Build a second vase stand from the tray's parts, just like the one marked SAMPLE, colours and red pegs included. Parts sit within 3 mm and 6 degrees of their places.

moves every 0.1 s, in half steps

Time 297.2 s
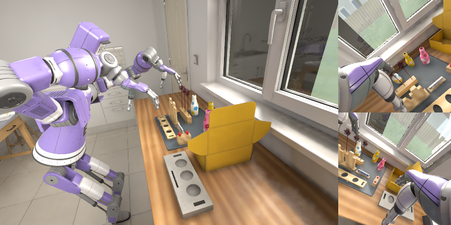C526 R463570410500600500599500514096t515488623i521606624m504606625r487607622e397519343 L494576498500600500401500486096t515512623i521394624m504394625r487393622e427561549

hold
hold
Li501500500r500511501
Li502500500m501500500r500542494
Li502500500m502500500r502563467
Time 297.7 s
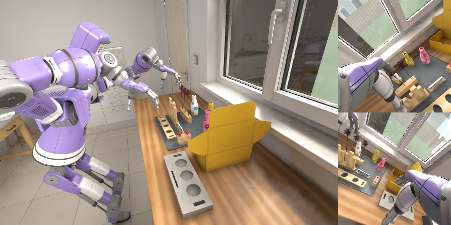C526 R463570410500600500599500514096t515488623i521606624m504606625r487607622e397519343 L494576498500600500401500486096t515512623i522395624m505394625r487424620e427561549

Lr503550448
Lr502522457
Lr501502478
Lr500500492
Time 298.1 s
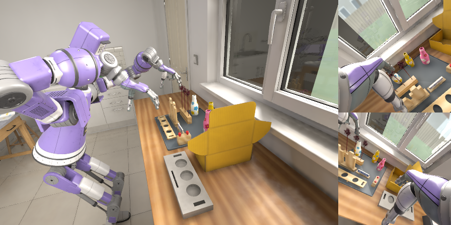C526 R463570410500600500599500514096t515488623i521606624m504606625r487607622e397519343 L494576498500600500401500486096t515512623i523394624m506394625r490460569e427561549

Lr500500496
Lr500500498
Ri501500500r500489501
Ri502500500m501500500r500458494
Ri502500500m502500500r502437467
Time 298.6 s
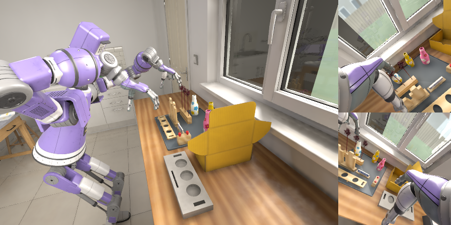C526 R463570410500600500599500514096t515488623i522605624m504606625r487589622e397519343 L494576498500600500401500486096t515512623i523394624m506394625r490460566e427561549

Rm502500500r503450448
Rr502479458
Rr501497480
Rr500499493
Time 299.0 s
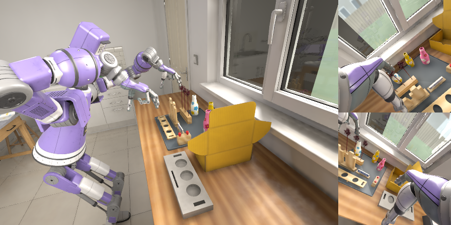C526 R463570410500600500599500514096t515488623i523606624m506606625r490540571e397519343 L494576498500600500401500486096t515512623i523394624m506394625r490460566e427561549

Rr500500495
hold
R502498495502502499500
R504494485502504499500
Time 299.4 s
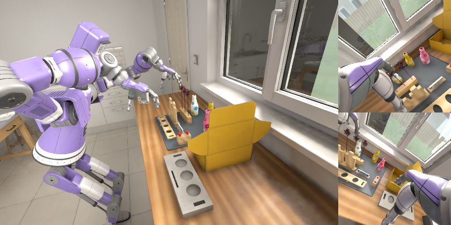C526 R464570410500600500599500513096t515488623i523606624m506606625r490540566e397520343 L494576498500600500401500486096t515512623i523394624m506394625r490460566e427561549

R506490475504506498500e485512487
R506488466505510497500e478518482
R506488457507512497500e476526476
R506488451509512496500e473534471
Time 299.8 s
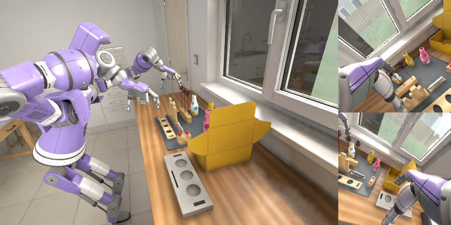C526 R465568403502600504600498507096t515488623i523606624m506606625r490540566e393524339 L494576498500600500401500486096t515512623i523394624m506394625r490460566e427561549

R506488446511514495500e472542469
R507490444512514497500e474548468
R507494444514514498500e478556468
R507498448514512498500e486562469
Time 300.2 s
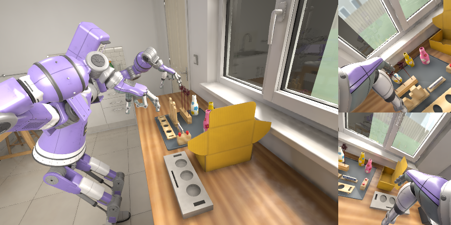C526 R466565392506599514600495497096t515488623i523606624m506606625r490540566e388535332 L494576498500600500401500486096t515512623i523394624m506394625r490460566e427561549

R507506455517508499500e491568471
R508512461518506500500
R511516473516502501500
R514518487514498502500e523568487
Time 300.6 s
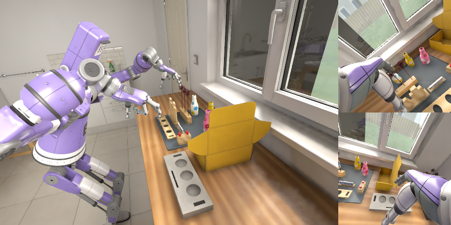C526 R468567385507596526600495492096t515488623i523606624m506606625r490540566e388550327 L494576498500600500401500486096t515512623i523394624m506394625r490460566e427561549

R517518499512494503500e539570493
R519520513511490504500e549566497
R521518526508486503500e558556506
R521514539504482503500e568548512 Le501498502
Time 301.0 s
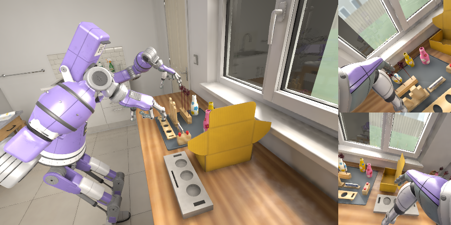C526 R472571387503594535600498499096t515488623i523606624m506606625r490540566e397563326 L494576498500600500401500486096t515512623i523394624m506394625r490460566e427561549

R521508550499480503500e575534518
R523500558496478500500e575518524
R520498561493478499500e574504530
R516494561488478499500e570494531
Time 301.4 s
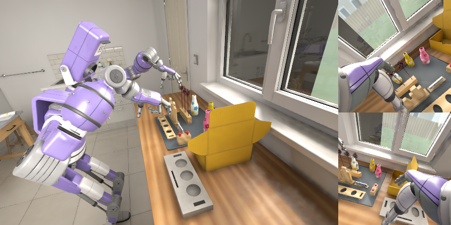C526 R477572399496595532599499514096t515488623i523606624m506606625r490540566e413568331 L494576498500600500401500486096t515512623i523394624m506394625r490460566e427561549

R513488560485478496500e567486535
R510486555482482495500e558476535
R507484552482484495500e552468535
R503484545482484495500e541464531
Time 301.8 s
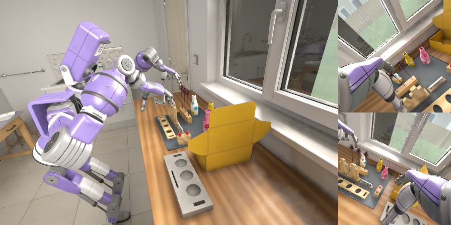C526 R479569410495598519596499529096t515488623i523606624m506606625r490540566e426563339 L494576498500600500401500486096t515512623i523394624m506394625r490460566e427561549

R503484539481486493500e536466529
R502484532481490493500e529464528 Le500498500
R502488528484492494500e524468527
R501488522487494495500e516472519
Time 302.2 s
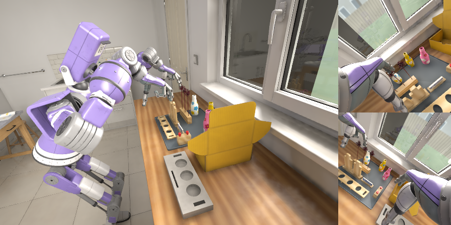C526 R479566417498600505593500537096t515488623i523606624m506606625r490540566e433556345 L494576498500600500401500486096t515512623i523394624m506394625r490460566e427561549

R501490515489496496500e511478515
R500494509e507486510
R500498504497498499500
hold
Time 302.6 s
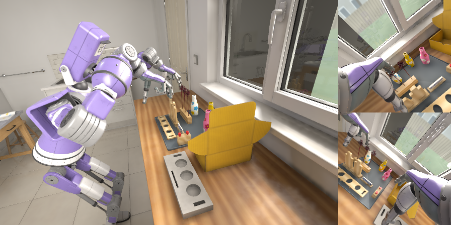C526 R479565419500600500592500539096t515488623i523606624m506606625r490540566e434553347 L494576498500600500401500486096t515512623i523394624m506394625r490460566e427560549

hold
hold
R501524484500502500500t500504501i500493501m500496500
R502552466500504500500t500510501i500487501m500490500
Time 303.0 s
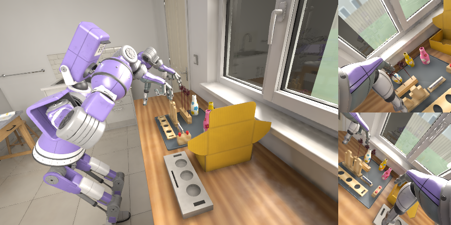C526 R480568417500600500592500538096t515490624i523601625m506604625r490540566e433554346 L494576498500600500401500486096t515512623i523394624m506394625r490460566e427560549

R501576451500504500500t500511501i500486501m500488500
R500588443500504500500t500512500i501489500m500488500
R500596438500506500500t500512500i501496500m500488500
R501594440500506500500t500505500i500496500m500495500
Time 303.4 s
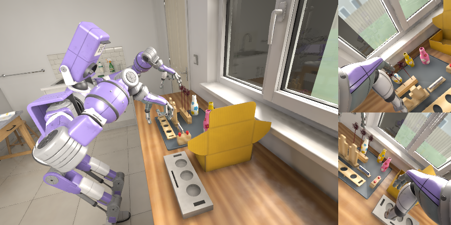C526 R480584407500600500594500535070t515504624i524588626m506590625r490540566e422563336 L494576498500600500401500486096t515512623i523394624m506394625r490460566e427560549

R501596440500506500500t500505500i500496500m500495500
R501594440500506500500t500506500i500497500m500498500
R500596438500506500500t501521499i499491500m500491499r500501498
R501592440500506500500t500504500i500498500m500497500r500501500
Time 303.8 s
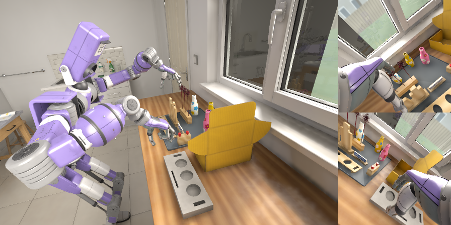C526 R480604394500600500595500531054t515514624i524583626m506584625r490540566e408568329 L494576498500600500401500486096t515512623i523394624m506394625r490460566e427560549

R503594437500506500500t500495500i500501500m500501500
R511586435499506498500r500500501
R531572430499506498500
R550548432500506500500
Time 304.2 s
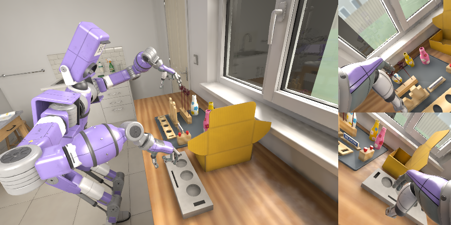C526 R484624378500600500596500527060t515510624i524584626m506584625r490541566e400569327 L494576498500600500401500486096t515512623i523394624m506394625r490460566e427560549

R553526444500506500500
R546510461
R525500482
R508498494
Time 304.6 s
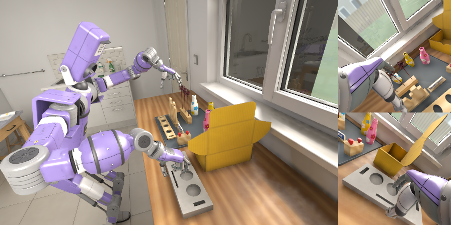C526 R492626371500600500597500525060t515510624i524584626m506585625r490541566e403570328 L494576498500600500401500486096t515512623i523394624m506394625r490460566e427560549

hold
hold
R501514502t500504500i500498500m500497500
R502528504t500506500i500499500m500498500
R501534502t501518498i499492499m500492499r500500498
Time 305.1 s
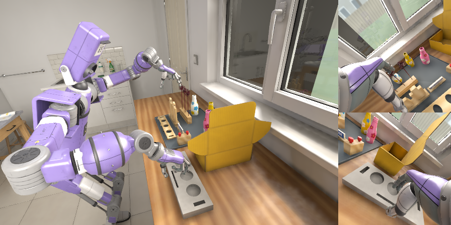C526 R492629372500600500597500525055t515513624i524583626m506583625r490541566e404571328 L494576498500600500401500486096t515512623i523394624m506394625r490460566e427560549

R501534502t500503500i500499500m500499500r500499500
R500532500t499496500i500499500m500499500
R500528500r500500501
R500516500
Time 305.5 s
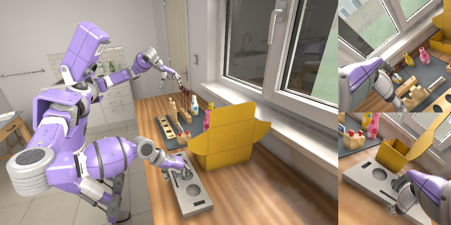C526 R492635372500600500597500525051t515515624i523580625m506580625r490540566e405572328 L494576498500600500401500486096t515512623i523394624m506394625r490460566e427560549

hold
hold
Rt500504500i500497500m500498500
Rt500506500i500495500m500495500
Ri500495500
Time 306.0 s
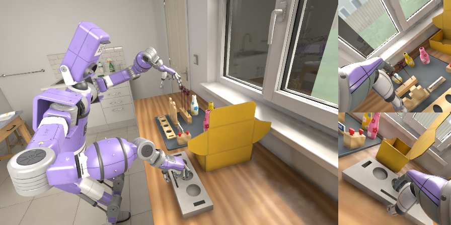C526 R492636372500600500597500525044t515517624i523576625m506577625r490540566e405572328 L494576498500600500401500486096t515512623i523394624m506394625r490460566e427560549

Rt500504500i500495500m500496500
Rt500504500i500495500m500496500
Ri500499500m500496500
Rt500504500m500496500
Rt501506499i500495499m500498499
Rt502520495i499487497m500491497r500500497
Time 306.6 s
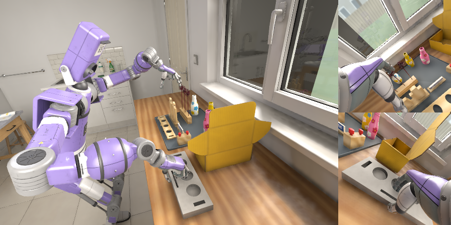C526 R492636372500600500597500525037t515521624i523573625m506573625r490540566e405572328 L494576498500600500401500486096t515512623i523394624m506394625r490460566e427560549

Rt502527492i499484497m500487496
Rr500500497
Rt502527492i499485497m499487496r500500497
Rt503530490i498483496m499485495
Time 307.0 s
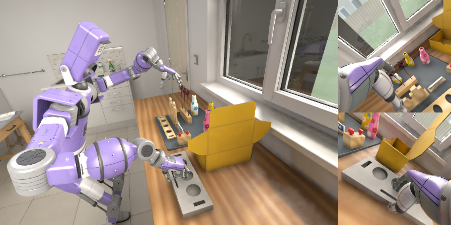C526 R492636372500600500597500525034t515523624i523572626m506572625r490541562e405572328 L494576498500600500401500486096t515512623i523394624m506394625r490460566e427560549

Rt503534488i498481495m499483494r500500497
Rt504538485i498479494m500482493r500501497
R496500497t503531490i499483496m500485495
R488500488t503528491i499484496m500486496r500501497
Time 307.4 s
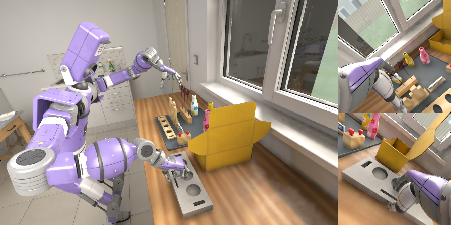C526 R492636372500600500597500525034t515523624i523572626m507572625r490541559e405572328 L494576498500600500401500486096t515512623i523394624m506394625r490460566e427560549

R476500478t503532489i498482495m499484495
R465500468t502533487i498478493m499480492r500501498
R459500460t502533487i497475493m498478491
R464500462m498477491r500501499
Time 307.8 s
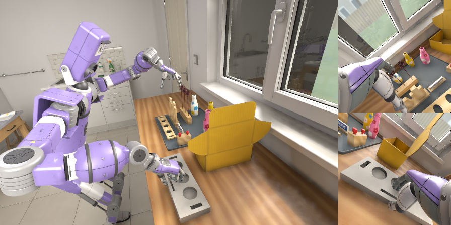C526 R487636368501600501597499525034t515526624i525574626m507574626r490542556e399570326 L494576499500600500401500486096t515512623i523394624m506394625r490460566e427560549

R471500467i497476493
R483500477
hold
Rt505534486i497477493
hold
Rt504526491i498483495m499483494
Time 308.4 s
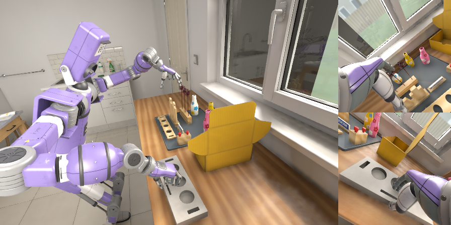C526 R484636364501600501597499525034t514525624i524573626m507574625r490543555e395568326 L494576498500600500401500486096t515512623i523394624m506394625r490460566e427560549

Rt501509498i499494499m500494499
Rt500499500i500501500m500501500
Rt500499500i500501500
Rt500498500i500501500m499501500
R498500496t500498500i500501500m499501500
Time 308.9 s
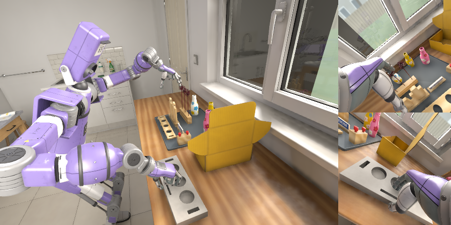C526 R484636364500600500597500525039t514523624i525577626m507578626r490543555e395568326 L494576498500600500401500486096t515512623i523394624m506394625r490460566e427560549

Rt500493500i500504500m499504500r500499502
Rt501488500i499509499m499510499r500499505
Rt501489500i499509499m499511499r500497506
Ri499503500r500498506
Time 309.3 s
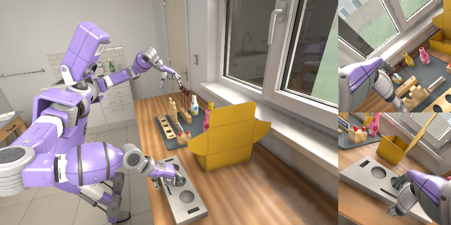C526 R483636363500600500597500525061t515512624i524586625m506588625r490540561e395568325 L494576498500600500401500486096t515512623i523394624m506394625r490460566e427560549

Ri500499500m500499500r500499505
Rm500495500r500500504
R500496500m500494500
R500476500
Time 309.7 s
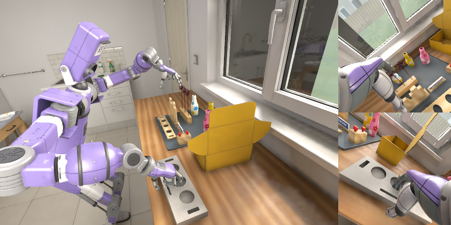C526 R483635363500600500597500525059t515510624i524584625m506584625r490540566e395568326 L494576498500600500401500486096t515512623i523394624m506394625r490460566e427560549

R500454504t500503500i500497500
R499448525t500509500i500491500m500493500
R498454547t500512500i500488500m500488500
R498460576t500510500i500493500m500489500
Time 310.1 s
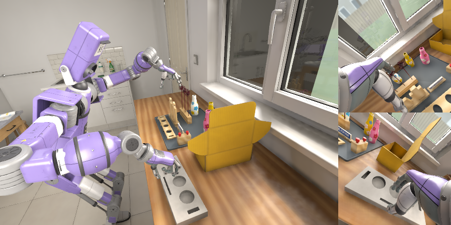C526 R483626368500600500597500525044t515518624i524575625m506577625r490540566e395567326 L494576498500600500401500486096t515512623i523394624m506394625r490460566e427560549

R496464595t501508499i499496499m500497499r500500499
R495464602t500499500i500498500m500499500r500500501
R495464602t500499500i500499500m500499500r500500501
R494466600t501513497i500493499m500491498r500500499
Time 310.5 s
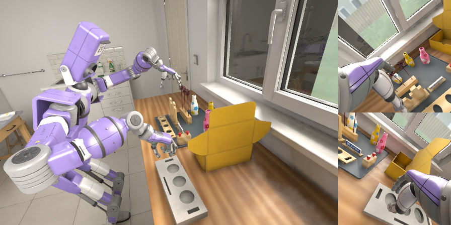C526 R482617391500600500597500525034t515522624i524571625m506571625r490540566e406570328 L494576498500600500401500486096t515512623i523394624m506394625r490460566e427560549

R495468593t500500501i500499500m500499500r500500499e571512529
R497474574t500507499i500497499m500497499
R498482552t499494502i500503501m500503502r500500501
R498492528m500502501
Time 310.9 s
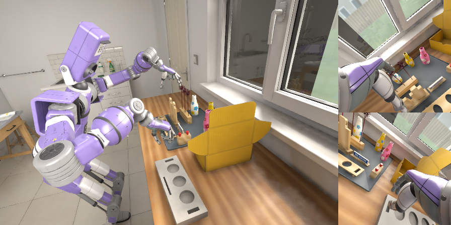C526 R481612406500600500597500525028t515527624i524569625m506569625r490540566e418573334 L494576498500600500401500486096t515512623i523394624m506394625r490460566e427560549

hold
Rt500498500
hold
L500500504
L497494521
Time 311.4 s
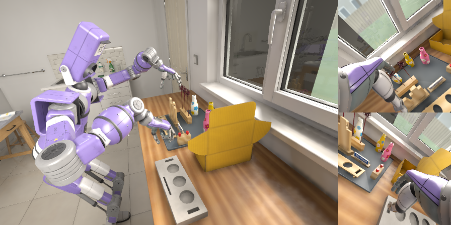C526 R481612406500600500597500525032t515523624i523570625m506571625r490540566e419573334 L494576498500600500401500486096t515512623i523394624m506394625r490460566e427560549

L494486543500498500500
L490480564
L490476578500496500500
L489476580
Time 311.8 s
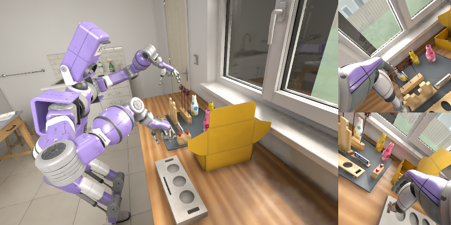C526 R481612406500600500597500525032t515523624i523570625m506571625r490540566e419573334 L492572511500600500401500485096t515512623i523394624m506394625r490460566e422560555

L489478571500498500500
L493482556
L495486542500498500500
L498494519
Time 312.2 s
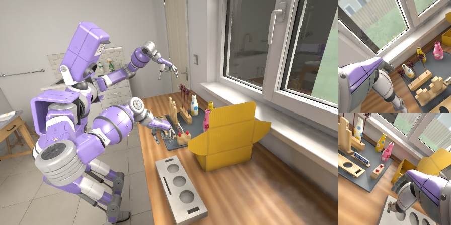C526 R481612406500600500597500525032t515523624i523570625m506571625r490540566e419573334 L490568523500600500401500484096t515512623i523394624m506394625r490460566e416560559

hold
L500500500
hold
L499504498t500497501i500506501m500503500
L500522491500498500500t500492501i500511501m500508500
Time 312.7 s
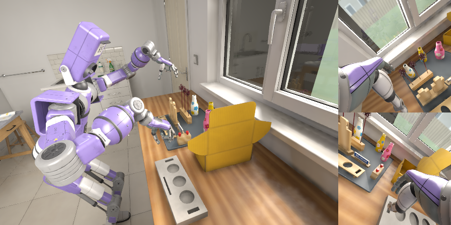C526 R481612406500600500597500525032t515523624i523570625m506571625r490540566e419573334 L490568524500600500401500483096t515512623i523396625m506394625r490460566e416560560

L500542482500496500500t500488501i501514501m500512500e497512504
L501564473500494500500t500489500i501512500m500512500
L501576469500492500500t500488500i500511500m500512500
L502576466500492500500t500488500i500511500m500512500
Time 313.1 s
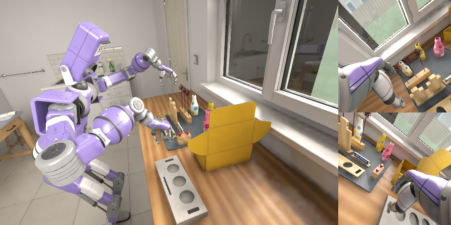C526 R481612406500600500597500525033t515523624i523570625m506571625r490540566e419573334 L490581519500600500402500479071t515497624i524413626m506409625r490460566e416565560

L501570469500492500500t500486500i500512500m500512500
L500556476500494500500t500488500i500512500m500512500
L500540482500496500500t500490500i500505500m500512500
L500520491t500492500i500505500m500505500
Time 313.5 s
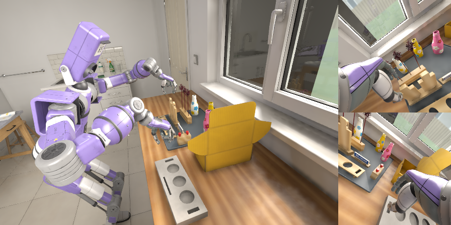C526 R481612406500600500597500525033t515523624i523570625m506571625r490540566e419573334 L490592514500600500403500475043t515483624i524426626m506423625r490460566e417570559

Lt500498500m500505500
Lt500497500
Lt500492499i499505499m500506499r500500499
L501504502t500498500i500504500m500502500r500500501
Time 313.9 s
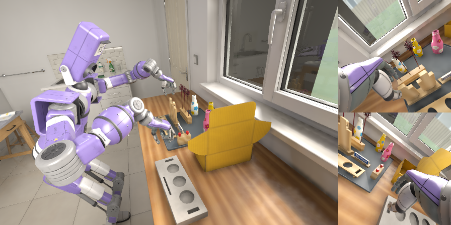C526 R481612406500600500597500525033t515523624i523570625m506571625r490540566e419573334 L490593513500600500403500474030t515476624i524431625m506431625r490460566e417570559

L500516500t500496500i500505500m500505500r500500501
L500530500t500499500i500501500m500501500r500500501
L500536500t500492498i500503499m500504499r500500497e492510506
L500536500t500499500i500501500m501501500r500500499
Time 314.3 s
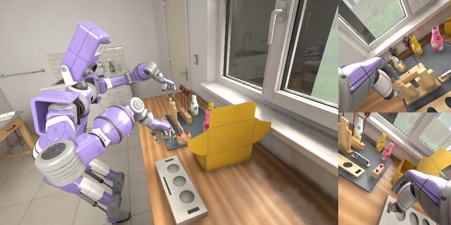C526 R481612406500600500597500525033t515523624i523570625m506571625r490540566e419573334 L491598513500600500403500474024t515473624i523434625m506434625r490460567e416572559

L500536500t500498500i500501500m500501500
L500532500t500494499i499504499m500503499r500500499
L500518500t500500501i500499500m500500501r500500501
Lt500498500i500501500m500502500r500500501
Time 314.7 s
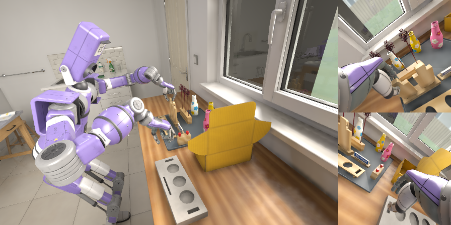C526 R481612406500600500597500525033t515523624i523570625m506571625r490540566e419573334 L491605513500600500403500474015t515467623i523438624m506437625r490460565e415575560

Lt500504501i501498501m500498501
Lt500499500i500501500m500502500
Lt500497500i500504500m500505500
Lt500496500m500505500
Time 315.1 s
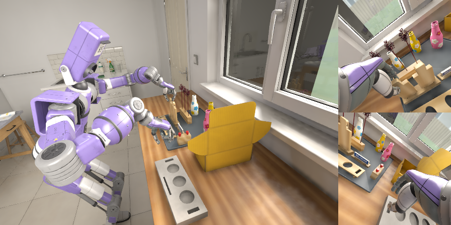C526 R481612406500600500597500525033t515523624i523570625m506571625r490540566e419573334 L491605513500600500403500474013t515467624i524439625m506439625r490460566e415575560

Lt500496500i500504500m500505500
Lt500497500i500504500m500505500
Lt500501500i500504500m500500499
Li500505500m500499499
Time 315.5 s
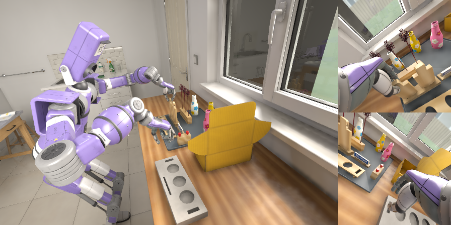C526 R481612406500600500597500525033t515523624i523570625m506571625r490540566e419573334 L491605513500600500403500474010t515467625i524442626m506442625r490460566e415575560

Lt500493498i500501499m500504498
Lt501485496i499503498m500507498r500500497
Lt502480494i498505497m499509497
Lt502483494i498507497r500500497
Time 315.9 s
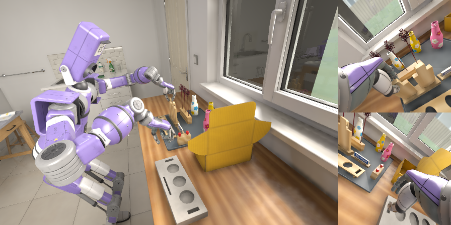C526 R481612406500600500597500525033t515523624i523570625m506571625r490540566e419573334 L491605513500600500403500474007t516464624i523442625m506443625r490460563e415575560

Li499508497m499509496r500500497
hold
Lt501484494r500500497
hold
R502498504 L500496500r500499497
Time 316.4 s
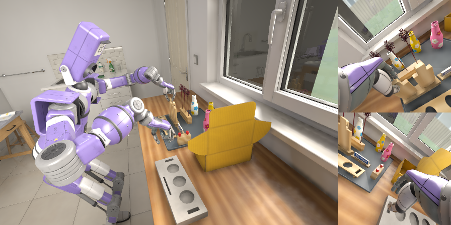C526 R481612406500600500597500525033t515523624i523570625m506571625r490540566e419573334 L491605513500600500403500474007t516464624i524442625m506443625r490460560e415575560

R507492525 L500476500
R513486551 L500452500
R517482578 L493440503500502500500r500499498
R520478594e586502570 L483436510502506499500
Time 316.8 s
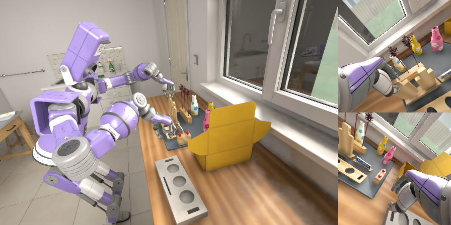C526 R484610415500600500597500525033t515523624i523570625m506571625r490540566e429574341 L490597513500600500403500475007t516464624i524442625m506443625r490459557e416572560

R523474602e587496581 L462432522501512497500
R524472603e582492590 L443424534502518495500
R522474603e570492588 L434422538502522495500
R523472604500498500500 L430420539503524496500
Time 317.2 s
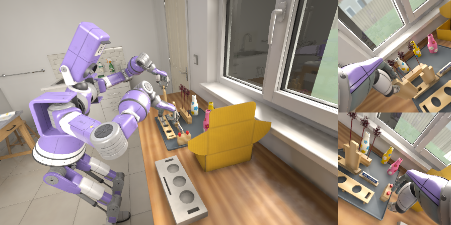C526 R489604437500600500597500525033t515523624i523570625m506571625r490540566e446573359 L480581519504600502401504487007t516464624i524442625m506443625r490458556e407566566

R523474600 L432422539503522496500e437468530
R524474599 L434422538502522495500t500485495m500509496r500499500
R524474599 L433420536500524496500
R523476602 L432422539501524497500
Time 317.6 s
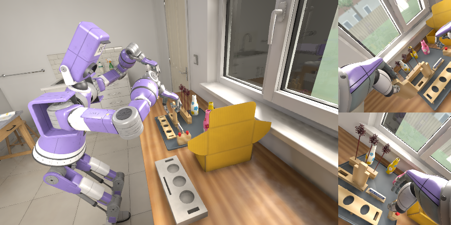C526 R494598459499600500597501525033t515523624i523570625m506571625r490540566e456570380 L465565527508600502400508504007t516465624i524442625m506443625r490457556e394561572

R520476603 L434424538503522496500
R515478601e514476600 L439430535503520496500
R508484602e507476599 L451442527501516497500
R501490597e500482593 L467460520501510497500
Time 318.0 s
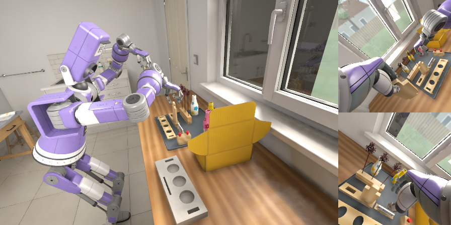C526 R497594481499600499597501525033t515523624i523570625m506571625r490540566e459565402 L453550535512599503402511518007t515465624i524442625m506443625r490457556e386558574

R496496577e496490571 L485480509500506500500
R495498555 L495492503
R497502526
hold
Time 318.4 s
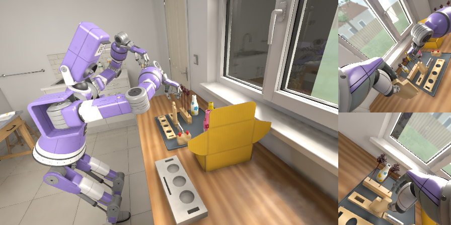C526 R496594493500600500597501525033t515523624i523570625m506571625r490540566e459563414 L451548536512599502403511521007t515465624i524442625m506443625r490457556e385558574

hold
hold
R503514501502498499500t500503500i500497500m500497500
R503530501502496499500t500505500i500495500m500495500
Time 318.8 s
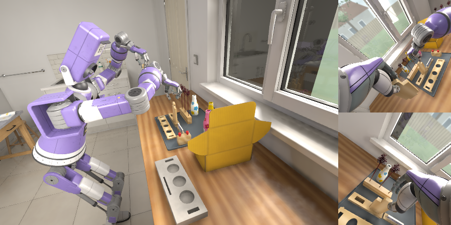C526 R496595493500600500597500526031t515524624i523570625m506570625r490540566e459564413 L451548536512599502403511521007t515465624i524442625m506443625r490457556e385558574

R500540500t500505500i500495500m500495500
R500540500t500504499i500498499m500499499
R500536500t501509498i500496499m500496499r500500498
R500530500t500502500i500499500m500499500r500500499
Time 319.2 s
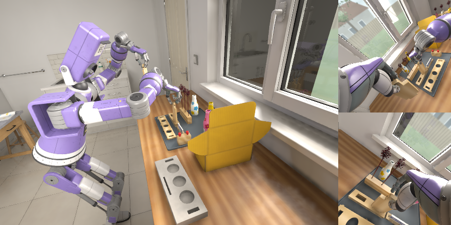C526 R496603493500600501596500527020t515531624i523565625m506566625r490540566e459569412 L451548536512599502403511521007t515465624i524442625m506443625r490457556e385558574

R500518500t500506498i500496499m500496499r500500498
R500508500t499496501i500501501m500501501r500500501
hold
Rt500498502i500500501m500499501
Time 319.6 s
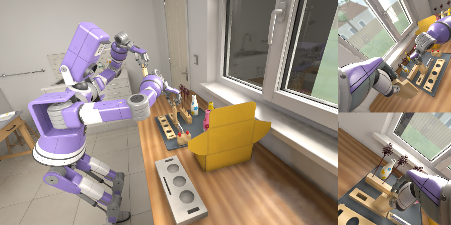C526 R496605493500600501596500527019t515531624i524564625m506564625r490540565e459571412 L451548536512599502403511521007t515465624i524442625m506443625r490457556e385558574

Rt500503501i500495500m500495500
Rt500505500i500494500 Li498507498m500510495
Rt500506500i500494500m500495500
Rt500506500i500494500m500495500
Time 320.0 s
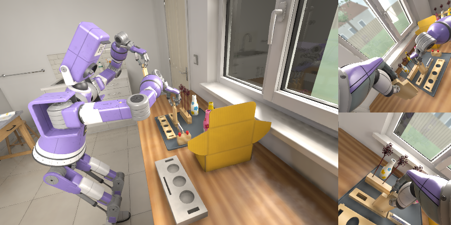C526 R496605493500600501596500527011t515534625i524559626m506559625r490540566e459571412 L451548536512599502403511521007t515465624i523442625m507443625r490457556e385558574

Rt500500499i500499500m500495500
Rt501506498i499497499m500498499
Rt501513495i499494497m500496497r500500498
Rt502520493i499491496m500494496r500500497
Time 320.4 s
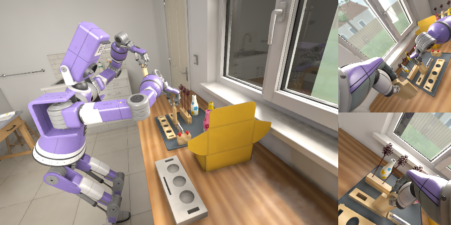C526 R496605493500600501596500527009t515534625i524558626m506557626r490540566e459571412 L451548536512599502403511521007t515465624i523442625m507443625r490457556e385558574

Rr500500497
Rm499493496r500500497
Rr500500497
hold
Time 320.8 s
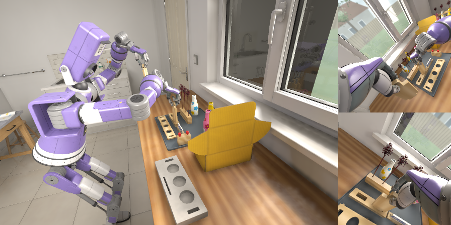C526 R496605493500600501596500527007t515535624i525557625m506558625r490540561e459571412 L451548536512599502403511521007t515465624i523442625m507443625r490457556e385558574

Rr500501497
hold
R500496500
R500476500r500501498
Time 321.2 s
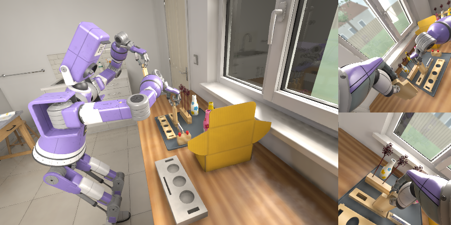C526 R496605493500600501596500527007t515535624i525557625m506558625r490541558e459571412 L451548536512599502403511521007t515465624i523442625m507443625r490457556e385558574

R500450500
R500434500500502500500e498458505
R499430498500506500500t503518494i497491497r500501499e497454508
R498430477496512497500e497458495
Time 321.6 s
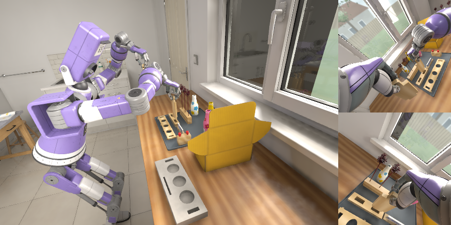C526 R496595493500600501597499526007t515535624i525557625m506558625r490542557e459563413 L451548536512599502403511521007t515465624i523442625m507443625r490457556e385558574

R496436449496516497500e500464471
R494454417496520497500
R493478395496520497500
R493490386495518498500
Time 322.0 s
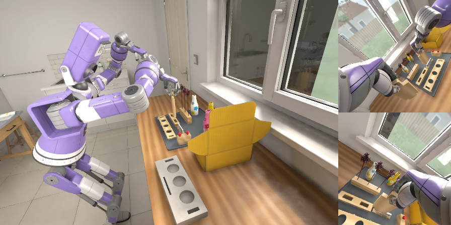C526 R495583477503600498599497512007t515536624i523558626m506558625r490543556e459559403 L451548536512599502403511521007t515465624i523442625m507443625r490457556e385558574

R493494391495518498500e492486413
R492494389495520498500e484472404
R492492389495518498500e475460405
R492492389495518498500e469472406
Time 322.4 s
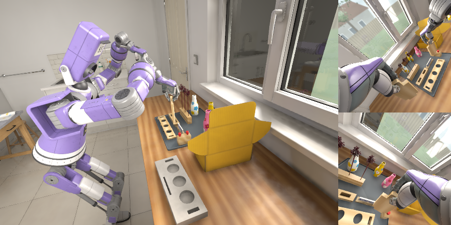C526 R494582457505600495600495501007t515536624i523558626m506558625r490543556e456554383 L451548536512599502403511521007t515465624i523442625m507443625r490457556e385557574

R491492387495518498500e463468411 Li499506498m498511495
R491494392495518498500e462480419
R493490401496518497500e463494427
R493494419497514499500e469500444
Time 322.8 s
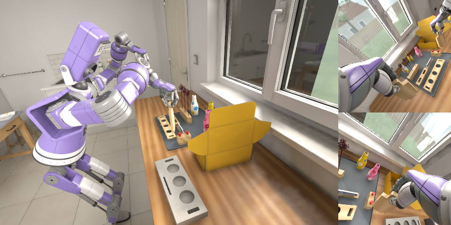C526 R492580433506599492599493488007t515536624i523558626m506558625r490543556e448550366 L451548536512599502403511521007t515465624i523442625m506444625r490457556e385558574

R496496444497510499500e479502466
R498498472
R500500491498502501500
hold
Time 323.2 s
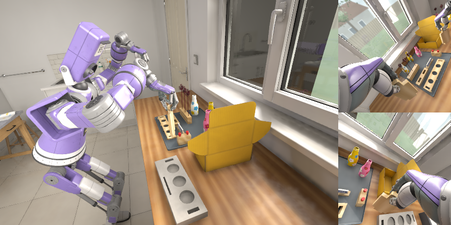C526 R491580423506599490598492482007t515536624i523558626m506558625r490543556e445551361 L451548536512599502403511521007t515465624i523442625m506444625r490457556e385558574

hold
B500500499
Rt502517494m500493497 B501501493
B502502481
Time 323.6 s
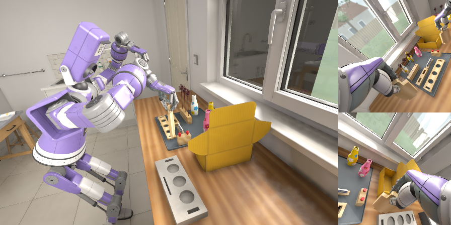C526 R491580422506599490598492481007t515536624i523558626m506558625r490543556e445551360 L451548535512599502403511521007t515465624i523442625m506444625r490457556e386558574

B504503466
B506504454
B508506442
B508507434
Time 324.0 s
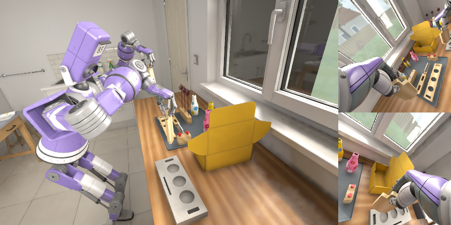C526 R489580407505599489595492469007t515536624i523558626m506558625r490543556e435551352 L464548524512599501406511534007t515465624i523442625m506444625r490457556e404558571

B509507428
B509507424
B510507425
B509507426
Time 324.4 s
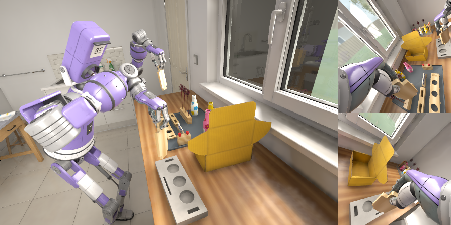C526 R481580383502599488586492449007t515536624i523558626m506558625r490543556e416551341 L482548503512599498416511553007t515465624i523442625m506444625r490457556e433558561

B509507430
B508506437
B507505449
B505503461
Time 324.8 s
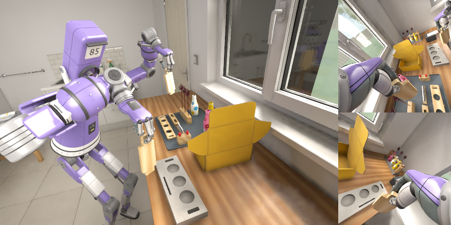C526 R470580364500599488575492434007t515536624i523558626m506558625r490543556e398551335 L493548482511599496427511568007t515465624i523442625m506444625r490457556e456558548

B503502474
R498498501 B501501487
Lt499485495i500506498m499510494
hold
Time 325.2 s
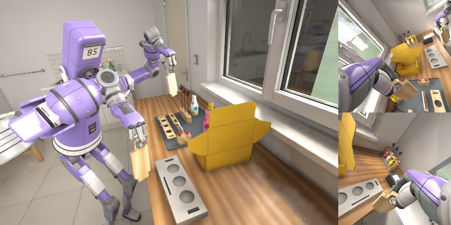C526 R466579359499599488571492430007t515536624i523558626m506558625r490543556e393551334 L495548476511599496431511571007t515465624i523442625m506444625r490457556e462558544

hold
hold
R526512490497508499500 L496514478499504498500
R553524482495516498500 L489530454499510498500
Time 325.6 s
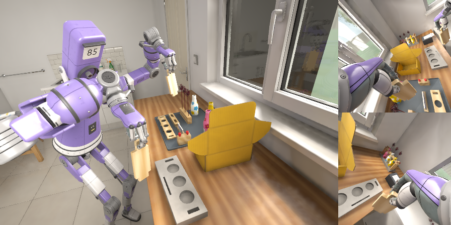C526 R468580359500599487570491429007t515536624i523558626m506558625r490543556e394551334 L494549474511599495432511572007t515465624i524442625m505444624r490457556e462558544

R578536472492524497500 L486546433499514498500
R593540467489530496500 L485554421499516498500
R598542465489532496500e578510549 L482558415498518496500
R600542464489530496500 L481558412498520496500
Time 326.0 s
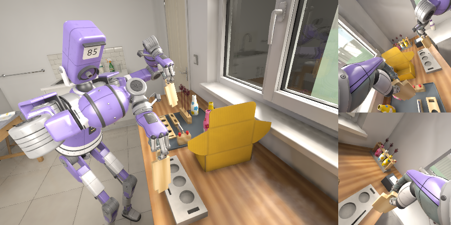C526 R486588352498598482554486417007t515536624i523558626m506558625r490543556e409554342 L491559458513599494440513579007t515465624i524442625m505444624r490457556e466561539

R598542465489530494500 L481560412498520496500
R591540468490528494500 L482558414498518496500
R571532473491522495500 L482560414498518496500e529518458
R551522481494516496500 L481560412498518496500
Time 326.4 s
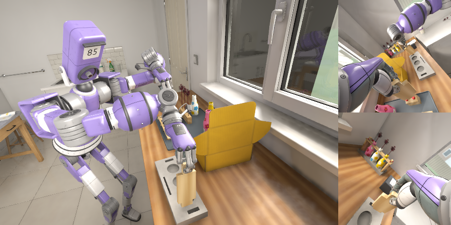C526 R504596345495597477536480409007t515536624i523558626m506558625r490543556e425558357 L488572440514599492452514587007t515465624i524442625m505444624r490457556e473565530

R526510490 L480558415497520495500
L480558415497520495500
L482556414498518496500
R500500500499500498500 L481558412498518496500
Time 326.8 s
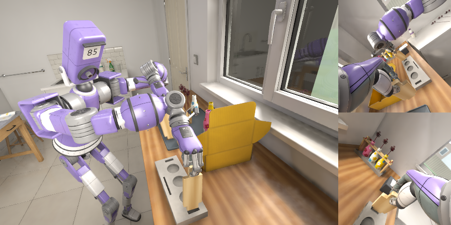C526 R508598344496597476533478408007t515536624i523558626m506558625r490543556e428559360 L483585421516598489465516592007t515465624i524442625m505444624r490457556e479571517

L483556417498518496500
L484552424498516496500
L488540442498512496500e507518455
L492528460498508496500
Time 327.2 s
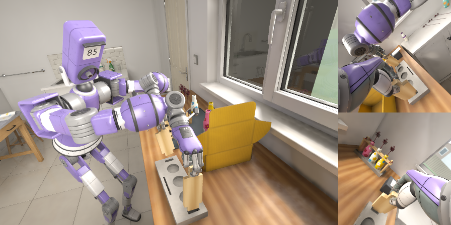C526 R508598344496597475533478408007t515536624i523558626m506558625r490543556e428559360 L480595405516598487476517596007t515465624i524442625m505444624r490457556e482577504

L495514480
R500500500 L497504495500502500500
hold
hold
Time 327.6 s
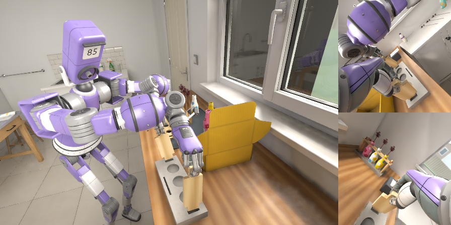C526 R508598344496597475533478408007t515536624i523558626m506558625r490543556e427559360 L479597402517598486479517596007t515465624i524442625m505444624r490457556e482578502

R501504502498502501500 L504504500
R503510501496504502500 L505510502
R503514501t501516494 L505514502
R501510502 L503510501
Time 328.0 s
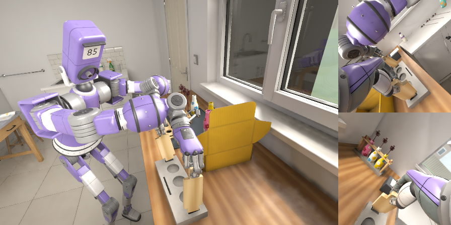C526 R508600344495596474531477408007t515536624i523558626m506558625r490543556e429560362 L480599403517598486479517596007t515465624i524442625m505444624r490457556e482579503

R499506503 L500506500
L497504504
R499502503
R499502503
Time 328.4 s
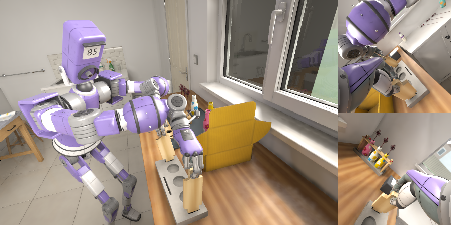C526 R508601345495596474532477408007t514536624i523557626m506558625r490543556e429561362 L480600403517598486479517596007t515465624i524442625m505444624r490457556e482579504

R502502499503500501500 L501500497503500501500i498507498m500509496
R504500494505500502500 L501500493505500502500
R505498491507500501500 L501500488508500503500
R504498489508502503500 L501500488508500503500
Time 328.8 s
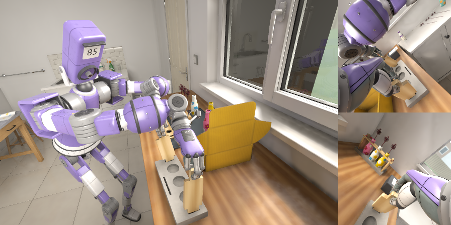C526 R509601344494597477532480407007t514536624i523557626m506558625r490543556e429561362 L480600402515598489479514597007t515465624i523443625m506444625r490457556e482578501

R506498489508502503500 L501500488508498503500
R506500489508500503500 L501498488507498501500
R506500489507500501500 L502498486508498503500
R504498489507502501500 L502498486508500503500
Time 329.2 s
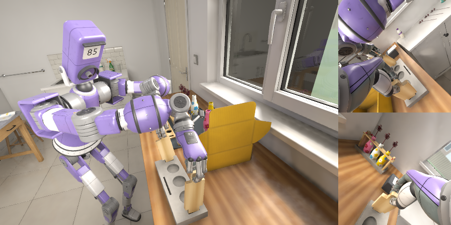C526 R510601342492598482531486406007t514536624i523557626m506558625r490543556e430561364 L480600400514599494477509597007t515465624i523443625m506444625r490457556e483577496

R503498488509502500500 L505500487509500505500
R502498486511502499500 L506500490507498506500
R502500486511500499500t503516495 L507500488507498506500
R499500489508500498500 L508498489507500506500
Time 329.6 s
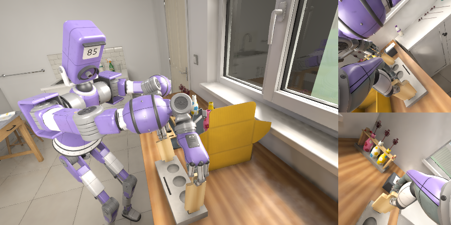C526 R510601339492599490530493405007t514536624i523557626m506558625r490543556e431561365 L482600397510600501476501597007t515465624i523443625m506444625r490457556e483575491

R496500491506500495500 L511500495503500507500
R489500492503500492500 L512500501498500510500
R486500493503500492500 L513502505495500509500
R485500496505500491500e473498462 L514500507495500509500
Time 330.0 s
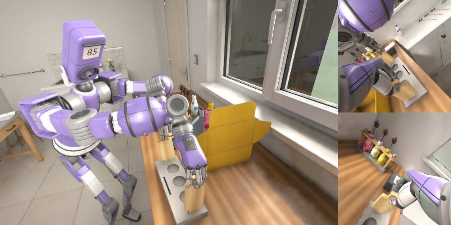C526 R509601338496600493530495405007t514536624i523557626m506558625r490543556e427561360 L483600397504600502476499597007t515465624i523443626m506444625r490457556e483576491

R487502495504500489500e477496465 L514500507498500510500
R487502495502500490500 L513502505498500510500
R490506498502500495500 L509508500
R495514498 L504514500
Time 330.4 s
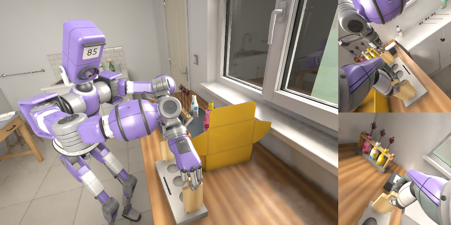C526 R506601337503600496530495405007t514536624i523557626m506558625r490543556e422561353 L486601398498600499476500597007t515465624i523443626m506444625r490457556e483577492

R498518501 L501518502
R500516500 L501516502
R500510500 L500512500
L500504500
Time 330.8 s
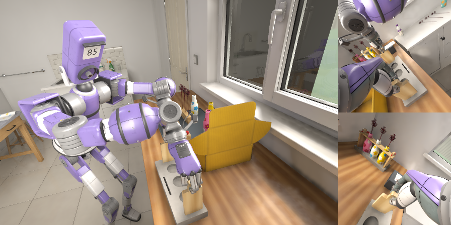C526 R506605337502600496530495405007t514536624i523557626m506558625r490543556e422563353 L486604398498600500476500597007t515465624i523443625m506444625r490457556e483579493

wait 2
Rt501508497i500495498m500496498 Lt500492498i500503499m500505498
Rt500499500i500499500m500499500 Lt500501500i500501500m500501500
Ri500501500m500501500 Li500499500m500499500
R500500500t500499500i499502500m500502500 Lt500501500i500498500m500498500
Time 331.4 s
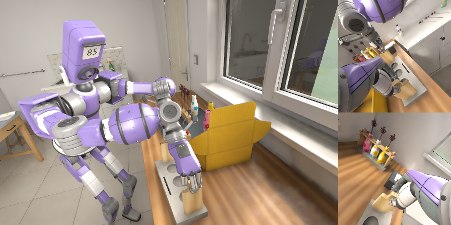C526 R506605337502600496530495405010t514534625i524558626m506558625r490543556e422563353 L486604398498600500476500597009t515467625i524442626m506443625r490457556e483579493

Rt500499500i499503500m500503500 Lt500501500i500497500m500497500
Rt500498500i500503500m500503500 Lt500502500i500497500m500497500
Rt500493500i500508500m500507500r500499504 Lt500507500i500492500m500492500r500501504
Rr500498506 Lt500506500r500502506
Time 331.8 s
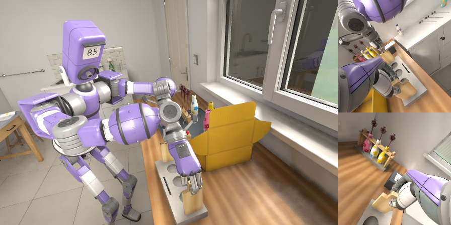C526 R506605337502600496530495405017t514531625i523563626m506563625r490542557e422563353 L486604398498600500476500597017t515470625i524437626m506438625r490457557e483579493

Rt501495500r500498507 Lt500504500r500503507
Ri501501500r500499505 Lr500501505
Rr500499504 Lr500500504
Rr500500502 Lm500499501
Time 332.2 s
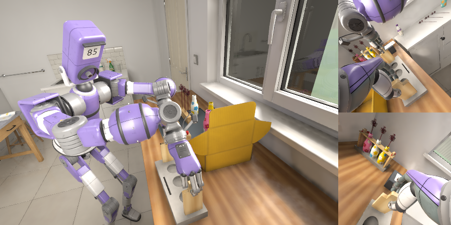C526 R506605337502600496530495405026t515526625i524567626m506567625r490540565e422563353 L486604398498600500476500597026t515474625i524432626m506434625r490460564e483579493

R500488500 L500486500
R500466500 L500462500m500499500
R496448502 L505444502500498500500t500504500i500496500m500495500
R489444505500498500500 L513438509500494500500t500510500i500490500m500490500e504460498
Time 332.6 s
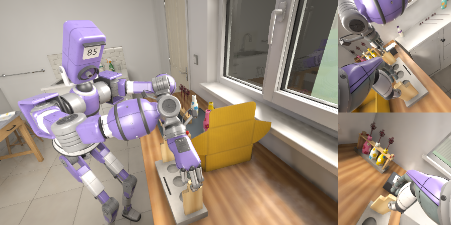C526 R506599337502600496530495405027t515526625i524567626m506567625r490540566e422560353 L487598398498600499476500597028t515475625i524432626m506431626r490459566e483576492

R472448515500490500500 L533438522500486500500t500509500m500491500
R444454531501480502500 L558438539500478500500
R425460542501474502500e430482440 L572440550500472500500
R416462546501470502500e430480445 L578438554502470499500
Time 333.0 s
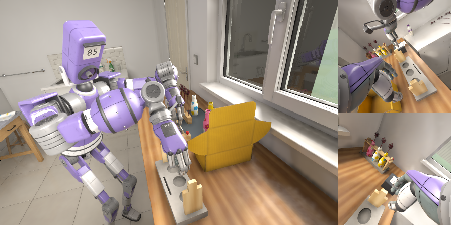C526 R496588343503600496541495409027t515526625i524567626m506567625r490540566e412556344 L498585405498600499462500593046t515484625i524423626m506423626r490459566e483568496

R414462547504468503500e431486453 L579438556502470499500
R412460548504468503500e433486461 L581436555502470499500e497474512
R414462547502470504500e438486467 L580438553502470499500e495462513
R416464546502472504500e443490474 L577442552502470499500
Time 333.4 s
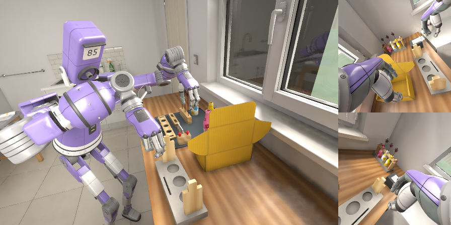C526 R477581352503600497561496421027t515526625i524567626m506567625r490540566e398553335 L515572417497600500443499582046t515484625i524423626m506422626r490459566e483561499

R432466539504476503500e453490480 L565444545501474497500
R447478529502480504500e468492488 L549464534501480497500
R469486519502488504500e479494492 L532478520499488498500
R486494509
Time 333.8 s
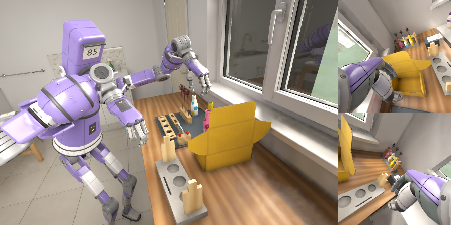C526 R466575359502600498571497430027t515526625i524567626m506567625r490540566e390551332 L525563424499600499432500573046t515484625i524423626m506422626r490459566e482554499

hold
L500500500502500499500
L500500500
hold
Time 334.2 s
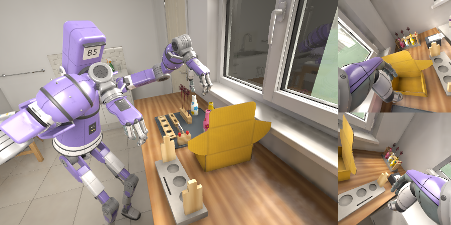C526 R466575359502600498571498430027t515526625i524567626m506567625r490540566e390551333 L526563425499600500431499572046t515484625i524423626m506422626r490459566e482554499

B500501504
B501502514
B503505528
B505508543
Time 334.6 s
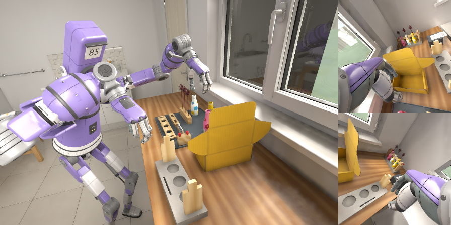C526 R470575364502600499574498433027t515526625i524567626m506567625r490540566e396551334 L527562431499600500428499569046t515484625i524423626m506422626r490459566e481554504

B506511554
B507513565
B508514571
B508514575
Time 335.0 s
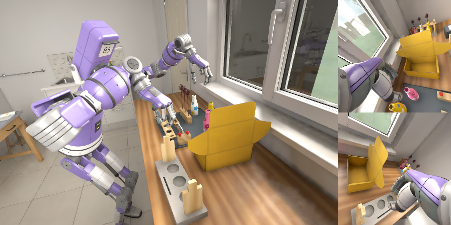C526 R490575387502600499585498447027t515526625i524567626m506567625r490540566e422551345 L534563464499600499417499555046t515484625i524423626m506422626r490459566e475554527

B508515576
B507514571
B506513566
B506511557
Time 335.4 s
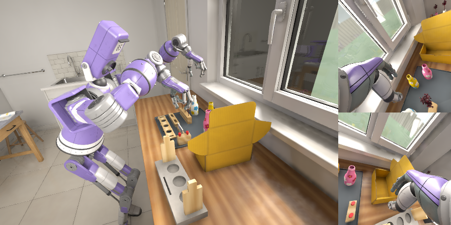C526 R505575415502600499593498464027t515526625i524567626m506567625r490540566e449551363 L534563499499600499408499539046t515484625i524423626m506422626r490459566e462554552

B505508545
B503505531
B502503517
hold
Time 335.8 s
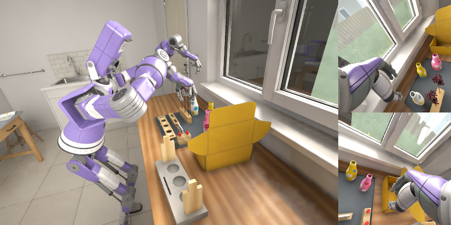C526 R512575434502600499597498476027t515526625i524567626m506567625r490540566e461551373 L531563521499600499404500527046t515484625i524423626m506422626r490459566e455554563

hold
hold
hold
hold
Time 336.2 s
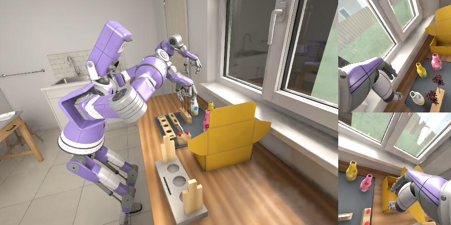C526 R512575434502600499597498476027t515526625i524567626m506567625r490540566e461551373 L531563521499600499404499527046t515484625i524423626m506422626r490459566e455554562

R495524518500492500500 L511516481500492500500
R491550533500486500500 L523534460500484500500
R487574548501478502500 L535550442500478500500
R486586555501474502500 L540558435502474499500
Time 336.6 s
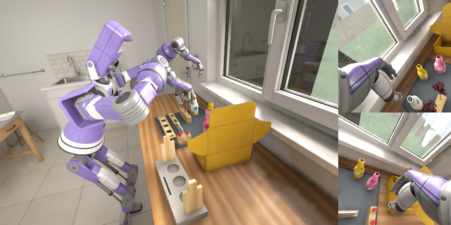C526 R510584440502600500599498485027t515526625i524567626m506567625r490540566e462555374 L535569514499600499402499518046t515484625i524423626m506422626r490459566e458556558

R482592561501472502500e516536515 L543564431502472499500
R482592561500474500500 L542562429502472499500
R481594564500472500500 L543564427499472498500
R482596561501472502500 L543566427499472498500
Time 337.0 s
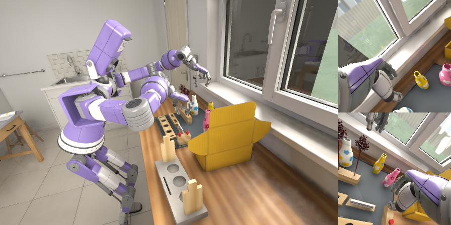C526 R507601452501600499600499503027t515526625i524567626m506567625r490540566e466564378 L543580501499600500400499500046t515484625i524422626m506422626r490459566e466559545

R484590560501472502500 L542562429502472499500
R484582556500476500500e516540525 L538556436502474499500
R487564544502480499500e512528521 L530544451501480497500
R490546531503486501500 L520530466501486497500
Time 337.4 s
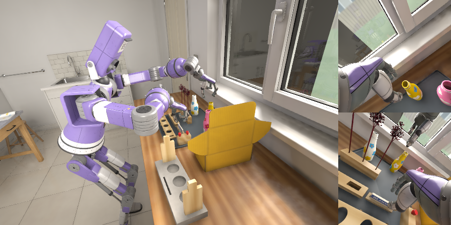C526 R504620464500600499598500522027t515526625i524567626m506567625r490540566e470572383 L551593487499600500402499480046t515484625i524422626m506422626r490459566e471563528

R494522516 L509512482
R498508505500498500500 L504504494
hold
L500500500
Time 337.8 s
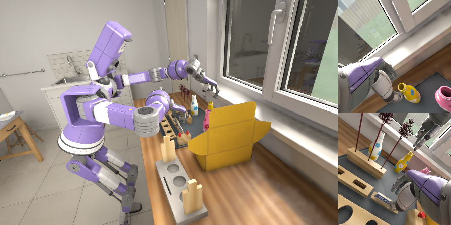C526 R503624467500600500596500526027t515526625i524567626m506567625r490540566e470574384 L553596483500600500403500476046t515484625i524422626m506422626r490459566e471563524

hold
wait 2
R501500497
L502500499
hold
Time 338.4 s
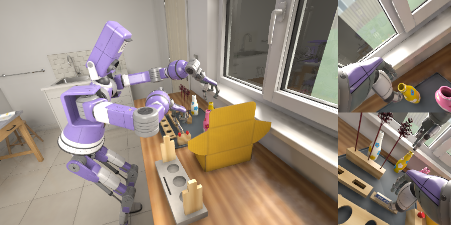C526 R503624467500600500597500526027t515526625i524567626m506567625r490540566e470574384 L553596483500600500403500476046t515484625i524422626m506422626r490459566e471563524

hold
hold
R499514503t500506500i500494500m500495500 L498514496t500495500i500506500m500505500e501498502
R500528504 L497528495t500493499i500503499m500503499
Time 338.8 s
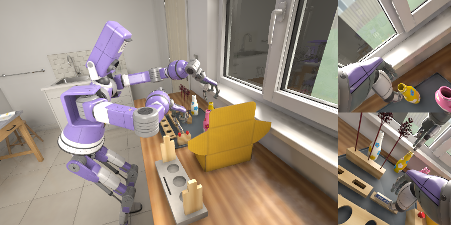C526 R503625467500600500597500526024t515527625i524566626m506566625r490540566e470575384 L553596483500600500403500476044t515483625i524424626m506424626r490459566e471563524

R501536502t500502500i500498500m500498500 L496536497t500496500i500502500m500502500
R500534500t500505499i499496499m500498499 L498536501t500498500i500502500m500501500
R500532500t500501500i500499500m500499500 L500534500t501493499i500505500m500504500r500500499
R500528500 L500530500t500499500i500501500m500501500r500501500
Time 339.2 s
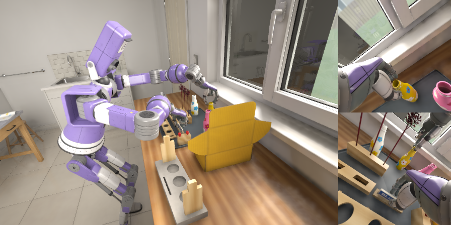C526 R503632467500600500597500526014t515533624i524561625m506562625r490540566e470579385 L553604483500600500403500476034t515477624i524428625m506427625r490459566e471567525

R500518500i500501500 L500518500t500501500i500499500m500501500r500500501
Li500499500r500500501
L500500500t500502500
Rt500503500i500497500m500497500 Lt500498500i500503500m500503500
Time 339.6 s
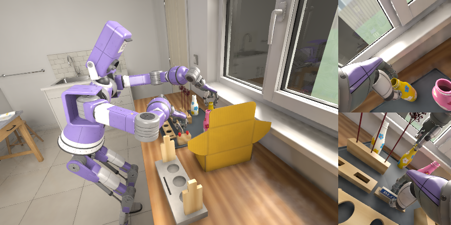C526 R503634467500600500597500526015t515532625i524561625m506562625r490540566e470580385 L553606483500600500403500476034t515478624i524428625m506428625r490460566e471568525

Rt500506500i500495500m500495500 Lt500495500i500505500m500505500
Ri500495500m500495500 Li500505500m500505500
Rt500505500i500495500m500495500 Lt500496500i500505500m500505500
Rt500505500i500495500m500495500 Lt500496500i500505500m500505500
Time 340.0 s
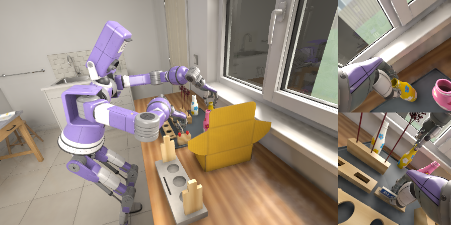C526 R503634467500600500597500526005t515537625i524556626m506557625r490540566e470580385 L553606483500600500403500476024t515473624i524434625m506434625r490460566e471568525

Rt500500499i500497500m500495500 Lt500496500i500505500m500505500
Rt500507497i499497498m500498498 Lt500499500i500501500m500501500
Rt501514495i498495497m499496497r500500497 Lt500493498i499503499m500502499r500500499
Rt502520493i498493497m499494496 Lt501487496i499506498m500505497r500500497
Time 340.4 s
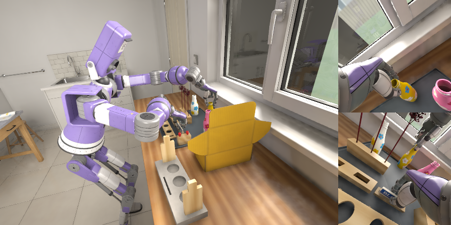C526 R503634467500600500597500526003t515537624i524555625m507555625r490540565e470580385 L553606483500600500403500476022t515473625i524435626m506436626r490460566e471568525

Rt502517494r500500497 Lt501483495i499508498m500507497
Rr500500497 Li499508497r500500497
Ri499491496 Lt501487497i499508498r500500497
Rr500500497 Lt501489497i499507498m500506498
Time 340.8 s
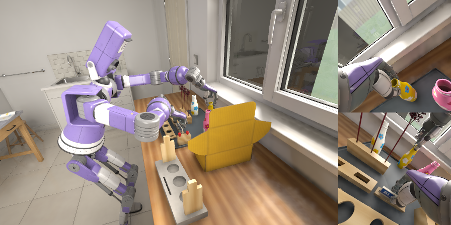C526 R503634467500600500597500526001t515539624i524555625m506555625r490541561e470580385 L553606483500600500403500476019t515471624i524436625m507436625r490460562e471568525

Lr500500497
Ri498492497r500501497
R500496500 L500496500r500499497
R499474498 L500474500
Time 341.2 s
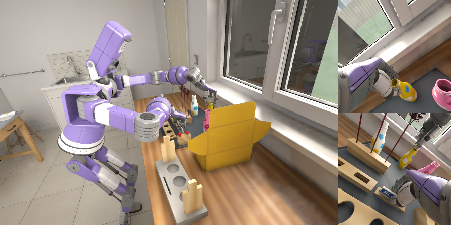C526 R503634467500600500597500526001t515539624i524555625m506555625r490541557e470580385 L553606483500600500403500476020t515471624i524436625m507436625r490459559e471568525

R500452496r500501499 L500448500
R497436484499496503500e496458486 L500422500t502487497r500499498
R497424470498494505500e488450470 L500402500t502488497m499506498
R497416455498492505500e478448457 L500390500t502486496i499508498m499507498r500499499
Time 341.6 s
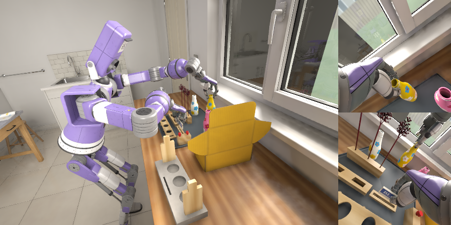C526 R503621464498600499596502528001t515539624i524555625m506555625r490542557e469572381 L553591483500600500403500476020t515471624i524436625m507436625r490458556e471560523

R495412443499490507500e468450451 L497388499t502485495i498509497m499507497
R495404438499488507500 L496382502500502500500t502484495m500507497
R495404438498488510500 L489384505
R496406440498488510500 L476388511
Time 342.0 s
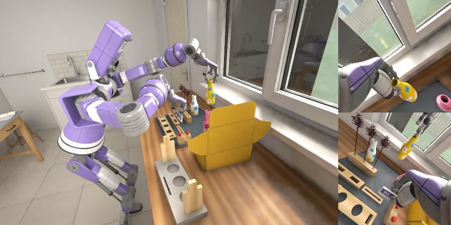C526 R501602451493600498593507536001t515539624i524555625m506555625r490542557e461563371 L552567483500600500403500477019t516471624i524436625m506437625r490457556e468546515

R496408440499488507500 L464396517
R497412442499488507500 L447406529500502500500
R497418446497490508500 L434416533e480460560
R497434460497492508500 L422428541
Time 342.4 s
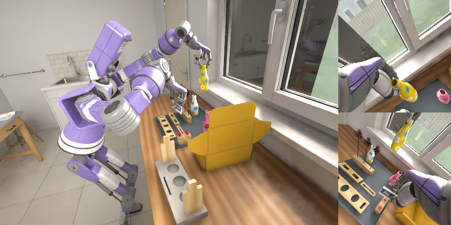C526 R500583439488599496589512543001t515539624i524555625m506555625r490542557e455557364 L541546488500600500402500478019t516471624i523436625m506437625r490457556e465536522

R497454470498494505500e488480493 L414436543e472470577
R499476485 L410442544500502500500e467468580
L409444545e463470572
R500500500 L409446545e461470563
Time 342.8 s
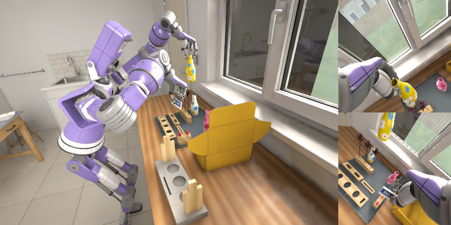C526 R500577435486599495588514546001t515539624i524555625m506555625r490542557e453554364 L523534497501600500402501479019t516471624i523436625m506437625r490457556e458530538

L409444545499502503500e454464557
L410446544e451466552
L407446546e443462549
L409448545e443466544
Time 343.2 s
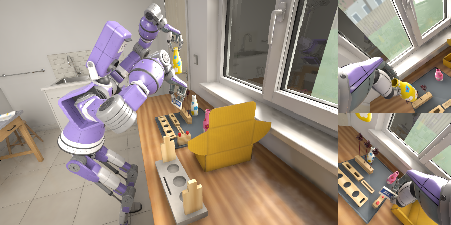C526 R500577435486599495588515546001t515539624i524555625m506555625r490542557e453554364 L504522507501600500402501480019t516471624i523436625m506437625r490457556e448523550

L407456546501502502500e438470547
L409488545e434488562
L418528541499502503500e444512568
L445568528499502503500e465536567
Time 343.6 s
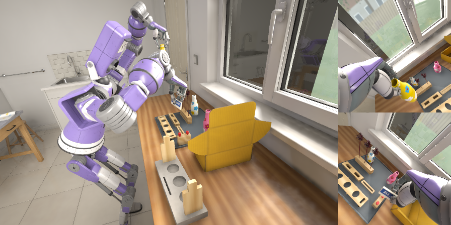C526 R500577435486599495588515546001t515539624i524555625m506555625r490542557e453554364 L484520516501600500402501481019t516471624i523436625m506437625r490457556e435521563

L474598515e483552559
L491614504e493558552
L497618499499502503500e496558544
L499616498e496556537
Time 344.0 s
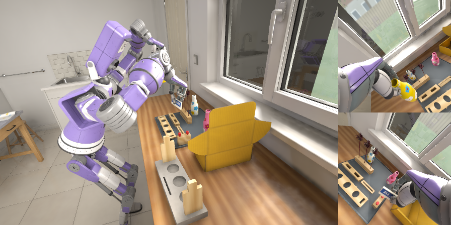C526 R500577435486599495588514546001t515539624i524555625m506555625r490542557e453554364 L481542518501600500402501482019t516471624i523436625m506437625r490457556e432532574

L500616500t500484495e494556534
L500610500e492552530
L500600500500502500500e491544524
L500584500
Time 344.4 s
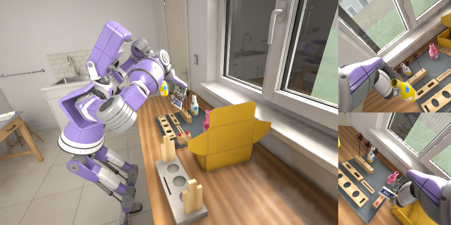C526 R500577435486599495588515546001t515539624i524555625m506555625r490542557e453554364 L481566518500600500401500483019t515471624i523436625m506437625r490457556e431543580

L499556498
L499530498
hold
hold
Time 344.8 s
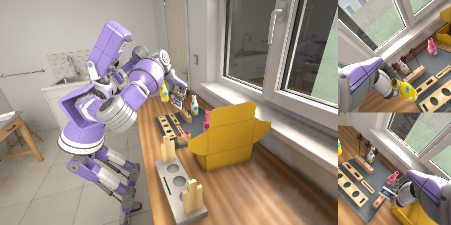C526 R500577435486599495588515546001t515539624i524555625m506555625r490542557e453554364 L481574518500600500401500483019t515471624i523436625m506437625r490457556e430546582

hold
hold
hold
B499497497
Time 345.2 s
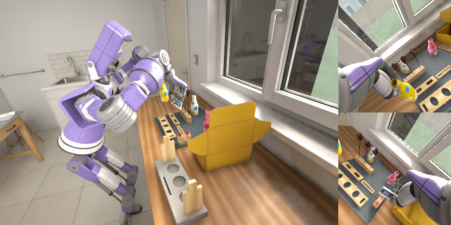C526 R500577435486599495588515546001t515539624i524555625m506555625r490542557e453554364 L481573518500600500401500483019t515471624i523436625m506437625r490457556e430546582

B497492492
L499498498 B494486486
B491481480
Ri497491497m500492496r500501499 B489476475
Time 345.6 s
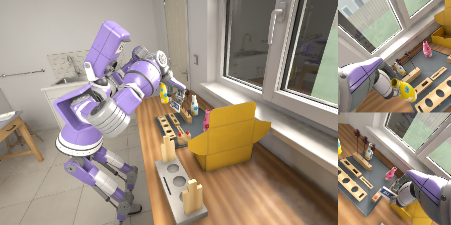C526 R497577425486599496589515542001t515539624i524555625m506555625r490542557e447554356 L481573509500600500401500487019t515471624i523436625m506437625r490457556e433546575

B488472472
B486469468
B485467465
Lt502484495 B484465463
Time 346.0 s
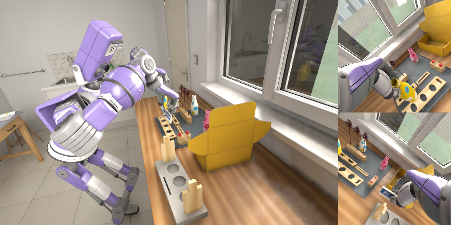C526 R488577401486599497593515534001t515539624i523555626m507555625r490543556e432554337 L479573486500600500400500496019t515471624i523436625m506437625r490457556e438546556

B483464462
B483463462
B483463462
B485466465
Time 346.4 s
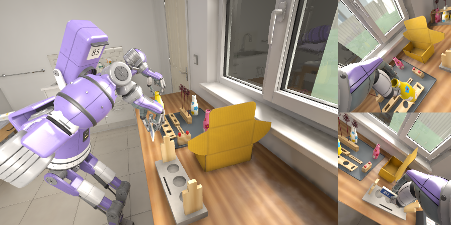C526 R473577373485599499596515523001t515539624i523555626m507555625r490543556e410554316 L474573459500600500400500508019t515471624i523436625m506437625r490457556e441546533

B486469468
B487472471
B489476475
B492481480
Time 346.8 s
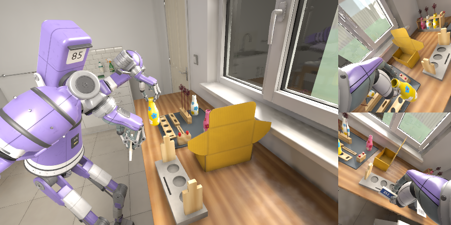C526 R460577353485599500598514515001t515539624i523555626m507555625r490543556e392554301 L468573438500600500401500516019t515471624i523436625m506437625r490457556e442546515

B494486485
B496491491
hold
hold
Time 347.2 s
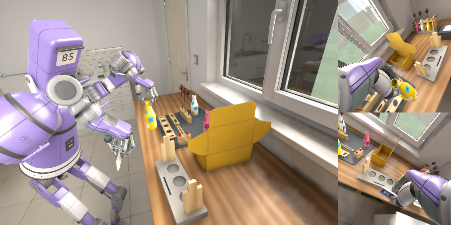C526 R455577346485599501598514512001t515539624i523555626m507555625r490543556e386554296 L466573431500600500402500519019t515471624i523436625m506437625r490457556e442546509

hold
hold
hold
R500504500
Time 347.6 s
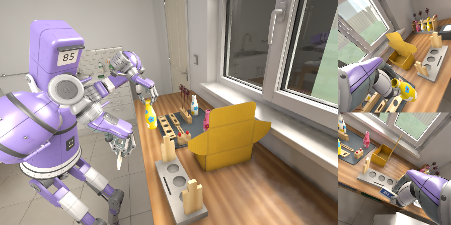C526 R455577347485599500598515512001t515539624i523555626m507555625r490543556e386554297 L466573431500600500402500519019t515471624i523436625m506437625r490457556e442546509

R515524508501496502500
R531550519502494504500
R543574526503492505500
R551584529502490504500
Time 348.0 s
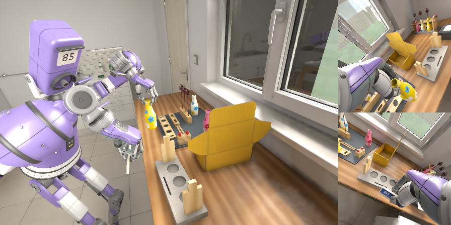C526 R460586350483599501597517516001t515539624i523555626m507555625r490543556e391558298 L466573431500600500402500519019t515471624i523436625m506437625r490457556e442546509

R555592532503488505500
R556592534504488505500e547532524
R556594534504488503500
R555592532502488504500
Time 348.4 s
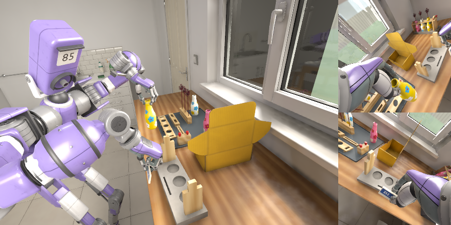C526 R472606357479598501595520525001t515539624i523555626m507555625r490543556e401565303 L466573431500600500402500519019t515471624i523436625m506437625r490457556e442546509

R552590531503490505500
R552586531504490503500
R542570524503492501500
R527548516501494502500
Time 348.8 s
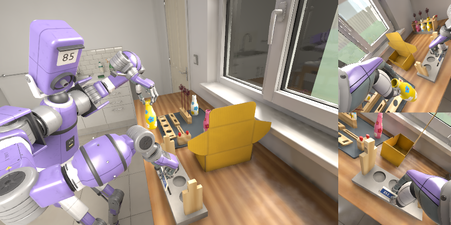C526 R482623363475597501592523532001t515539624i523555626m507555625r490543556e411574311 L466573431500600500402500519019t515471624i523436625m506437625r490457556e442546509

R514524507
hold
Rt502515495
hold
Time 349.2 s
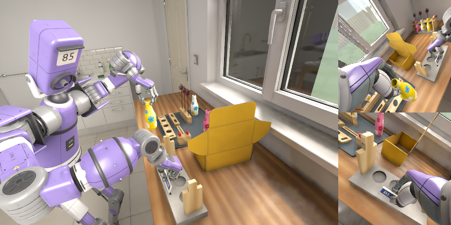C526 R484626364474597501591524533001t515539624i523555626m507555625r490543556e412576313 L466573431500600500402500519019t515471624i523436625m506437625r490457556e442546509

hold
hold
R501498502
R502498504 Lt503484495
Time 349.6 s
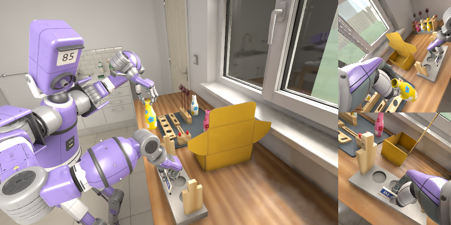C526 R484626364475597501591524533001t515539624i523555625m507555625r490543556e412576313 L466573431500600500402500519019t515471624i523436625m506437625r490457556e442546509

hold
hold
hold
R501506502
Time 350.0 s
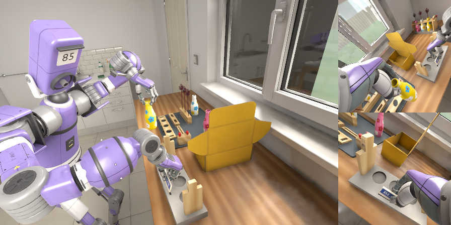C526 R484626364475597501591524533001t515539624i523555625m507555625r490543556e412575313 L466573431500600500402500519019t516470624i524436625m506437625r490457556e442546509

R501512502
R501514502
R500510500
R502506499
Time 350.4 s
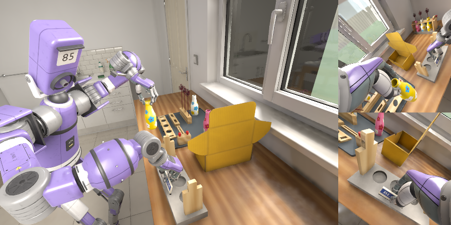C526 R485628365475597501591524533001t515539624i523555626m507555625r490543556e413577313 L466573431500600500402500519019t516470624i524436625m506437625r490457556e442546509

R504504500
R503502501501502497500 Lt501484495
R498502501502502495500
R496500497503500492500e487498486
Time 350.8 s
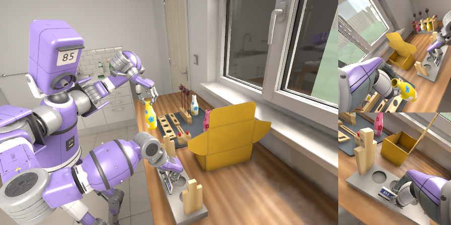C526 R485629365477597502592521532001t515539624i523555626m507555625r490543556e412577313 L466573431500600500402500519019t516470624i524436625m506437625r490457556e442546509

R496500497503500492500
R496500497503500492500
R497502499504500494500
R499500498503500492500
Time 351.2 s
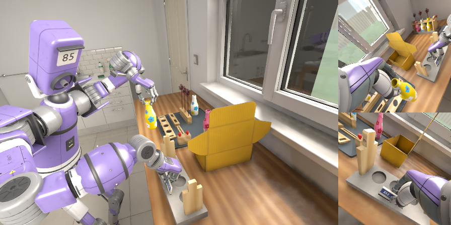C526 R485629364482598505593515533001t515539624i523555626m507555625r490543556e409577310 L466573431500600500402500519019t516470624i524436625m506437625r490457556e442546509

R498500496503502492500
R496500497503502492500
R496500497503500492500 Lt500484496i499509498
R496502497503500492500
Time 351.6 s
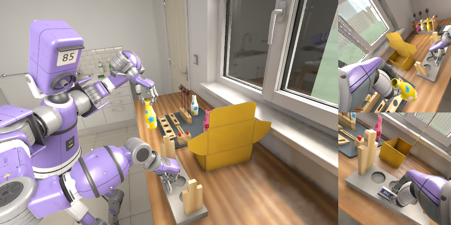C526 R484629364489599506594509532001t515539624i523555626m507555625r490543556e407578308 L466573431500600500402500519019t515470624i524436626m506437625r490457556e442546509

R496502497503500492500
R496502500502500490500t501515494i499492497
R497500499502500490500
R497500499502502490500
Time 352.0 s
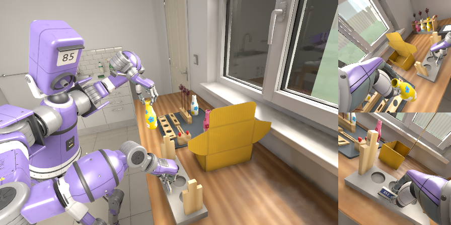C526 R484629364495600508595502532001t515539624i523555626m507555625r490543556e404580306 L466573431500600500402500519019t515470624i524436626m506437625r490457556e442546509

R496500497501502493500
R495502498501500493500
R496502497500500491500
R497502499497500493500
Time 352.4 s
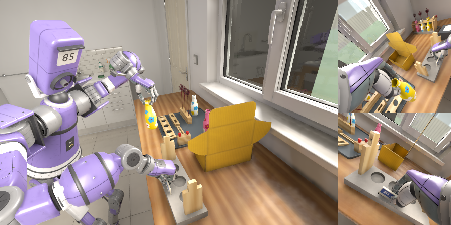C526 R483630363501600508595496532001t515539624i523555626m507555625r490543556e401581304 L466573431500600500402500519019t515470624i524436626m506437625r490457556e442547509

R498502501494500496500
R499504503492500497500
R499504503492500497500
R499508503
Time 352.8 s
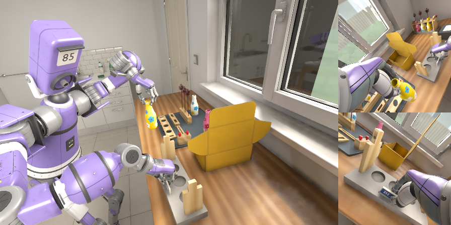C526 R483630364504600503595496532001t515539624i523555626m507555625r490543556e401581305 L466573431500600500402500519019t515470624i524436626m506437625r490457556e442546509

R499512503
hold
R500504500
R500502500
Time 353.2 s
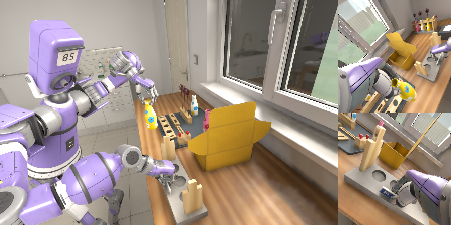C526 R483632364504600503595496532001t515539624i523555626m507555625r490543556e401582305 L466573431500600500402500519019t515470624i524436626m506437625r490457556e442546509

hold
Lt502484495i499509497
hold
Rt501508497i500496498m499496498
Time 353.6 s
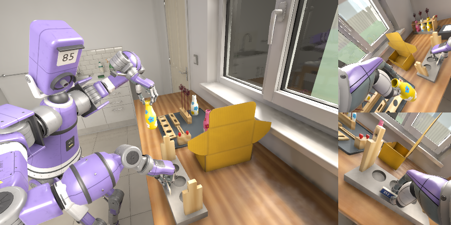C526 R483632364504600503595496532001t515539624i523555625m507555625r490543556e401582305 L466573431500600500402500519019t515470624i525436626m506437625r490457556e442546509

Rt500500501i500499500m500499500
Rt500499500i500501500m500501500
Rt500499500i499502500m500502500
Rt500499499i499503500m500503500
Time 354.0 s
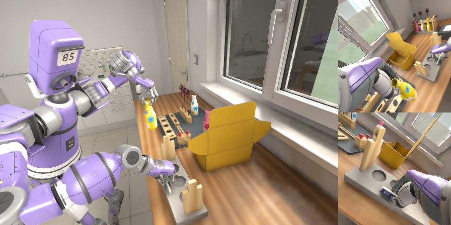C526 R483632364503600503595496532005t515537625i523557626m507557625r490543556e401582305 L466573431500600500402500519019t515470624i525436625m506437625r490457556e442546509

Rt500498500i500503500m500503500
Rt500492500i500507500m500507500r500498504
Rt500493500r500497506
Ri500504500r500497507
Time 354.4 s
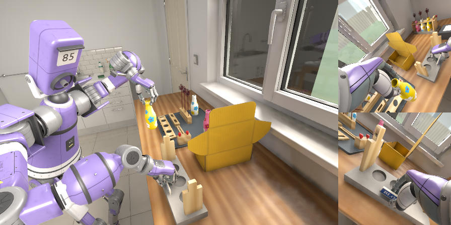C526 R483632364503600503595496532019t515530624i523563626m507564625r490541560e401582305 L466573431500600500402500519019t515470624i525436625m506437625r490457556e442546509

Rr500499506
R500486500r500500504 L506494489
R500464500 L518482467
R496446497t500495500i501505500m500505500r500500501e499466494 L530470442500502500500
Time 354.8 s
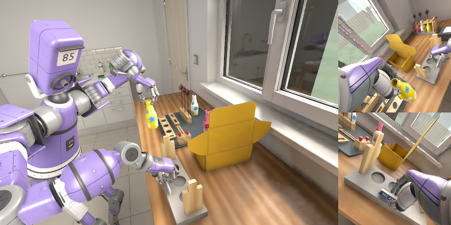C526 R483627364504600503595496532020t515529624i523564626m507564625r490540565e402581305 L468571427500600500402500519019t515470624i525436625m506437625r490457556e443545506

R492438493t500489500i501511500m500511500r500500501 L541462423
R478432486501502502500t500488500i500512500m500512500 L546458414500504500500t503484495m499506498
R460426477 L545456413
R448420469498502501500 L545456413497502499500
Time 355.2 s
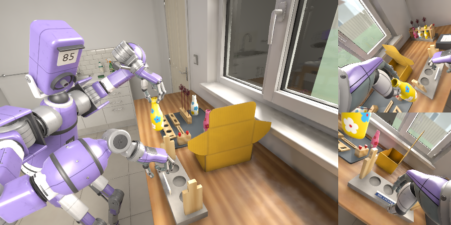C526 R477613360503600503595496531045t515517624i523577626m507577625r490540566e398573301 L478562409499600500402499521019t516470624i525436626m505437625r490457556e451539489

R441416464498502501500 L546458410497502499500e517470408
R441416464499502503500 L548476409500504500500e512478413
R441414464499502503500 L549502411500504500500e513494414
R444416466499502503500 L540540426497504499500i498511497e516516440
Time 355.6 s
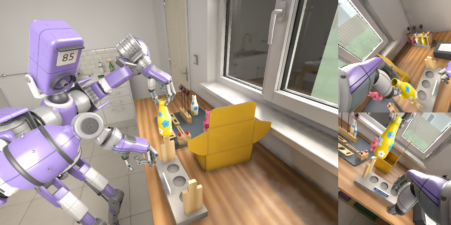C526 R465595352503600502596497529046t515516624i523577626m507577625r490540566e387566296 L488560390498600500403498524018t516470624i525435626m505437625r490457556e454535469

R447420467499502503500 L526576452497504499500e519536474
R454432473 L513598476497504499500e521550497
R464448479501502502500 L505610491e519552511
R479468488 L502604499499502498500
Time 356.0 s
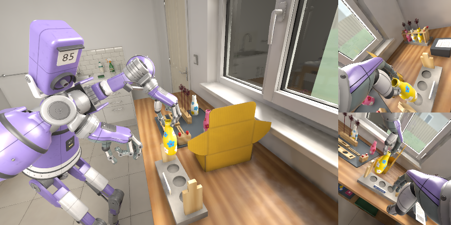C526 R456582347502600502596497528046t515516624i523577626m507577625r490540566e378561293 L490580385499600499403499526018t516470624i525435626m505437625r490457556e458543466

R490486494 L501602502500504500500
L500588500
L500566500
L500540500
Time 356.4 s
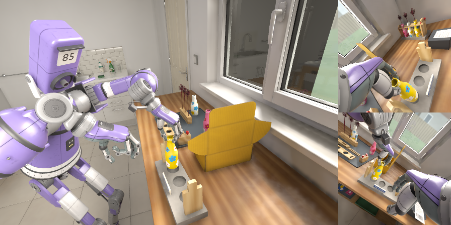C526 R455581347502600502596498528046t515516624i523577626m507577625r490540566e377560293 L490596385498600499404498528018t516470624i525435626m505437625r490457556e460553468

L500516500498500501500
hold
Lt501485495m501505498
hold
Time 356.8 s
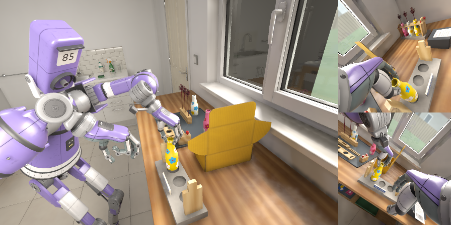C526 R455581347502600502596498528046t515516624i523577626m507577625r490540566e378560293 L490598385498600499404498528018t516470624i525436626m506437625r490457556e461554469

hold
hold
L501498502
hold
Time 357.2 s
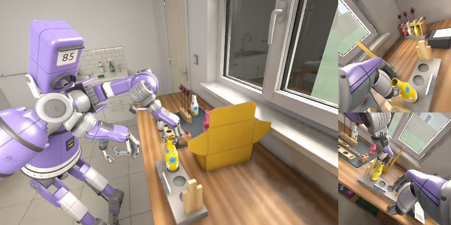C526 R455581347502600502596498528046t515516624i523577626m507577625r490540566e378560293 L491598385498600499404498528019t516470624i525436626m506437625r490457556e461554469

hold
hold
L498506501499500498500
L496512502e500500504
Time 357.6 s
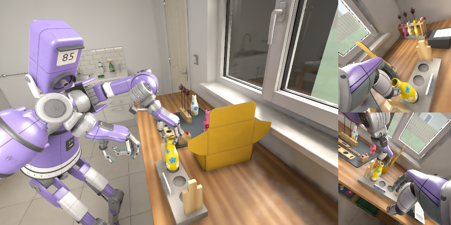C526 R455581347502600502596498528046t515516624i523577626m507577625r490540566e378560293 L490599386499600498404499528019t516470624i525436626m506437625r490457556e461555469

L496518502499500498500e500504504
L499520503e501506502
L500520500
L500518500
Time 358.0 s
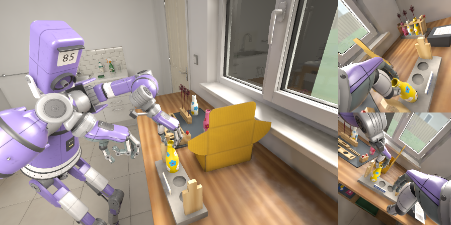C526 R455581347502600502596498528046t515516624i523577626m507577625r490540566e378560293 L490603386499600498404500528019t516470624i525436626m506437625r490457556e461556470

L500512500
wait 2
Lt501492498i499506498m500503499
Lt500499500i500500501m500500501
Lt500501500i500499500m500499500
Lt500501500i500498500m500498500
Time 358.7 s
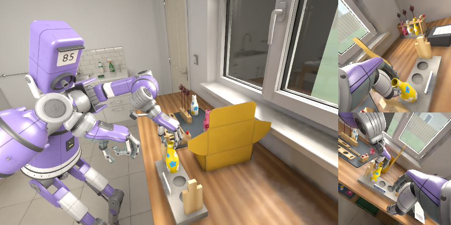C526 R455581347502600502596498528046t515516624i523577626m507577625r490540566e378560293 L490604386499600498404500528021t516472624i525435626m506436626r490457556e461557470

Lt500502499i500498499m500497499
Lt500502500i500497500m500497500
Lt500508500i499492500m500491500r500501504
Lr500501505
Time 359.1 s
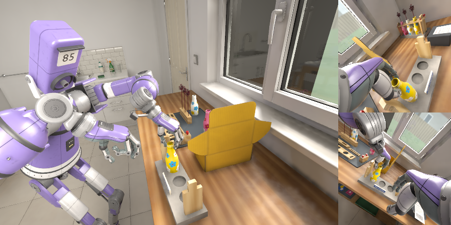C526 R455581347502600502596498528046t515516624i523577626m507577625r490540566e378560293 L490604386499600498404500528029t515475624i525430626m506432625r490458557e461557470

Lm500494500r500501505
Lr500501505
Lr500501505
hold
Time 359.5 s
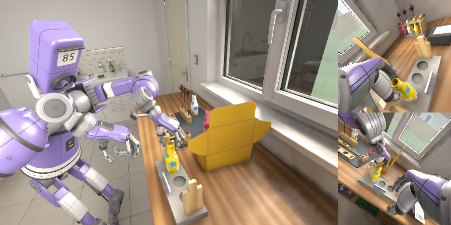C526 R455581347502600502596498528046t515516624i523577626m507577625r490540566e378560293 L490604386499600498404500528040t515481624i524426626m506426625r490459564e461557470

L500488500
L500466500
L499450507t500503500i500497499m500497500
L500446518
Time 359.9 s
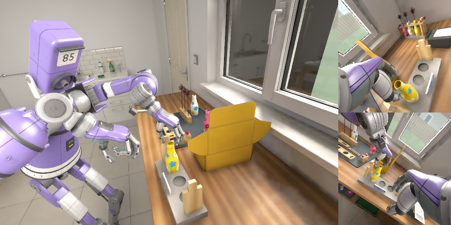C526 R455581347502600502596498528046t515516624i523577626m507577625r490540566e378560293 L490598386499600498404500528041t515481624i524425626m506425625r490460566e460554470

L501450544i500498500
L502460574e482482570
L501464597e474484590
L501470601
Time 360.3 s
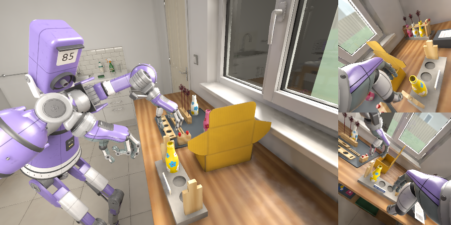C526 R455581347502600502596498528046t515516624i523577626m507577625r490540566e378560293 L490589400500600498404500528045t515483624i524423625m506423625r490460566e457550483

R500500500 L502470598
L502468594
L501474581
L501480564
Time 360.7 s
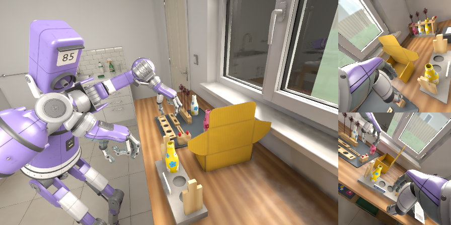C526 R455581347502600502596498528046t515516624i523577626m507577625r490540566e378560293 L491583420500600498404500528045t515483624i524423625m506423625r490460566e449551500

L499488536
L501496515
L501500502
hold
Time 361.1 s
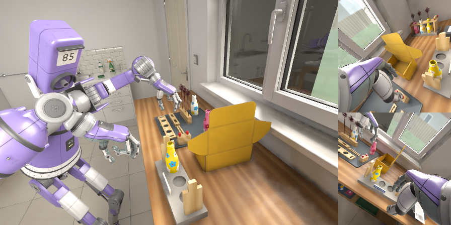C526 R455581347502600502596498528046t515516624i523577626m507577625r490540566e378560293 L491581425499600498404500528045t515483624i524423625m506423625r490460566e447552504

hold
B501501504
B504501514
B508502528
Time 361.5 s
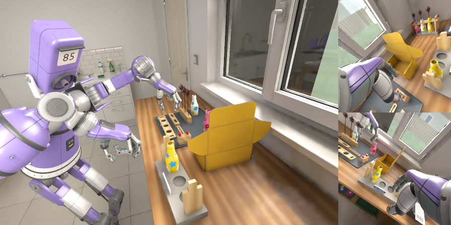C526 R457581348502600502596498529046t515516624i523577626m507577625r490540566e380560293 L491581427499600498403500526045t515483624i524423625m506423625r490460566e447552505

B513504543
B516505555
B519506565
B520507571
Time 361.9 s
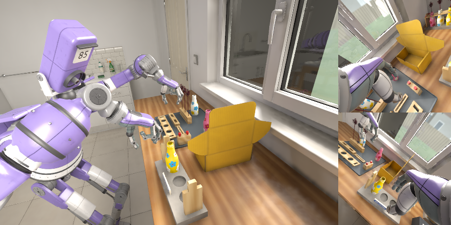C526 R471581362501600502591498541046t515516624i523577626m507577625r490540566e406560299 L495581445500600498401500514045t515483624i524423625m506423625r490460566e439552519

B521507574
B521507575
B520507570
B518506565
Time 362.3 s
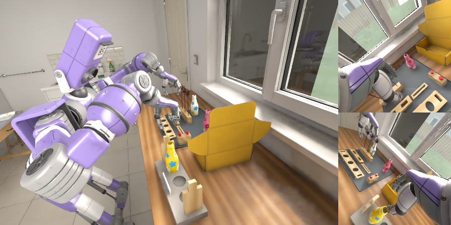C526 R492581393501600502578498562046t515516624i523577626m507577625r490540566e440560314 L495581479500600498401500489045t515483624i524423625m506423625r490460566e425552535

B515505554
B512504542
B508502527
B504501512
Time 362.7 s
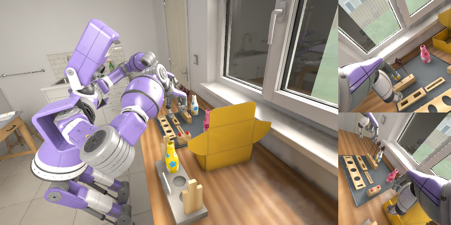C526 R499581410500600502570498571046t515516624i523577626m507577625r490540566e458560326 L492581496500600498403500477045t515483624i524423625m506423625r490460566e415552544

hold
hold
hold
hold
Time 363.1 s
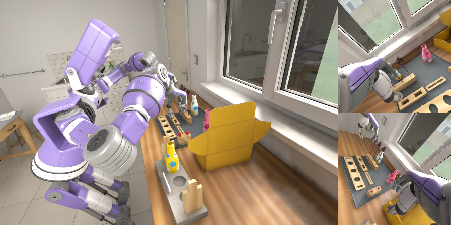C526 R499581412501600502570498572046t515516624i523577626m507577625r490540566e459560327 L491581497500600498403500476045t515483624i524423625m506423625r490460566e415552544

hold
R517506518 L503472501500506500500
R538512538 L506444504500512500500
R555518556498502501500 L525428515500518500500
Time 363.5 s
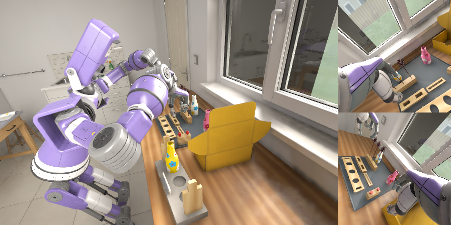C526 R503582415500600503569498572046t515516624i523577626m507577625r490540566e462560330 L492575497500600498402500480045t515483624i524423625m506423625r490460566e415550544

R565522567 L545432525502522499500
R569524571 L565458536502524499500
R571524571499502498500e544500574 L578490543502522499500e533498480
R572522572e538496577 L587514548500520500500
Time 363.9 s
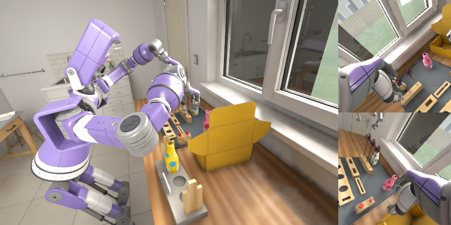C526 R517587430499600501570499571046t515516624i523577626m507577625r490540566e473561345 L504566504500600499400500497045t515484624i524423625m506423625r490460566e421548540

R572522574499502498500 L587526550502518499500
R572524572499502498500 L584534547501516497500
R570526569 L580544544501516497500
R567520568501502497500 L573554538501518497500
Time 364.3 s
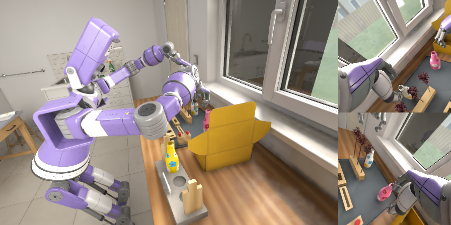C526 R532592445499600500571500570046t515516624i523577626m507577625r490540566e480561364 L522573514499600499400500510045t515484624i524423625m506423625r490460566e431551533

R563520563499502498500 L560568534502520499500
R550516550499502498500 L542582524502518499500
R534510535 L524584513502516499500
R517504517 L510572506502514499500
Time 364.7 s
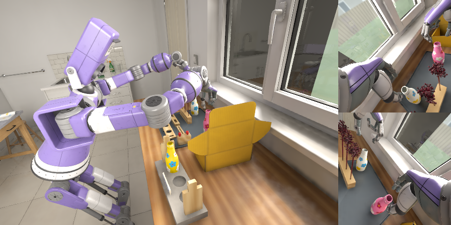C526 R543595456499600500572501570046t515516624i523577626m507577625r490540566e482562381 L532588520499600499403499523045t515484624i524423625m506423625r490460566e438558528

R507500506 L503552501501510497500
R502498499 L500526500
hold
L500500500
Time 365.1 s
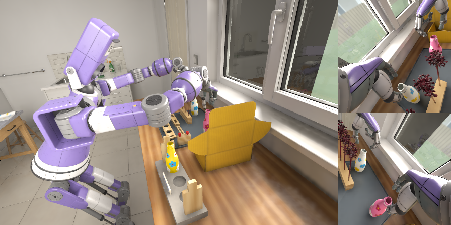C526 R543595457500600500572500569046t515516624i523577626m507577625r490540566e482562382 L532595520500600500404500528045t515484624i524423625m506423625r490460566e437563529

hold
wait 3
R501500497 L499500498
hold
hold
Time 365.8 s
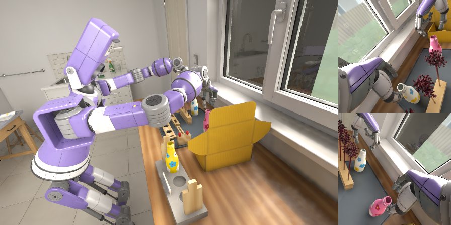C526 R544595456500600500572500569046t515516624i523577626m507577625r490540566e482562381 L532595519500600500404500528045t515484624i524423625m506423625r490460566e437563529

hold
R501516502t500505500i500495500m500495500 L500514500t500495500i500505500m500505500
R501532502 L500528500501500502500
R501538502499502503500t500501500i500499500m500499500 L500534500t500499500i500501500m500501500
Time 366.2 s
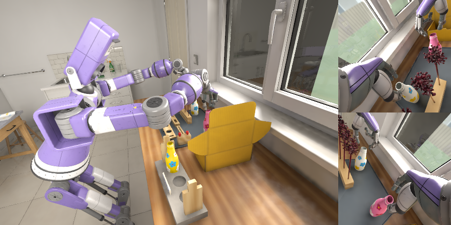C526 R544598457500600500572500569039t515520624i523573626m507574625r490540566e482564381 L532598520500600500404500528038t515480624i524427626m506426625r490460566e437564530

R500536500t501505499i500498499m500498499r500500499 L500534500t500494499i499503499m500502499r500500499
R498534501500500500500t500501500i500499500m500499500r501500500e501510493 L498532501t500499500i500501500m500501500r500500501
R499532498t500505500i500497500m500497500r500500499 L500528500t500497500i500503500m500502500r500501500e498506505
R500518500t501510498i500494499m499495499r500500497 L499516498t500492499i500505499m500505499r500500498e495502504
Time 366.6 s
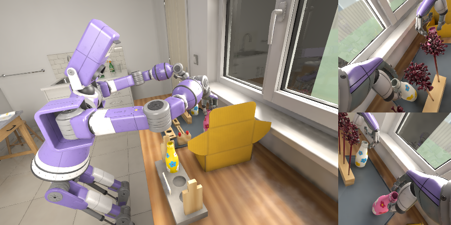C526 R544606457499600500572501569033t515524624i523571625m507571625r490540565e482567380 L532606520499600500404499528033t515477624i524429625m506428625r490460566e437567530

Rt500499500i501500500m500500501r500500501 Lt500501500i500499500m500501500r499500500e496500502
Rm500502501 L500500500m500499501r500500501
Rt499498501i500499501m500499501r500500502 Lt499501501i500501501m500501501
Rt500503501i500496500m500495500 Li500504500m500504500
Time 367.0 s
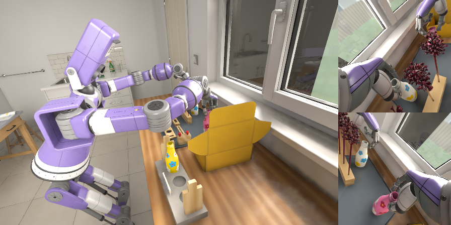C526 R544607457499600500572501569031t515524624i524569626m506570626r490540566e482567381 L532606520500600500404499527031t515476624i524430626m506430625r490460566e437567530

Ri500495500m500494500 Lt500496500i500505500m500505500
Rt500505500i500494500m500494500 Lt500495500i500505500m500505500
Rt500505500i500495500m500494500 Li500505500m500505500
Rt500505500i500494500m500494500 Lt500496500i500505500m500505500
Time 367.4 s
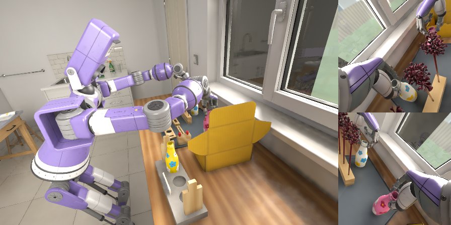C526 R544606457499600500572501569021t515527625i524564626m506563626r490540566e482567381 L532606519500600500404499528021t515472625i524436626m506436626r490460566e437567530

Rt500503499i499498499m500498499 Lt500499500i500501500m500501500
Rt501511497i499496499m500497498r500500498 Lt501493498i499503499m500503498r500500499
Rt502517495i498494498m500494497r500500497 Lt501486496i499506498m500505497r500500497
Rt502519494i499492497m500492496r500500497 Lt502482494i499508497m499508496
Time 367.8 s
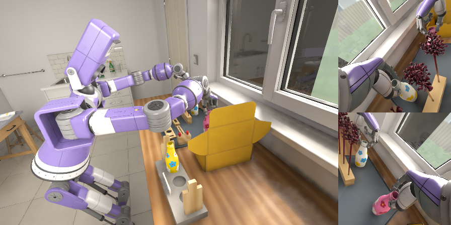C526 R544606457499600500572501569019t515529624i524563626m507563626r490540564e482567381 L532606519499600500404499528019t515471624i524437625m507437625r490460564e437567530

Ri499490497m499491497r500500497 Lt501484495r500500497
Rt501518495m499491496r500500497 Lt501484495i498509497m500508497r500500497
Rr500500497 Lr500500497
Rr500500497 Lr500500497
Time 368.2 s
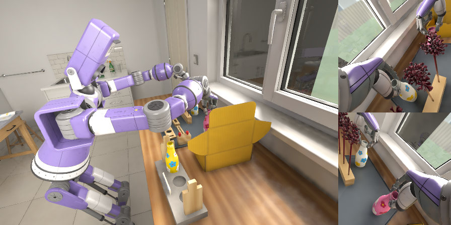C526 R544607457499600500572501569019t515529624i525563625m506562625r490540560e482567381 L532606519500600500404499528018t515470624i523437625m507437625r490460561e437567531

hold
R499496498r500501497 L500496500r500499497
R496476497 L500476500
R493452494 L500448500
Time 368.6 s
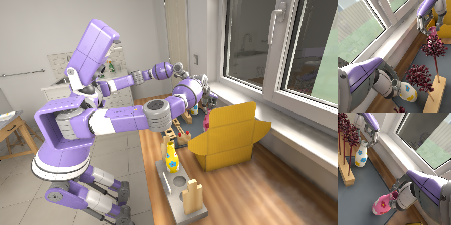C526 R543603456499600500572501569019t515529624i525563625m506563625r490541557e482567380 L532603520499600500404499528018t515470624i523437625m507437625r490459557e437566530

R476434478r500501499 L499422498r500499499
R461430459 L497408499
R450426446 L499396498
R444422442t502518494r500501499 L499388498r500499499
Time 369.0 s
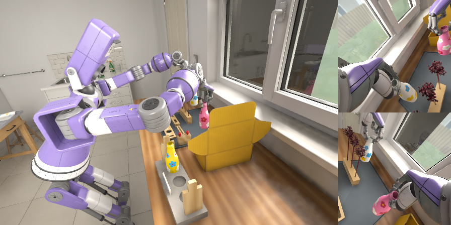C526 R535589448500600500572500569019t515529624i525563625m506562625r490542556e481561370 L532583519500600500404500528018t515470624i523437625m507437625r490458557e439558527

R441422441e484462433 L497386499e516432459
R441422441e479462437 L492388497e513428456
R441422440 L482388491
R441422441 L470394483
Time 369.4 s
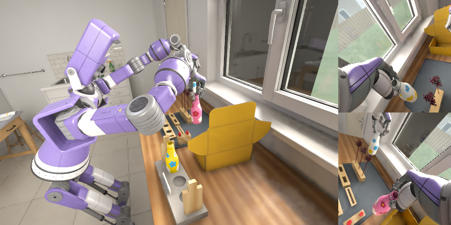C526 R523573435500600500573500569018t515529624i525563626m506563625r490543555e477554357 L529559518500600500404500528018t515470624i523437625m507437625r490457556e441544519

R441424441 L457402478
R441422441 L445406473
R441422441 L436418466
R441420440e468464460 L426424460e453470531
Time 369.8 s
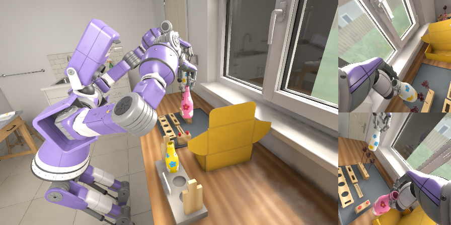C526 R511557423500600500572500569018t515529624i525563626m506563625r490543555e471548347 L517541512500600500404500528018t515470624i523437625m507437625r490457556e436535520

R442424443 L420432456e455472530
R447430448 L417438455e455476526
R459446460 L414456454498502501500e455484530
R472460469 L414480454
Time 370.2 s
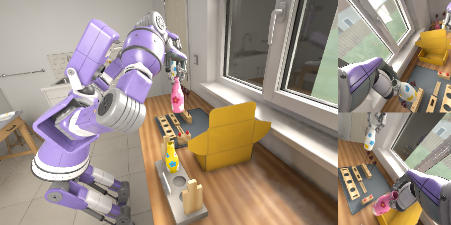C526 R501544413500600500573500569018t515529624i525563626m506563625r490543555e465542341 L500530502500600501404500528018t515470624i523437625m507437625r490457556e426530527

R486478484 L432530463
L456576477
R501500502 L480604490
L494612496
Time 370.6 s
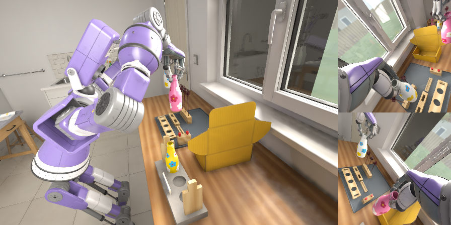C526 R499542412499600500572501569018t515529624i525563626m506563625r490543555e464541340 L491545498500600501404500528018t515470624i523437625m507437625r490457556e419539537

L499612498e475554536
L499600498
Rt503518495i497490497 L500578500
L500556500
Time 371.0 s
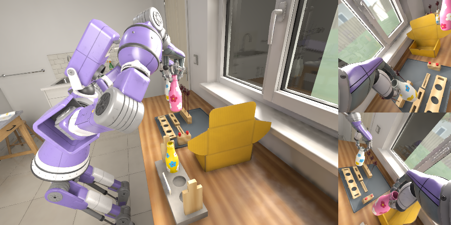C526 R499542412499600500572501569019t515529624i524563626m506562625r490543555e464541340 L491565498500600500404500528018t515470624i523437625m507437625r490457556e414549544

L500528500
hold
hold
B500500499
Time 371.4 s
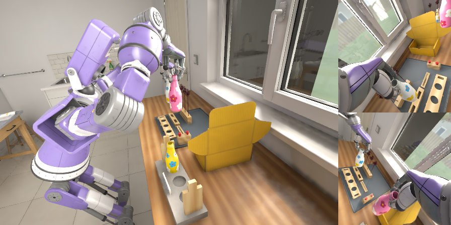C526 R499542412499600500572501569019t516529624i523563626m506562625r490543555e464541340 L491567498500600500404500528018t515470624i523437625m507437625r490457556e414551544

B499498492
B498494479
B498489464
B497485451
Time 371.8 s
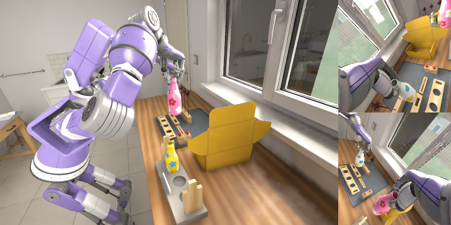C526 R498542400499600500577501563019t516529624i523563626m506562625r490543555e459541333 L496567486500600500406500535018t515470624i523437625m507437625r490457556e420551540

Rt501518494m500492497 B496482439
B495480432
B494479428
B494478424
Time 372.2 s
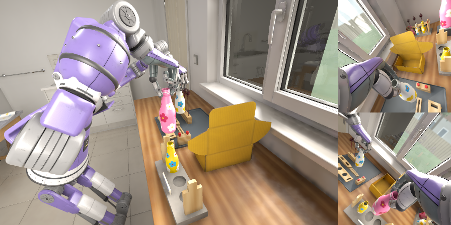C526 R490542367499600500589501547019t515529624i523563626m506563625r490543555e440541310 L506567451499600500415499553018t515470624i523437625m507437625r490457556e441551521

B494478426
B495479431
B495482439
B496486450
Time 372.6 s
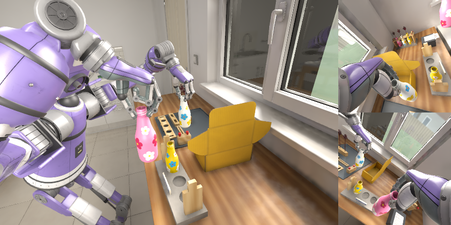C526 R476542336499600500596501528019t515529624i523563626m506563625r490543555e415541290 L508567416499600500427499569018t515470624i523437625m507437625r490457556e459551496

B497490465
B499494479
hold
hold
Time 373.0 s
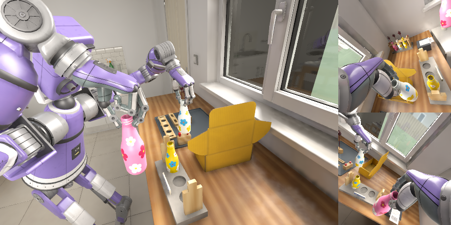C526 R472542329499600500597501523019t515529624i523563626m506563625r490543555e405541285 L507567407500600500431499572018t515470624i523437625m507437625r490457556e464551487

Rt501517495
hold
hold
R499498498
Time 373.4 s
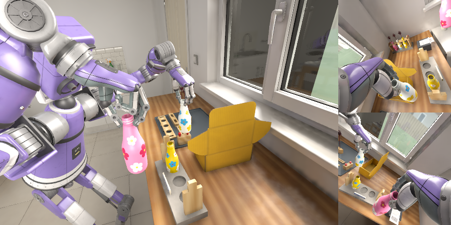C526 R472542330499600500597501524019t514529624i523563626m506563625r490543555e406541285 L507567408500600500431500572018t515470624i523437625m507437625r490457556e464551487

Li499508498m499508497
hold
hold
L484492479
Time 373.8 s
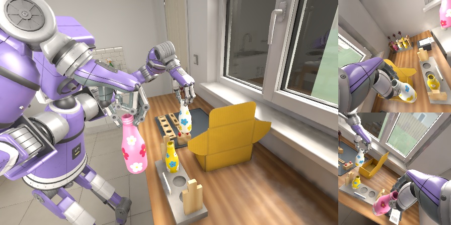C526 R472542330499600500597501524019t514529624i523563626m506563625r490543555e405541285 L507567408499600500431500572018t515470624i524436625m506437625r490457556e464551487

L466484456
L451476434
L445472424
L448468414e519460438
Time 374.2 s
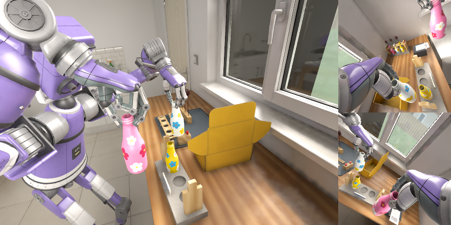C526 R472542330499600500597501524019t514529624i523563626m506563625r490543555e405541285 L497562393500600500431500572018t515470624i524436625m506437625r490457556e467546480

L459462409e518454425
L483460407e515454415
L500462407
L513496419
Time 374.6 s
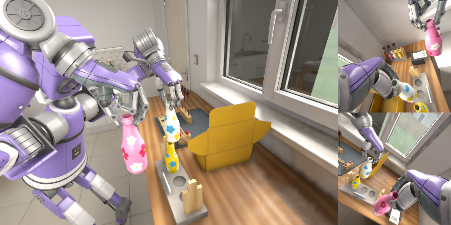C526 R472542329499600500597501523019t514529624i523563626m506563625r490543555e405541285 L494555374499600501431499572018t515470624i524436625m506437625r490457556e470537462

L515538433
L512576464
L506598489t500485495i499509497
L501604502e512546521
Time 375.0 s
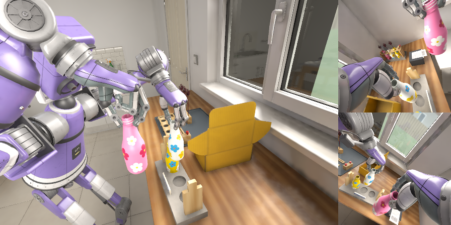C526 R472542329499600500597501524019t514529624i523563626m506563625r490543555e405541285 L496571367499600500431499572018t515470624i524437625m506437625r490457556e474543456

L499606503e509544520
L498600501
L500596500
L500574500
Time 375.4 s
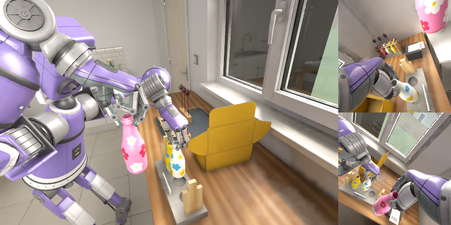C526 R472542329499600500597501524019t514529624i523563626m506563625r490543555e406541285 L496592367500600500431499572018t514470624i524437625m506437625r490457556e476553460

L498554501
L498524501
hold
hold
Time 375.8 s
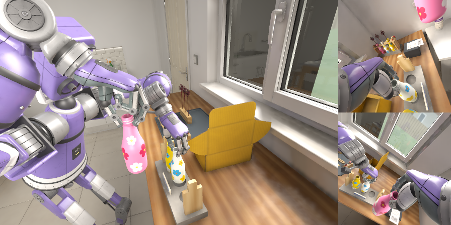C526 R472542330499600500597501524019t514529624i523563626m506563625r490543555e406541285 L496597367500600500431500572018t514470624i524437625m506437625r490457556e477557460

L502508499498498501500
L503516501t502484496
L501520502
L500520500
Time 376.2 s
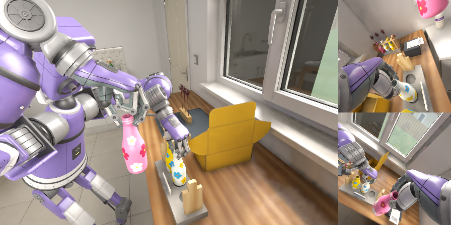C526 R472542330499600500597501524019t514529624i523563626m506563625r490543555e406541285 L496601367499600499430500572018t514470624i524437625m506437625r490457556e477558461

L500520500
L500518500e500502500
L500510500
hold
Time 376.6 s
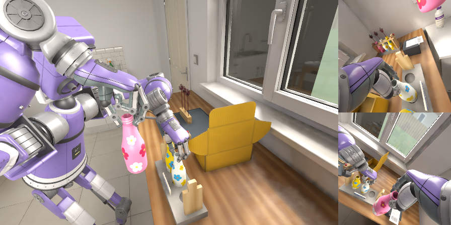C526 R472542330499600500597501524019t514529624i523563626m506563625r490543555e406541285 L496603367499600499430500572018t514470624i524437625m506437625r490457556e477559461

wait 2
L500504500t501492498i499504499m500504499
Lt501500500i500500501m500501500
Lt500501500i500499500m500499500
Lt500501500i500499500m500498500
Lt500502500i500498500m500497500
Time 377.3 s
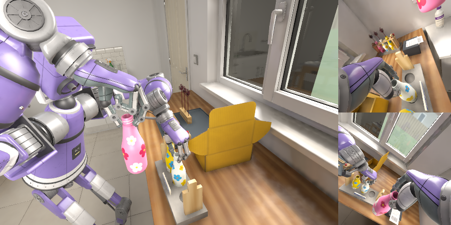C526 R472542329499600500597501524019t514529624i523563626m506563625r490543555e406541285 L496604367499600499430500572022t514472624i524436625m506435625r490457556e477559461

Lt500502500i500497500m500497500
Lt500508500i500491500m500492500r500501504
Lr500502506
Lt501506500m500494500r500503507
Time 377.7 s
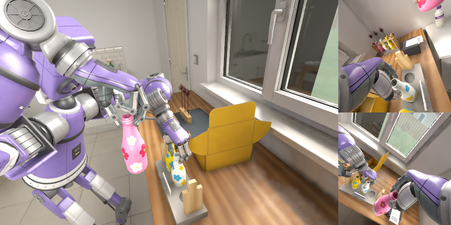C526 R472542330499600500597501524019t514529624i523563626m506563625r490543555e406541285 L496604367499600499430500572036t514479624i524428626m506428625r490459559e477560461

Lt501502500r500501505
Li499499500r500500504
hold
R512502507 L500488500
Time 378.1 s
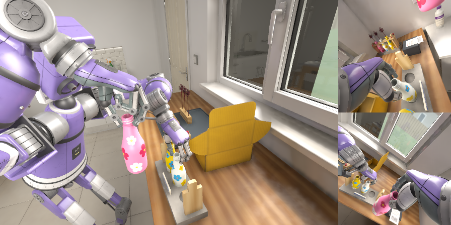C526 R472542330499600500597501524019t514529624i523563626m506563625r490543555e406541285 L496604367499600499430500572040t515481624i524426626m506425625r490460565e477560461

R533510522 L500468500r500500501
R555518538 L495454504t500505500i500495500m500495500
R574522549 L485452511t500511500i500489500m500489500
R582530552 L469464528500498500500t500511500i500489500m500489500
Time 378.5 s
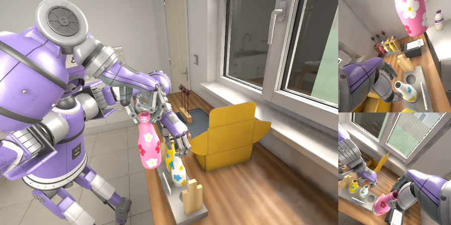C526 R480545335499600500597501524019t514529624i523563626m506563625r490543555e414541290 L495597368499600499430500572045t515483624i523423626m506422625r490460566e476556462

R580542553 L450482548500496500500
R573558547501500497500e544516528 L454494570500494500500m500498500e476492567
R562574542e532526516 L480502589501494502500e466500582
R545586530 L508504596501494502500
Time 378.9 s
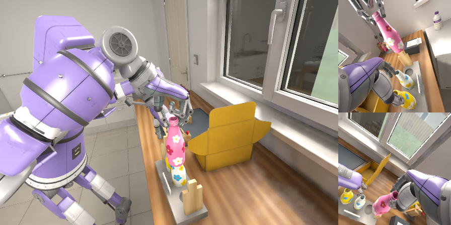C526 R498557346499600501597501524019t514529624i523563626m506563625r490543555e424544297 L487593382500600499428501569064t515492624i523414626m506414625r490460566e472554475

R531600519 L523504600503494501500
R516602510502500499500 L529502595503494501500
R506608504 L529502590
R500602500e487548477 L524502575500496500500
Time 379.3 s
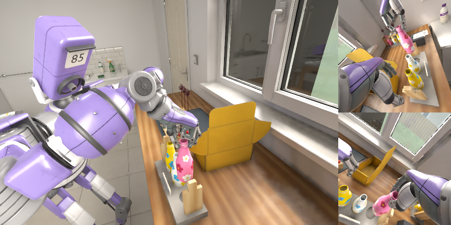C526 R502579349499600501597500524019t514529624i523563626m506563625r490543555e426555295 L492594402499600500425500566064t515493624i523414626m506414625r490460566e462559492

R499598498e490544483 L517500556
R499582498e492538488 L509500533
R500562500e494528492 L505500515
R500538500t500517495i499489497
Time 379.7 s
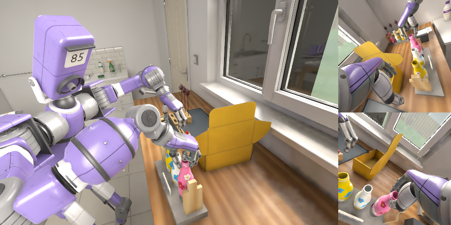C526 R502596349500600501597500524019t514529624i523563626m506563625r490543555e424563292 L495594410500600499424500565064t515493624i523414626m506414625r490460566e457560498

hold
hold
hold
Rt503517495i499491497
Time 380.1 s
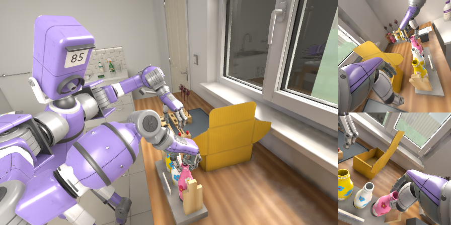C526 R502599349500600501597500524018t512529624i524562626m506563626r490543555e424564292 L495594410500600500424500565064t515493624i523414626m506414625r490460566e457560498

R500500500502500499500
R498504501503498496500
R496508502503498496500
R496512502504500498500
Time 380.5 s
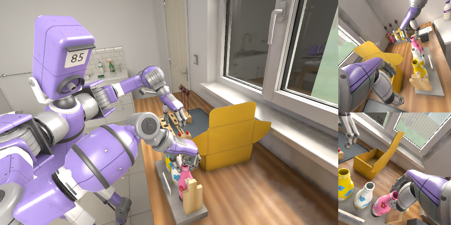C526 R502600349501600503597498525018t513529624i525562626m506563626r490543555e423565291 L495594410500600500424500565064t515493624i523414626m506414625r490460566e457560498

R498516501
R500520500t504517495
R500520500
hold
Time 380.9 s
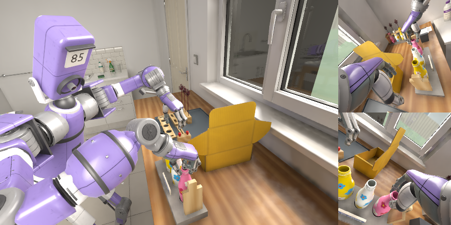C526 R502604350501600504597498524019t514529624i525562626m506563625r490543555e423567290 L495594410500600500424500565064t515493624i523414626m506414625r490460566e457560498

hold
hold
R500502500t502513497i498493498m500494498
Rt501504499i499497499m500498499
Rt500499500i500501500m500501500
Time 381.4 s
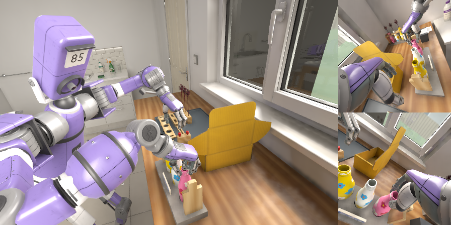C526 R502604350501600504597498524020t514528625i524563626m506563626r490543555e423568290 L495594410500600500424500565064t515493624i523414626m506414625r490460566e457560498

Rt500499500i500501500
Rt500499500i500502500m500502500
Rt500498500i500502500m500502500
Rt500495500i500507500m500506500r500499502
Rt501491500i500510500m500510500r500499505
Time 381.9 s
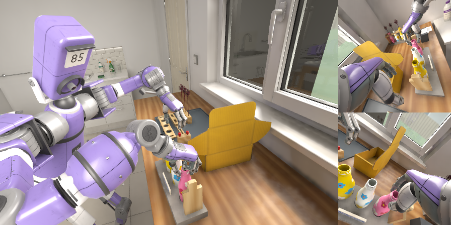C526 R501604350501600504597498524030t514524625i525569626m506568626r490542557e423568290 L495594410500600500424500565064t515493624i523414626m506414625r490460566e457560498

Rt501494500m500508500r500497506
Rr500498506
Ri499501500r500499505
Rr500500504
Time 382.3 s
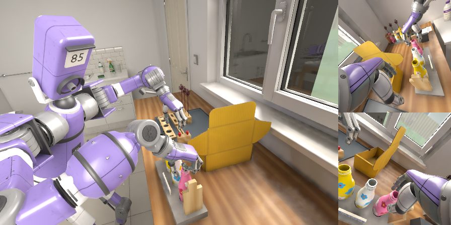C526 R501604350501600504597498524041t515519625i524575626m506575626r490540564e423568290 L495594410500600500424500565064t515493624i523414626m506414625r490460566e457560498

R500496500
R500478500
R500456500t500498500i500502500m500502500
R500442496t500493500i500507500m500507500
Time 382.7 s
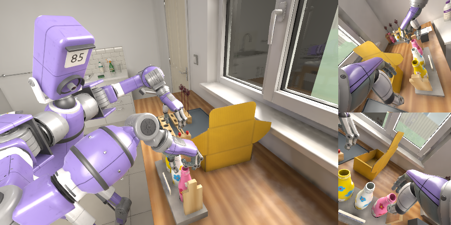C526 R502598349501600504597498524043t515518625i524576626m506576626r490540566e423566291 L495594410500600500424500565064t515493624i523414626m506414625r490460566e457560498

R501440488498502501500
R505430473498506501500
R509422458501510502500e493460499
R510418451501512502500e494454501
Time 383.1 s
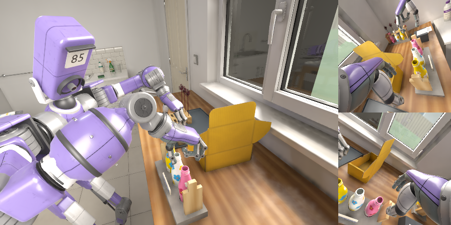C526 R503583343501600504598499519054t515512625i524582626m506582626r490540566e423559291 L495594410500600500424500565064t515493624i523414626m506414625r490460566e457560498

R510414447499512503500
R512410446498512501500
R510418447499514503500
R509410445499514503500
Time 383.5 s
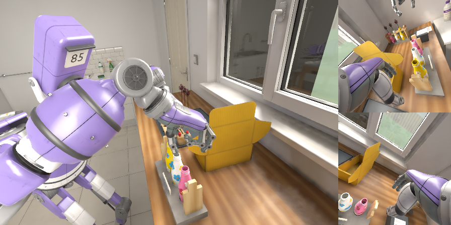C526 R505564331499600503600500509055t515512625i524582626m506582626r490540566e422550293 L495594410500600500424500565064t515493624i523414626m506414625r490460566e457560498

R509412445499512503500
R509418449498512501500
R510422451498512501500
R506440462498510501500e503458525
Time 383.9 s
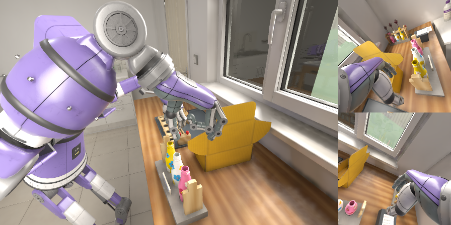C526 R507547321498600503600502501055t515512625i524582626m506582626r490540566e424541298 L495594410500600500424500565064t515493624i523414626m506414625r490460566e457560498

R506460475498506501500
R502478486
hold
hold
hold
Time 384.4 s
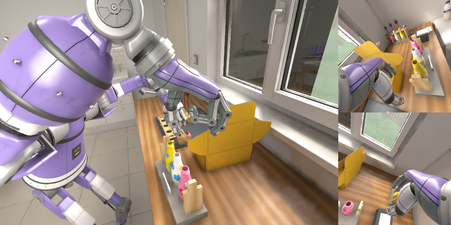C526 R507543318498600503600502499055t515512625i524582626m506582626r490540566e425537301 L495594410500600500424500565064t515493624i523414626m506414625r490460566e457560498

hold
B500500506
B501500515
B502500526
B503501536
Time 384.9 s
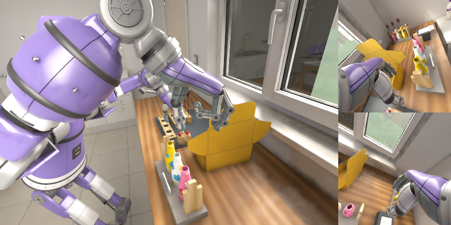C526 R511543323498600503600502503055t515512625i524582626m506582626r490540566e429537303 L495594415500600500422500562064t515493624i523414626m506414625r490460566e453560501

B504501547
R501500502 B505501556
B506501564
B506501570
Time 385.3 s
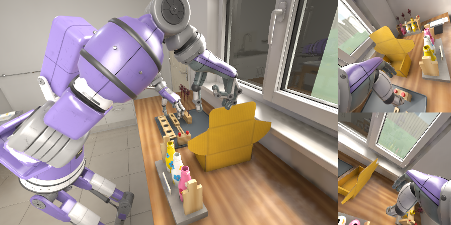C526 R524544347497600502598502519055t515512625i524582626m506582626r490540566e446537313 L493594435500600500413500549064t515493624i523414626m506414625r490460566e439560513

B506502575
L500500500 B506502579
B507502581
B507501581
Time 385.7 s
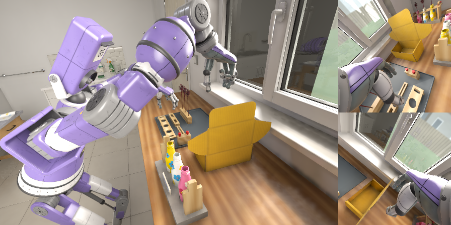C526 R534544378497600502592502538055t515512625i524582626m506582626r490540566e467537333 L487594459500600499405500531064t515493624i523414626m506414625r490460566e414560526

B506501580
B506502578
B506502573
B506501570
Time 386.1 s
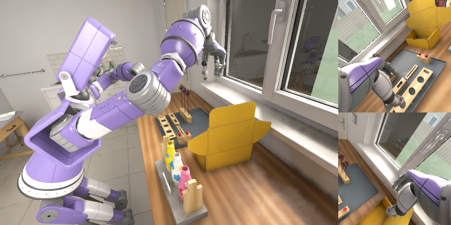C526 R538543417497600501581502559055t515512625i524582626m506582626r490540566e483537357 L474594484500600499400500508064t515493624i523414626m506414625r490460566e388560533

B505501562
B505501555
B504501545
B503501536
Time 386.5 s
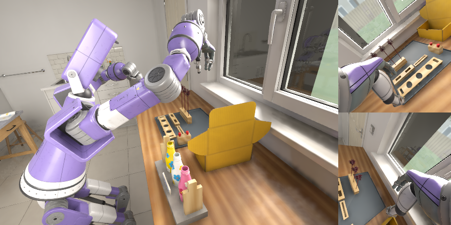C526 R535543449497600500568502573055t515512625i524582626m506582626r490540566e491537376 L459594502500600499401500489064t515493624i523414626m506414625r490460566e368560534

B502500525
B501500513
hold
hold
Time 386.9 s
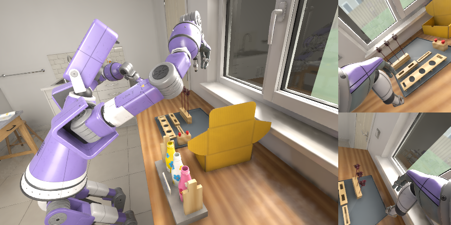C526 R533544456497600500565502576055t515512625i524582626m506582626r490540566e493537382 L454594506500600499401500484064t515493624i523414626m506414625r490460566e362560533

hold
hold
R495514518500504500500 L514516487500498500500
R488532536500508500500 L527536472
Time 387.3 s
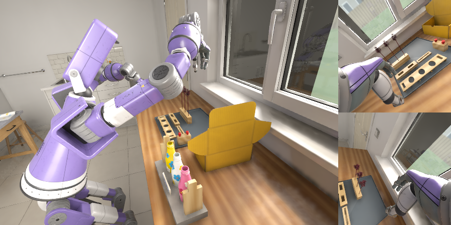C526 R532545458497600500566502575055t515512625i524582626m506582626r490540566e493537382 L456596504500600499401500483064t515493624i523414626m506414625r490460566e364560533

R483548557498510501500 L539554462500496500500
R479556567499512503500 L547562454500494500500
R476558571501514502500 L550568448500494500500
R477562573500514500500 L552570447
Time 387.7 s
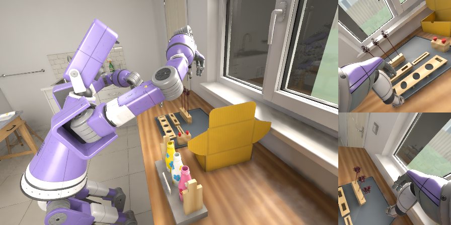C526 R527557472496600500573503569055t515512625i524582626m506582626r490540566e494541389 L466609494499600499402499480064t515493624i523414626m506414625r490460566e378564533

R477562573500514500500 L550568448502496499500e576524488
R477562573501514502500e490514553 L550568448502494499500e579526480
R478556566501514502500 L548562451499494498500e573530477
R480548560500512500500 L545558455499494498500e564530476
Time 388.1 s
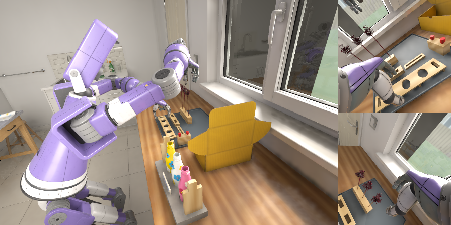C526 R523569487495600500579504561055t515512625i524582626m506582626r490540566e492544400 L476623484500600499403499476064t515493624i523414626m506414625r490460566e394570529

R485542547500510500500 L535548466
R488530535500508500500 L524534476
R494512516 L512516488500498500500
R498504505
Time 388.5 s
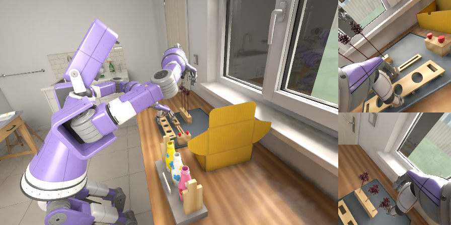C526 R521575493495600500582504557055t515512625i524582626m506582626r490540566e490547407 L481629479500600500403499474064t515493624i523414626m506414625r490460566e402574526

hold
R500500500
R498502501t500505500i500497500m500497500 L500504500t500498500i500502500m500502500
R496518500t500506500i500495500m500494500 L498518501502500499500t500496500i500501500
R491534500 L497536504t500491500i500503500m500504500r500500498
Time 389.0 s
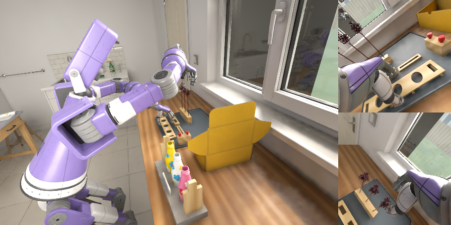C526 R520576493495600500582504557048t515516625i524579626m506579626r490540566e490547407 L481631479500600500403500474061t515491624i523415626m506415625r490460566e402575526

R494546501i500498499m500498499 L499542503t500499500i501500500m500501500r500501500
R498544501t501508499i500496499m500497499r500500499 L501538502t500502500i500501500r500500501
R500542500t500501500i500499500m500499500r500500501 L500522500499502498500t500504500m500499500r500500501
R500536500t500499500r500500501
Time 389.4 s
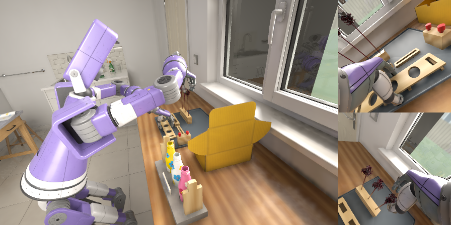C526 R519585493495600500582504557038t515522624i524575625m506575625r490540565e492552405 L481638480500600500403500474058t515490624i524416626m506417625r490460566e402580525

R500524500
hold
hold
Rt500503500i500497500m500497500 Lt500497500i500502500m500503500
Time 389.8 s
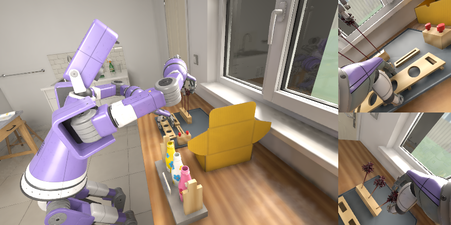C526 R519588493495600500582504557042t515519624i524576626m506575625r490540566e493554405 L481638480501600500403501475059t515490624i523416626m506416625r490460566e401580526

Rt500505500i500494500m500495500 Lt500495500i500504500m500505500
Rm500495500 Lt500495500i500505500m500505500
Rt500504500i500494500m500495500 Lt500496500i500505500m500505500
Rt500504500i500494500m500495500 Lt500496500i500505500m500502500
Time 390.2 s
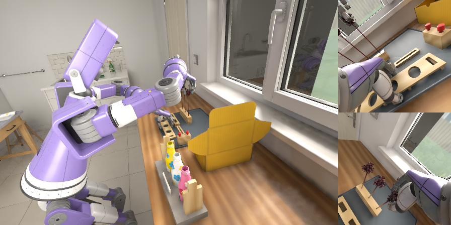C526 R519588493495600500582504557030t515524624i524568626m506569625r490540566e493554405 L481638480501600500403501475050t515486625i523421626m506421626r490460566e401580526

Rt500504500i500494500m500495500 Lt500501500i500505500m501500500
Rt500504500i500494500m500495500 Lt500495499i500502499m500502499r500500499
Rt500499500i500499500m500495500 Lt501489499i500504499m500505499r500500497
Rt500502499i500497499m500499499 Lt501483498i499505499m500507498
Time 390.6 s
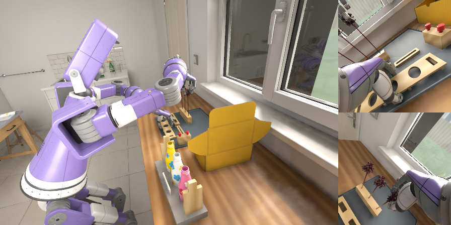C526 R519588493495600501582504557026t515524625i524565626m506564626r490540566e493554405 L481638480501600500403501475048t515485624i524422625m506422625r490460564e401580526

Rt501509498i499495498m500498498r500500499 Lt501485498i499506499r500500497
Rt501515497i499493498m500497498r500500497 Lt501485498i499508499m500508498r500500497
Rt501513498i499494499 Lr500500497
Rm500496499r500500497 Lr500500497
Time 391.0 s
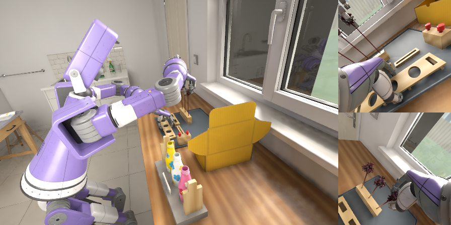C526 R519588493495600500582504557023t515527624i524565626m506564625r490540564e493554405 L481638480501600500403501475047t515485624i523422625m507422625r490460561e401580526

Rt501511497i499493498r500500497
Rr500500497 Lr500499497
hold
Rr500500497
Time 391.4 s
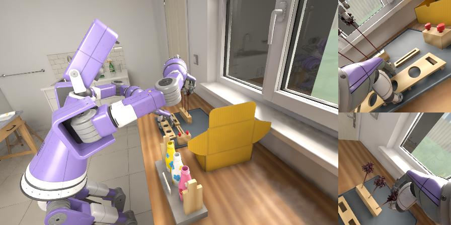C526 R519588493495600501582504557023t515527624i524565626m506564625r490540561e493554405 L481638480501600500403501475047t515485624i523422625m507422625r490459558e401580526

R500496500i499493498 L500496500r500499499
R500478500t502512497i499492498m500495498r500501497 L499476503
R500456500 L494452507500498500500
R503440501e488466508 L482432517500492500500r500499499e484456512
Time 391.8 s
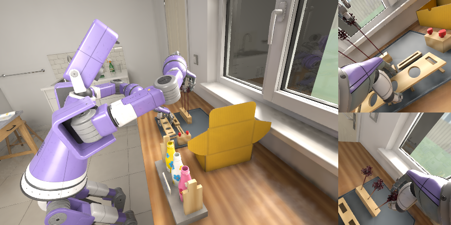C526 R520582493494600501582504557023t515527624i525564626m506564625r490541557e492552405 L480631481501600500404501474047t515485624i523423625m507422625r490458557e401577526

R503438501t502513497i498492498r500501499e485464509 L468420531500486500500
R502438499e484466508 L458414542501482502500
R497438495500498500500 L454408548501480502500
R490444474500494500500r499502499 L452406549501480502500
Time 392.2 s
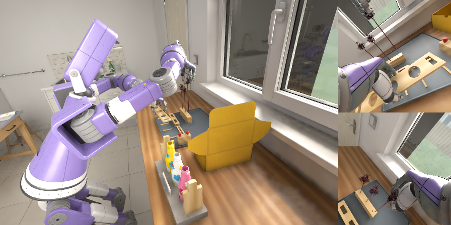C526 R519569492495600500581504558023t515527624i524565626m506564625r490542556e489544407 L471613490501600500408501461047t515485624i523423625m507423625r490457556e392567530

R479450450499488498500 L453408546500482500500
R471450430501484497500 L453408546500480500500
R464450418502482499500 L453408546499480503500e450456506
R462450414500480500500t502515496i499491497m500494498 L455412545499482503500e453458500
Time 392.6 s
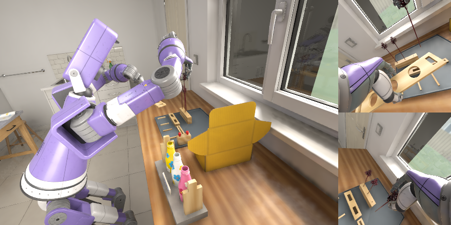C526 R513558477496600501574502567023t515527624i524565626m506564625r489544555e493541393 L461593500501600500414501449047t515485624i523423625m507423625r490457556e381559532

R460450415500480500500 L459416544501482502500e458462500
R459452413498478501500 L464434537501484502500
R460446410499478498500m500495498 L476450524500490500500
R461454412498480501500 L488478512
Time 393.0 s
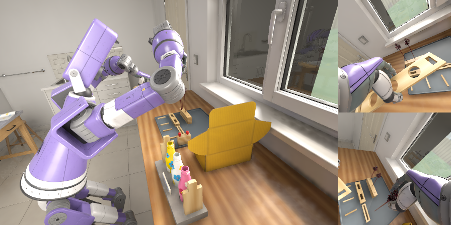C526 R506549461498600501564501577022t515527624i524564625m506563625r489544555e494539377 L455582506501600500419500441047t515485624i523423625m507423625r490457556e373553532

R462450414498480501500e493490433
R461448412500480500500e489486434
R459450413500480500500e487488440
R461452417500480500500
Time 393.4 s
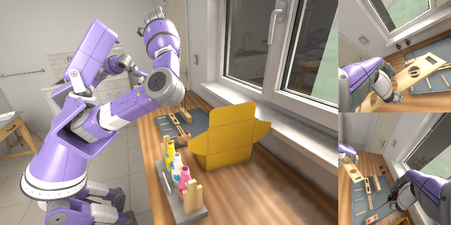C526 R496537441499600501551500586022t515527624i525564626m506563625r489544555e492537363 L454581506500600500419500441047t515485624i523423625m507423625r490457556e373553532

R466456423498480501500
R473464438498484501500
R480476458498490501500
R490488478 L500500500
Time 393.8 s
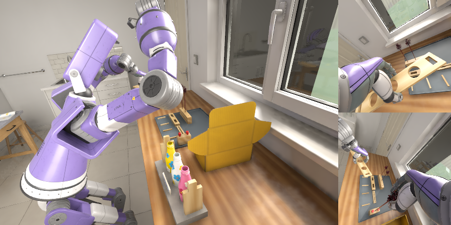C526 R491531429499600500542500591022t515527624i525564625m506563625r489544555e490536356 L454581506500600500419500441047t515485624i523423625m507423625r490457556e373553532

R497496493500498500500
R500500500
hold
B500500499
B499499494
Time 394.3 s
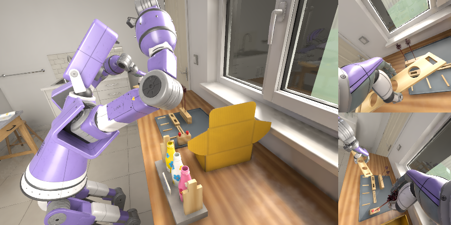C526 R491531429499600500542500591022t515527624i525564625m506563625r489544555e490536355 L454581506500600500419500441047t515485624i523423625m507423625r490457556e373553532

B496496483
B493494470
B490491457
B487490448
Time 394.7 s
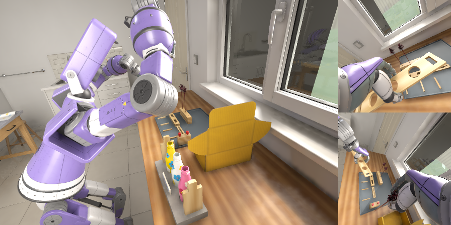C526 R492531416499600500549501587022t515527624i525564625m506563625r489544555e485536344 L461581497500600500415500448047t515485624i523423625m507423625r490457556e382553529

B485488439
Lt500485498 B484487431
B483486426
B482485422
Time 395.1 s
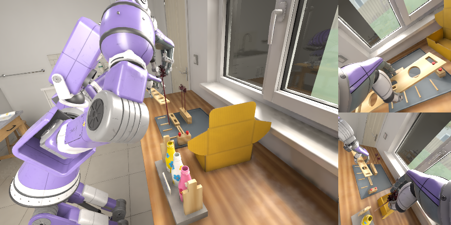C526 R489531386499600500566501576022t515527624i525564626m506563625r489544555e468536316 L475581471500600500406500465047t515485624i523423625m507422625r490457556e404553518

B481485422
B481485421
B483486427
B484487431
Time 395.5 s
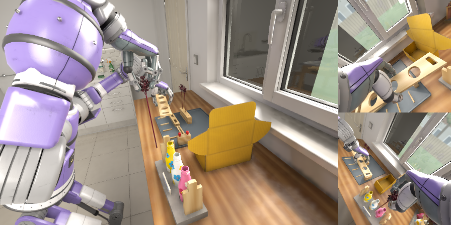C526 R478531352499600501581500559022t515527624i525564626m506563625r489544555e442536289 L484581438500600500401500488047t515485624i523423625m507422625r490457556e425553500

B486488439
B488490448
B490491458
B493494470
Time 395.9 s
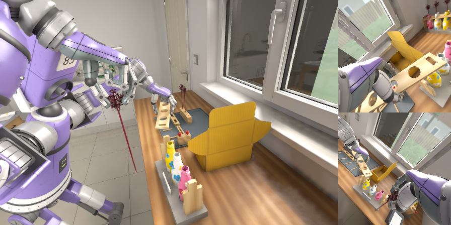C526 R466531331499600501589500545022t515527624i525564625m506563625r489544555e420536274 L485581414500600500400500504047t515485624i523423625m507422625r490457556e437553485

B496496482
hold
hold
hold
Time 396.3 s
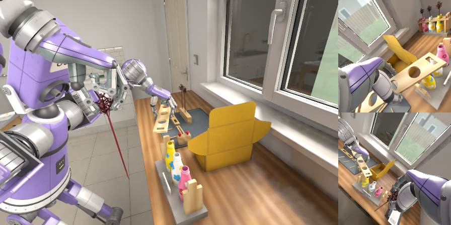C526 R463531327499600501591500542022t515527624i525564626m506563625r489544555e415536271 L485581410500600500400500507047t515485624i523423625m507422625r490457556e440553482

hold
hold
L506504475500496500500
L513508448500490500500
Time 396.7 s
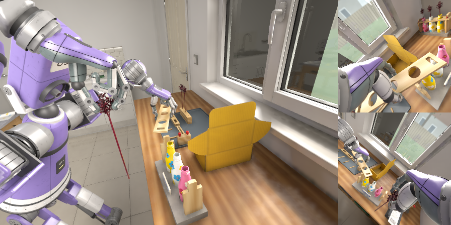C526 R463531327499600501591500542022t515527624i525564626m506563625r489544555e416536272 L486581408500600500400500506047t515485624i523423625m507422625r490457556e441552481

L521512422502484499500
L523512408502482499500
L524512400500480500500e559480395
L525514402500480500500e548480396
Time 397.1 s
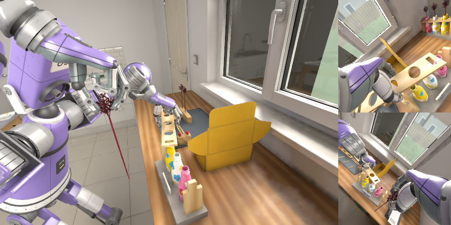C526 R463531327499600501591501542022t515527624i525564625m506563625r489544555e416536272 L490584390500600500400500493047t515485624i523423625m507422625r490457556e454549462

L525514402502480499500
L524516400502480499500
L521532413502480499500
L516546431500480500500
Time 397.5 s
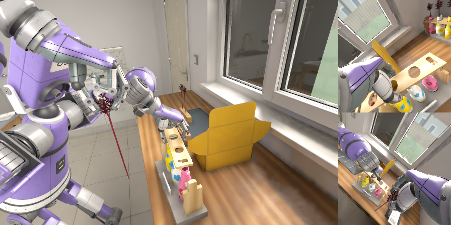C526 R463531327499600501591501542022t515527624i525564625m506563625r489544555e416536272 L495588370499600502402500478047t515485624i523423625m507422625r490457556e461548438

L510554460499482498500
L504546485499488498500
L500528500
hold
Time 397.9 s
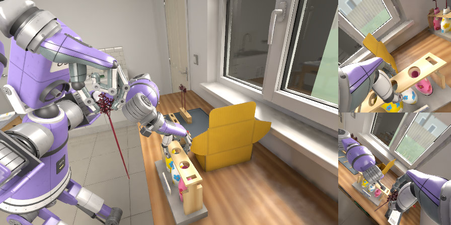C526 R463531327499600501591501542022t515527624i525564625m506563625r489544555e416536272 L497598365499600502405500469047t515485624i523423625m507422625r490457556e463553431

hold
hold
L500504500e499496498
L500508500e500498500
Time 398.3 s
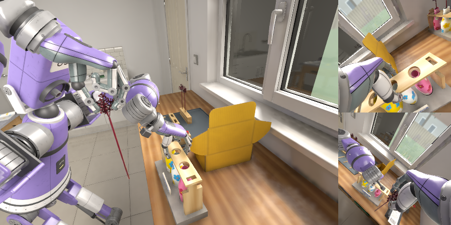C526 R463531327499600501591500542022t515527624i525564625m506563625r489544555e416536272 L497598365500600502405500469047t515485624i523423625m507422625r490457556e463553431

L500508500t502485498i500507500m499508499
L500506500
L500508500
L500510500
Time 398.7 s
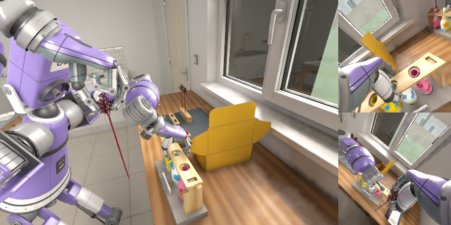C526 R463531327499600501591501542022t515527624i525564625m506563625r489544555e415536271 L497600365500600502405500469047t515485624i524423626m506423626r490457556e463553431

hold
hold
hold
Rt503515496i498490497
hold
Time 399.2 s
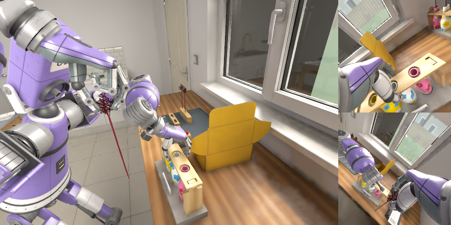C526 R463531327499600501591501542022t515527624i525564625m506563625r489544555e415536271 L497600365500600502405500469047t515485624i524423626m506423626r490457556e463554431

L501500502
hold
hold
hold
L500510500
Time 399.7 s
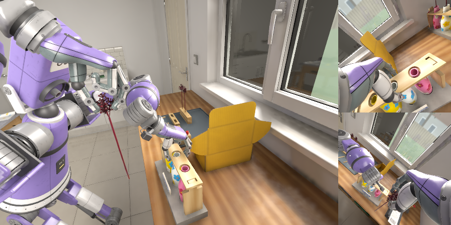C526 R463531327499600501591500542022t516527624i524564626m506563625r489544555e415536271 L497601365500600502405500469047t515485624i524423626m506423626r490457556e463554431

L500518500499500498500
L501524502
L501524502499500498500
L500522500499500498500
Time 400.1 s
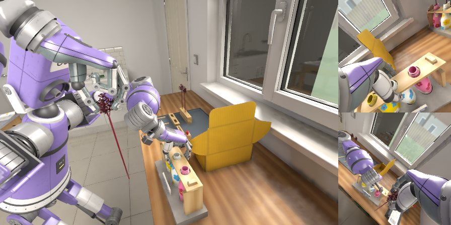C526 R463531327499600501591500542022t516527624i524564626m506563625r489544555e415536271 L497605365501600501405501469047t515485624i524423626m506423626r490457556e464556432

L500520500t500485498i499507499
L500512500499500498500
hold
L500500500
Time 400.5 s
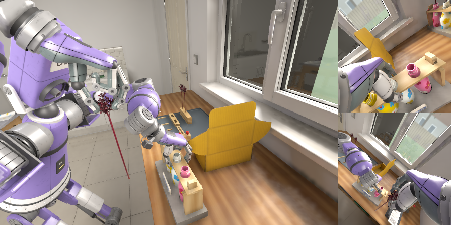C526 R463531327499600501591500542022t516527624i524564626m506563625r489544555e415536271 L497608365502600501405502469047t515485624i523423626m506423626r490457556e464558432

hold
Lt500488498i500505499m500506498
Lt500496500i500502500m500502500
Lt500501500i500499500m500499500
Lt500501500i500499500m500499500
Rt501515496m500496499 Lt500502500i500498500m500498500
Lt500502500i500498500m500498500
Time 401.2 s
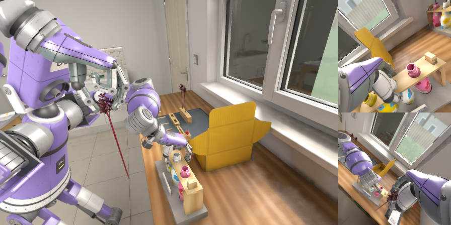C526 R463531327499600501591501542022t516527624i524564626m506563625r489544555e415536271 L497608365502600501405502469051t515487624i524421626m506421626r490457556e464558432

Lt500505500i500494500m500494500r500501502
Lt500507500i500492500m500492500r500501505
Lt500505500r500501505
Lr500501506
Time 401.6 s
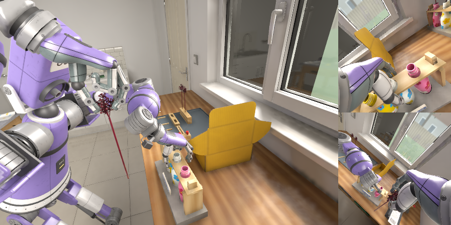C526 R463531327499600501591500542022t515527624i524564626m507564625r489544555e415536271 L497608365502600501405502469065t515493625i524413626m506413626r490458560e464558432

L500496500r500501505
L500478500r500501504
L500456500t500497500i500501500m500503500e496470500
L500442500t500491500i500506500m500509500
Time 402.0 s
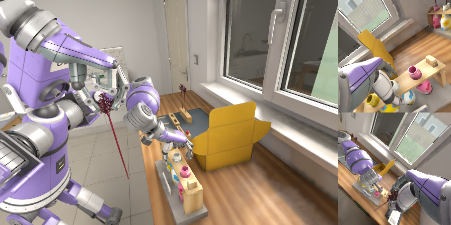C526 R463531327499600501591501542022t515527624i524564626m507564625r489544555e415536271 L497605365502600501405502469066t515494624i524412626m506412626r490460565e464555432

L500434500500502500500t500489500i500510500m500512500r500500501
L500424500501508502500t500489500i500510500m500512500
L502410504501512502500t500490500i500511500m500506500e484442508
L508408521500514500500t500492500i500506500m500506500e476432529
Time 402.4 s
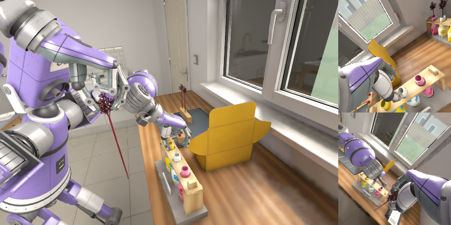C526 R463531327499600501591501542022t515527624i524564626m507564625r489544555e415536271 L497587365501600501404501474040t515480625i524425626m506427626r490460566e461546433

L514412544500516500500t500497500i500506500e475450551
L522436571500518500500i500503499m500502499e479480574
R504502505 L529464590500516500500t501495499i500505499m500504499r500500499e479500587
R525510515500496500500 L532478600500516500500t500499500i500501500m500501500r500500499e476510591
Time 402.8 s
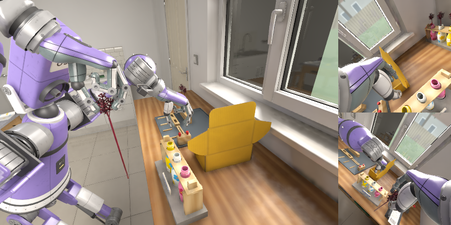C526 R463531327499600501591500542022t515527624i524564626m507564625r489544555e416536272 L501573378502600501401502486030t515476624i524431625m506431625r490460566e457540447

R549518528501494502500 L532486602500516500500r500501500e472516591
R572526541501492502500 L532506600501518502500r500500501e472530586
R587532550501490502500 L531528594501520502500e474548581
R594536553501488502500 L525558577500520500500e476556571
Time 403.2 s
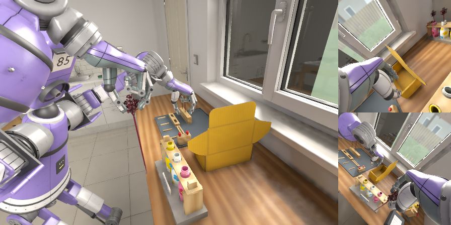C526 R477536335497600501588502548022t515527624i524564626m507564625r489544555e424537278 L508574400501600501400501499029t515476625i524431626m506431625r490460566e451546465

R592534554501488502500 L518582551500520500500e478554557
R588532551500488500500 L508594527500518500500e484550541
R584532547500490500500 L502596510500516500500e489546529
R566526537500492500500 L499578503498512501500
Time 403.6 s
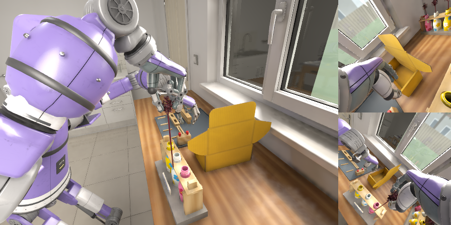C526 R496543346495600501583503555022t515527624i524564626m507564625r489544555e436538290 L510592407501600501401501513030t515476625i524431626m506431625r490460567e447557474

R548518526500494500500 L500556500
R524506513 L500526500500502500500
R506502504 L499508498
R499500498501500497500
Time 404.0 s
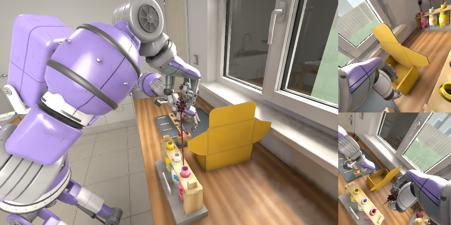C526 R502545350495600501582504557022t515527624i524564626m507564625r489544555e439539295 L510600407501600500401501516030t515476625i524431626m506431625r490460567e447560476

hold
hold
hold
hold
R501498502
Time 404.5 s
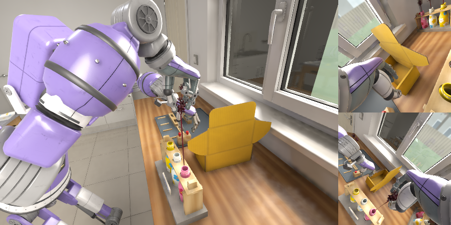C526 R502545350496600501582503558022t515527624i524564626m507564625r489544555e439539295 L510600407501600500401501516030t515476625i524431626m506431625r490460567e447560476

hold
hold
hold
R498506501
R496516502499500498500
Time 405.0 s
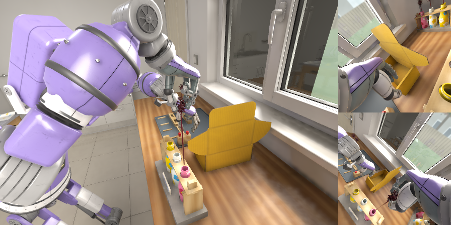C526 R502545350496600501582503558022t515527624i524564626m507564625r489544555e439539295 L510600407501600500401501516030t515476625i524431626m506431625r490460567e447560476

R498538501
R498560501
R499578498
R499586498e493542466
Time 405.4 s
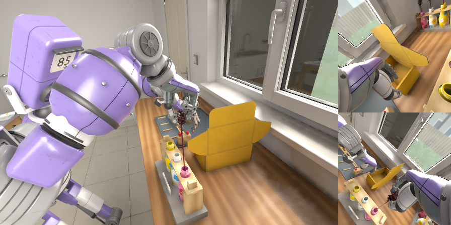C526 R502557350497600501582502558022t515527624i524564626m507564625r489544555e439546290 L510600407501600500401501516030t515476625i524431626m506431625r490460567e447560476

R500586500
R500586500
R500570500
R500552500
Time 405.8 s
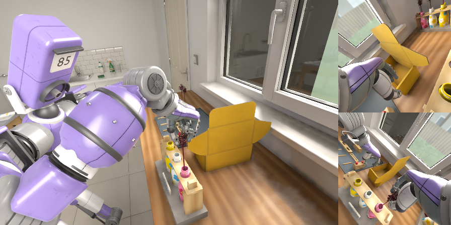C526 R502574350497600501582502558022t515527624i524564626m507564625r489544555e438555285 L510600407501600500401501516030t515476625i524431626m506431625r490460567e447560476

R500528500
hold
hold
hold
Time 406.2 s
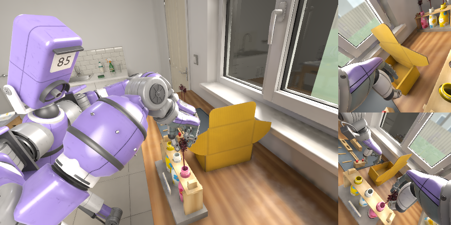C526 R502577350497600501582502558022t515527624i524564626m507564625r489544555e437557284 L510600407501600500401501516030t515476625i524431626m506431625r490460567e447560476

R502514499
R503528501
R502534499
R500532500
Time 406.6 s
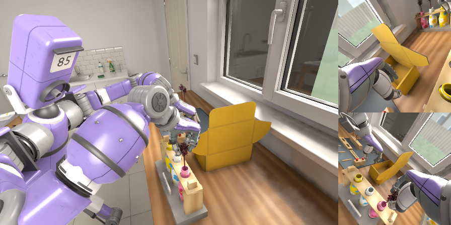C526 R502583350497600501582502558022t515527624i524564626m507564625r489544555e437559283 L510600407501600500401501516030t515476625i524431626m506431625r490460567e447560476

R500526500
R500516500
hold
hold
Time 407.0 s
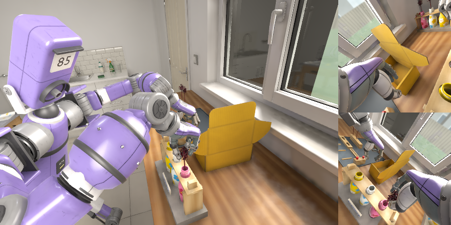C526 R502586350497600501582502558022t515527624i524564626m507564625r489544555e437562282 L510600407501600500401501516030t515476625i524431626m506431625r490460567e447560476

hold
R500502500t502511497i498492498m500496498
Rt502509498i498494498m500498499
Rt502507499i499495499m500499500r500499501
Rt501505499i499496499
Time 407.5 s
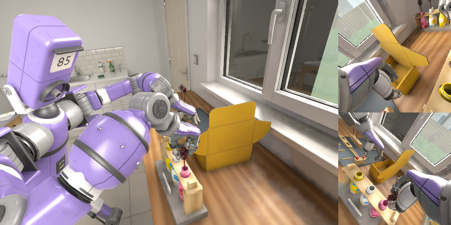C526 R502586350497600501582502558023t516526624i524565626m507564625r489543556e437562282 L510600407501600500401501516030t515476625i524431626m506431625r490460567e447560476

Rt500502500i500498500m500499500r501500500
Rt499500500i500500499m500500499r500501499
Rt500499500i500501500m500501500
Rt500498500i500502500m500502500
Ri500503500m500503500
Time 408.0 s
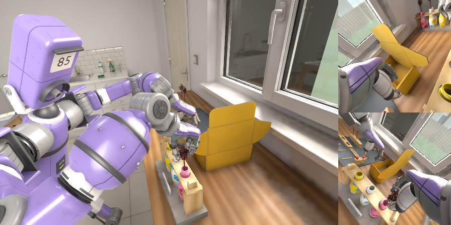C526 R502586350497600501582502558027t515524625i524567626m507565625r489544555e437562282 L510600407501600500401501516030t515476625i524431626m506431625r490460567e447560476

Rt500495500i500507500m500507500r500499502
Rt500491500i500510500m500511500r500499505
Rt500493500r500499505
Rr500499505
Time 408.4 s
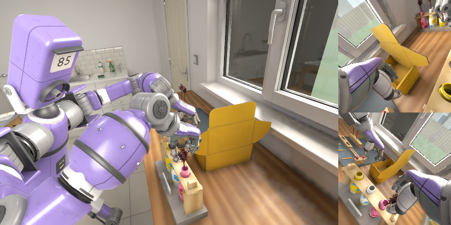C526 R502586350497600501582502558045t515517625i524577626m507576625r489543560e437562282 L510600407501600500401501516030t515476625i524431626m506431625r490460567e447560476

Rm500502500r501499505
Rr501499504
R500496500r500498503
R500478500r500499502
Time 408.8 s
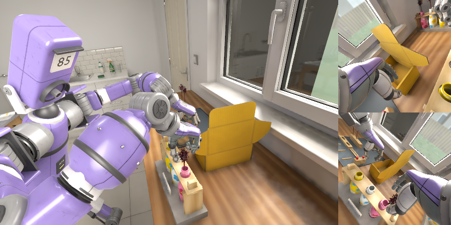C526 R502586350497600501582502558047t515516625i524577626m507577625r490541565e437562282 L510600407501600500401501516030t515476625i524431626m506431625r490460567e447560476

R500458500
R500446500e502464510
R498442496498498501500t500503500i500497500m500497500e502464508
R488448479500494500500t500505500i500494500m500495500
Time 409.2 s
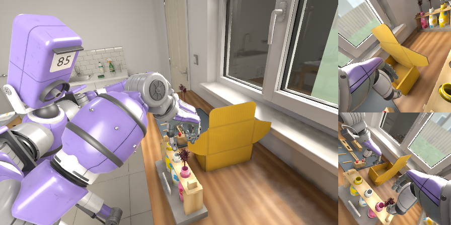C526 R501574349496600500581503559044t515517625i524576626m507576625r490540566e437556284 L510600407501600500401501516030t515476625i524431626m506431625r490460567e447560476

R478458457499492498500t500505500m500495500
R469464433499490498500t500505500i500495500m500495500
R461466421500486500500t500501500i500499500m500499500
R458470420500486500500t500501500i500498500m500499500r500500499
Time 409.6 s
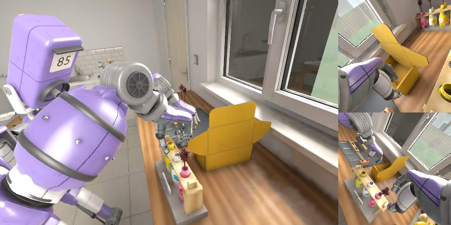C526 R494566335498600500576501565034t516522625i524571626m507571625r490540566e431555277 L510600407501600500401501516030t515476625i524431626m506431625r490460567e447560476

R461474427499486498500t499502500m500499500r500499500
R470478441500490500500r500500499
R480484458500492500500i500499500e475496481
R491492480t500501500r500500501
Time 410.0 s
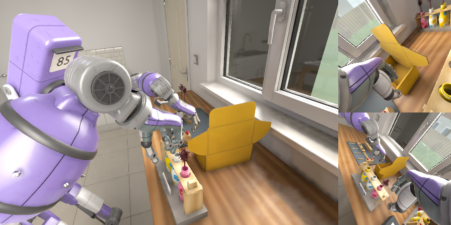C526 R489562324499600500571501570031t515524625i524569626m507570625r490540565e424555271 L510600407501600500401501516030t515476625i524431626m506431625r490460567e447560476

Rr500500501
R500502500
Ri500501500
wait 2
B500502504
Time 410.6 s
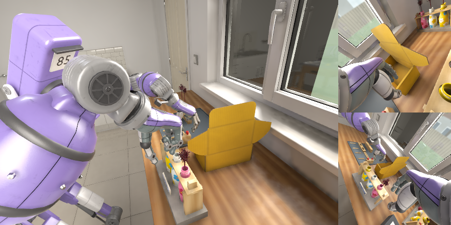C526 R489562324499600500571501570031t515524625i524570626m507570625r490540566e423555270 L510600407501600500401501516030t515476625i524431626m506431625r490460567e447560476

B499507517
B497514534
B495520550
R499498507498500501500 B493525561
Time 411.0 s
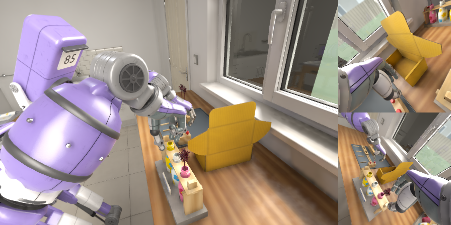C526 R493562340499600500565501576031t515524625i524570626m507570625r490540566e432555281 L507600424501600501400501507030t515476625i524431626m506431625r490460567e438560488

B493528567
B493528568
B493525563
B494521552
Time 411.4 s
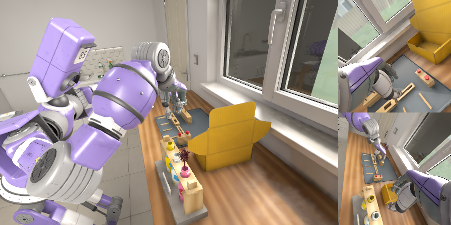C526 R496562378498600499549502587031t515524625i524570626m507570625r490540566e448554308 L494600463501600500401501487030t515476625i524431626m506431625r490460567e414560512

B496515538
B498508519
hold
hold
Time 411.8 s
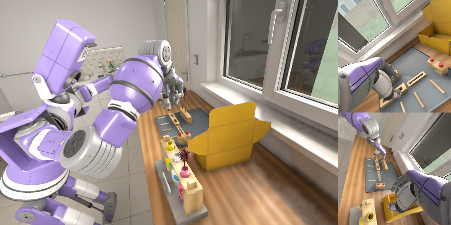C526 R495562392498600499542502591031t515524625i524570626m507570625r490540566e453554319 L486600477501600500402501480030t515476625i524431626m506431625r490460567e403560519

hold
hold
hold
hold
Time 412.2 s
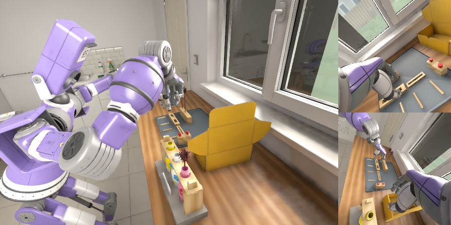C526 R495562391498600499542502591031t515524625i524570626m507570625r490540566e452554318 L487600476501600501402501480030t515476625i524431626m506431625r490460567e404560519

hold
L516510477500508500500
L532520452500518500500
L546532430500526500500
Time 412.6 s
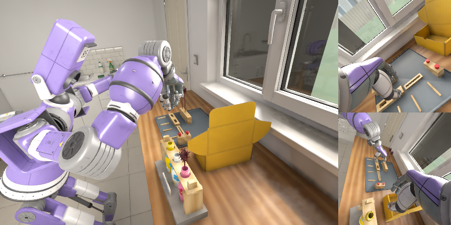C526 R495562391499600499542502591031t515524625i524570626m507570625r490540566e452554318 L490602471500600501401500487030t515476625i524431626m506431625r490460567e408561517

L555536419500530500500
L560538412500532500500e562516449
L560538412500532500500e561516442
L558536415499532498500e556516441
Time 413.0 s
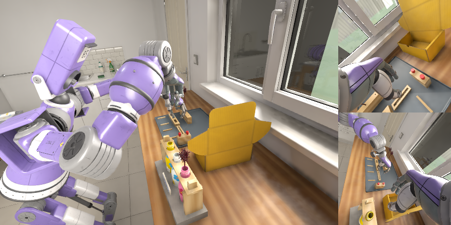C526 R495562391498600499542502591031t515524625i524570626m507570625r490540566e453554318 L502610454500600501400500509030t515476625i524431626m506431625r490460567e421565506

L552536418499530498500
L543528436499524498500
L530520455500516500500
L516508477499508498500
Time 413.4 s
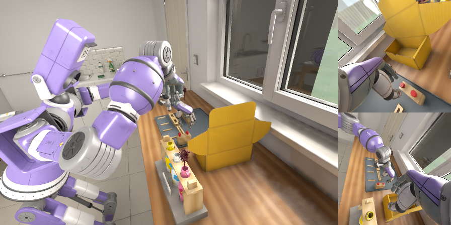C526 R495562391498600499542502591031t515524625i524570626m507570625r490540566e453554318 L510615441500600501403500525030t515476625i524431626m506431625r490460567e430568494

hold
L500500500
hold
L500504500t500496500i500503500m500503500
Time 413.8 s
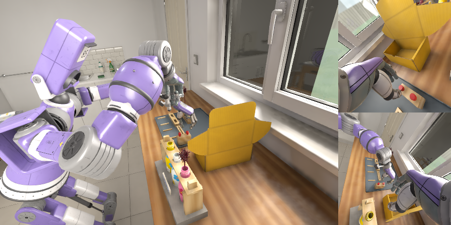C526 R495562391498600499542502591031t515524625i524570626m507570625r490540566e452554318 L511616439500600500404500527030t515476625i524431626m506431625r490460567e430569494

L501520502t500495499i500503499m500502499r500500499
L502536504499500503500t500497500i500503500m500502500
L501542502t500496499i500502499m500502499
L502538499t500501500i500501500m500501500
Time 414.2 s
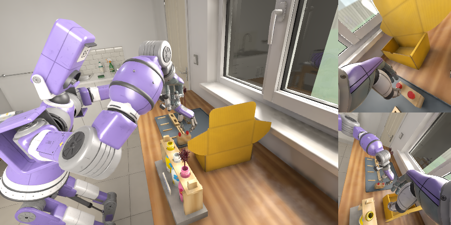C526 R495562391498600499542502591031t515524625i524570626m507570625r490540566e452554318 L512621439499600500404499527023t515472624i524434625m506433625r490460566e430572494

L500524500t500501500
Li500499501
L500500500
Lt500498500i500502500m500502500
Lt500496500i500506499m500504500
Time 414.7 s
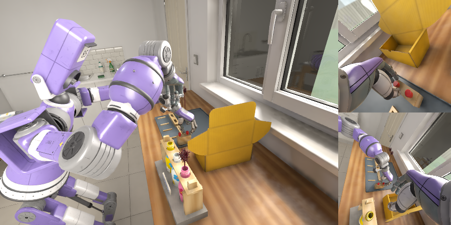C526 R495562391498600499542502591031t515524625i524570626m507570625r490540566e452554318 L512625439499600500404499527023t515472624i524434626m506434625r490460566e430574493

Lt500496500m500504500
Lt500496500i500505500m500504500
Lt500496500i500504500m500504500
Li500504500m501504500
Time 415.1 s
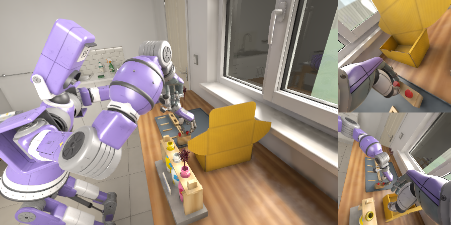C526 R495562391498600499542502591031t515524625i524570626m507570625r490540566e452554318 L512625439499600500404499527012t515467624i524441625m506440625r490460566e430573493

Lt500501500i500499500m501504500
Lm500505500
Lt501496499i499502500m500500499
Lt501491498i499505499m499501499r500500498
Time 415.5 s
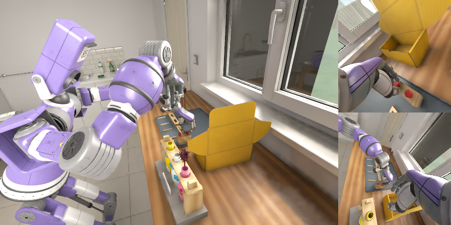C526 R495562391498600499542502591031t515524625i524570626m507570625r490540566e452554318 L512625439499600500404499527010t515468624i524440626m506444625r490460566e430573493

Lt501492498m500500499r500500497
Lt500495499r500500497
Lr500500497
Lt501494498i499505498r500500497
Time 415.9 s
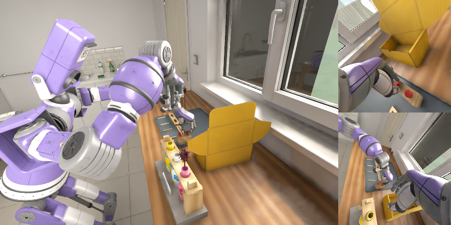C526 R495562391498600499542502591031t515524625i524570626m507570625r490540566e452554318 L512625439499600500404499527009t514466624i524441626m506444624r490460562e430573493

Lt501492498i499506498m500502499r500500497
Lr500499497
hold
Lt502493498r500499498
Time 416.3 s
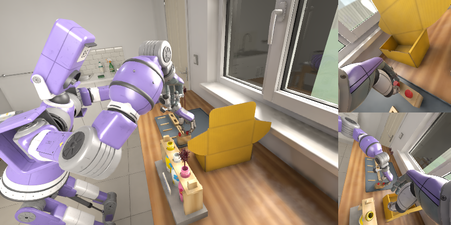C526 R495562391498600499542502591031t515524625i524570626m507570625r490540566e452554318 L512625439499600500404499527008t514465624i524441626m506444624r490459558e430573493

L499500498
hold
Lr500499499
hold
hold
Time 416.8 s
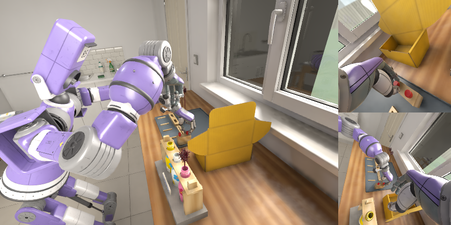C526 R495562391498600499542502591031t515524625i524570626m507570625r490540566e452554318 L512625439499600500404499527008t515465624i524441626m506444624r490458557e430573493

L502476499
R499504503 L502452499e499470503
R502522519500498500500 L500438500e501462502
R504544538500496500500 L497436504502502499500
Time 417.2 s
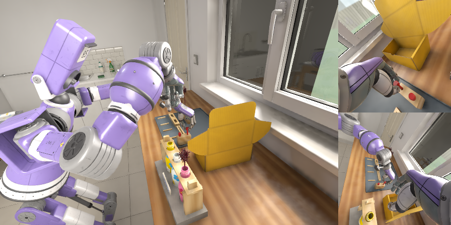C526 R495564392498600499542502591031t515524625i524570626m507570625r490540566e453555319 L512617439500600500404500528008t515465624i524441626m506444624r490457556e430569494

R508566556500494500500 L489436510505502496500
R509578566502494499500 L476438520512504492500
R509584571501494497500 L457436536520506486500
R507586572501492497500e518532534 L444432546526508481500t502492498i499507498
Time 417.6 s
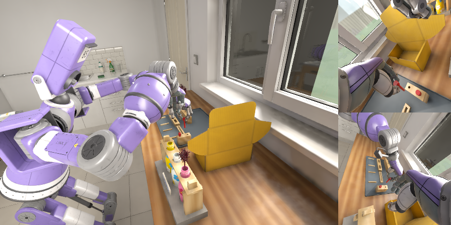C526 R497579405499600499538501593031t515524625i524570626m507570625r490540566e457562325 L507603443506599508405503531008t515465624i524441626m506444624r490457556e426562499

R508586574500492500500 L436430552529510477500t502491497
R509584571502494499500 L436432552530510479500t502490497i499508497m499503499
R509588571502494499500 L434436553530510479500r500499499
R508582569501492497500 L434434553530510479500t502490497
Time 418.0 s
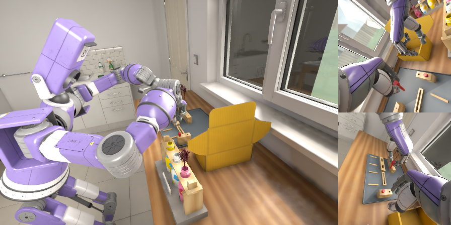C526 R499598421499600500533501594031t515524625i524570626m507570625r490540566e461570334 L494588455524593528409512539007t515465624i525441625m506445624r490457556e414554510

R508582569501492497500 L435432555530510479500e432470543
R508574565501494497500e510530550 L437434554530510479500e429472538
R506562550e506524541 L436436552531510481500
R505540535502498499500e503516530 L443440547527508483500
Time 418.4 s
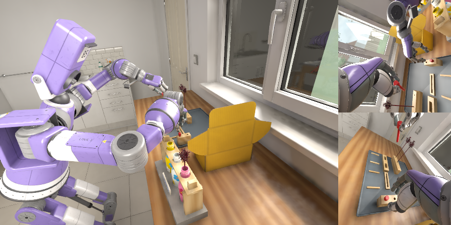C526 R501613434500600500528500596031t515524625i524570626m507570625r490540566e463576345 L481574467541580544414516549006t515465624i525441625m505445624r490456556e399549519

R503524516 L453454537522506485500
L468468526515504491500
L484482514509502496500t502492498m501500500
R500498500 Lt502493498i498507498
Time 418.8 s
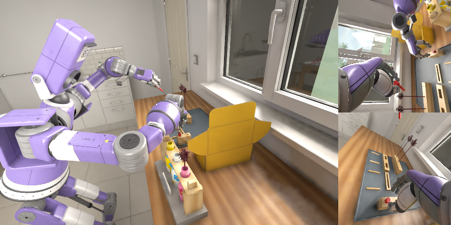C526 R501616436500600500528500596031t515524625i524570626m507570625r490540566e463578347 L474566473548570552417517554007t515465624i525441625m506445624r490456556e390548523

L501500502500500500500
hold
R500500500
hold
hold
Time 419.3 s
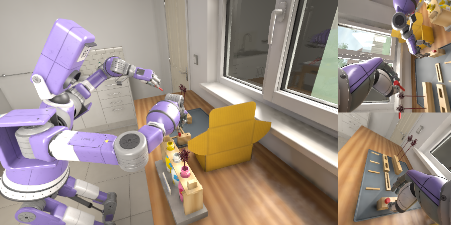C526 R501616436500600500528500596031t515524625i524570626m507570625r490540566e463578347 L474566474548570552417517554007t515465624i524441626m506445624r490456556e390548523

R501502497
hold
hold
hold
R499516503t500502500i500499500
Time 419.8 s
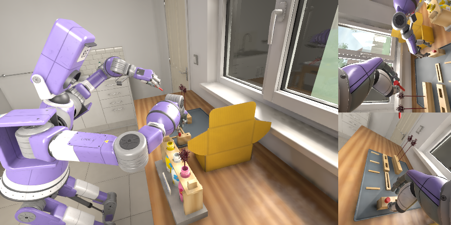C526 R501616436500600500528500596031t515524625i524570626m507570625r490540566e463578347 L474566474548570552417517554007t515465624i524441626m506445624r490456556e390548523

R499534503t501506498i499497499m500498499r500500499
R499542503498498501500t500503500i500497500m500498500r500499500
R501534502t500502500i500499500m500499500r500499500
R500522500t500505500i500498500m500498500r500500499
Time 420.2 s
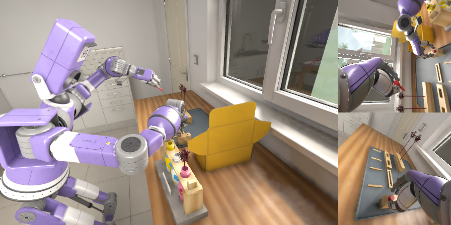C526 R501623437500600500527501596025t515528624i524567625m507568625r490540566e463581347 L474566474548570552417517554007t515465624i524441626m506445624r490456556e390548523

Rt500499500i500499500m499500500r500501500
R500500500t500503499i500497499m500498499r500501500
Rt500501500i500498500m500498500r500500501
Rt500503500i500496500m500496500
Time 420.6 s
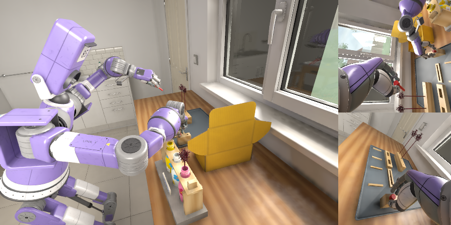C526 R501625437500600500527501596020t515531624i524564625m506566625r490540566e463582347 L474566474548570552417517554007t515465624i524441626m506445624r490456556e390548523

Rm500497501
Rt500503500i500496500m500496500
Ri500496500m500496500
Rt500503500i500496500m500495500 Li498508497m500499500r500501501
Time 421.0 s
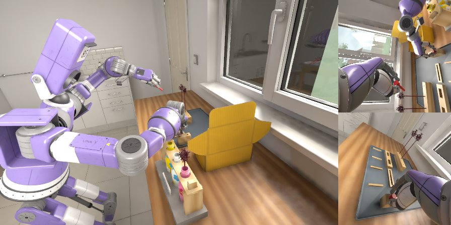C526 R501625437500600500527501596013t516533624i524560625m506561625r490540566e463582347 L474566474548570552417517554007t515465624i524441626m506445624r490456556e390548523

Rt499503500i500495500m500496500
Rt500498500i500501500m500495500
Rt500501500i499499500m500499500
Rt501506498i499497499m500499499r500500499
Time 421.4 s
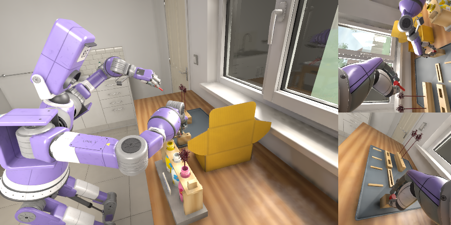C526 R501624437500600500527501596011t515532624i524559626m506557625r490540566e463582347 L474566474548570552417517554008t515465624i524441625m506443624r490457556e390548523

Rt501510497i499495498m500499498r500500497
Rm500498499
Rm500497499r500500497
Rt501507498r500500497
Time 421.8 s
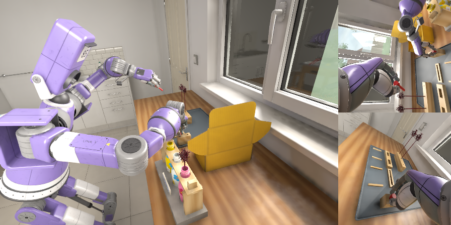C526 R501625437500600500527501596009t515535624i524559625m506558625r490540563e463582347 L474566474548570552417517554008t515465624i524441625m506443624r490457556e390548523

Ri499494499r500500497
Rr500500497
Rr500501497
R500496500t501508498i499494498
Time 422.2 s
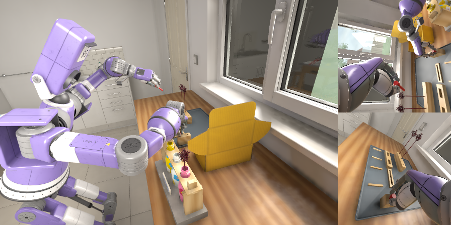C526 R501624437500600500527501596008t515535624i524558626m506557625r490541558e463582347 L474566474548570552417517554008t515465624i524441625m506443624r490457556e390548523

R500478500r500501498
R498456501t501509498r500501498
R498442501
R499442498r500501499e504470498
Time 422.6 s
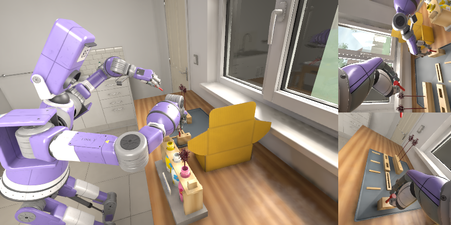C526 R501615437500600500527500596008t515535624i524558626m506557625r490542556e463579347 L474566474548570552417517554008t515465624i524441625m506443624r490457556e390548523

R496440491502498495500t501509497m500497499r500501499e503466488
R491444480502496490500
R481446460505492482500t501510497i498493498
R474448439506488475500
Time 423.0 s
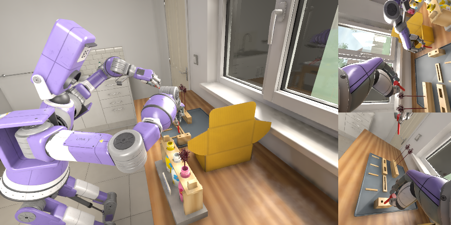C526 R498604431510599502523495597008t515535624i524558626m506557625r490543556e463573341 L474566474548570552417517554008t515465624i524441625m506443624r490457556e390548523

R469450429508488470500 L499500498
R469450429507486468500i499493497
R469450429507486468500
R469450429507486468500
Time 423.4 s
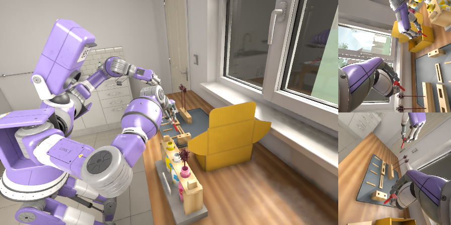C526 R492592416533594510511486598008t515535624i524558625m506557625r490543556e456571322 L474566474549570552417517554008t515465624i524441625m506443624r490457556e390548523

R469452430508486470500
R469452430508486470500e439486418
R469452429507486468500
R469452429507486468500
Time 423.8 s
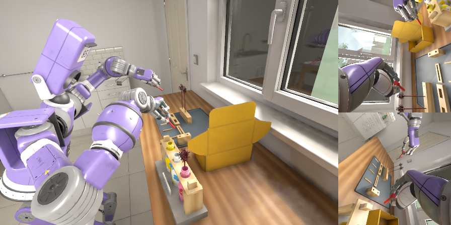C526 R487583403550585518499480598008t515535624i524558625m506557625r490543556e443569304 L474566474549570552417517554008t515465624i524441625m506443624r490457556e390548523

R469454430508486470500
R474458435507488472500
R481466449505490478500
R486478467502492486500
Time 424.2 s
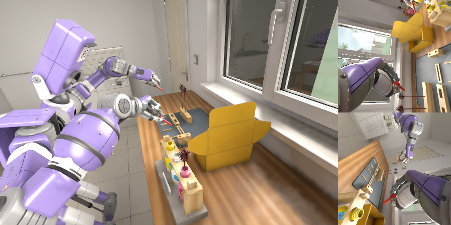C526 R482573390565571528485476596008t515535624i524558625m506557625r490543556e427567291 L474566473549570552417517554008t515465624i524441625m506443624r490457556e390548523

R494488483501496493500
hold
hold
Rt502510497
B500500499
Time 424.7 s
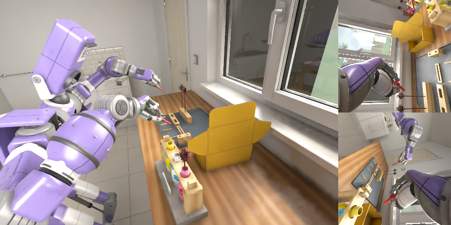C526 R481572388566570528484477596008t515535624i524558625m506557625r490543556e424567290 L474566474548570552417517554008t515465624i524441625m506443624r490457556e390548523

B497501490
B492503475
B486505458
B481507444
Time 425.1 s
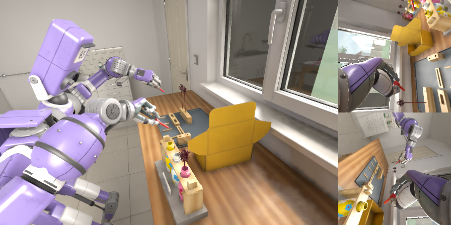C526 R478573381568570524490477597008t515535624i524558625m506557625r490543556e413567286 L476566466552571549421517559008t515465624i524441625m506443624r490457556e395548521

B479509435
B478509433
B479509434
B482508444
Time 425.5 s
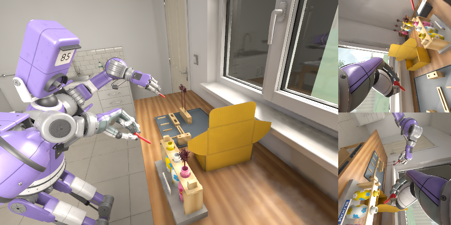C526 R463572362571570512507477597008t515535624i524558625m506557625r490543556e380567279 L476566447559570539432517572008t515465624i524441625m506443624r490457556e408548514

B486506457
B492503473
hold
Lt503493499
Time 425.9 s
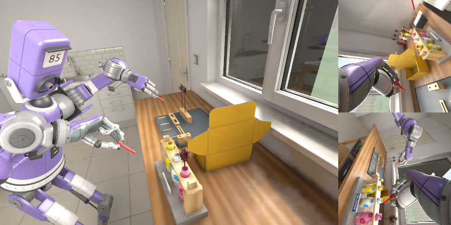C526 R452572351572569504517477596008t515535624i524558625m506557625r490543556e365567278 L475566434563570532441517579008t515465624i524441625m506443624r490457556e413548509

hold
hold
hold
hold
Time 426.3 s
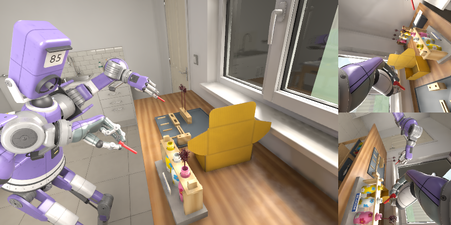C526 R453572352572570504517477596008t515535624i524558625m506557625r490543556e365567278 L475566434563570532441517579008t516466625i524442625m506443624r490457556e413548510

hold
hold
hold
R509512491498496492500t503510497i498493498 L494516483506502493500
R520526482499492483500 L488536461510504484500
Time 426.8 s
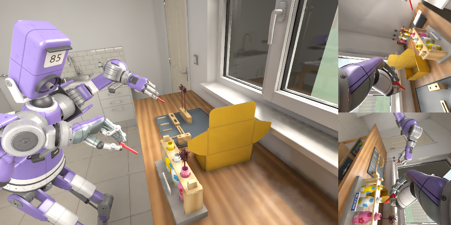C526 R455574351574567505514477596008t516535624i524558626m506557625r490543556e365567278 L475568432566567533442517580008t516466625i524442625m506443624r490457556e414548509

R529540473500488476500 L482554442518506476500t502491497m500501501
R535546470498486472500 L480560434520508473500t502490497
R537548470496486469500 L479564432519508471500t502489496i498508497m500502499r500499499
R537548467496486469500 L479566432519508471500i498509497e565522418
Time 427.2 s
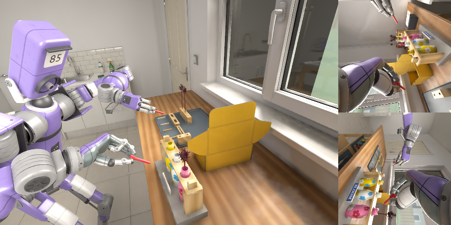C526 R461582346584553512501476597008t516535624i524559626m506557625r490543556e360570278 L471579420578550537449517584007t516465624i524441625m506444625r490457556e425552498

R536546468496486469500 L478562435519508474500e561522409
R537546467496486469500e508534503 L477562433520508473500e556532403
R538548469496486469500e516556506 L479562432519508471500m500501500e551538397
R540550468497486466500e519578513 L479566432519508471500e544544387
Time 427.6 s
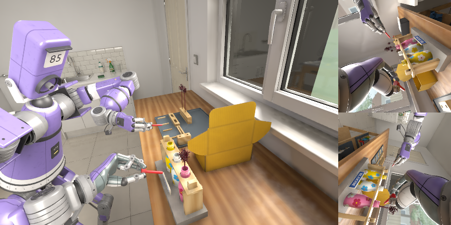C526 R470592338593531521485480597008t517535624i524559626m506557625r490543556e361577278 L467593405589525538458514590007t516465624i524441626m507444625r490456556e437558478

R540550468496486464500e524594522 L479566432519508471500e534546389
R539548466497486466500t500510497i499492497e528602531 L481560436520508473500e520546398
R538550469496486469500e536606543 L483552446518506476500e512548417
R537546471497488470500e541596549 L489536463510504484500e502548453
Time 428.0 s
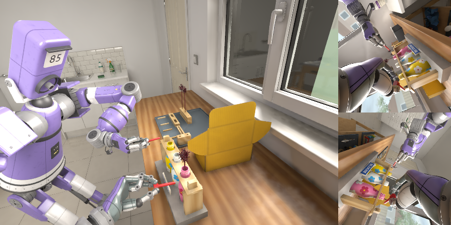C526 R478600332595511530472486595008t516535624i524558626m506557625r490543556e368598285 L464603393593505536464510593007t516465624i524441626m507444625r490456556e442568457

R531538477497490475500e540574547 L493522481506504490500t501493498i498508497e500536480
R524528484499492483500e532546536 L497510495
R514514491498496490500e520522519
Li499507498m499500500
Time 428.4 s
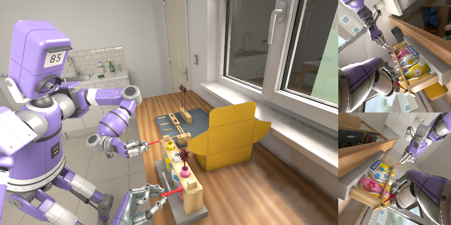C526 R483606329593497536464492593008t515535624i524558625m506557625r490543556e375609293 L463605390594500534466509594008t515466624i523441625m506444625r490456556e442573454

hold
R500500500
hold
hold
hold
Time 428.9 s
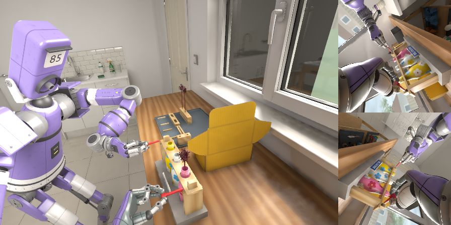C526 R483606329593498535465492593008t515535624i524558625m506557625r490543556e375609293 L463605391594500534466509594008t515465624i524441626m506444625r490456556e442573454

hold
R499500503
hold
R500500500
hold
R503500501 L502500499
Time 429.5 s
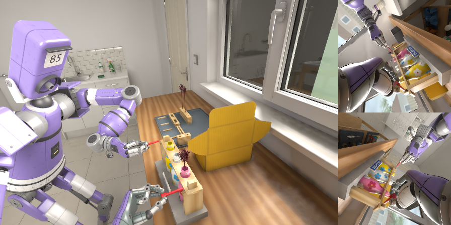C526 R483606329594498535465492593008t515535624i524558625m506557625r490543556e375609293 L463605390594500534466509594008t515465624i524441626m506444625r490456556e442573454

R512502503503502501500 L505502502498502501500e500504513
R519502507e517510512 L510504506499506503500e498508528
R517502508501502502500e516512515 L512504507501508502500e496508535
R513500505e513512514 L514502507500508500500e497506530
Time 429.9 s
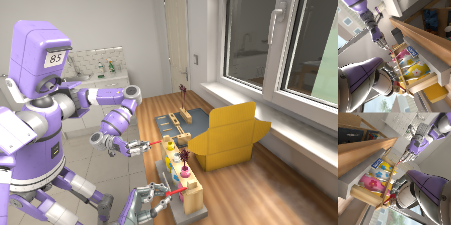C526 R486606330594498534466490594008t515535624i524558625m506557625r490543556e377611295 L465606391595501530470508595008t515465624i524441626m506444625r490456556e442574459

R510500502e512510512 L511502506
R510500502e512510512 L511502504
R510498502e512508512 L510500502
R511502504e514508511 L510500502
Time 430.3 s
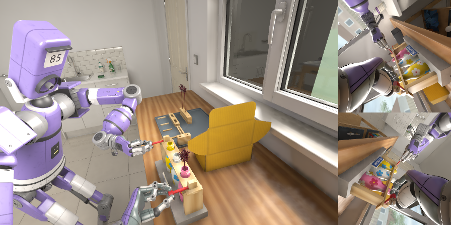C526 R488606330594498534466490594008t515535624i524558625m506557625r490543556e380613297 L467606392596501529471509595008t515465624i524441626m506444625r490456556e442574462

R516502506e518508514 L511500504
R521500508e524506518 L513500505
R523498507e526506519 L516500506
R521500508e524506518 L520500506
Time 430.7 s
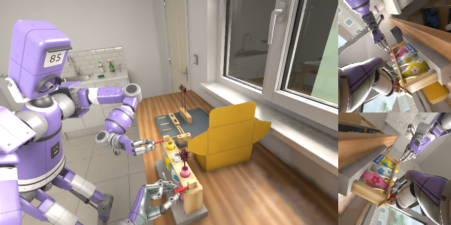C526 R493606332594498534466490593008t515535624i524558625m506557625r490543556e384614301 L470606393596501529471509595008t515465624i524441626m506444625r490456556e441573464

R521500508e524506518 L521500508
R520498506t502510497e522502514 L521500508
L522500509
R504500503 L520500506
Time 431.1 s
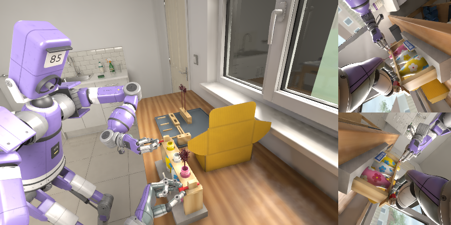C526 R496606333594498534466491594008t516535624i524558625m506557625r490543556e388615304 L475606395596501529471509595008t515465624i524441626m506444625r490456556e441572467

L512498503
hold
hold
Rt502509497m500498499 Lt501494499m501501500r500500501
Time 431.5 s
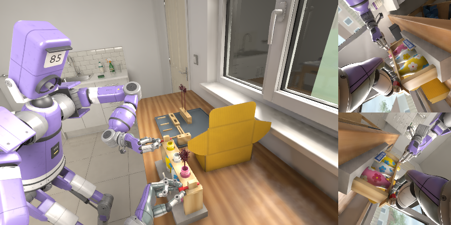C526 R496606333594498534466491594008t516535624i524558625m506557625r490543556e388615304 L476606395596501529471509595008t515465624i524442626m506444625r490456556e441571468

Rt501504499i499497499m500499500 Lt501497499i499503499
Rt500499500i500501500m500501500 Lt501500500i500499500m499500500r500500499
Ri500501500 Lt500501500m499499500r500500499
Rt500498500i500501500m500502500 Lt500502500i500498500m499497500
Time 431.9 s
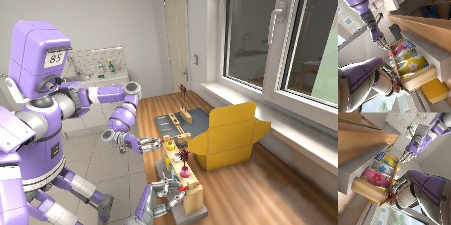C526 R496606333594498534466490594011t516533624i525560626m506558625r490543556e388615304 L476606395596501529471509595010t515467624i524440626m505443625r490457555e441571468

Rt500498500i500502500m500503500 Lt500502500i500498500m500497500
Rt500496500i500504500m500504500 Lt500504500i500496500m500495500
Rt500493500i500508500m500509500r500498505 Lt500507500i500492500m501491500r500502505
Ri499507500r500497506 Li500494500r500501505
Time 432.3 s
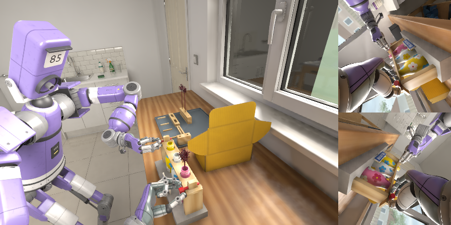C526 R496606333594498534466490594023t516528624i525566626m506565625r490541558e388615304 L476606395596501529471509595023t515472624i524434626m506435625r490458558e441571468

Rr500498508 Lr500501505
Lm500498500r500501505
Rt499500500r500500504 Lr500501505
L498500501r500501504
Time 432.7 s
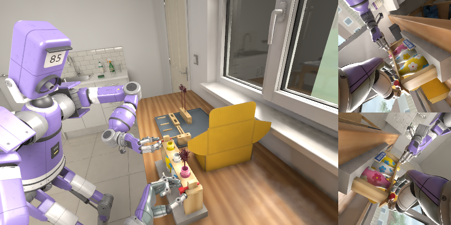C526 R496606333594498534466490594028t515525624i524568626m507568625r490540565e388615304 L476606395596501529471509595028t515475624i524432626m506432625r490459564e441571468

R484500494e487510501 L484500494
R460500486t500499500i500501500m500501500e466518498 L464500488i500499500m500499500
R454490486504504505500t500493500i500506500m500507500e452516487 L456482486495498504500t500506500i500494500m500494500
R464474495508512512500t500488500i500512500m500512500 L464458490491494509500t500512500i500488500m500488500
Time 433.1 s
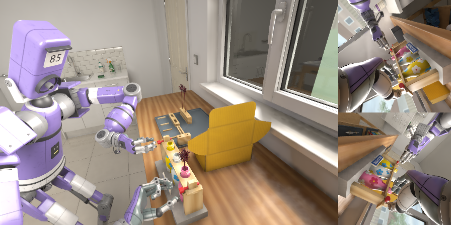C526 R489605331595500532468488594036t515522624i524572626m507572625r490540566e382618303 L469604393595504530470510595035t515478624i524428626m506428625r490459566e441572465

R477460507513518518500t500489500i500511500m500511500 L483436510484490514500t500512500i500489500m500489500
R486450513517522523500t500493500 L500424538480486518500e492462539
R491448518518524525500 L513428565479484521500e483458572
R493446519516524525500 L517436578479484521500e474462590
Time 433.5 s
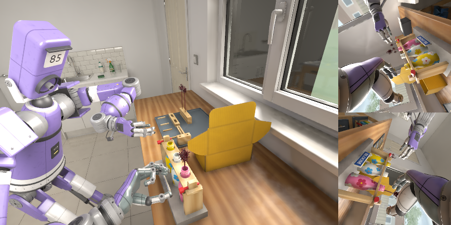C526 R486596333598512518485475596053t515513624i524581626m507581625r490540566e374614296 L469591400591519537460517590053t515487624i524419626m506419625r490459566e440566473

R492444517518524525500 L518440585477484522500e464468597
R492444517518524525500 L517438587477484522500e455470596
R494452516516520521500 L513446575481486520500e455472583
R494458511513518518500 L513456565483488517500
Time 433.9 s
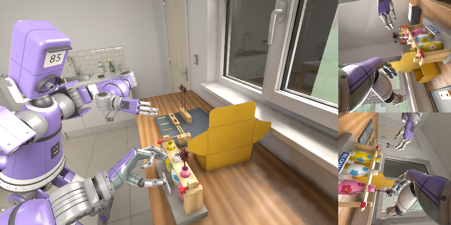C526 R485585336596529503509462592054t515513624i524581626m507581625r490540566e371596285 L472578420581541542447524581054t515488624i524419626m506419625r490459566e431559492

R494466510512514516500 L512464554486490513500
R494464511512514516500 L514462558484490514500
R494458516516518519500e520504506 L515452570482486517500
R496450515517522523500e536524516 L516446581481486520500
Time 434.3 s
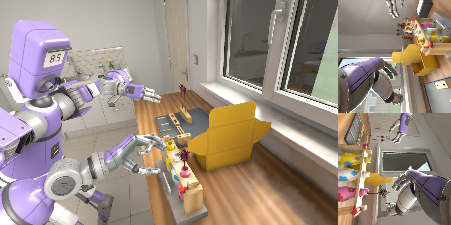C526 R483577338591542495525456586054t515513624i524581626m507581625r490540566e373586282 L475570433572555543437526573054t515488624i524419626m506419625r490459566e422556504

R497446512518526525500e546518518 L516444581481486520500
R495444513518526525500e556504520 L513452571482488517500
R495446513518526525500 L512464554486490513500
R496446515518524525500 L508476536491494509500
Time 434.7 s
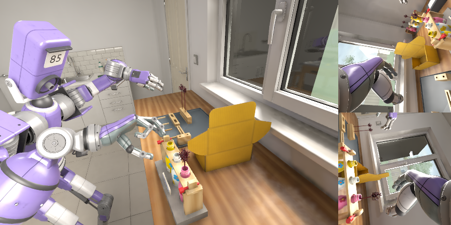C526 R482566341580559486548452573054t515513624i524581626m507581625r490540566e384588286 L477561447561568541428526564054t515488624i524419626m506419625r490459566e412554512

R496444515518524525500 L504488518495496504500
R495446513516524525500
R495448513516524525500
R498448514516524525500
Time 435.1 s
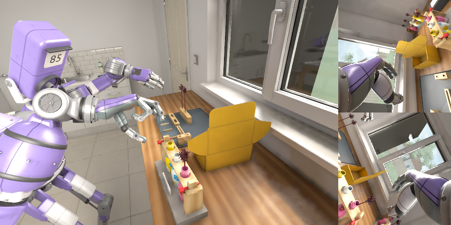C526 R481557343567572482566454559054t515513624i524581626m507581625r490540566e399581293 L477560448560569540427526563054t515488624i524419626m506419625r490459566e410554513

R496446515516524525500
R496448515516524525500
R497448512517524523500e538428533
R498454510515522522500e531434532
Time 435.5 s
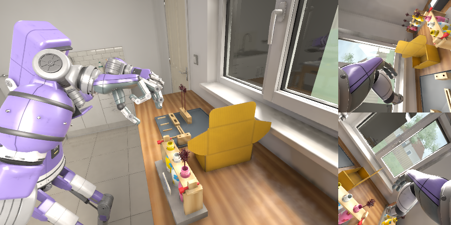C526 R479545346547587482585462538054t515513624i524581626m507581625r490540566e410568301 L477561448560569541427526563054t515488624i524419626m506419625r490459566e410554513

R498464505512516516500
R498480505507510510500
R499490503
hold
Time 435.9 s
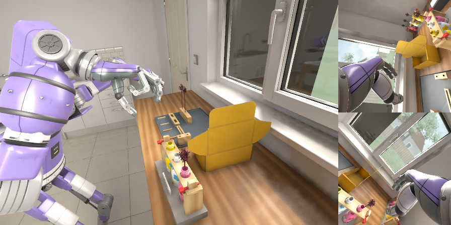C526 R479541347540590483589467531054t515513624i524581626m507581625r490540566e413561305 L477561448560569540427526563054t515488624i524419626m506419625r490459566e410554513

R500500500500500500500
hold
B501500502
B504501509
B510503521
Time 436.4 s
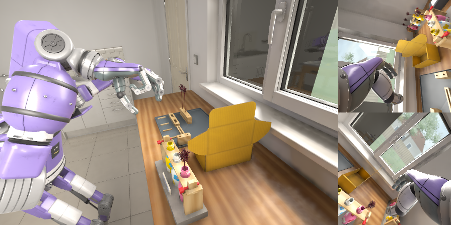C526 R480541350540590484589466532054t515513624i524581626m507581625r490540566e415561306 L477560450559569542426526562054t515488624i524419626m506419625r490459566e410554514

B516504534
B521506546
B525507556
B529509564
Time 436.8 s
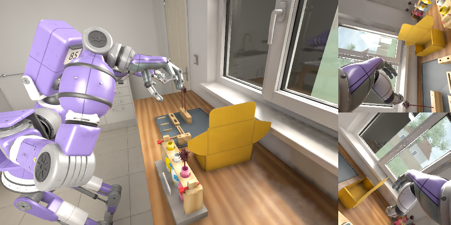C526 R495541368542590489584467543054t515513624i524581626m507581625r490540566e436561318 L479560468554569548419526553054t515488624i524419626m506419625r490459566e404554524

B532510570
B534511577
B535511578
B535511579
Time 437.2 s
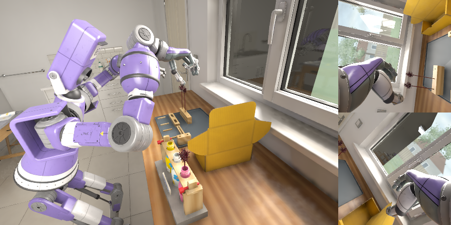C526 R514541406543590498573467560054t515513624i524581626m507581625r490540566e467561344 L477561500542569559410526534054t515488624i524419626m506419625r490459566e391554538

B535511578
B532510573
B530509567
B526508558
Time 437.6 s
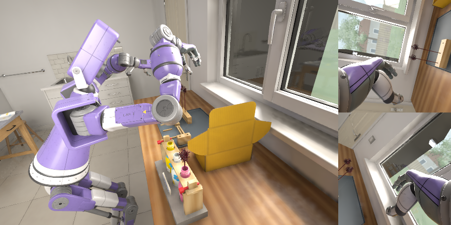C526 R524541451542590508557467575054t515513624i524581626m507581625r490540566e491561376 L466561534527569567404526511054t515488624i524419626m506419625r490459566e376554549

B521507547
B517505537
B512503525
B506501513
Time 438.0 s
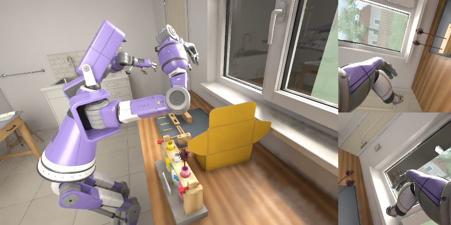C526 R525541470541590512549467581054t515513624i524581626m507581625r490540566e501561395 L460561547520569569404526502054t515488624i524419626m506419625r490459566e367554553

hold
hold
hold
hold
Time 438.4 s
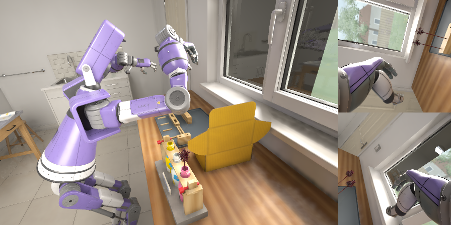C526 R525541470541590512549467581054t515513624i524581626m507581625r490540566e502561396 L459560546520569570404526502054t515488624i524419626m506419625r490459566e366554553

L519504493492496502500
L539508484483492501500
L557512475477488502500
L567514473472486502500
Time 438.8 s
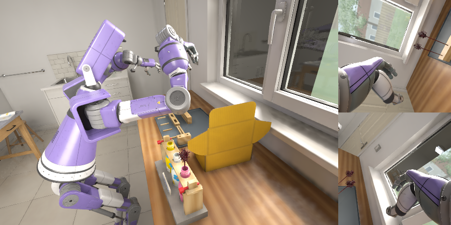C526 R525541470541590512549467581054t515513624i524581626m507581625r490540566e502561396 L468563542515578561403524492054t515488624i524419626m506419625r490459566e376552553

L572516470470484501500
L574516470468484502500
L571516469470484501500e578490477
L570516469470486501500
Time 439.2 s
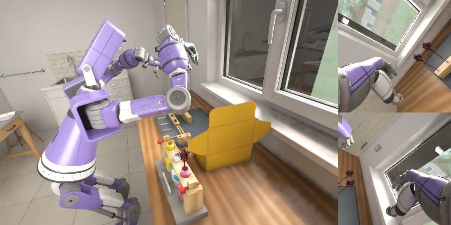C526 R525541470541590512549467581054t515513624i524581626m507581625r490540566e502561396 L483567535507590543405519475054t515488624i524419626m506419625r490459566e394550549

L572516470470484501500
L571516473470484501500
L572518470468486502500
L570518471470486501500
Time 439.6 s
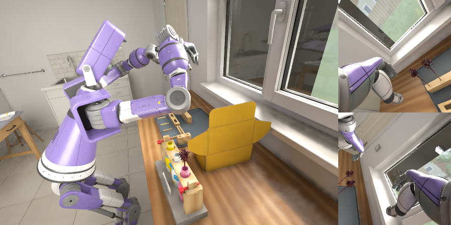C526 R525541470541590512549467581054t515513624i524581626m507581625r490540566e502561396 L498571528501598521408509462054t515488624i524419626m506419625r490459566e409551542

L569516472472486502500
L563516475474486501500
L551514481478490499500
L533508486486492498500e524500480
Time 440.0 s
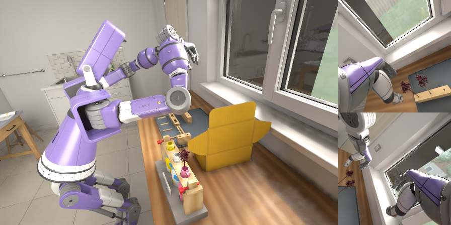C526 R525541470541590512549467581054t515513624i524581626m507581625r490540566e502561396 L510574523499600503412500453054t515488624i524419626m506419625r490459566e421552534

L514504493493496499500e511496490
hold
L500504500
hold
L500502500t500496500i500503500m500502500
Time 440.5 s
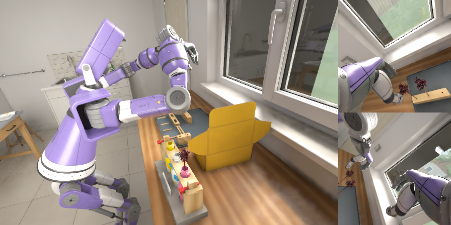C526 R525541470541590512549467581054t515513624i524581626m507581625r490540566e502561396 L511574522499600501412500452054t515488624i524419626m506419625r490459566e423552533

L500516500t500494500i500505500m500505500
L500534500502500499500
L500544500m500501500
L500546500t501493499i499504499m500503499r500500499
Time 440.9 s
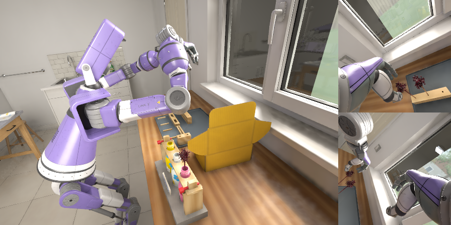C526 R525541470541590512549467581054t515513624i524581626m507581625r490540566e502561396 L511580522499600502412501452044t515482624i524424626m506423625r490459566e422555534

L500540500t500499500i500502500m500501500r500500501
L500536500i500499500r500500501
L500522500i500498500
L500510500i500499500
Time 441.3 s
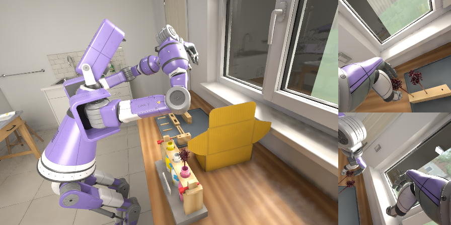C526 R525541470541590512549467581054t515513624i524581626m507581625r490540566e502561396 L511587522500600502412501452041t515481624i524425626m506424625r490459566e421560535

hold
Lt500497500i500503500m500502500
Lt500495500i500505500m500504500
Lt500495500i500505500m500504500
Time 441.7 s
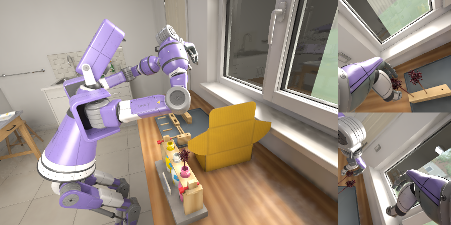C526 R525541470541590512549467581054t515513624i524581626m507581625r490540566e502561396 L511588522500600502412501452037t515479624i524427626m506426625r490459566e421560535

Lt500496500i500505500m500504500
Lt500496500i500506500m500504500
Lt500496500i500506500m500504500
Lt500496500i500506500m500504500
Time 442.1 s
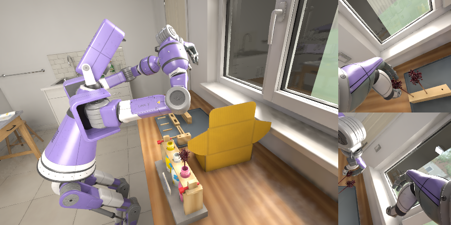C526 R525541470541590512549467581054t515513624i524581626m507581625r490540566e502561396 L511588522500600502412501452027t515474625i524433626m506431625r490459566e421560535

Lt500501500i500506500m500505500
Lt500496499i500502499m500501500r500500499
Lt501490498i499502499m500501499r500500498
Lt501485496i499503498m500502498r500500497
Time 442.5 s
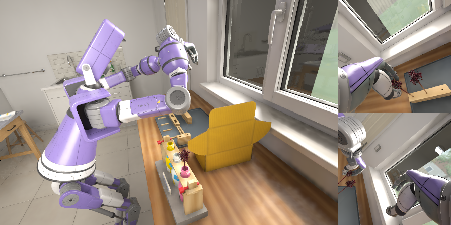C526 R525541470541590512549467581054t515513624i524581626m507581625r490540566e502561396 L511587522500600502412501452024t515474624i524436626m506432625r490459565e421560535

Lt501488497m500504498r500500497
Lt501489497i499507498m500507498r500500497
Lr500500497
Lr500500497
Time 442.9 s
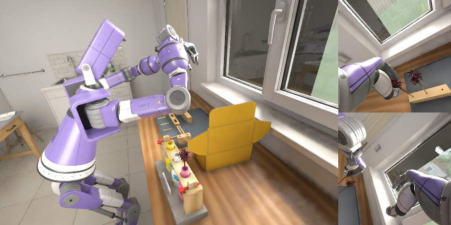C526 R525541470541590512549467581054t515513624i524581626m507581625r490540566e502561396 L511587522500600502412501452022t515472624i524436625m506432625r490459561e421560535

Lm500506498r500500497
hold
L500496500r500499497
L502478499
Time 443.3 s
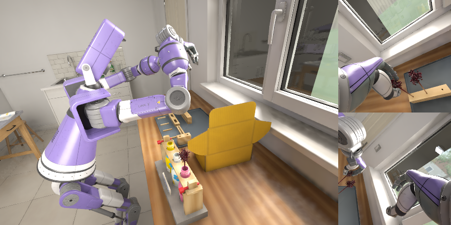C526 R525541470541590512549467581054t515513624i524581626m507581625r490540566e502561396 L511587522500600502412501452022t515472624i524436625m506433625r490459559e421560535

L502458499e503468492
L501444497r500499499e506460490
L499440498e507466488
L499444498e508472485
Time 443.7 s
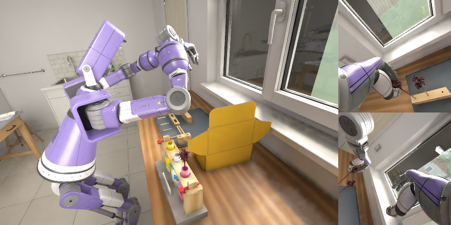C526 R525541470541590512549467581054t515513624i524581626m507581625r490540566e502562396 L511577522499600502413500452022t515472624i524436625m506433625r490458556e422554533

R499498503 L498440501500500500500
R498518519499506507500 L483454510
R491532537500510513500 L463456524500498500500
R487546557498514519500 L439464540500496500500
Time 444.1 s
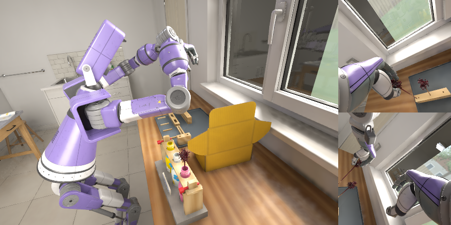C526 R525543472538592511552468579054t515513624i524581626m507581625r490540566e502562399 L509567523499600502413500451022t515472624i524436625m506433625r490458556e420548533

R484558569497518521500 L425468546500496500500
R484562574498520523500 L417470550498496501500
R484562574499520525500 L418472547498496501500
R484564574499520525500 L420472546500496500500e430490535
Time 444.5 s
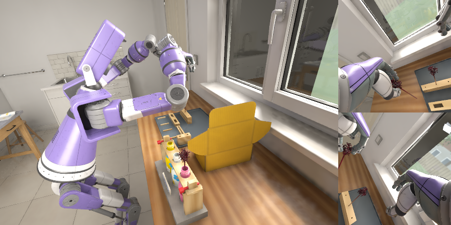C526 R520557489521598505568481571054t515513624i524581626m507581625r490540566e500564413 L491560534500600502414501448022t515472624i524436625m506433625r490458556e407548542

R485562571499520525500 L429474542498496501500e438490527
R484560569499518525500 L443480534
R486556564499516521500 L462486522
R490546549499512516500 L481494511
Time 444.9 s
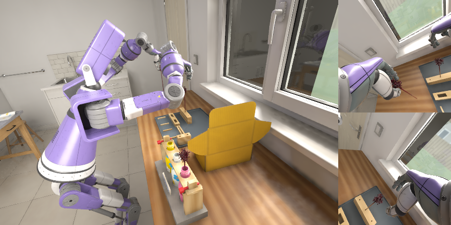C526 R517568502506600502578494562054t515513624i524581626m507581625r490540566e496567426 L479556541500600501415500447022t515472624i524436625m506433625r490458556e397547547

R494530534499510512500e490496520
R497514517
hold
L500500500
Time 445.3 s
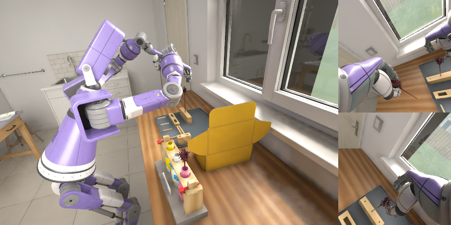C526 R515574508499600501582500557054t515513624i524581626m507581625r490540566e495567430 L478555541499600501415500447022t515472624i524436625m506433625r490458556e396547547

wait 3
R499498498
hold
hold
Lt502489497r500499500
hold
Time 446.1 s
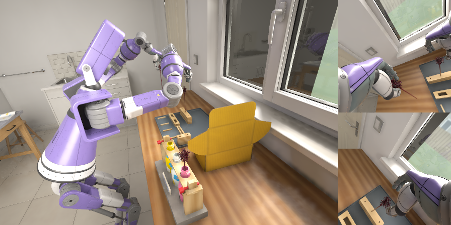C526 R515574508499600501582500558054t515513624i524581626m507581625r490540566e495567430 L478555541499600501415500447022t515472624i524436625m506433625r490457556e396546547

hold
R500518500501500502500t500506500i500495500m500495500
R501538502
R501548502i500495500m500495500
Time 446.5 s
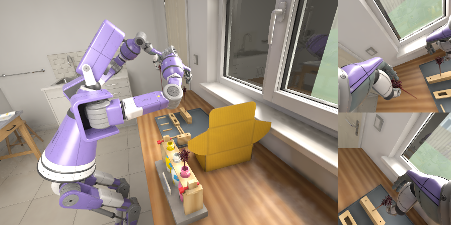C526 R515578508498600501582501558046t515517624i524578626m507578625r490540566e495569429 L477555541499600501415500447022t515472624i524436625m506433625r490457556e396546547

R500544500t500504500m500499500
R500542500t500501500m500499500
R500540500
R500524500t500499500
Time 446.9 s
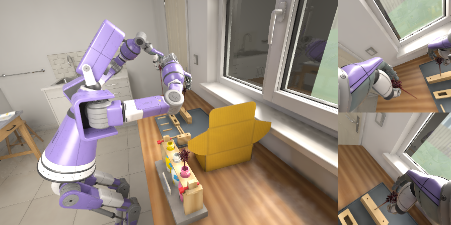C526 R515587508498600501582501558042t515519624i524575626m507576625r490540566e496576427 L478555541499600501415500447022t515472624i524436625m506433625r490457556e396546547

hold
hold
Rt500503500i500496500m500498500
Rt500505500i500494500m500495500
Ri500494500
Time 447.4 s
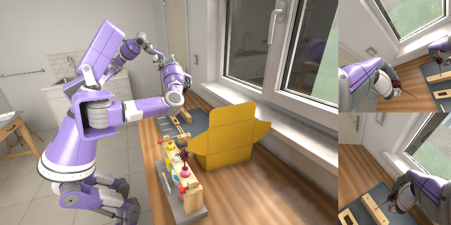C526 R515588508498600501582501558037t515521624i524572626m506573625r490540566e496576427 L478555541499600501415500447022t515472624i524436625m506433625r490457556e396546547

Rt500504500i500494500m500495500
Rt500504500i500494500m500495500
Rt500504500i500494500m500495500
Rt500501500m500495500
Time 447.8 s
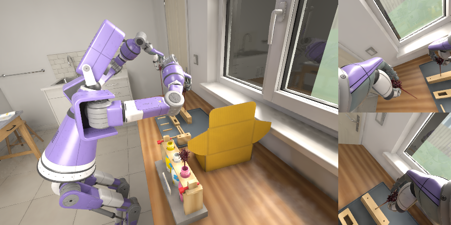C526 R515588508498600501582501558027t515525625i524566626m506567625r490540566e496576427 L478555541499600501415500447022t515472624i524436625m506433625r490457556e396546547

Rt500499500i500499499m500495500
Rm500495500
Rt500504499i500497499m500500499
Rt501509498i499495499m500499499r500500499
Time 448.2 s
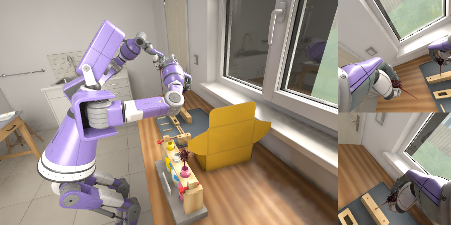C526 R515588508498600501582501558026t515523625i524564625m506563625r490540566e496576427 L478555541499600501415500447022t515472624i524436625m506433625r490457556e396546547

Rt501512498i499494499m500498499r500500497
Rt501510498
Ri499494499r500500497
Ri499493498r500500497
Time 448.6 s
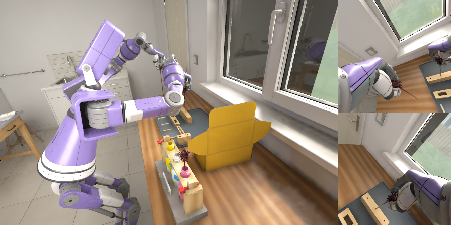C526 R515588508498600501582501558024t515525624i524564626m507564625r490540563e496576427 L478555541499600501415500447022t515472624i524436625m506433625r490457556e396546547

hold
Rr500500497
R500496500
R500478500
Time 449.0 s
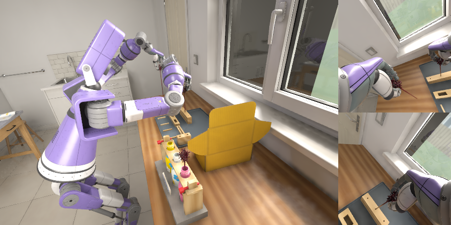C526 R515587508498600501582501557024t515525624i524564625m507564625r490540559e496576427 L478555541499600501415500447022t515472624i524436625m506433625r490457556e396546547

R500456500r500501498
R499442498
R499440498
R501438497r500502499
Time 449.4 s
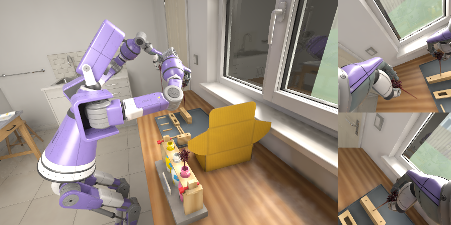C526 R515577507498600501582501558024t515525624i524564625m507564625r490541557e495569429 L478555541499600501415500447022t515472624i524436625m506433625r490457556e396546547

R500438496e498446501
R494440478500496500500e506448480
R491438458500490500500e512456464
R488436437500486500500e517452441
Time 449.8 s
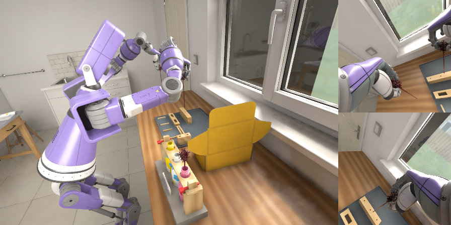C526 R514564503498600501580500560024t515525624i524564625m507564625r490543556e496559426 L478555542499600501415500447022t515472624i524436625m506433625r490457556e396547547

R485434425500484500500e517444423
R483430422500482500500t501510498m499496498e510442418
R482430420500482500500t502511498i499493498e504442419
R482436420498482501500t502512497i499492498e498450426
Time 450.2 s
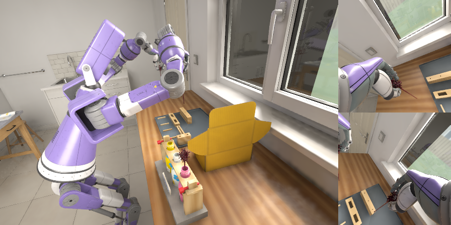C526 R511551489499600501573500569024t514525624i524564625m506563625r490543556e498547410 L478555541499600501415500447022t515472624i524436625m506433625r490457556e396547547

R480430421500482500500r500500499e492446431
R480432421500482500500e487450431
R483432422500482500500e484456437
R485434425498482501500e484466452
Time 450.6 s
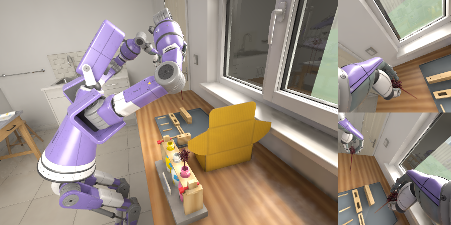C526 R507537472500600501563499577023t515526624i524564626m506563625r490543556e496537395 L478555541499600501415500447022t515472624i524436625m506433625r490457556e396547547

R485438430498484501500
R488452446500488500500
R490466460500492500500
R495484480
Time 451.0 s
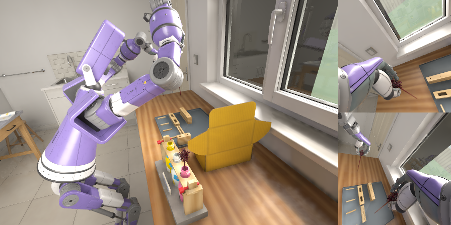C526 R504525458500600501554499584023t515526624i524564626m506563625r490543555e494533389 L478555541499600501415500447022t515472624i524436625m506433625r490457556e396547547

R499496494498498501500
Rt501511498i498490497 Lt500489498i499505499m500506498
hold
B499500499
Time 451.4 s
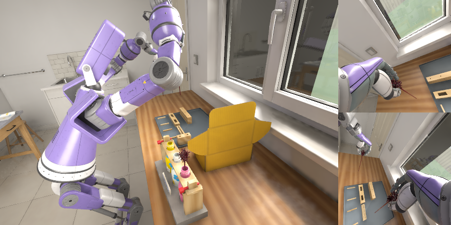C526 R504524457500600500553500585023t514526624i524564626m506563624r490543555e493533389 L478555541499600501415500447023t515472624i524436625m506433625r490457556e396547547

Rt502510498i498492498m501498500 B496497495
Rt502508498i499493498m501499500 B491492487
B485486477
Rr500500501 B478480468
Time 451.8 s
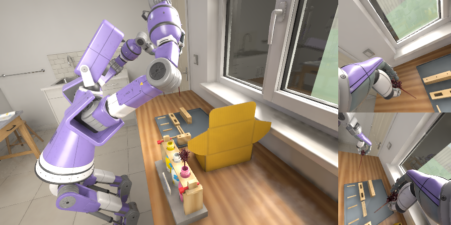C526 R504524449499600500556501583024t515525624i524564626m506563625r490543555e491533381 L480555534499600500413500450023t515472624i524436625m506433625r490457556e399547542

R499498494t501508499 B472475460
B467472454
B463469448
B460467444
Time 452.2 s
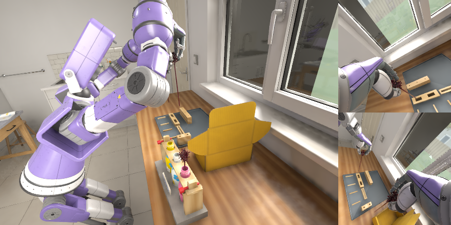C526 R501524416499600500567500574024t515525625i524563626m507563625r490543556e479533350 L489555503499600501408500462023t515472624i524436625m506433625r490457556e409547522

B459466442
B459466441
B460466443
B462468445
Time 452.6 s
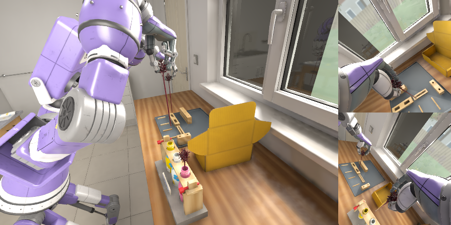C526 R491524378500600500577500563024t515525625i524563626m507563625r490543556e457533313 L493555467499600501403500476023t515472624i524436625m506433625r490457556e418546495

B464470449
Lt502489497 B468473454
B474477462
B479481469
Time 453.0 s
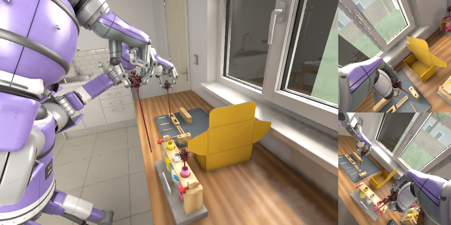C526 R476524342500600501586500550024t514525625i524563626m507563625r490543556e435533286 L491555429500600501400500492023t515472624i524436625m506433625r490457556e422546472

B485487479
B492493488
hold
hold
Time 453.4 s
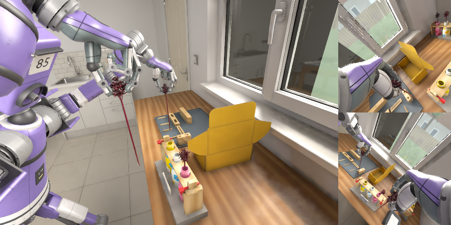C526 R470524333500600501588500547024t514525625i524563626m507563625r490543556e428533279 L489555419500600501400500496023t515472624i524436625m506433625r490457556e422546465

hold
hold
hold
hold
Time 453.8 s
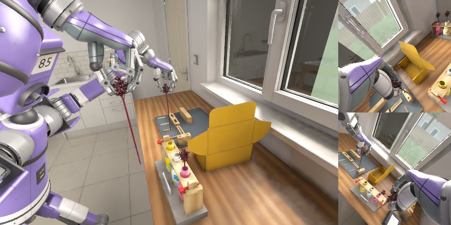C526 R471524333500600500588500547024t514525625i524563626m507563625r490543556e428533279 L490555420500600501400500496023t515472624i524436625m506433625r490457556e422547465

hold
hold
hold
hold
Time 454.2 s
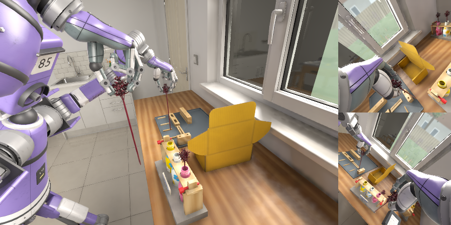C526 R471524333500600500588500547024t514525625i524563626m507563625r490543556e428533279 L490555420500600501400500496023t515472624i524436625m506433625r490457556e422547465

Rt502509498 L508490479
L517480457500498500500
L525470435
L527466425500496500500
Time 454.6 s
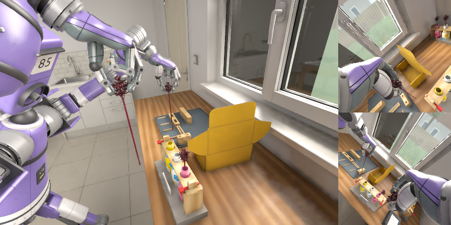C526 R471524333500600500588500547024t515525624i524564626m507563625r490543556e428533279 L494550410499600501400499495023t515472624i524436625m506433625r490457556e426543458

L520464415
L509468412499496498500
L491478416499496498500e512470441
L477486422
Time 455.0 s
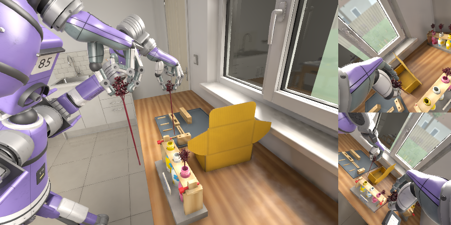C526 R471524333500600500588500547024t515525624i524564626m507563625r490543556e428533279 L494545392500600501400500492023t515472624i524436625m506433625r490457556e431536442

L470492441500498500500
L475498461
L487500482
L495500494
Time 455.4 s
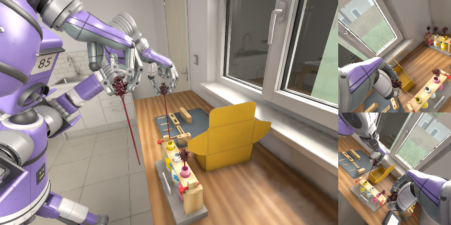C526 R471524333500600500588500547024t515525624i524564626m507563625r490543556e428533279 L490544384500600501400500491023t515472624i524436625m506433625r490457556e432534438

hold
hold
L500506500
L501518502500498500500
L501540502
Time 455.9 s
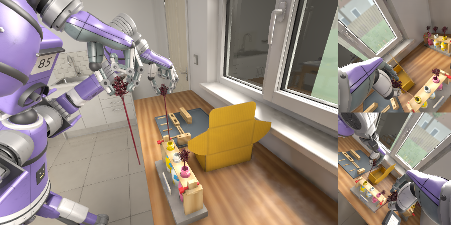C526 R471524333500600500588500547024t515525624i524564626m507563625r490543556e428533279 L490545384500600500400500491023t515472624i524436625m506433625r490457556e432535438

L501560502
L502576499
L502586499e506544528
L500586500
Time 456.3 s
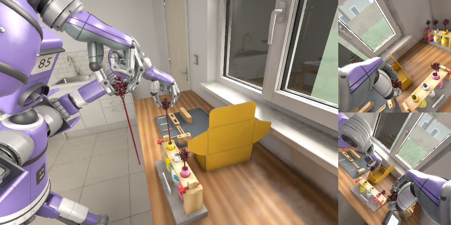C526 R471524333500600500588500547024t515525624i524564626m507563625r490543556e428533279 L490560384500600501400500490023t515472624i524436625m506433625r490457556e434544443

L498584501
L500570500
L500552500
L499526498
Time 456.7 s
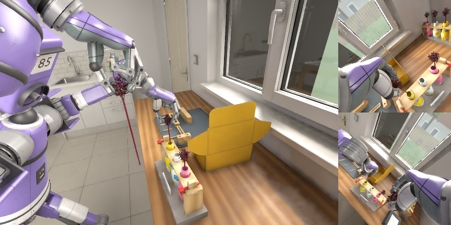C526 R471524333500600500588500547024t515525624i524564626m507563625r490543556e428533279 L490575384500600500400500490023t515472624i524436625m506433625r490457556e435552447

L500508500
hold
hold
L503514501497500504500
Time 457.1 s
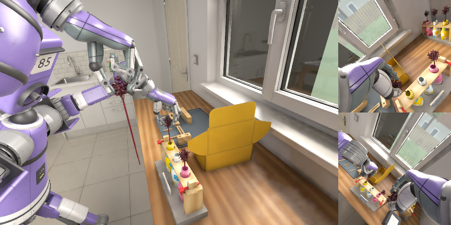C526 R471524333500600500588500547024t515525624i524564626m507563625r490543556e428533279 L490576384500600500400500490023t515472624i524436625m506433625r490457556e435553447

L503530501
L501536502497502504500
L501532502
L500524500500500500500
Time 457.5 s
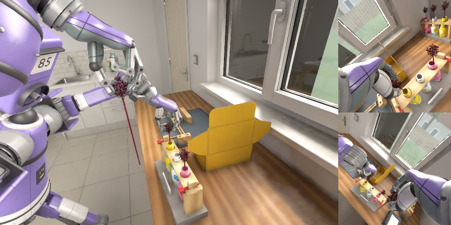C526 R471524333500600500588500547024t515525624i524564626m507563625r490543556e428533279 L490583385497600499400497491023t515472624i524436625m506433625r490457556e435557448

L499516498e499500503
L499508498
hold
Lt500489497i499506498
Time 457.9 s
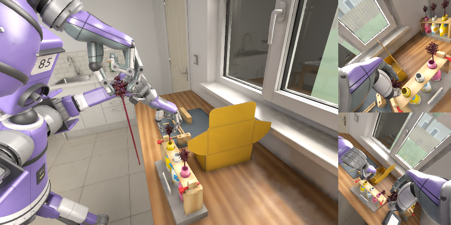C526 R471524333500600500588500547024t515525624i524564626m507563625r490543556e428533279 L490585385498600499400498491022t515472624i524436625m506433625r490457556e435557449

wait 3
L500502500
hold
hold
Lt501491498i500504499m500505499
Lt501493499i500503500m500504499
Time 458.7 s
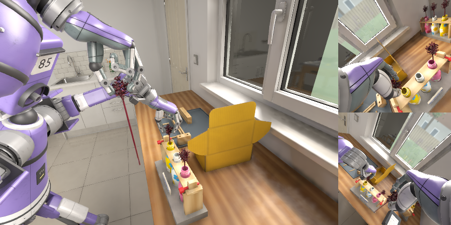C526 R471524333500600500588500547024t515525624i524564626m507563625r490543556e428533279 L490585385498600499400498491022t514472624i524437625m506433625r490457556e435557449

Lt501495499i500502500m500503499r500501501
Lt501496499
Li499501499m500502499r500501503
Lt501497500m500502500r500501503
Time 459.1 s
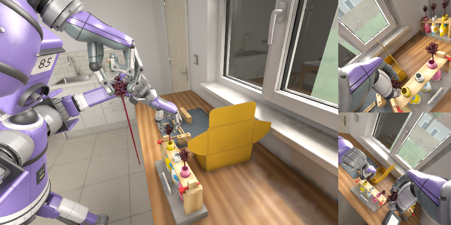C526 R471524333500600500588500547024t515525624i524564626m507563625r490543556e428533279 L490585385498600499400498491023t515473624i524436625m506433625r490458558e435557449

Lm500501500r500501503
Li500501500r500501503
Lt500498499r500500501
Lt500499500i500501500m500501500r500500499
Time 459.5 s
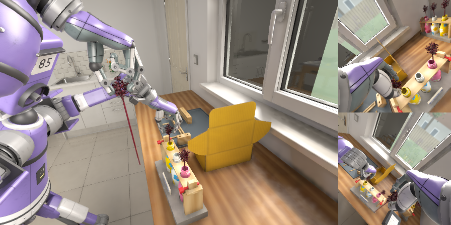C526 R471524333500600500588500547024t515525624i524564626m507563625r490543556e428533279 L490585385498600499400498491024t515474625i524436625m506432625r490459561e435557449

Lt500501500i500499500m500499500
Lt500501500i500498500
Lt500502500i500497500m500498500
Lt500503500i500497500m500497500
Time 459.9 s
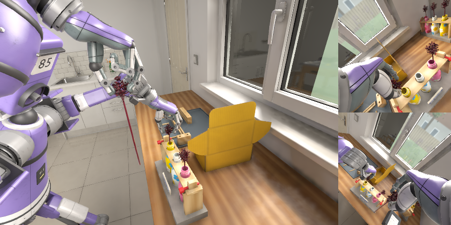C526 R471524333500600500588500547024t515525624i524564626m507563625r490543556e428533279 L490585385498600499400498491028t515475625i524434625m506431625r490459560e435557449

Lt500506500i500493500m500494500r500500501
Lt500508500i500490500m500491500r500501503
Li500491500m500495500r500501505
hold
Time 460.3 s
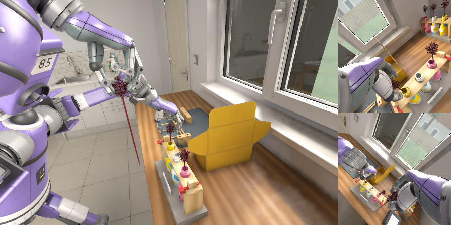C526 R471524333500600500588500547024t515525624i524564626m507563625r490543556e428533279 L490585385498600499400498491044t515483625i524424625m506423625r490460564e435557449

Lr500500503
hold
R502502504 L500496500
R515512522500498500500 L500476500
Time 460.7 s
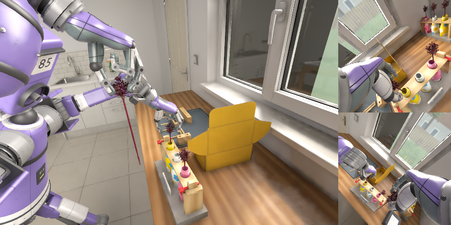C526 R471524333500600500588500547024t515525624i524564626m507563625r490543556e428533279 L490585385498600499400498491046t515484625i524423625m506423625r490460566e435557449

R531526543501496502500 L501452502
R548538564501494502500 L500438504
R556544573503492501500 L494442510
R560548580503490501500 L473454532
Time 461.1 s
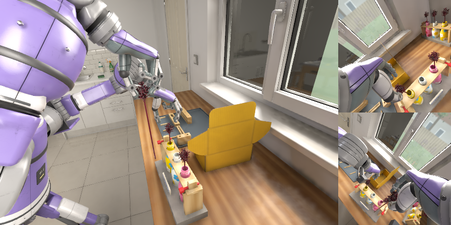C526 R482532347498600501586501551024t515525624i524564626m507563625r490543556e434536287 L489573386498600499400498491046t515484625i524423625m506423625r490460566e435551448

R558548581503490501500t502510498i498491498 L452468558
R556548582501492502500t502511497i498491497m500498499 L435478579e454494577
R553542575503494501500t502512497r500500499 L430482586
R542532557503494501500 L429484584
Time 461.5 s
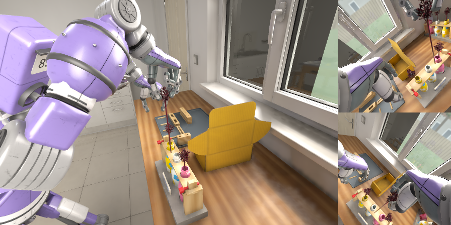C526 R492541362496600502583502556023t515525624i524564626m507563625r490543556e441539299 L478568400498600499400498491046t515484625i524423625m506423625r490460566e426550462

R531526538 L427484585
R514512520 L429482584e421488572
R503504507t502508499i499493498m500499500 L429482584e412486570
L431482583
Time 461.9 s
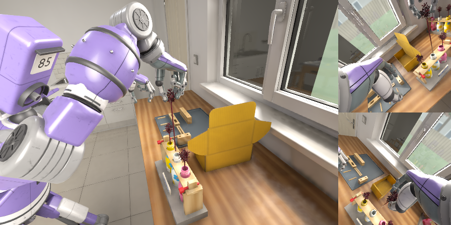C526 R496544368496600503582502557024t515525624i524564626m507563625r490543555e443540304 L461564420498600499400498491046t515484625i524423625m506423625r490460566e410549478

Rr500500501 L435486579
L449488561
L465490543
L483494521
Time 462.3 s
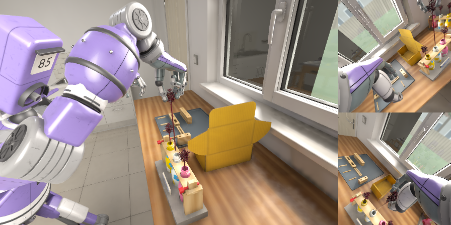C526 R496544368496600503582502557024t515525625i524564626m507563625r490543556e443540304 L451562432498600499400498491046t515484625i524423625m506423625r490460566e396552486

L494500507
hold
hold
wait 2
R500506500499498498500
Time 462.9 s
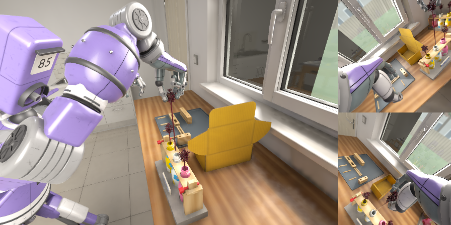C526 R496544368496600503582502557024t515525625i524564626m507563625r490543556e443540304 L451562432498600499400498491046t515484625i524423625m506423625r490460566e395553487

R503518501
R503540501e502520481
R500560500e505532473
R500576500e505544469
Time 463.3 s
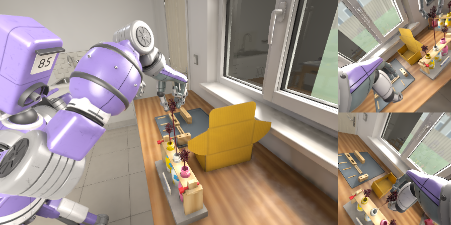C526 R496554368497600502581501558024t515525625i524564626m507563625r490543556e443545300 L451562432498600499400498491046t515484625i524423625m506423625r490460566e396552487

R500582500e503546468
R502590499e504552471 Le498500501
R500582500e501550475
R498568501
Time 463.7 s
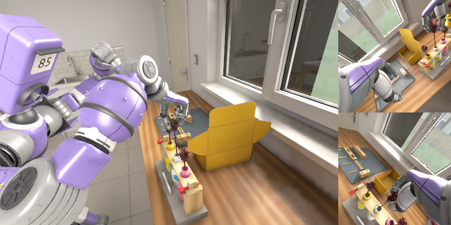C526 R496572368497600502581501558024t515525625i524564626m507563625r490543556e444555294 L451562432498600499400498491046t515484625i524423625m506423625r490460566e395552487

R500556500
R500526500
hold
hold
hold
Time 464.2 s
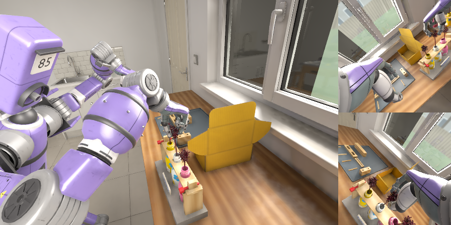C526 R496577368497600503581501558024t515525625i524564626m507563625r490543556e444559292 L451562432498600499400498491046t515484625i524423625m506423625r490460566e395552487

R501514502498500501500
R501528502
R501536502t500508498
R502532499
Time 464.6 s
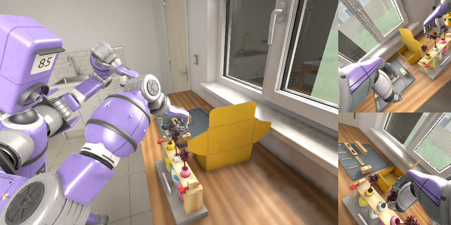C526 R496581368497600502581502558024t515525625i524564626m507563625r490543556e444561292 L451562432498600499400498491046t515484625i524423625m506423625r490460566e395552487

R499526498501500502500
R500516500
R500508500
hold
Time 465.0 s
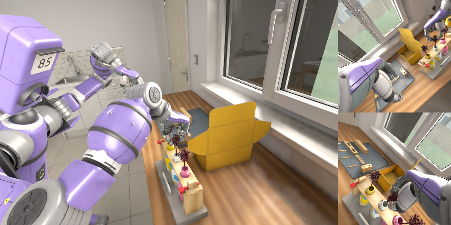C526 R496585368496600502581502558024t514525624i524563625m507563625r490543556e444564291 L451562432498600499400498491046t515484625i524423625m506423625r490460566e395552487

hold
Rt502506499i498494499
Rt502505499i499495499m500500499r500499501
Rr500499502
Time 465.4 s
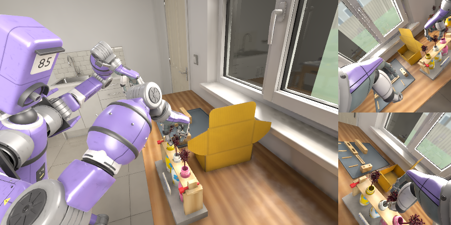C526 R496585368496600502581502558024t515525624i524564626m507563625r490543557e444564291 L451562432498600499400498491046t515484625i524423625m506423625r490460566e395552487

Rm500501500r500499503
Rt501504500i499496499m500500501
Rr500500502
Rm500499500r500500502
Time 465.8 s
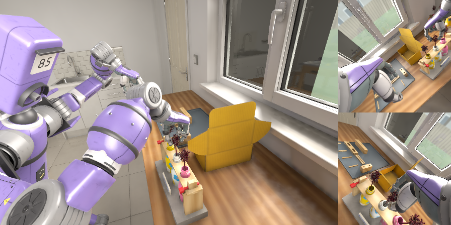C526 R496585368496600502581502558025t515524625i524564626m507564625r490542559e444564291 L451562432498600499400498491046t515484625i524423625m506423625r490460566e395552487

Rt500504499i499497499r500499502
Rt500503499i500498499
Rt500501500i500499500r500500499
Rt500499500i500501500m500501500
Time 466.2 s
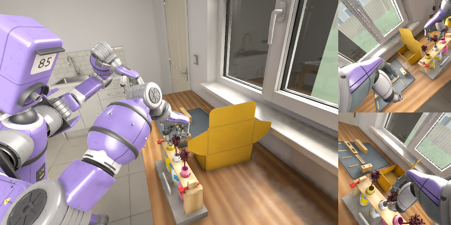C526 R496585368496600502581502558026t514524625i524564626m507564625r490541561e444564291 L451562432498600499400498491046t515484625i524423625m506423625r490460566e395552487

Rt500499500i500501500m500502500
Rt500498500i500502500m500503500
Rt501497500i500503500m500503500
Rt501495500i500507500m500507500r500500501
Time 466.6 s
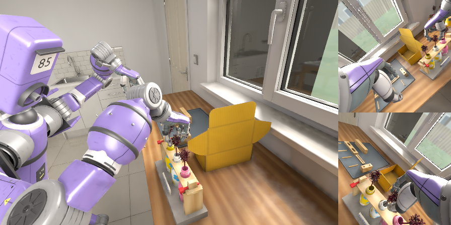C526 R496585368496600502581502558030t515522625i524566626m507567625r490541560e444564291 L451562432498600499400498491046t515484625i524423625m506423625r490460566e395552487

Rt500492500i500512500m500511500r500499503
Rt500495500i500509500r500499504
Rt500498500r500499504
hold
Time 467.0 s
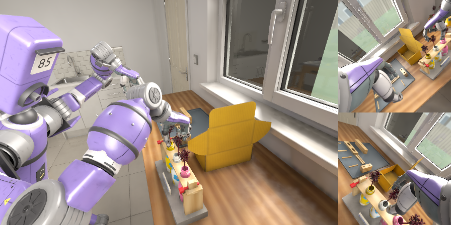C526 R496585368496600502581502558047t515516625i524577626m507577625r490540565e444564291 L451562432498600499400498491046t515484625i524423625m506423625r490460566e395552487

Rr500500502
R500496500 L503500496t500502500i500498500m500497500
R501476502 L520504477t500504500i500496500m500496500
R501452502 L540508457498498501500m500496500
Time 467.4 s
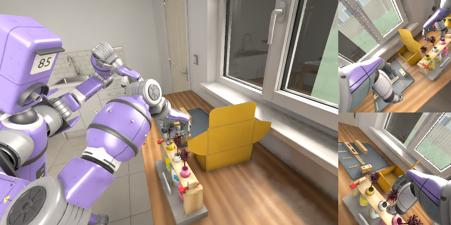C526 R496583368496600502581502558047t515516625i524577626m507578625r490540566e444563292 L452562431498600499400498491049t515485625i524421625m506421625r490460566e397552486

R500440500 L557514438497496499500
R499436498e499456512 L569516426497496499500
R498428496e500454513 L574518419496496500500
R493422490e497458512 L576518418
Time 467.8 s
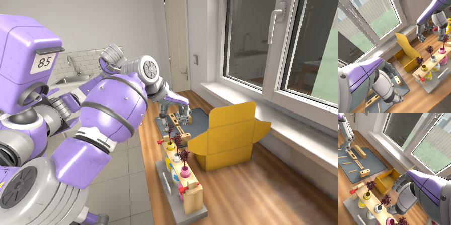C526 R496570368496600502581502558047t515516625i524577626m507578625r490540566e444554294 L466565416497600497401497488054t515487625i524419625m506419625r490460566e413549476

R471438463e484472476 L576520418497496499500
R451458433 L574516419496496497500
R437480413 L572518418496496497500
R433484410 L567514422496498497500e547494431
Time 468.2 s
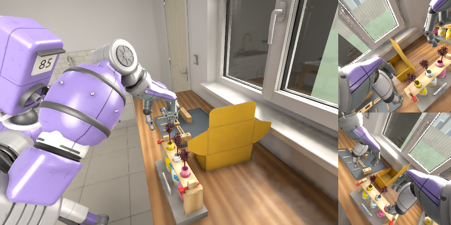C526 R485560353496600502581502558047t515516625i524577626m507578625r490540566e439551285 L484569396497600494401496486054t515488625i524419625m506419625r490460566e427549460

R435490413 L552514442497498499500
R435490413 L538508462
R432494412 L520506482
R431490411 L506500493
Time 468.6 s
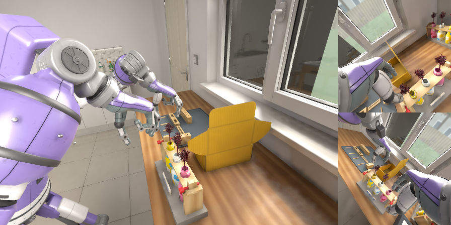C526 R474558337497600502581501558047t515516625i524577626m507578625r490540566e428553268 L490571389497600493401496485054t515488625i524419625m506419625r490460566e432548451

R434490412 L500500500499500498500
R440490420 L500500500
R453494438
R468496455
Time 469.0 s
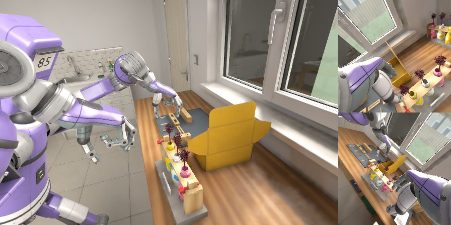C526 R460555320496600502581502558047t515516625i524577626m507578625r490540566e416556257 L490571389498600493401497485054t515488625i524419625m506419625r490460566e432549451

R484498476
R494500492
hold
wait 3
R501500502
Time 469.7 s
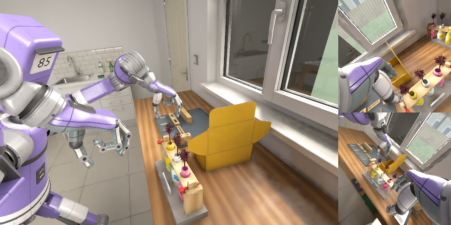C526 R459555318496600502581502558047t515516625i524577626m507578625r490540566e413556255 L490571389498600493401497485054t515488625i524419625m506419625r490460566e432549451

hold
hold
hold
L483484519
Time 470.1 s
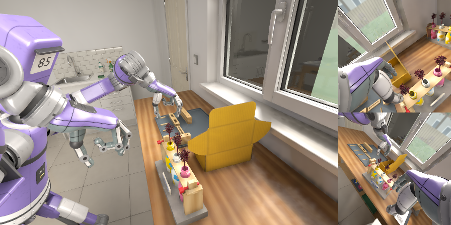C526 R459555318496600502581502558047t515516625i524577626m507578625r490540566e413556255 L490571389498600493401497485054t515488625i524419625m506419625r490460566e432549451

L462468542
L442466565
L430472577
L424474582e438496575
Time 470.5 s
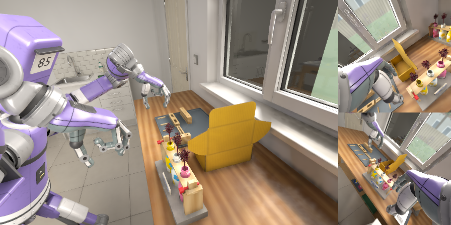C526 R459555318496600502581502558047t515516625i524577626m507578625r490540566e413556255 L478564403499600493401497485054t515488625i524419625m506419625r490460566e425548462

L424474582
R500500500 L423474585
L423472585
L426474581
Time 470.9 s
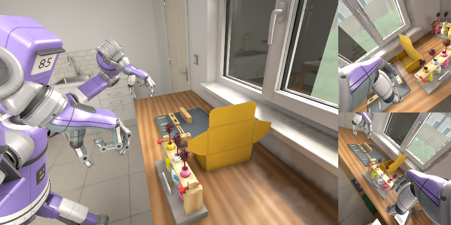C526 R459555318496600502581502558047t515516625i524577626m507578625r490540566e414557255 L462559420499600493401498485054t515488625i524419625m506419625r490460566e410548477

L430476577
L443482562
L460488543
R502500499 L479492521
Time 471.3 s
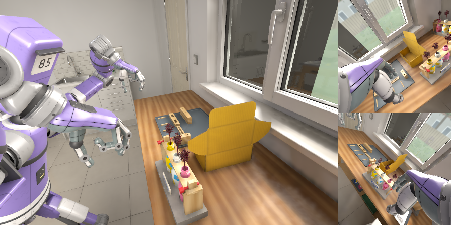C526 R459555318496600502581502558047t515516625i524577626m507578625r490540566e414557255 L451555432498600493401497485054t515488625i524419625m506419625r490460566e398551485

hold
L500500500
hold
hold
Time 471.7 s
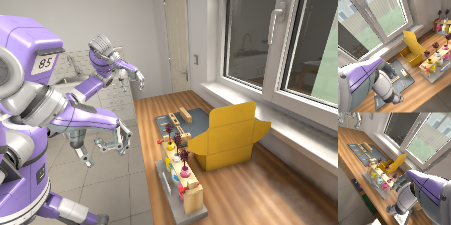C526 R459555318496600502581502558047t515516625i524577626m507578625r490540566e414557255 L451555432498600493401497485054t515488625i524419625m506419625r490460566e397551485

hold
hold
hold
hold
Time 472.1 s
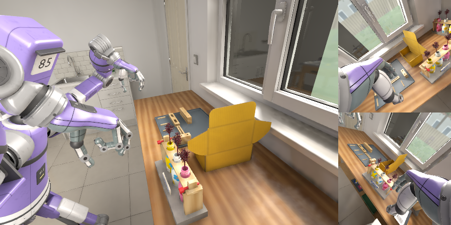C526 R459555318496600502581502558047t515516625i524577626m507578625r490540566e414557255 L451555432498600493401497485054t515488625i524419625m506419625r490460566e398551485

hold
hold
hold
hold
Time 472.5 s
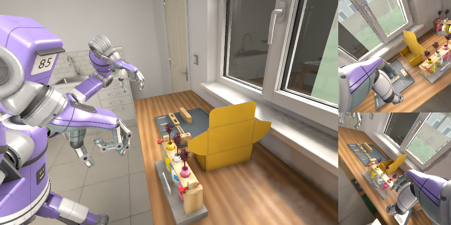C526 R459555318496600502581502558047t515516625i524577626m507578625r490540566e414557255 L451555432498600493401497485054t515488625i524419625m506419625r490460566e398551485

done
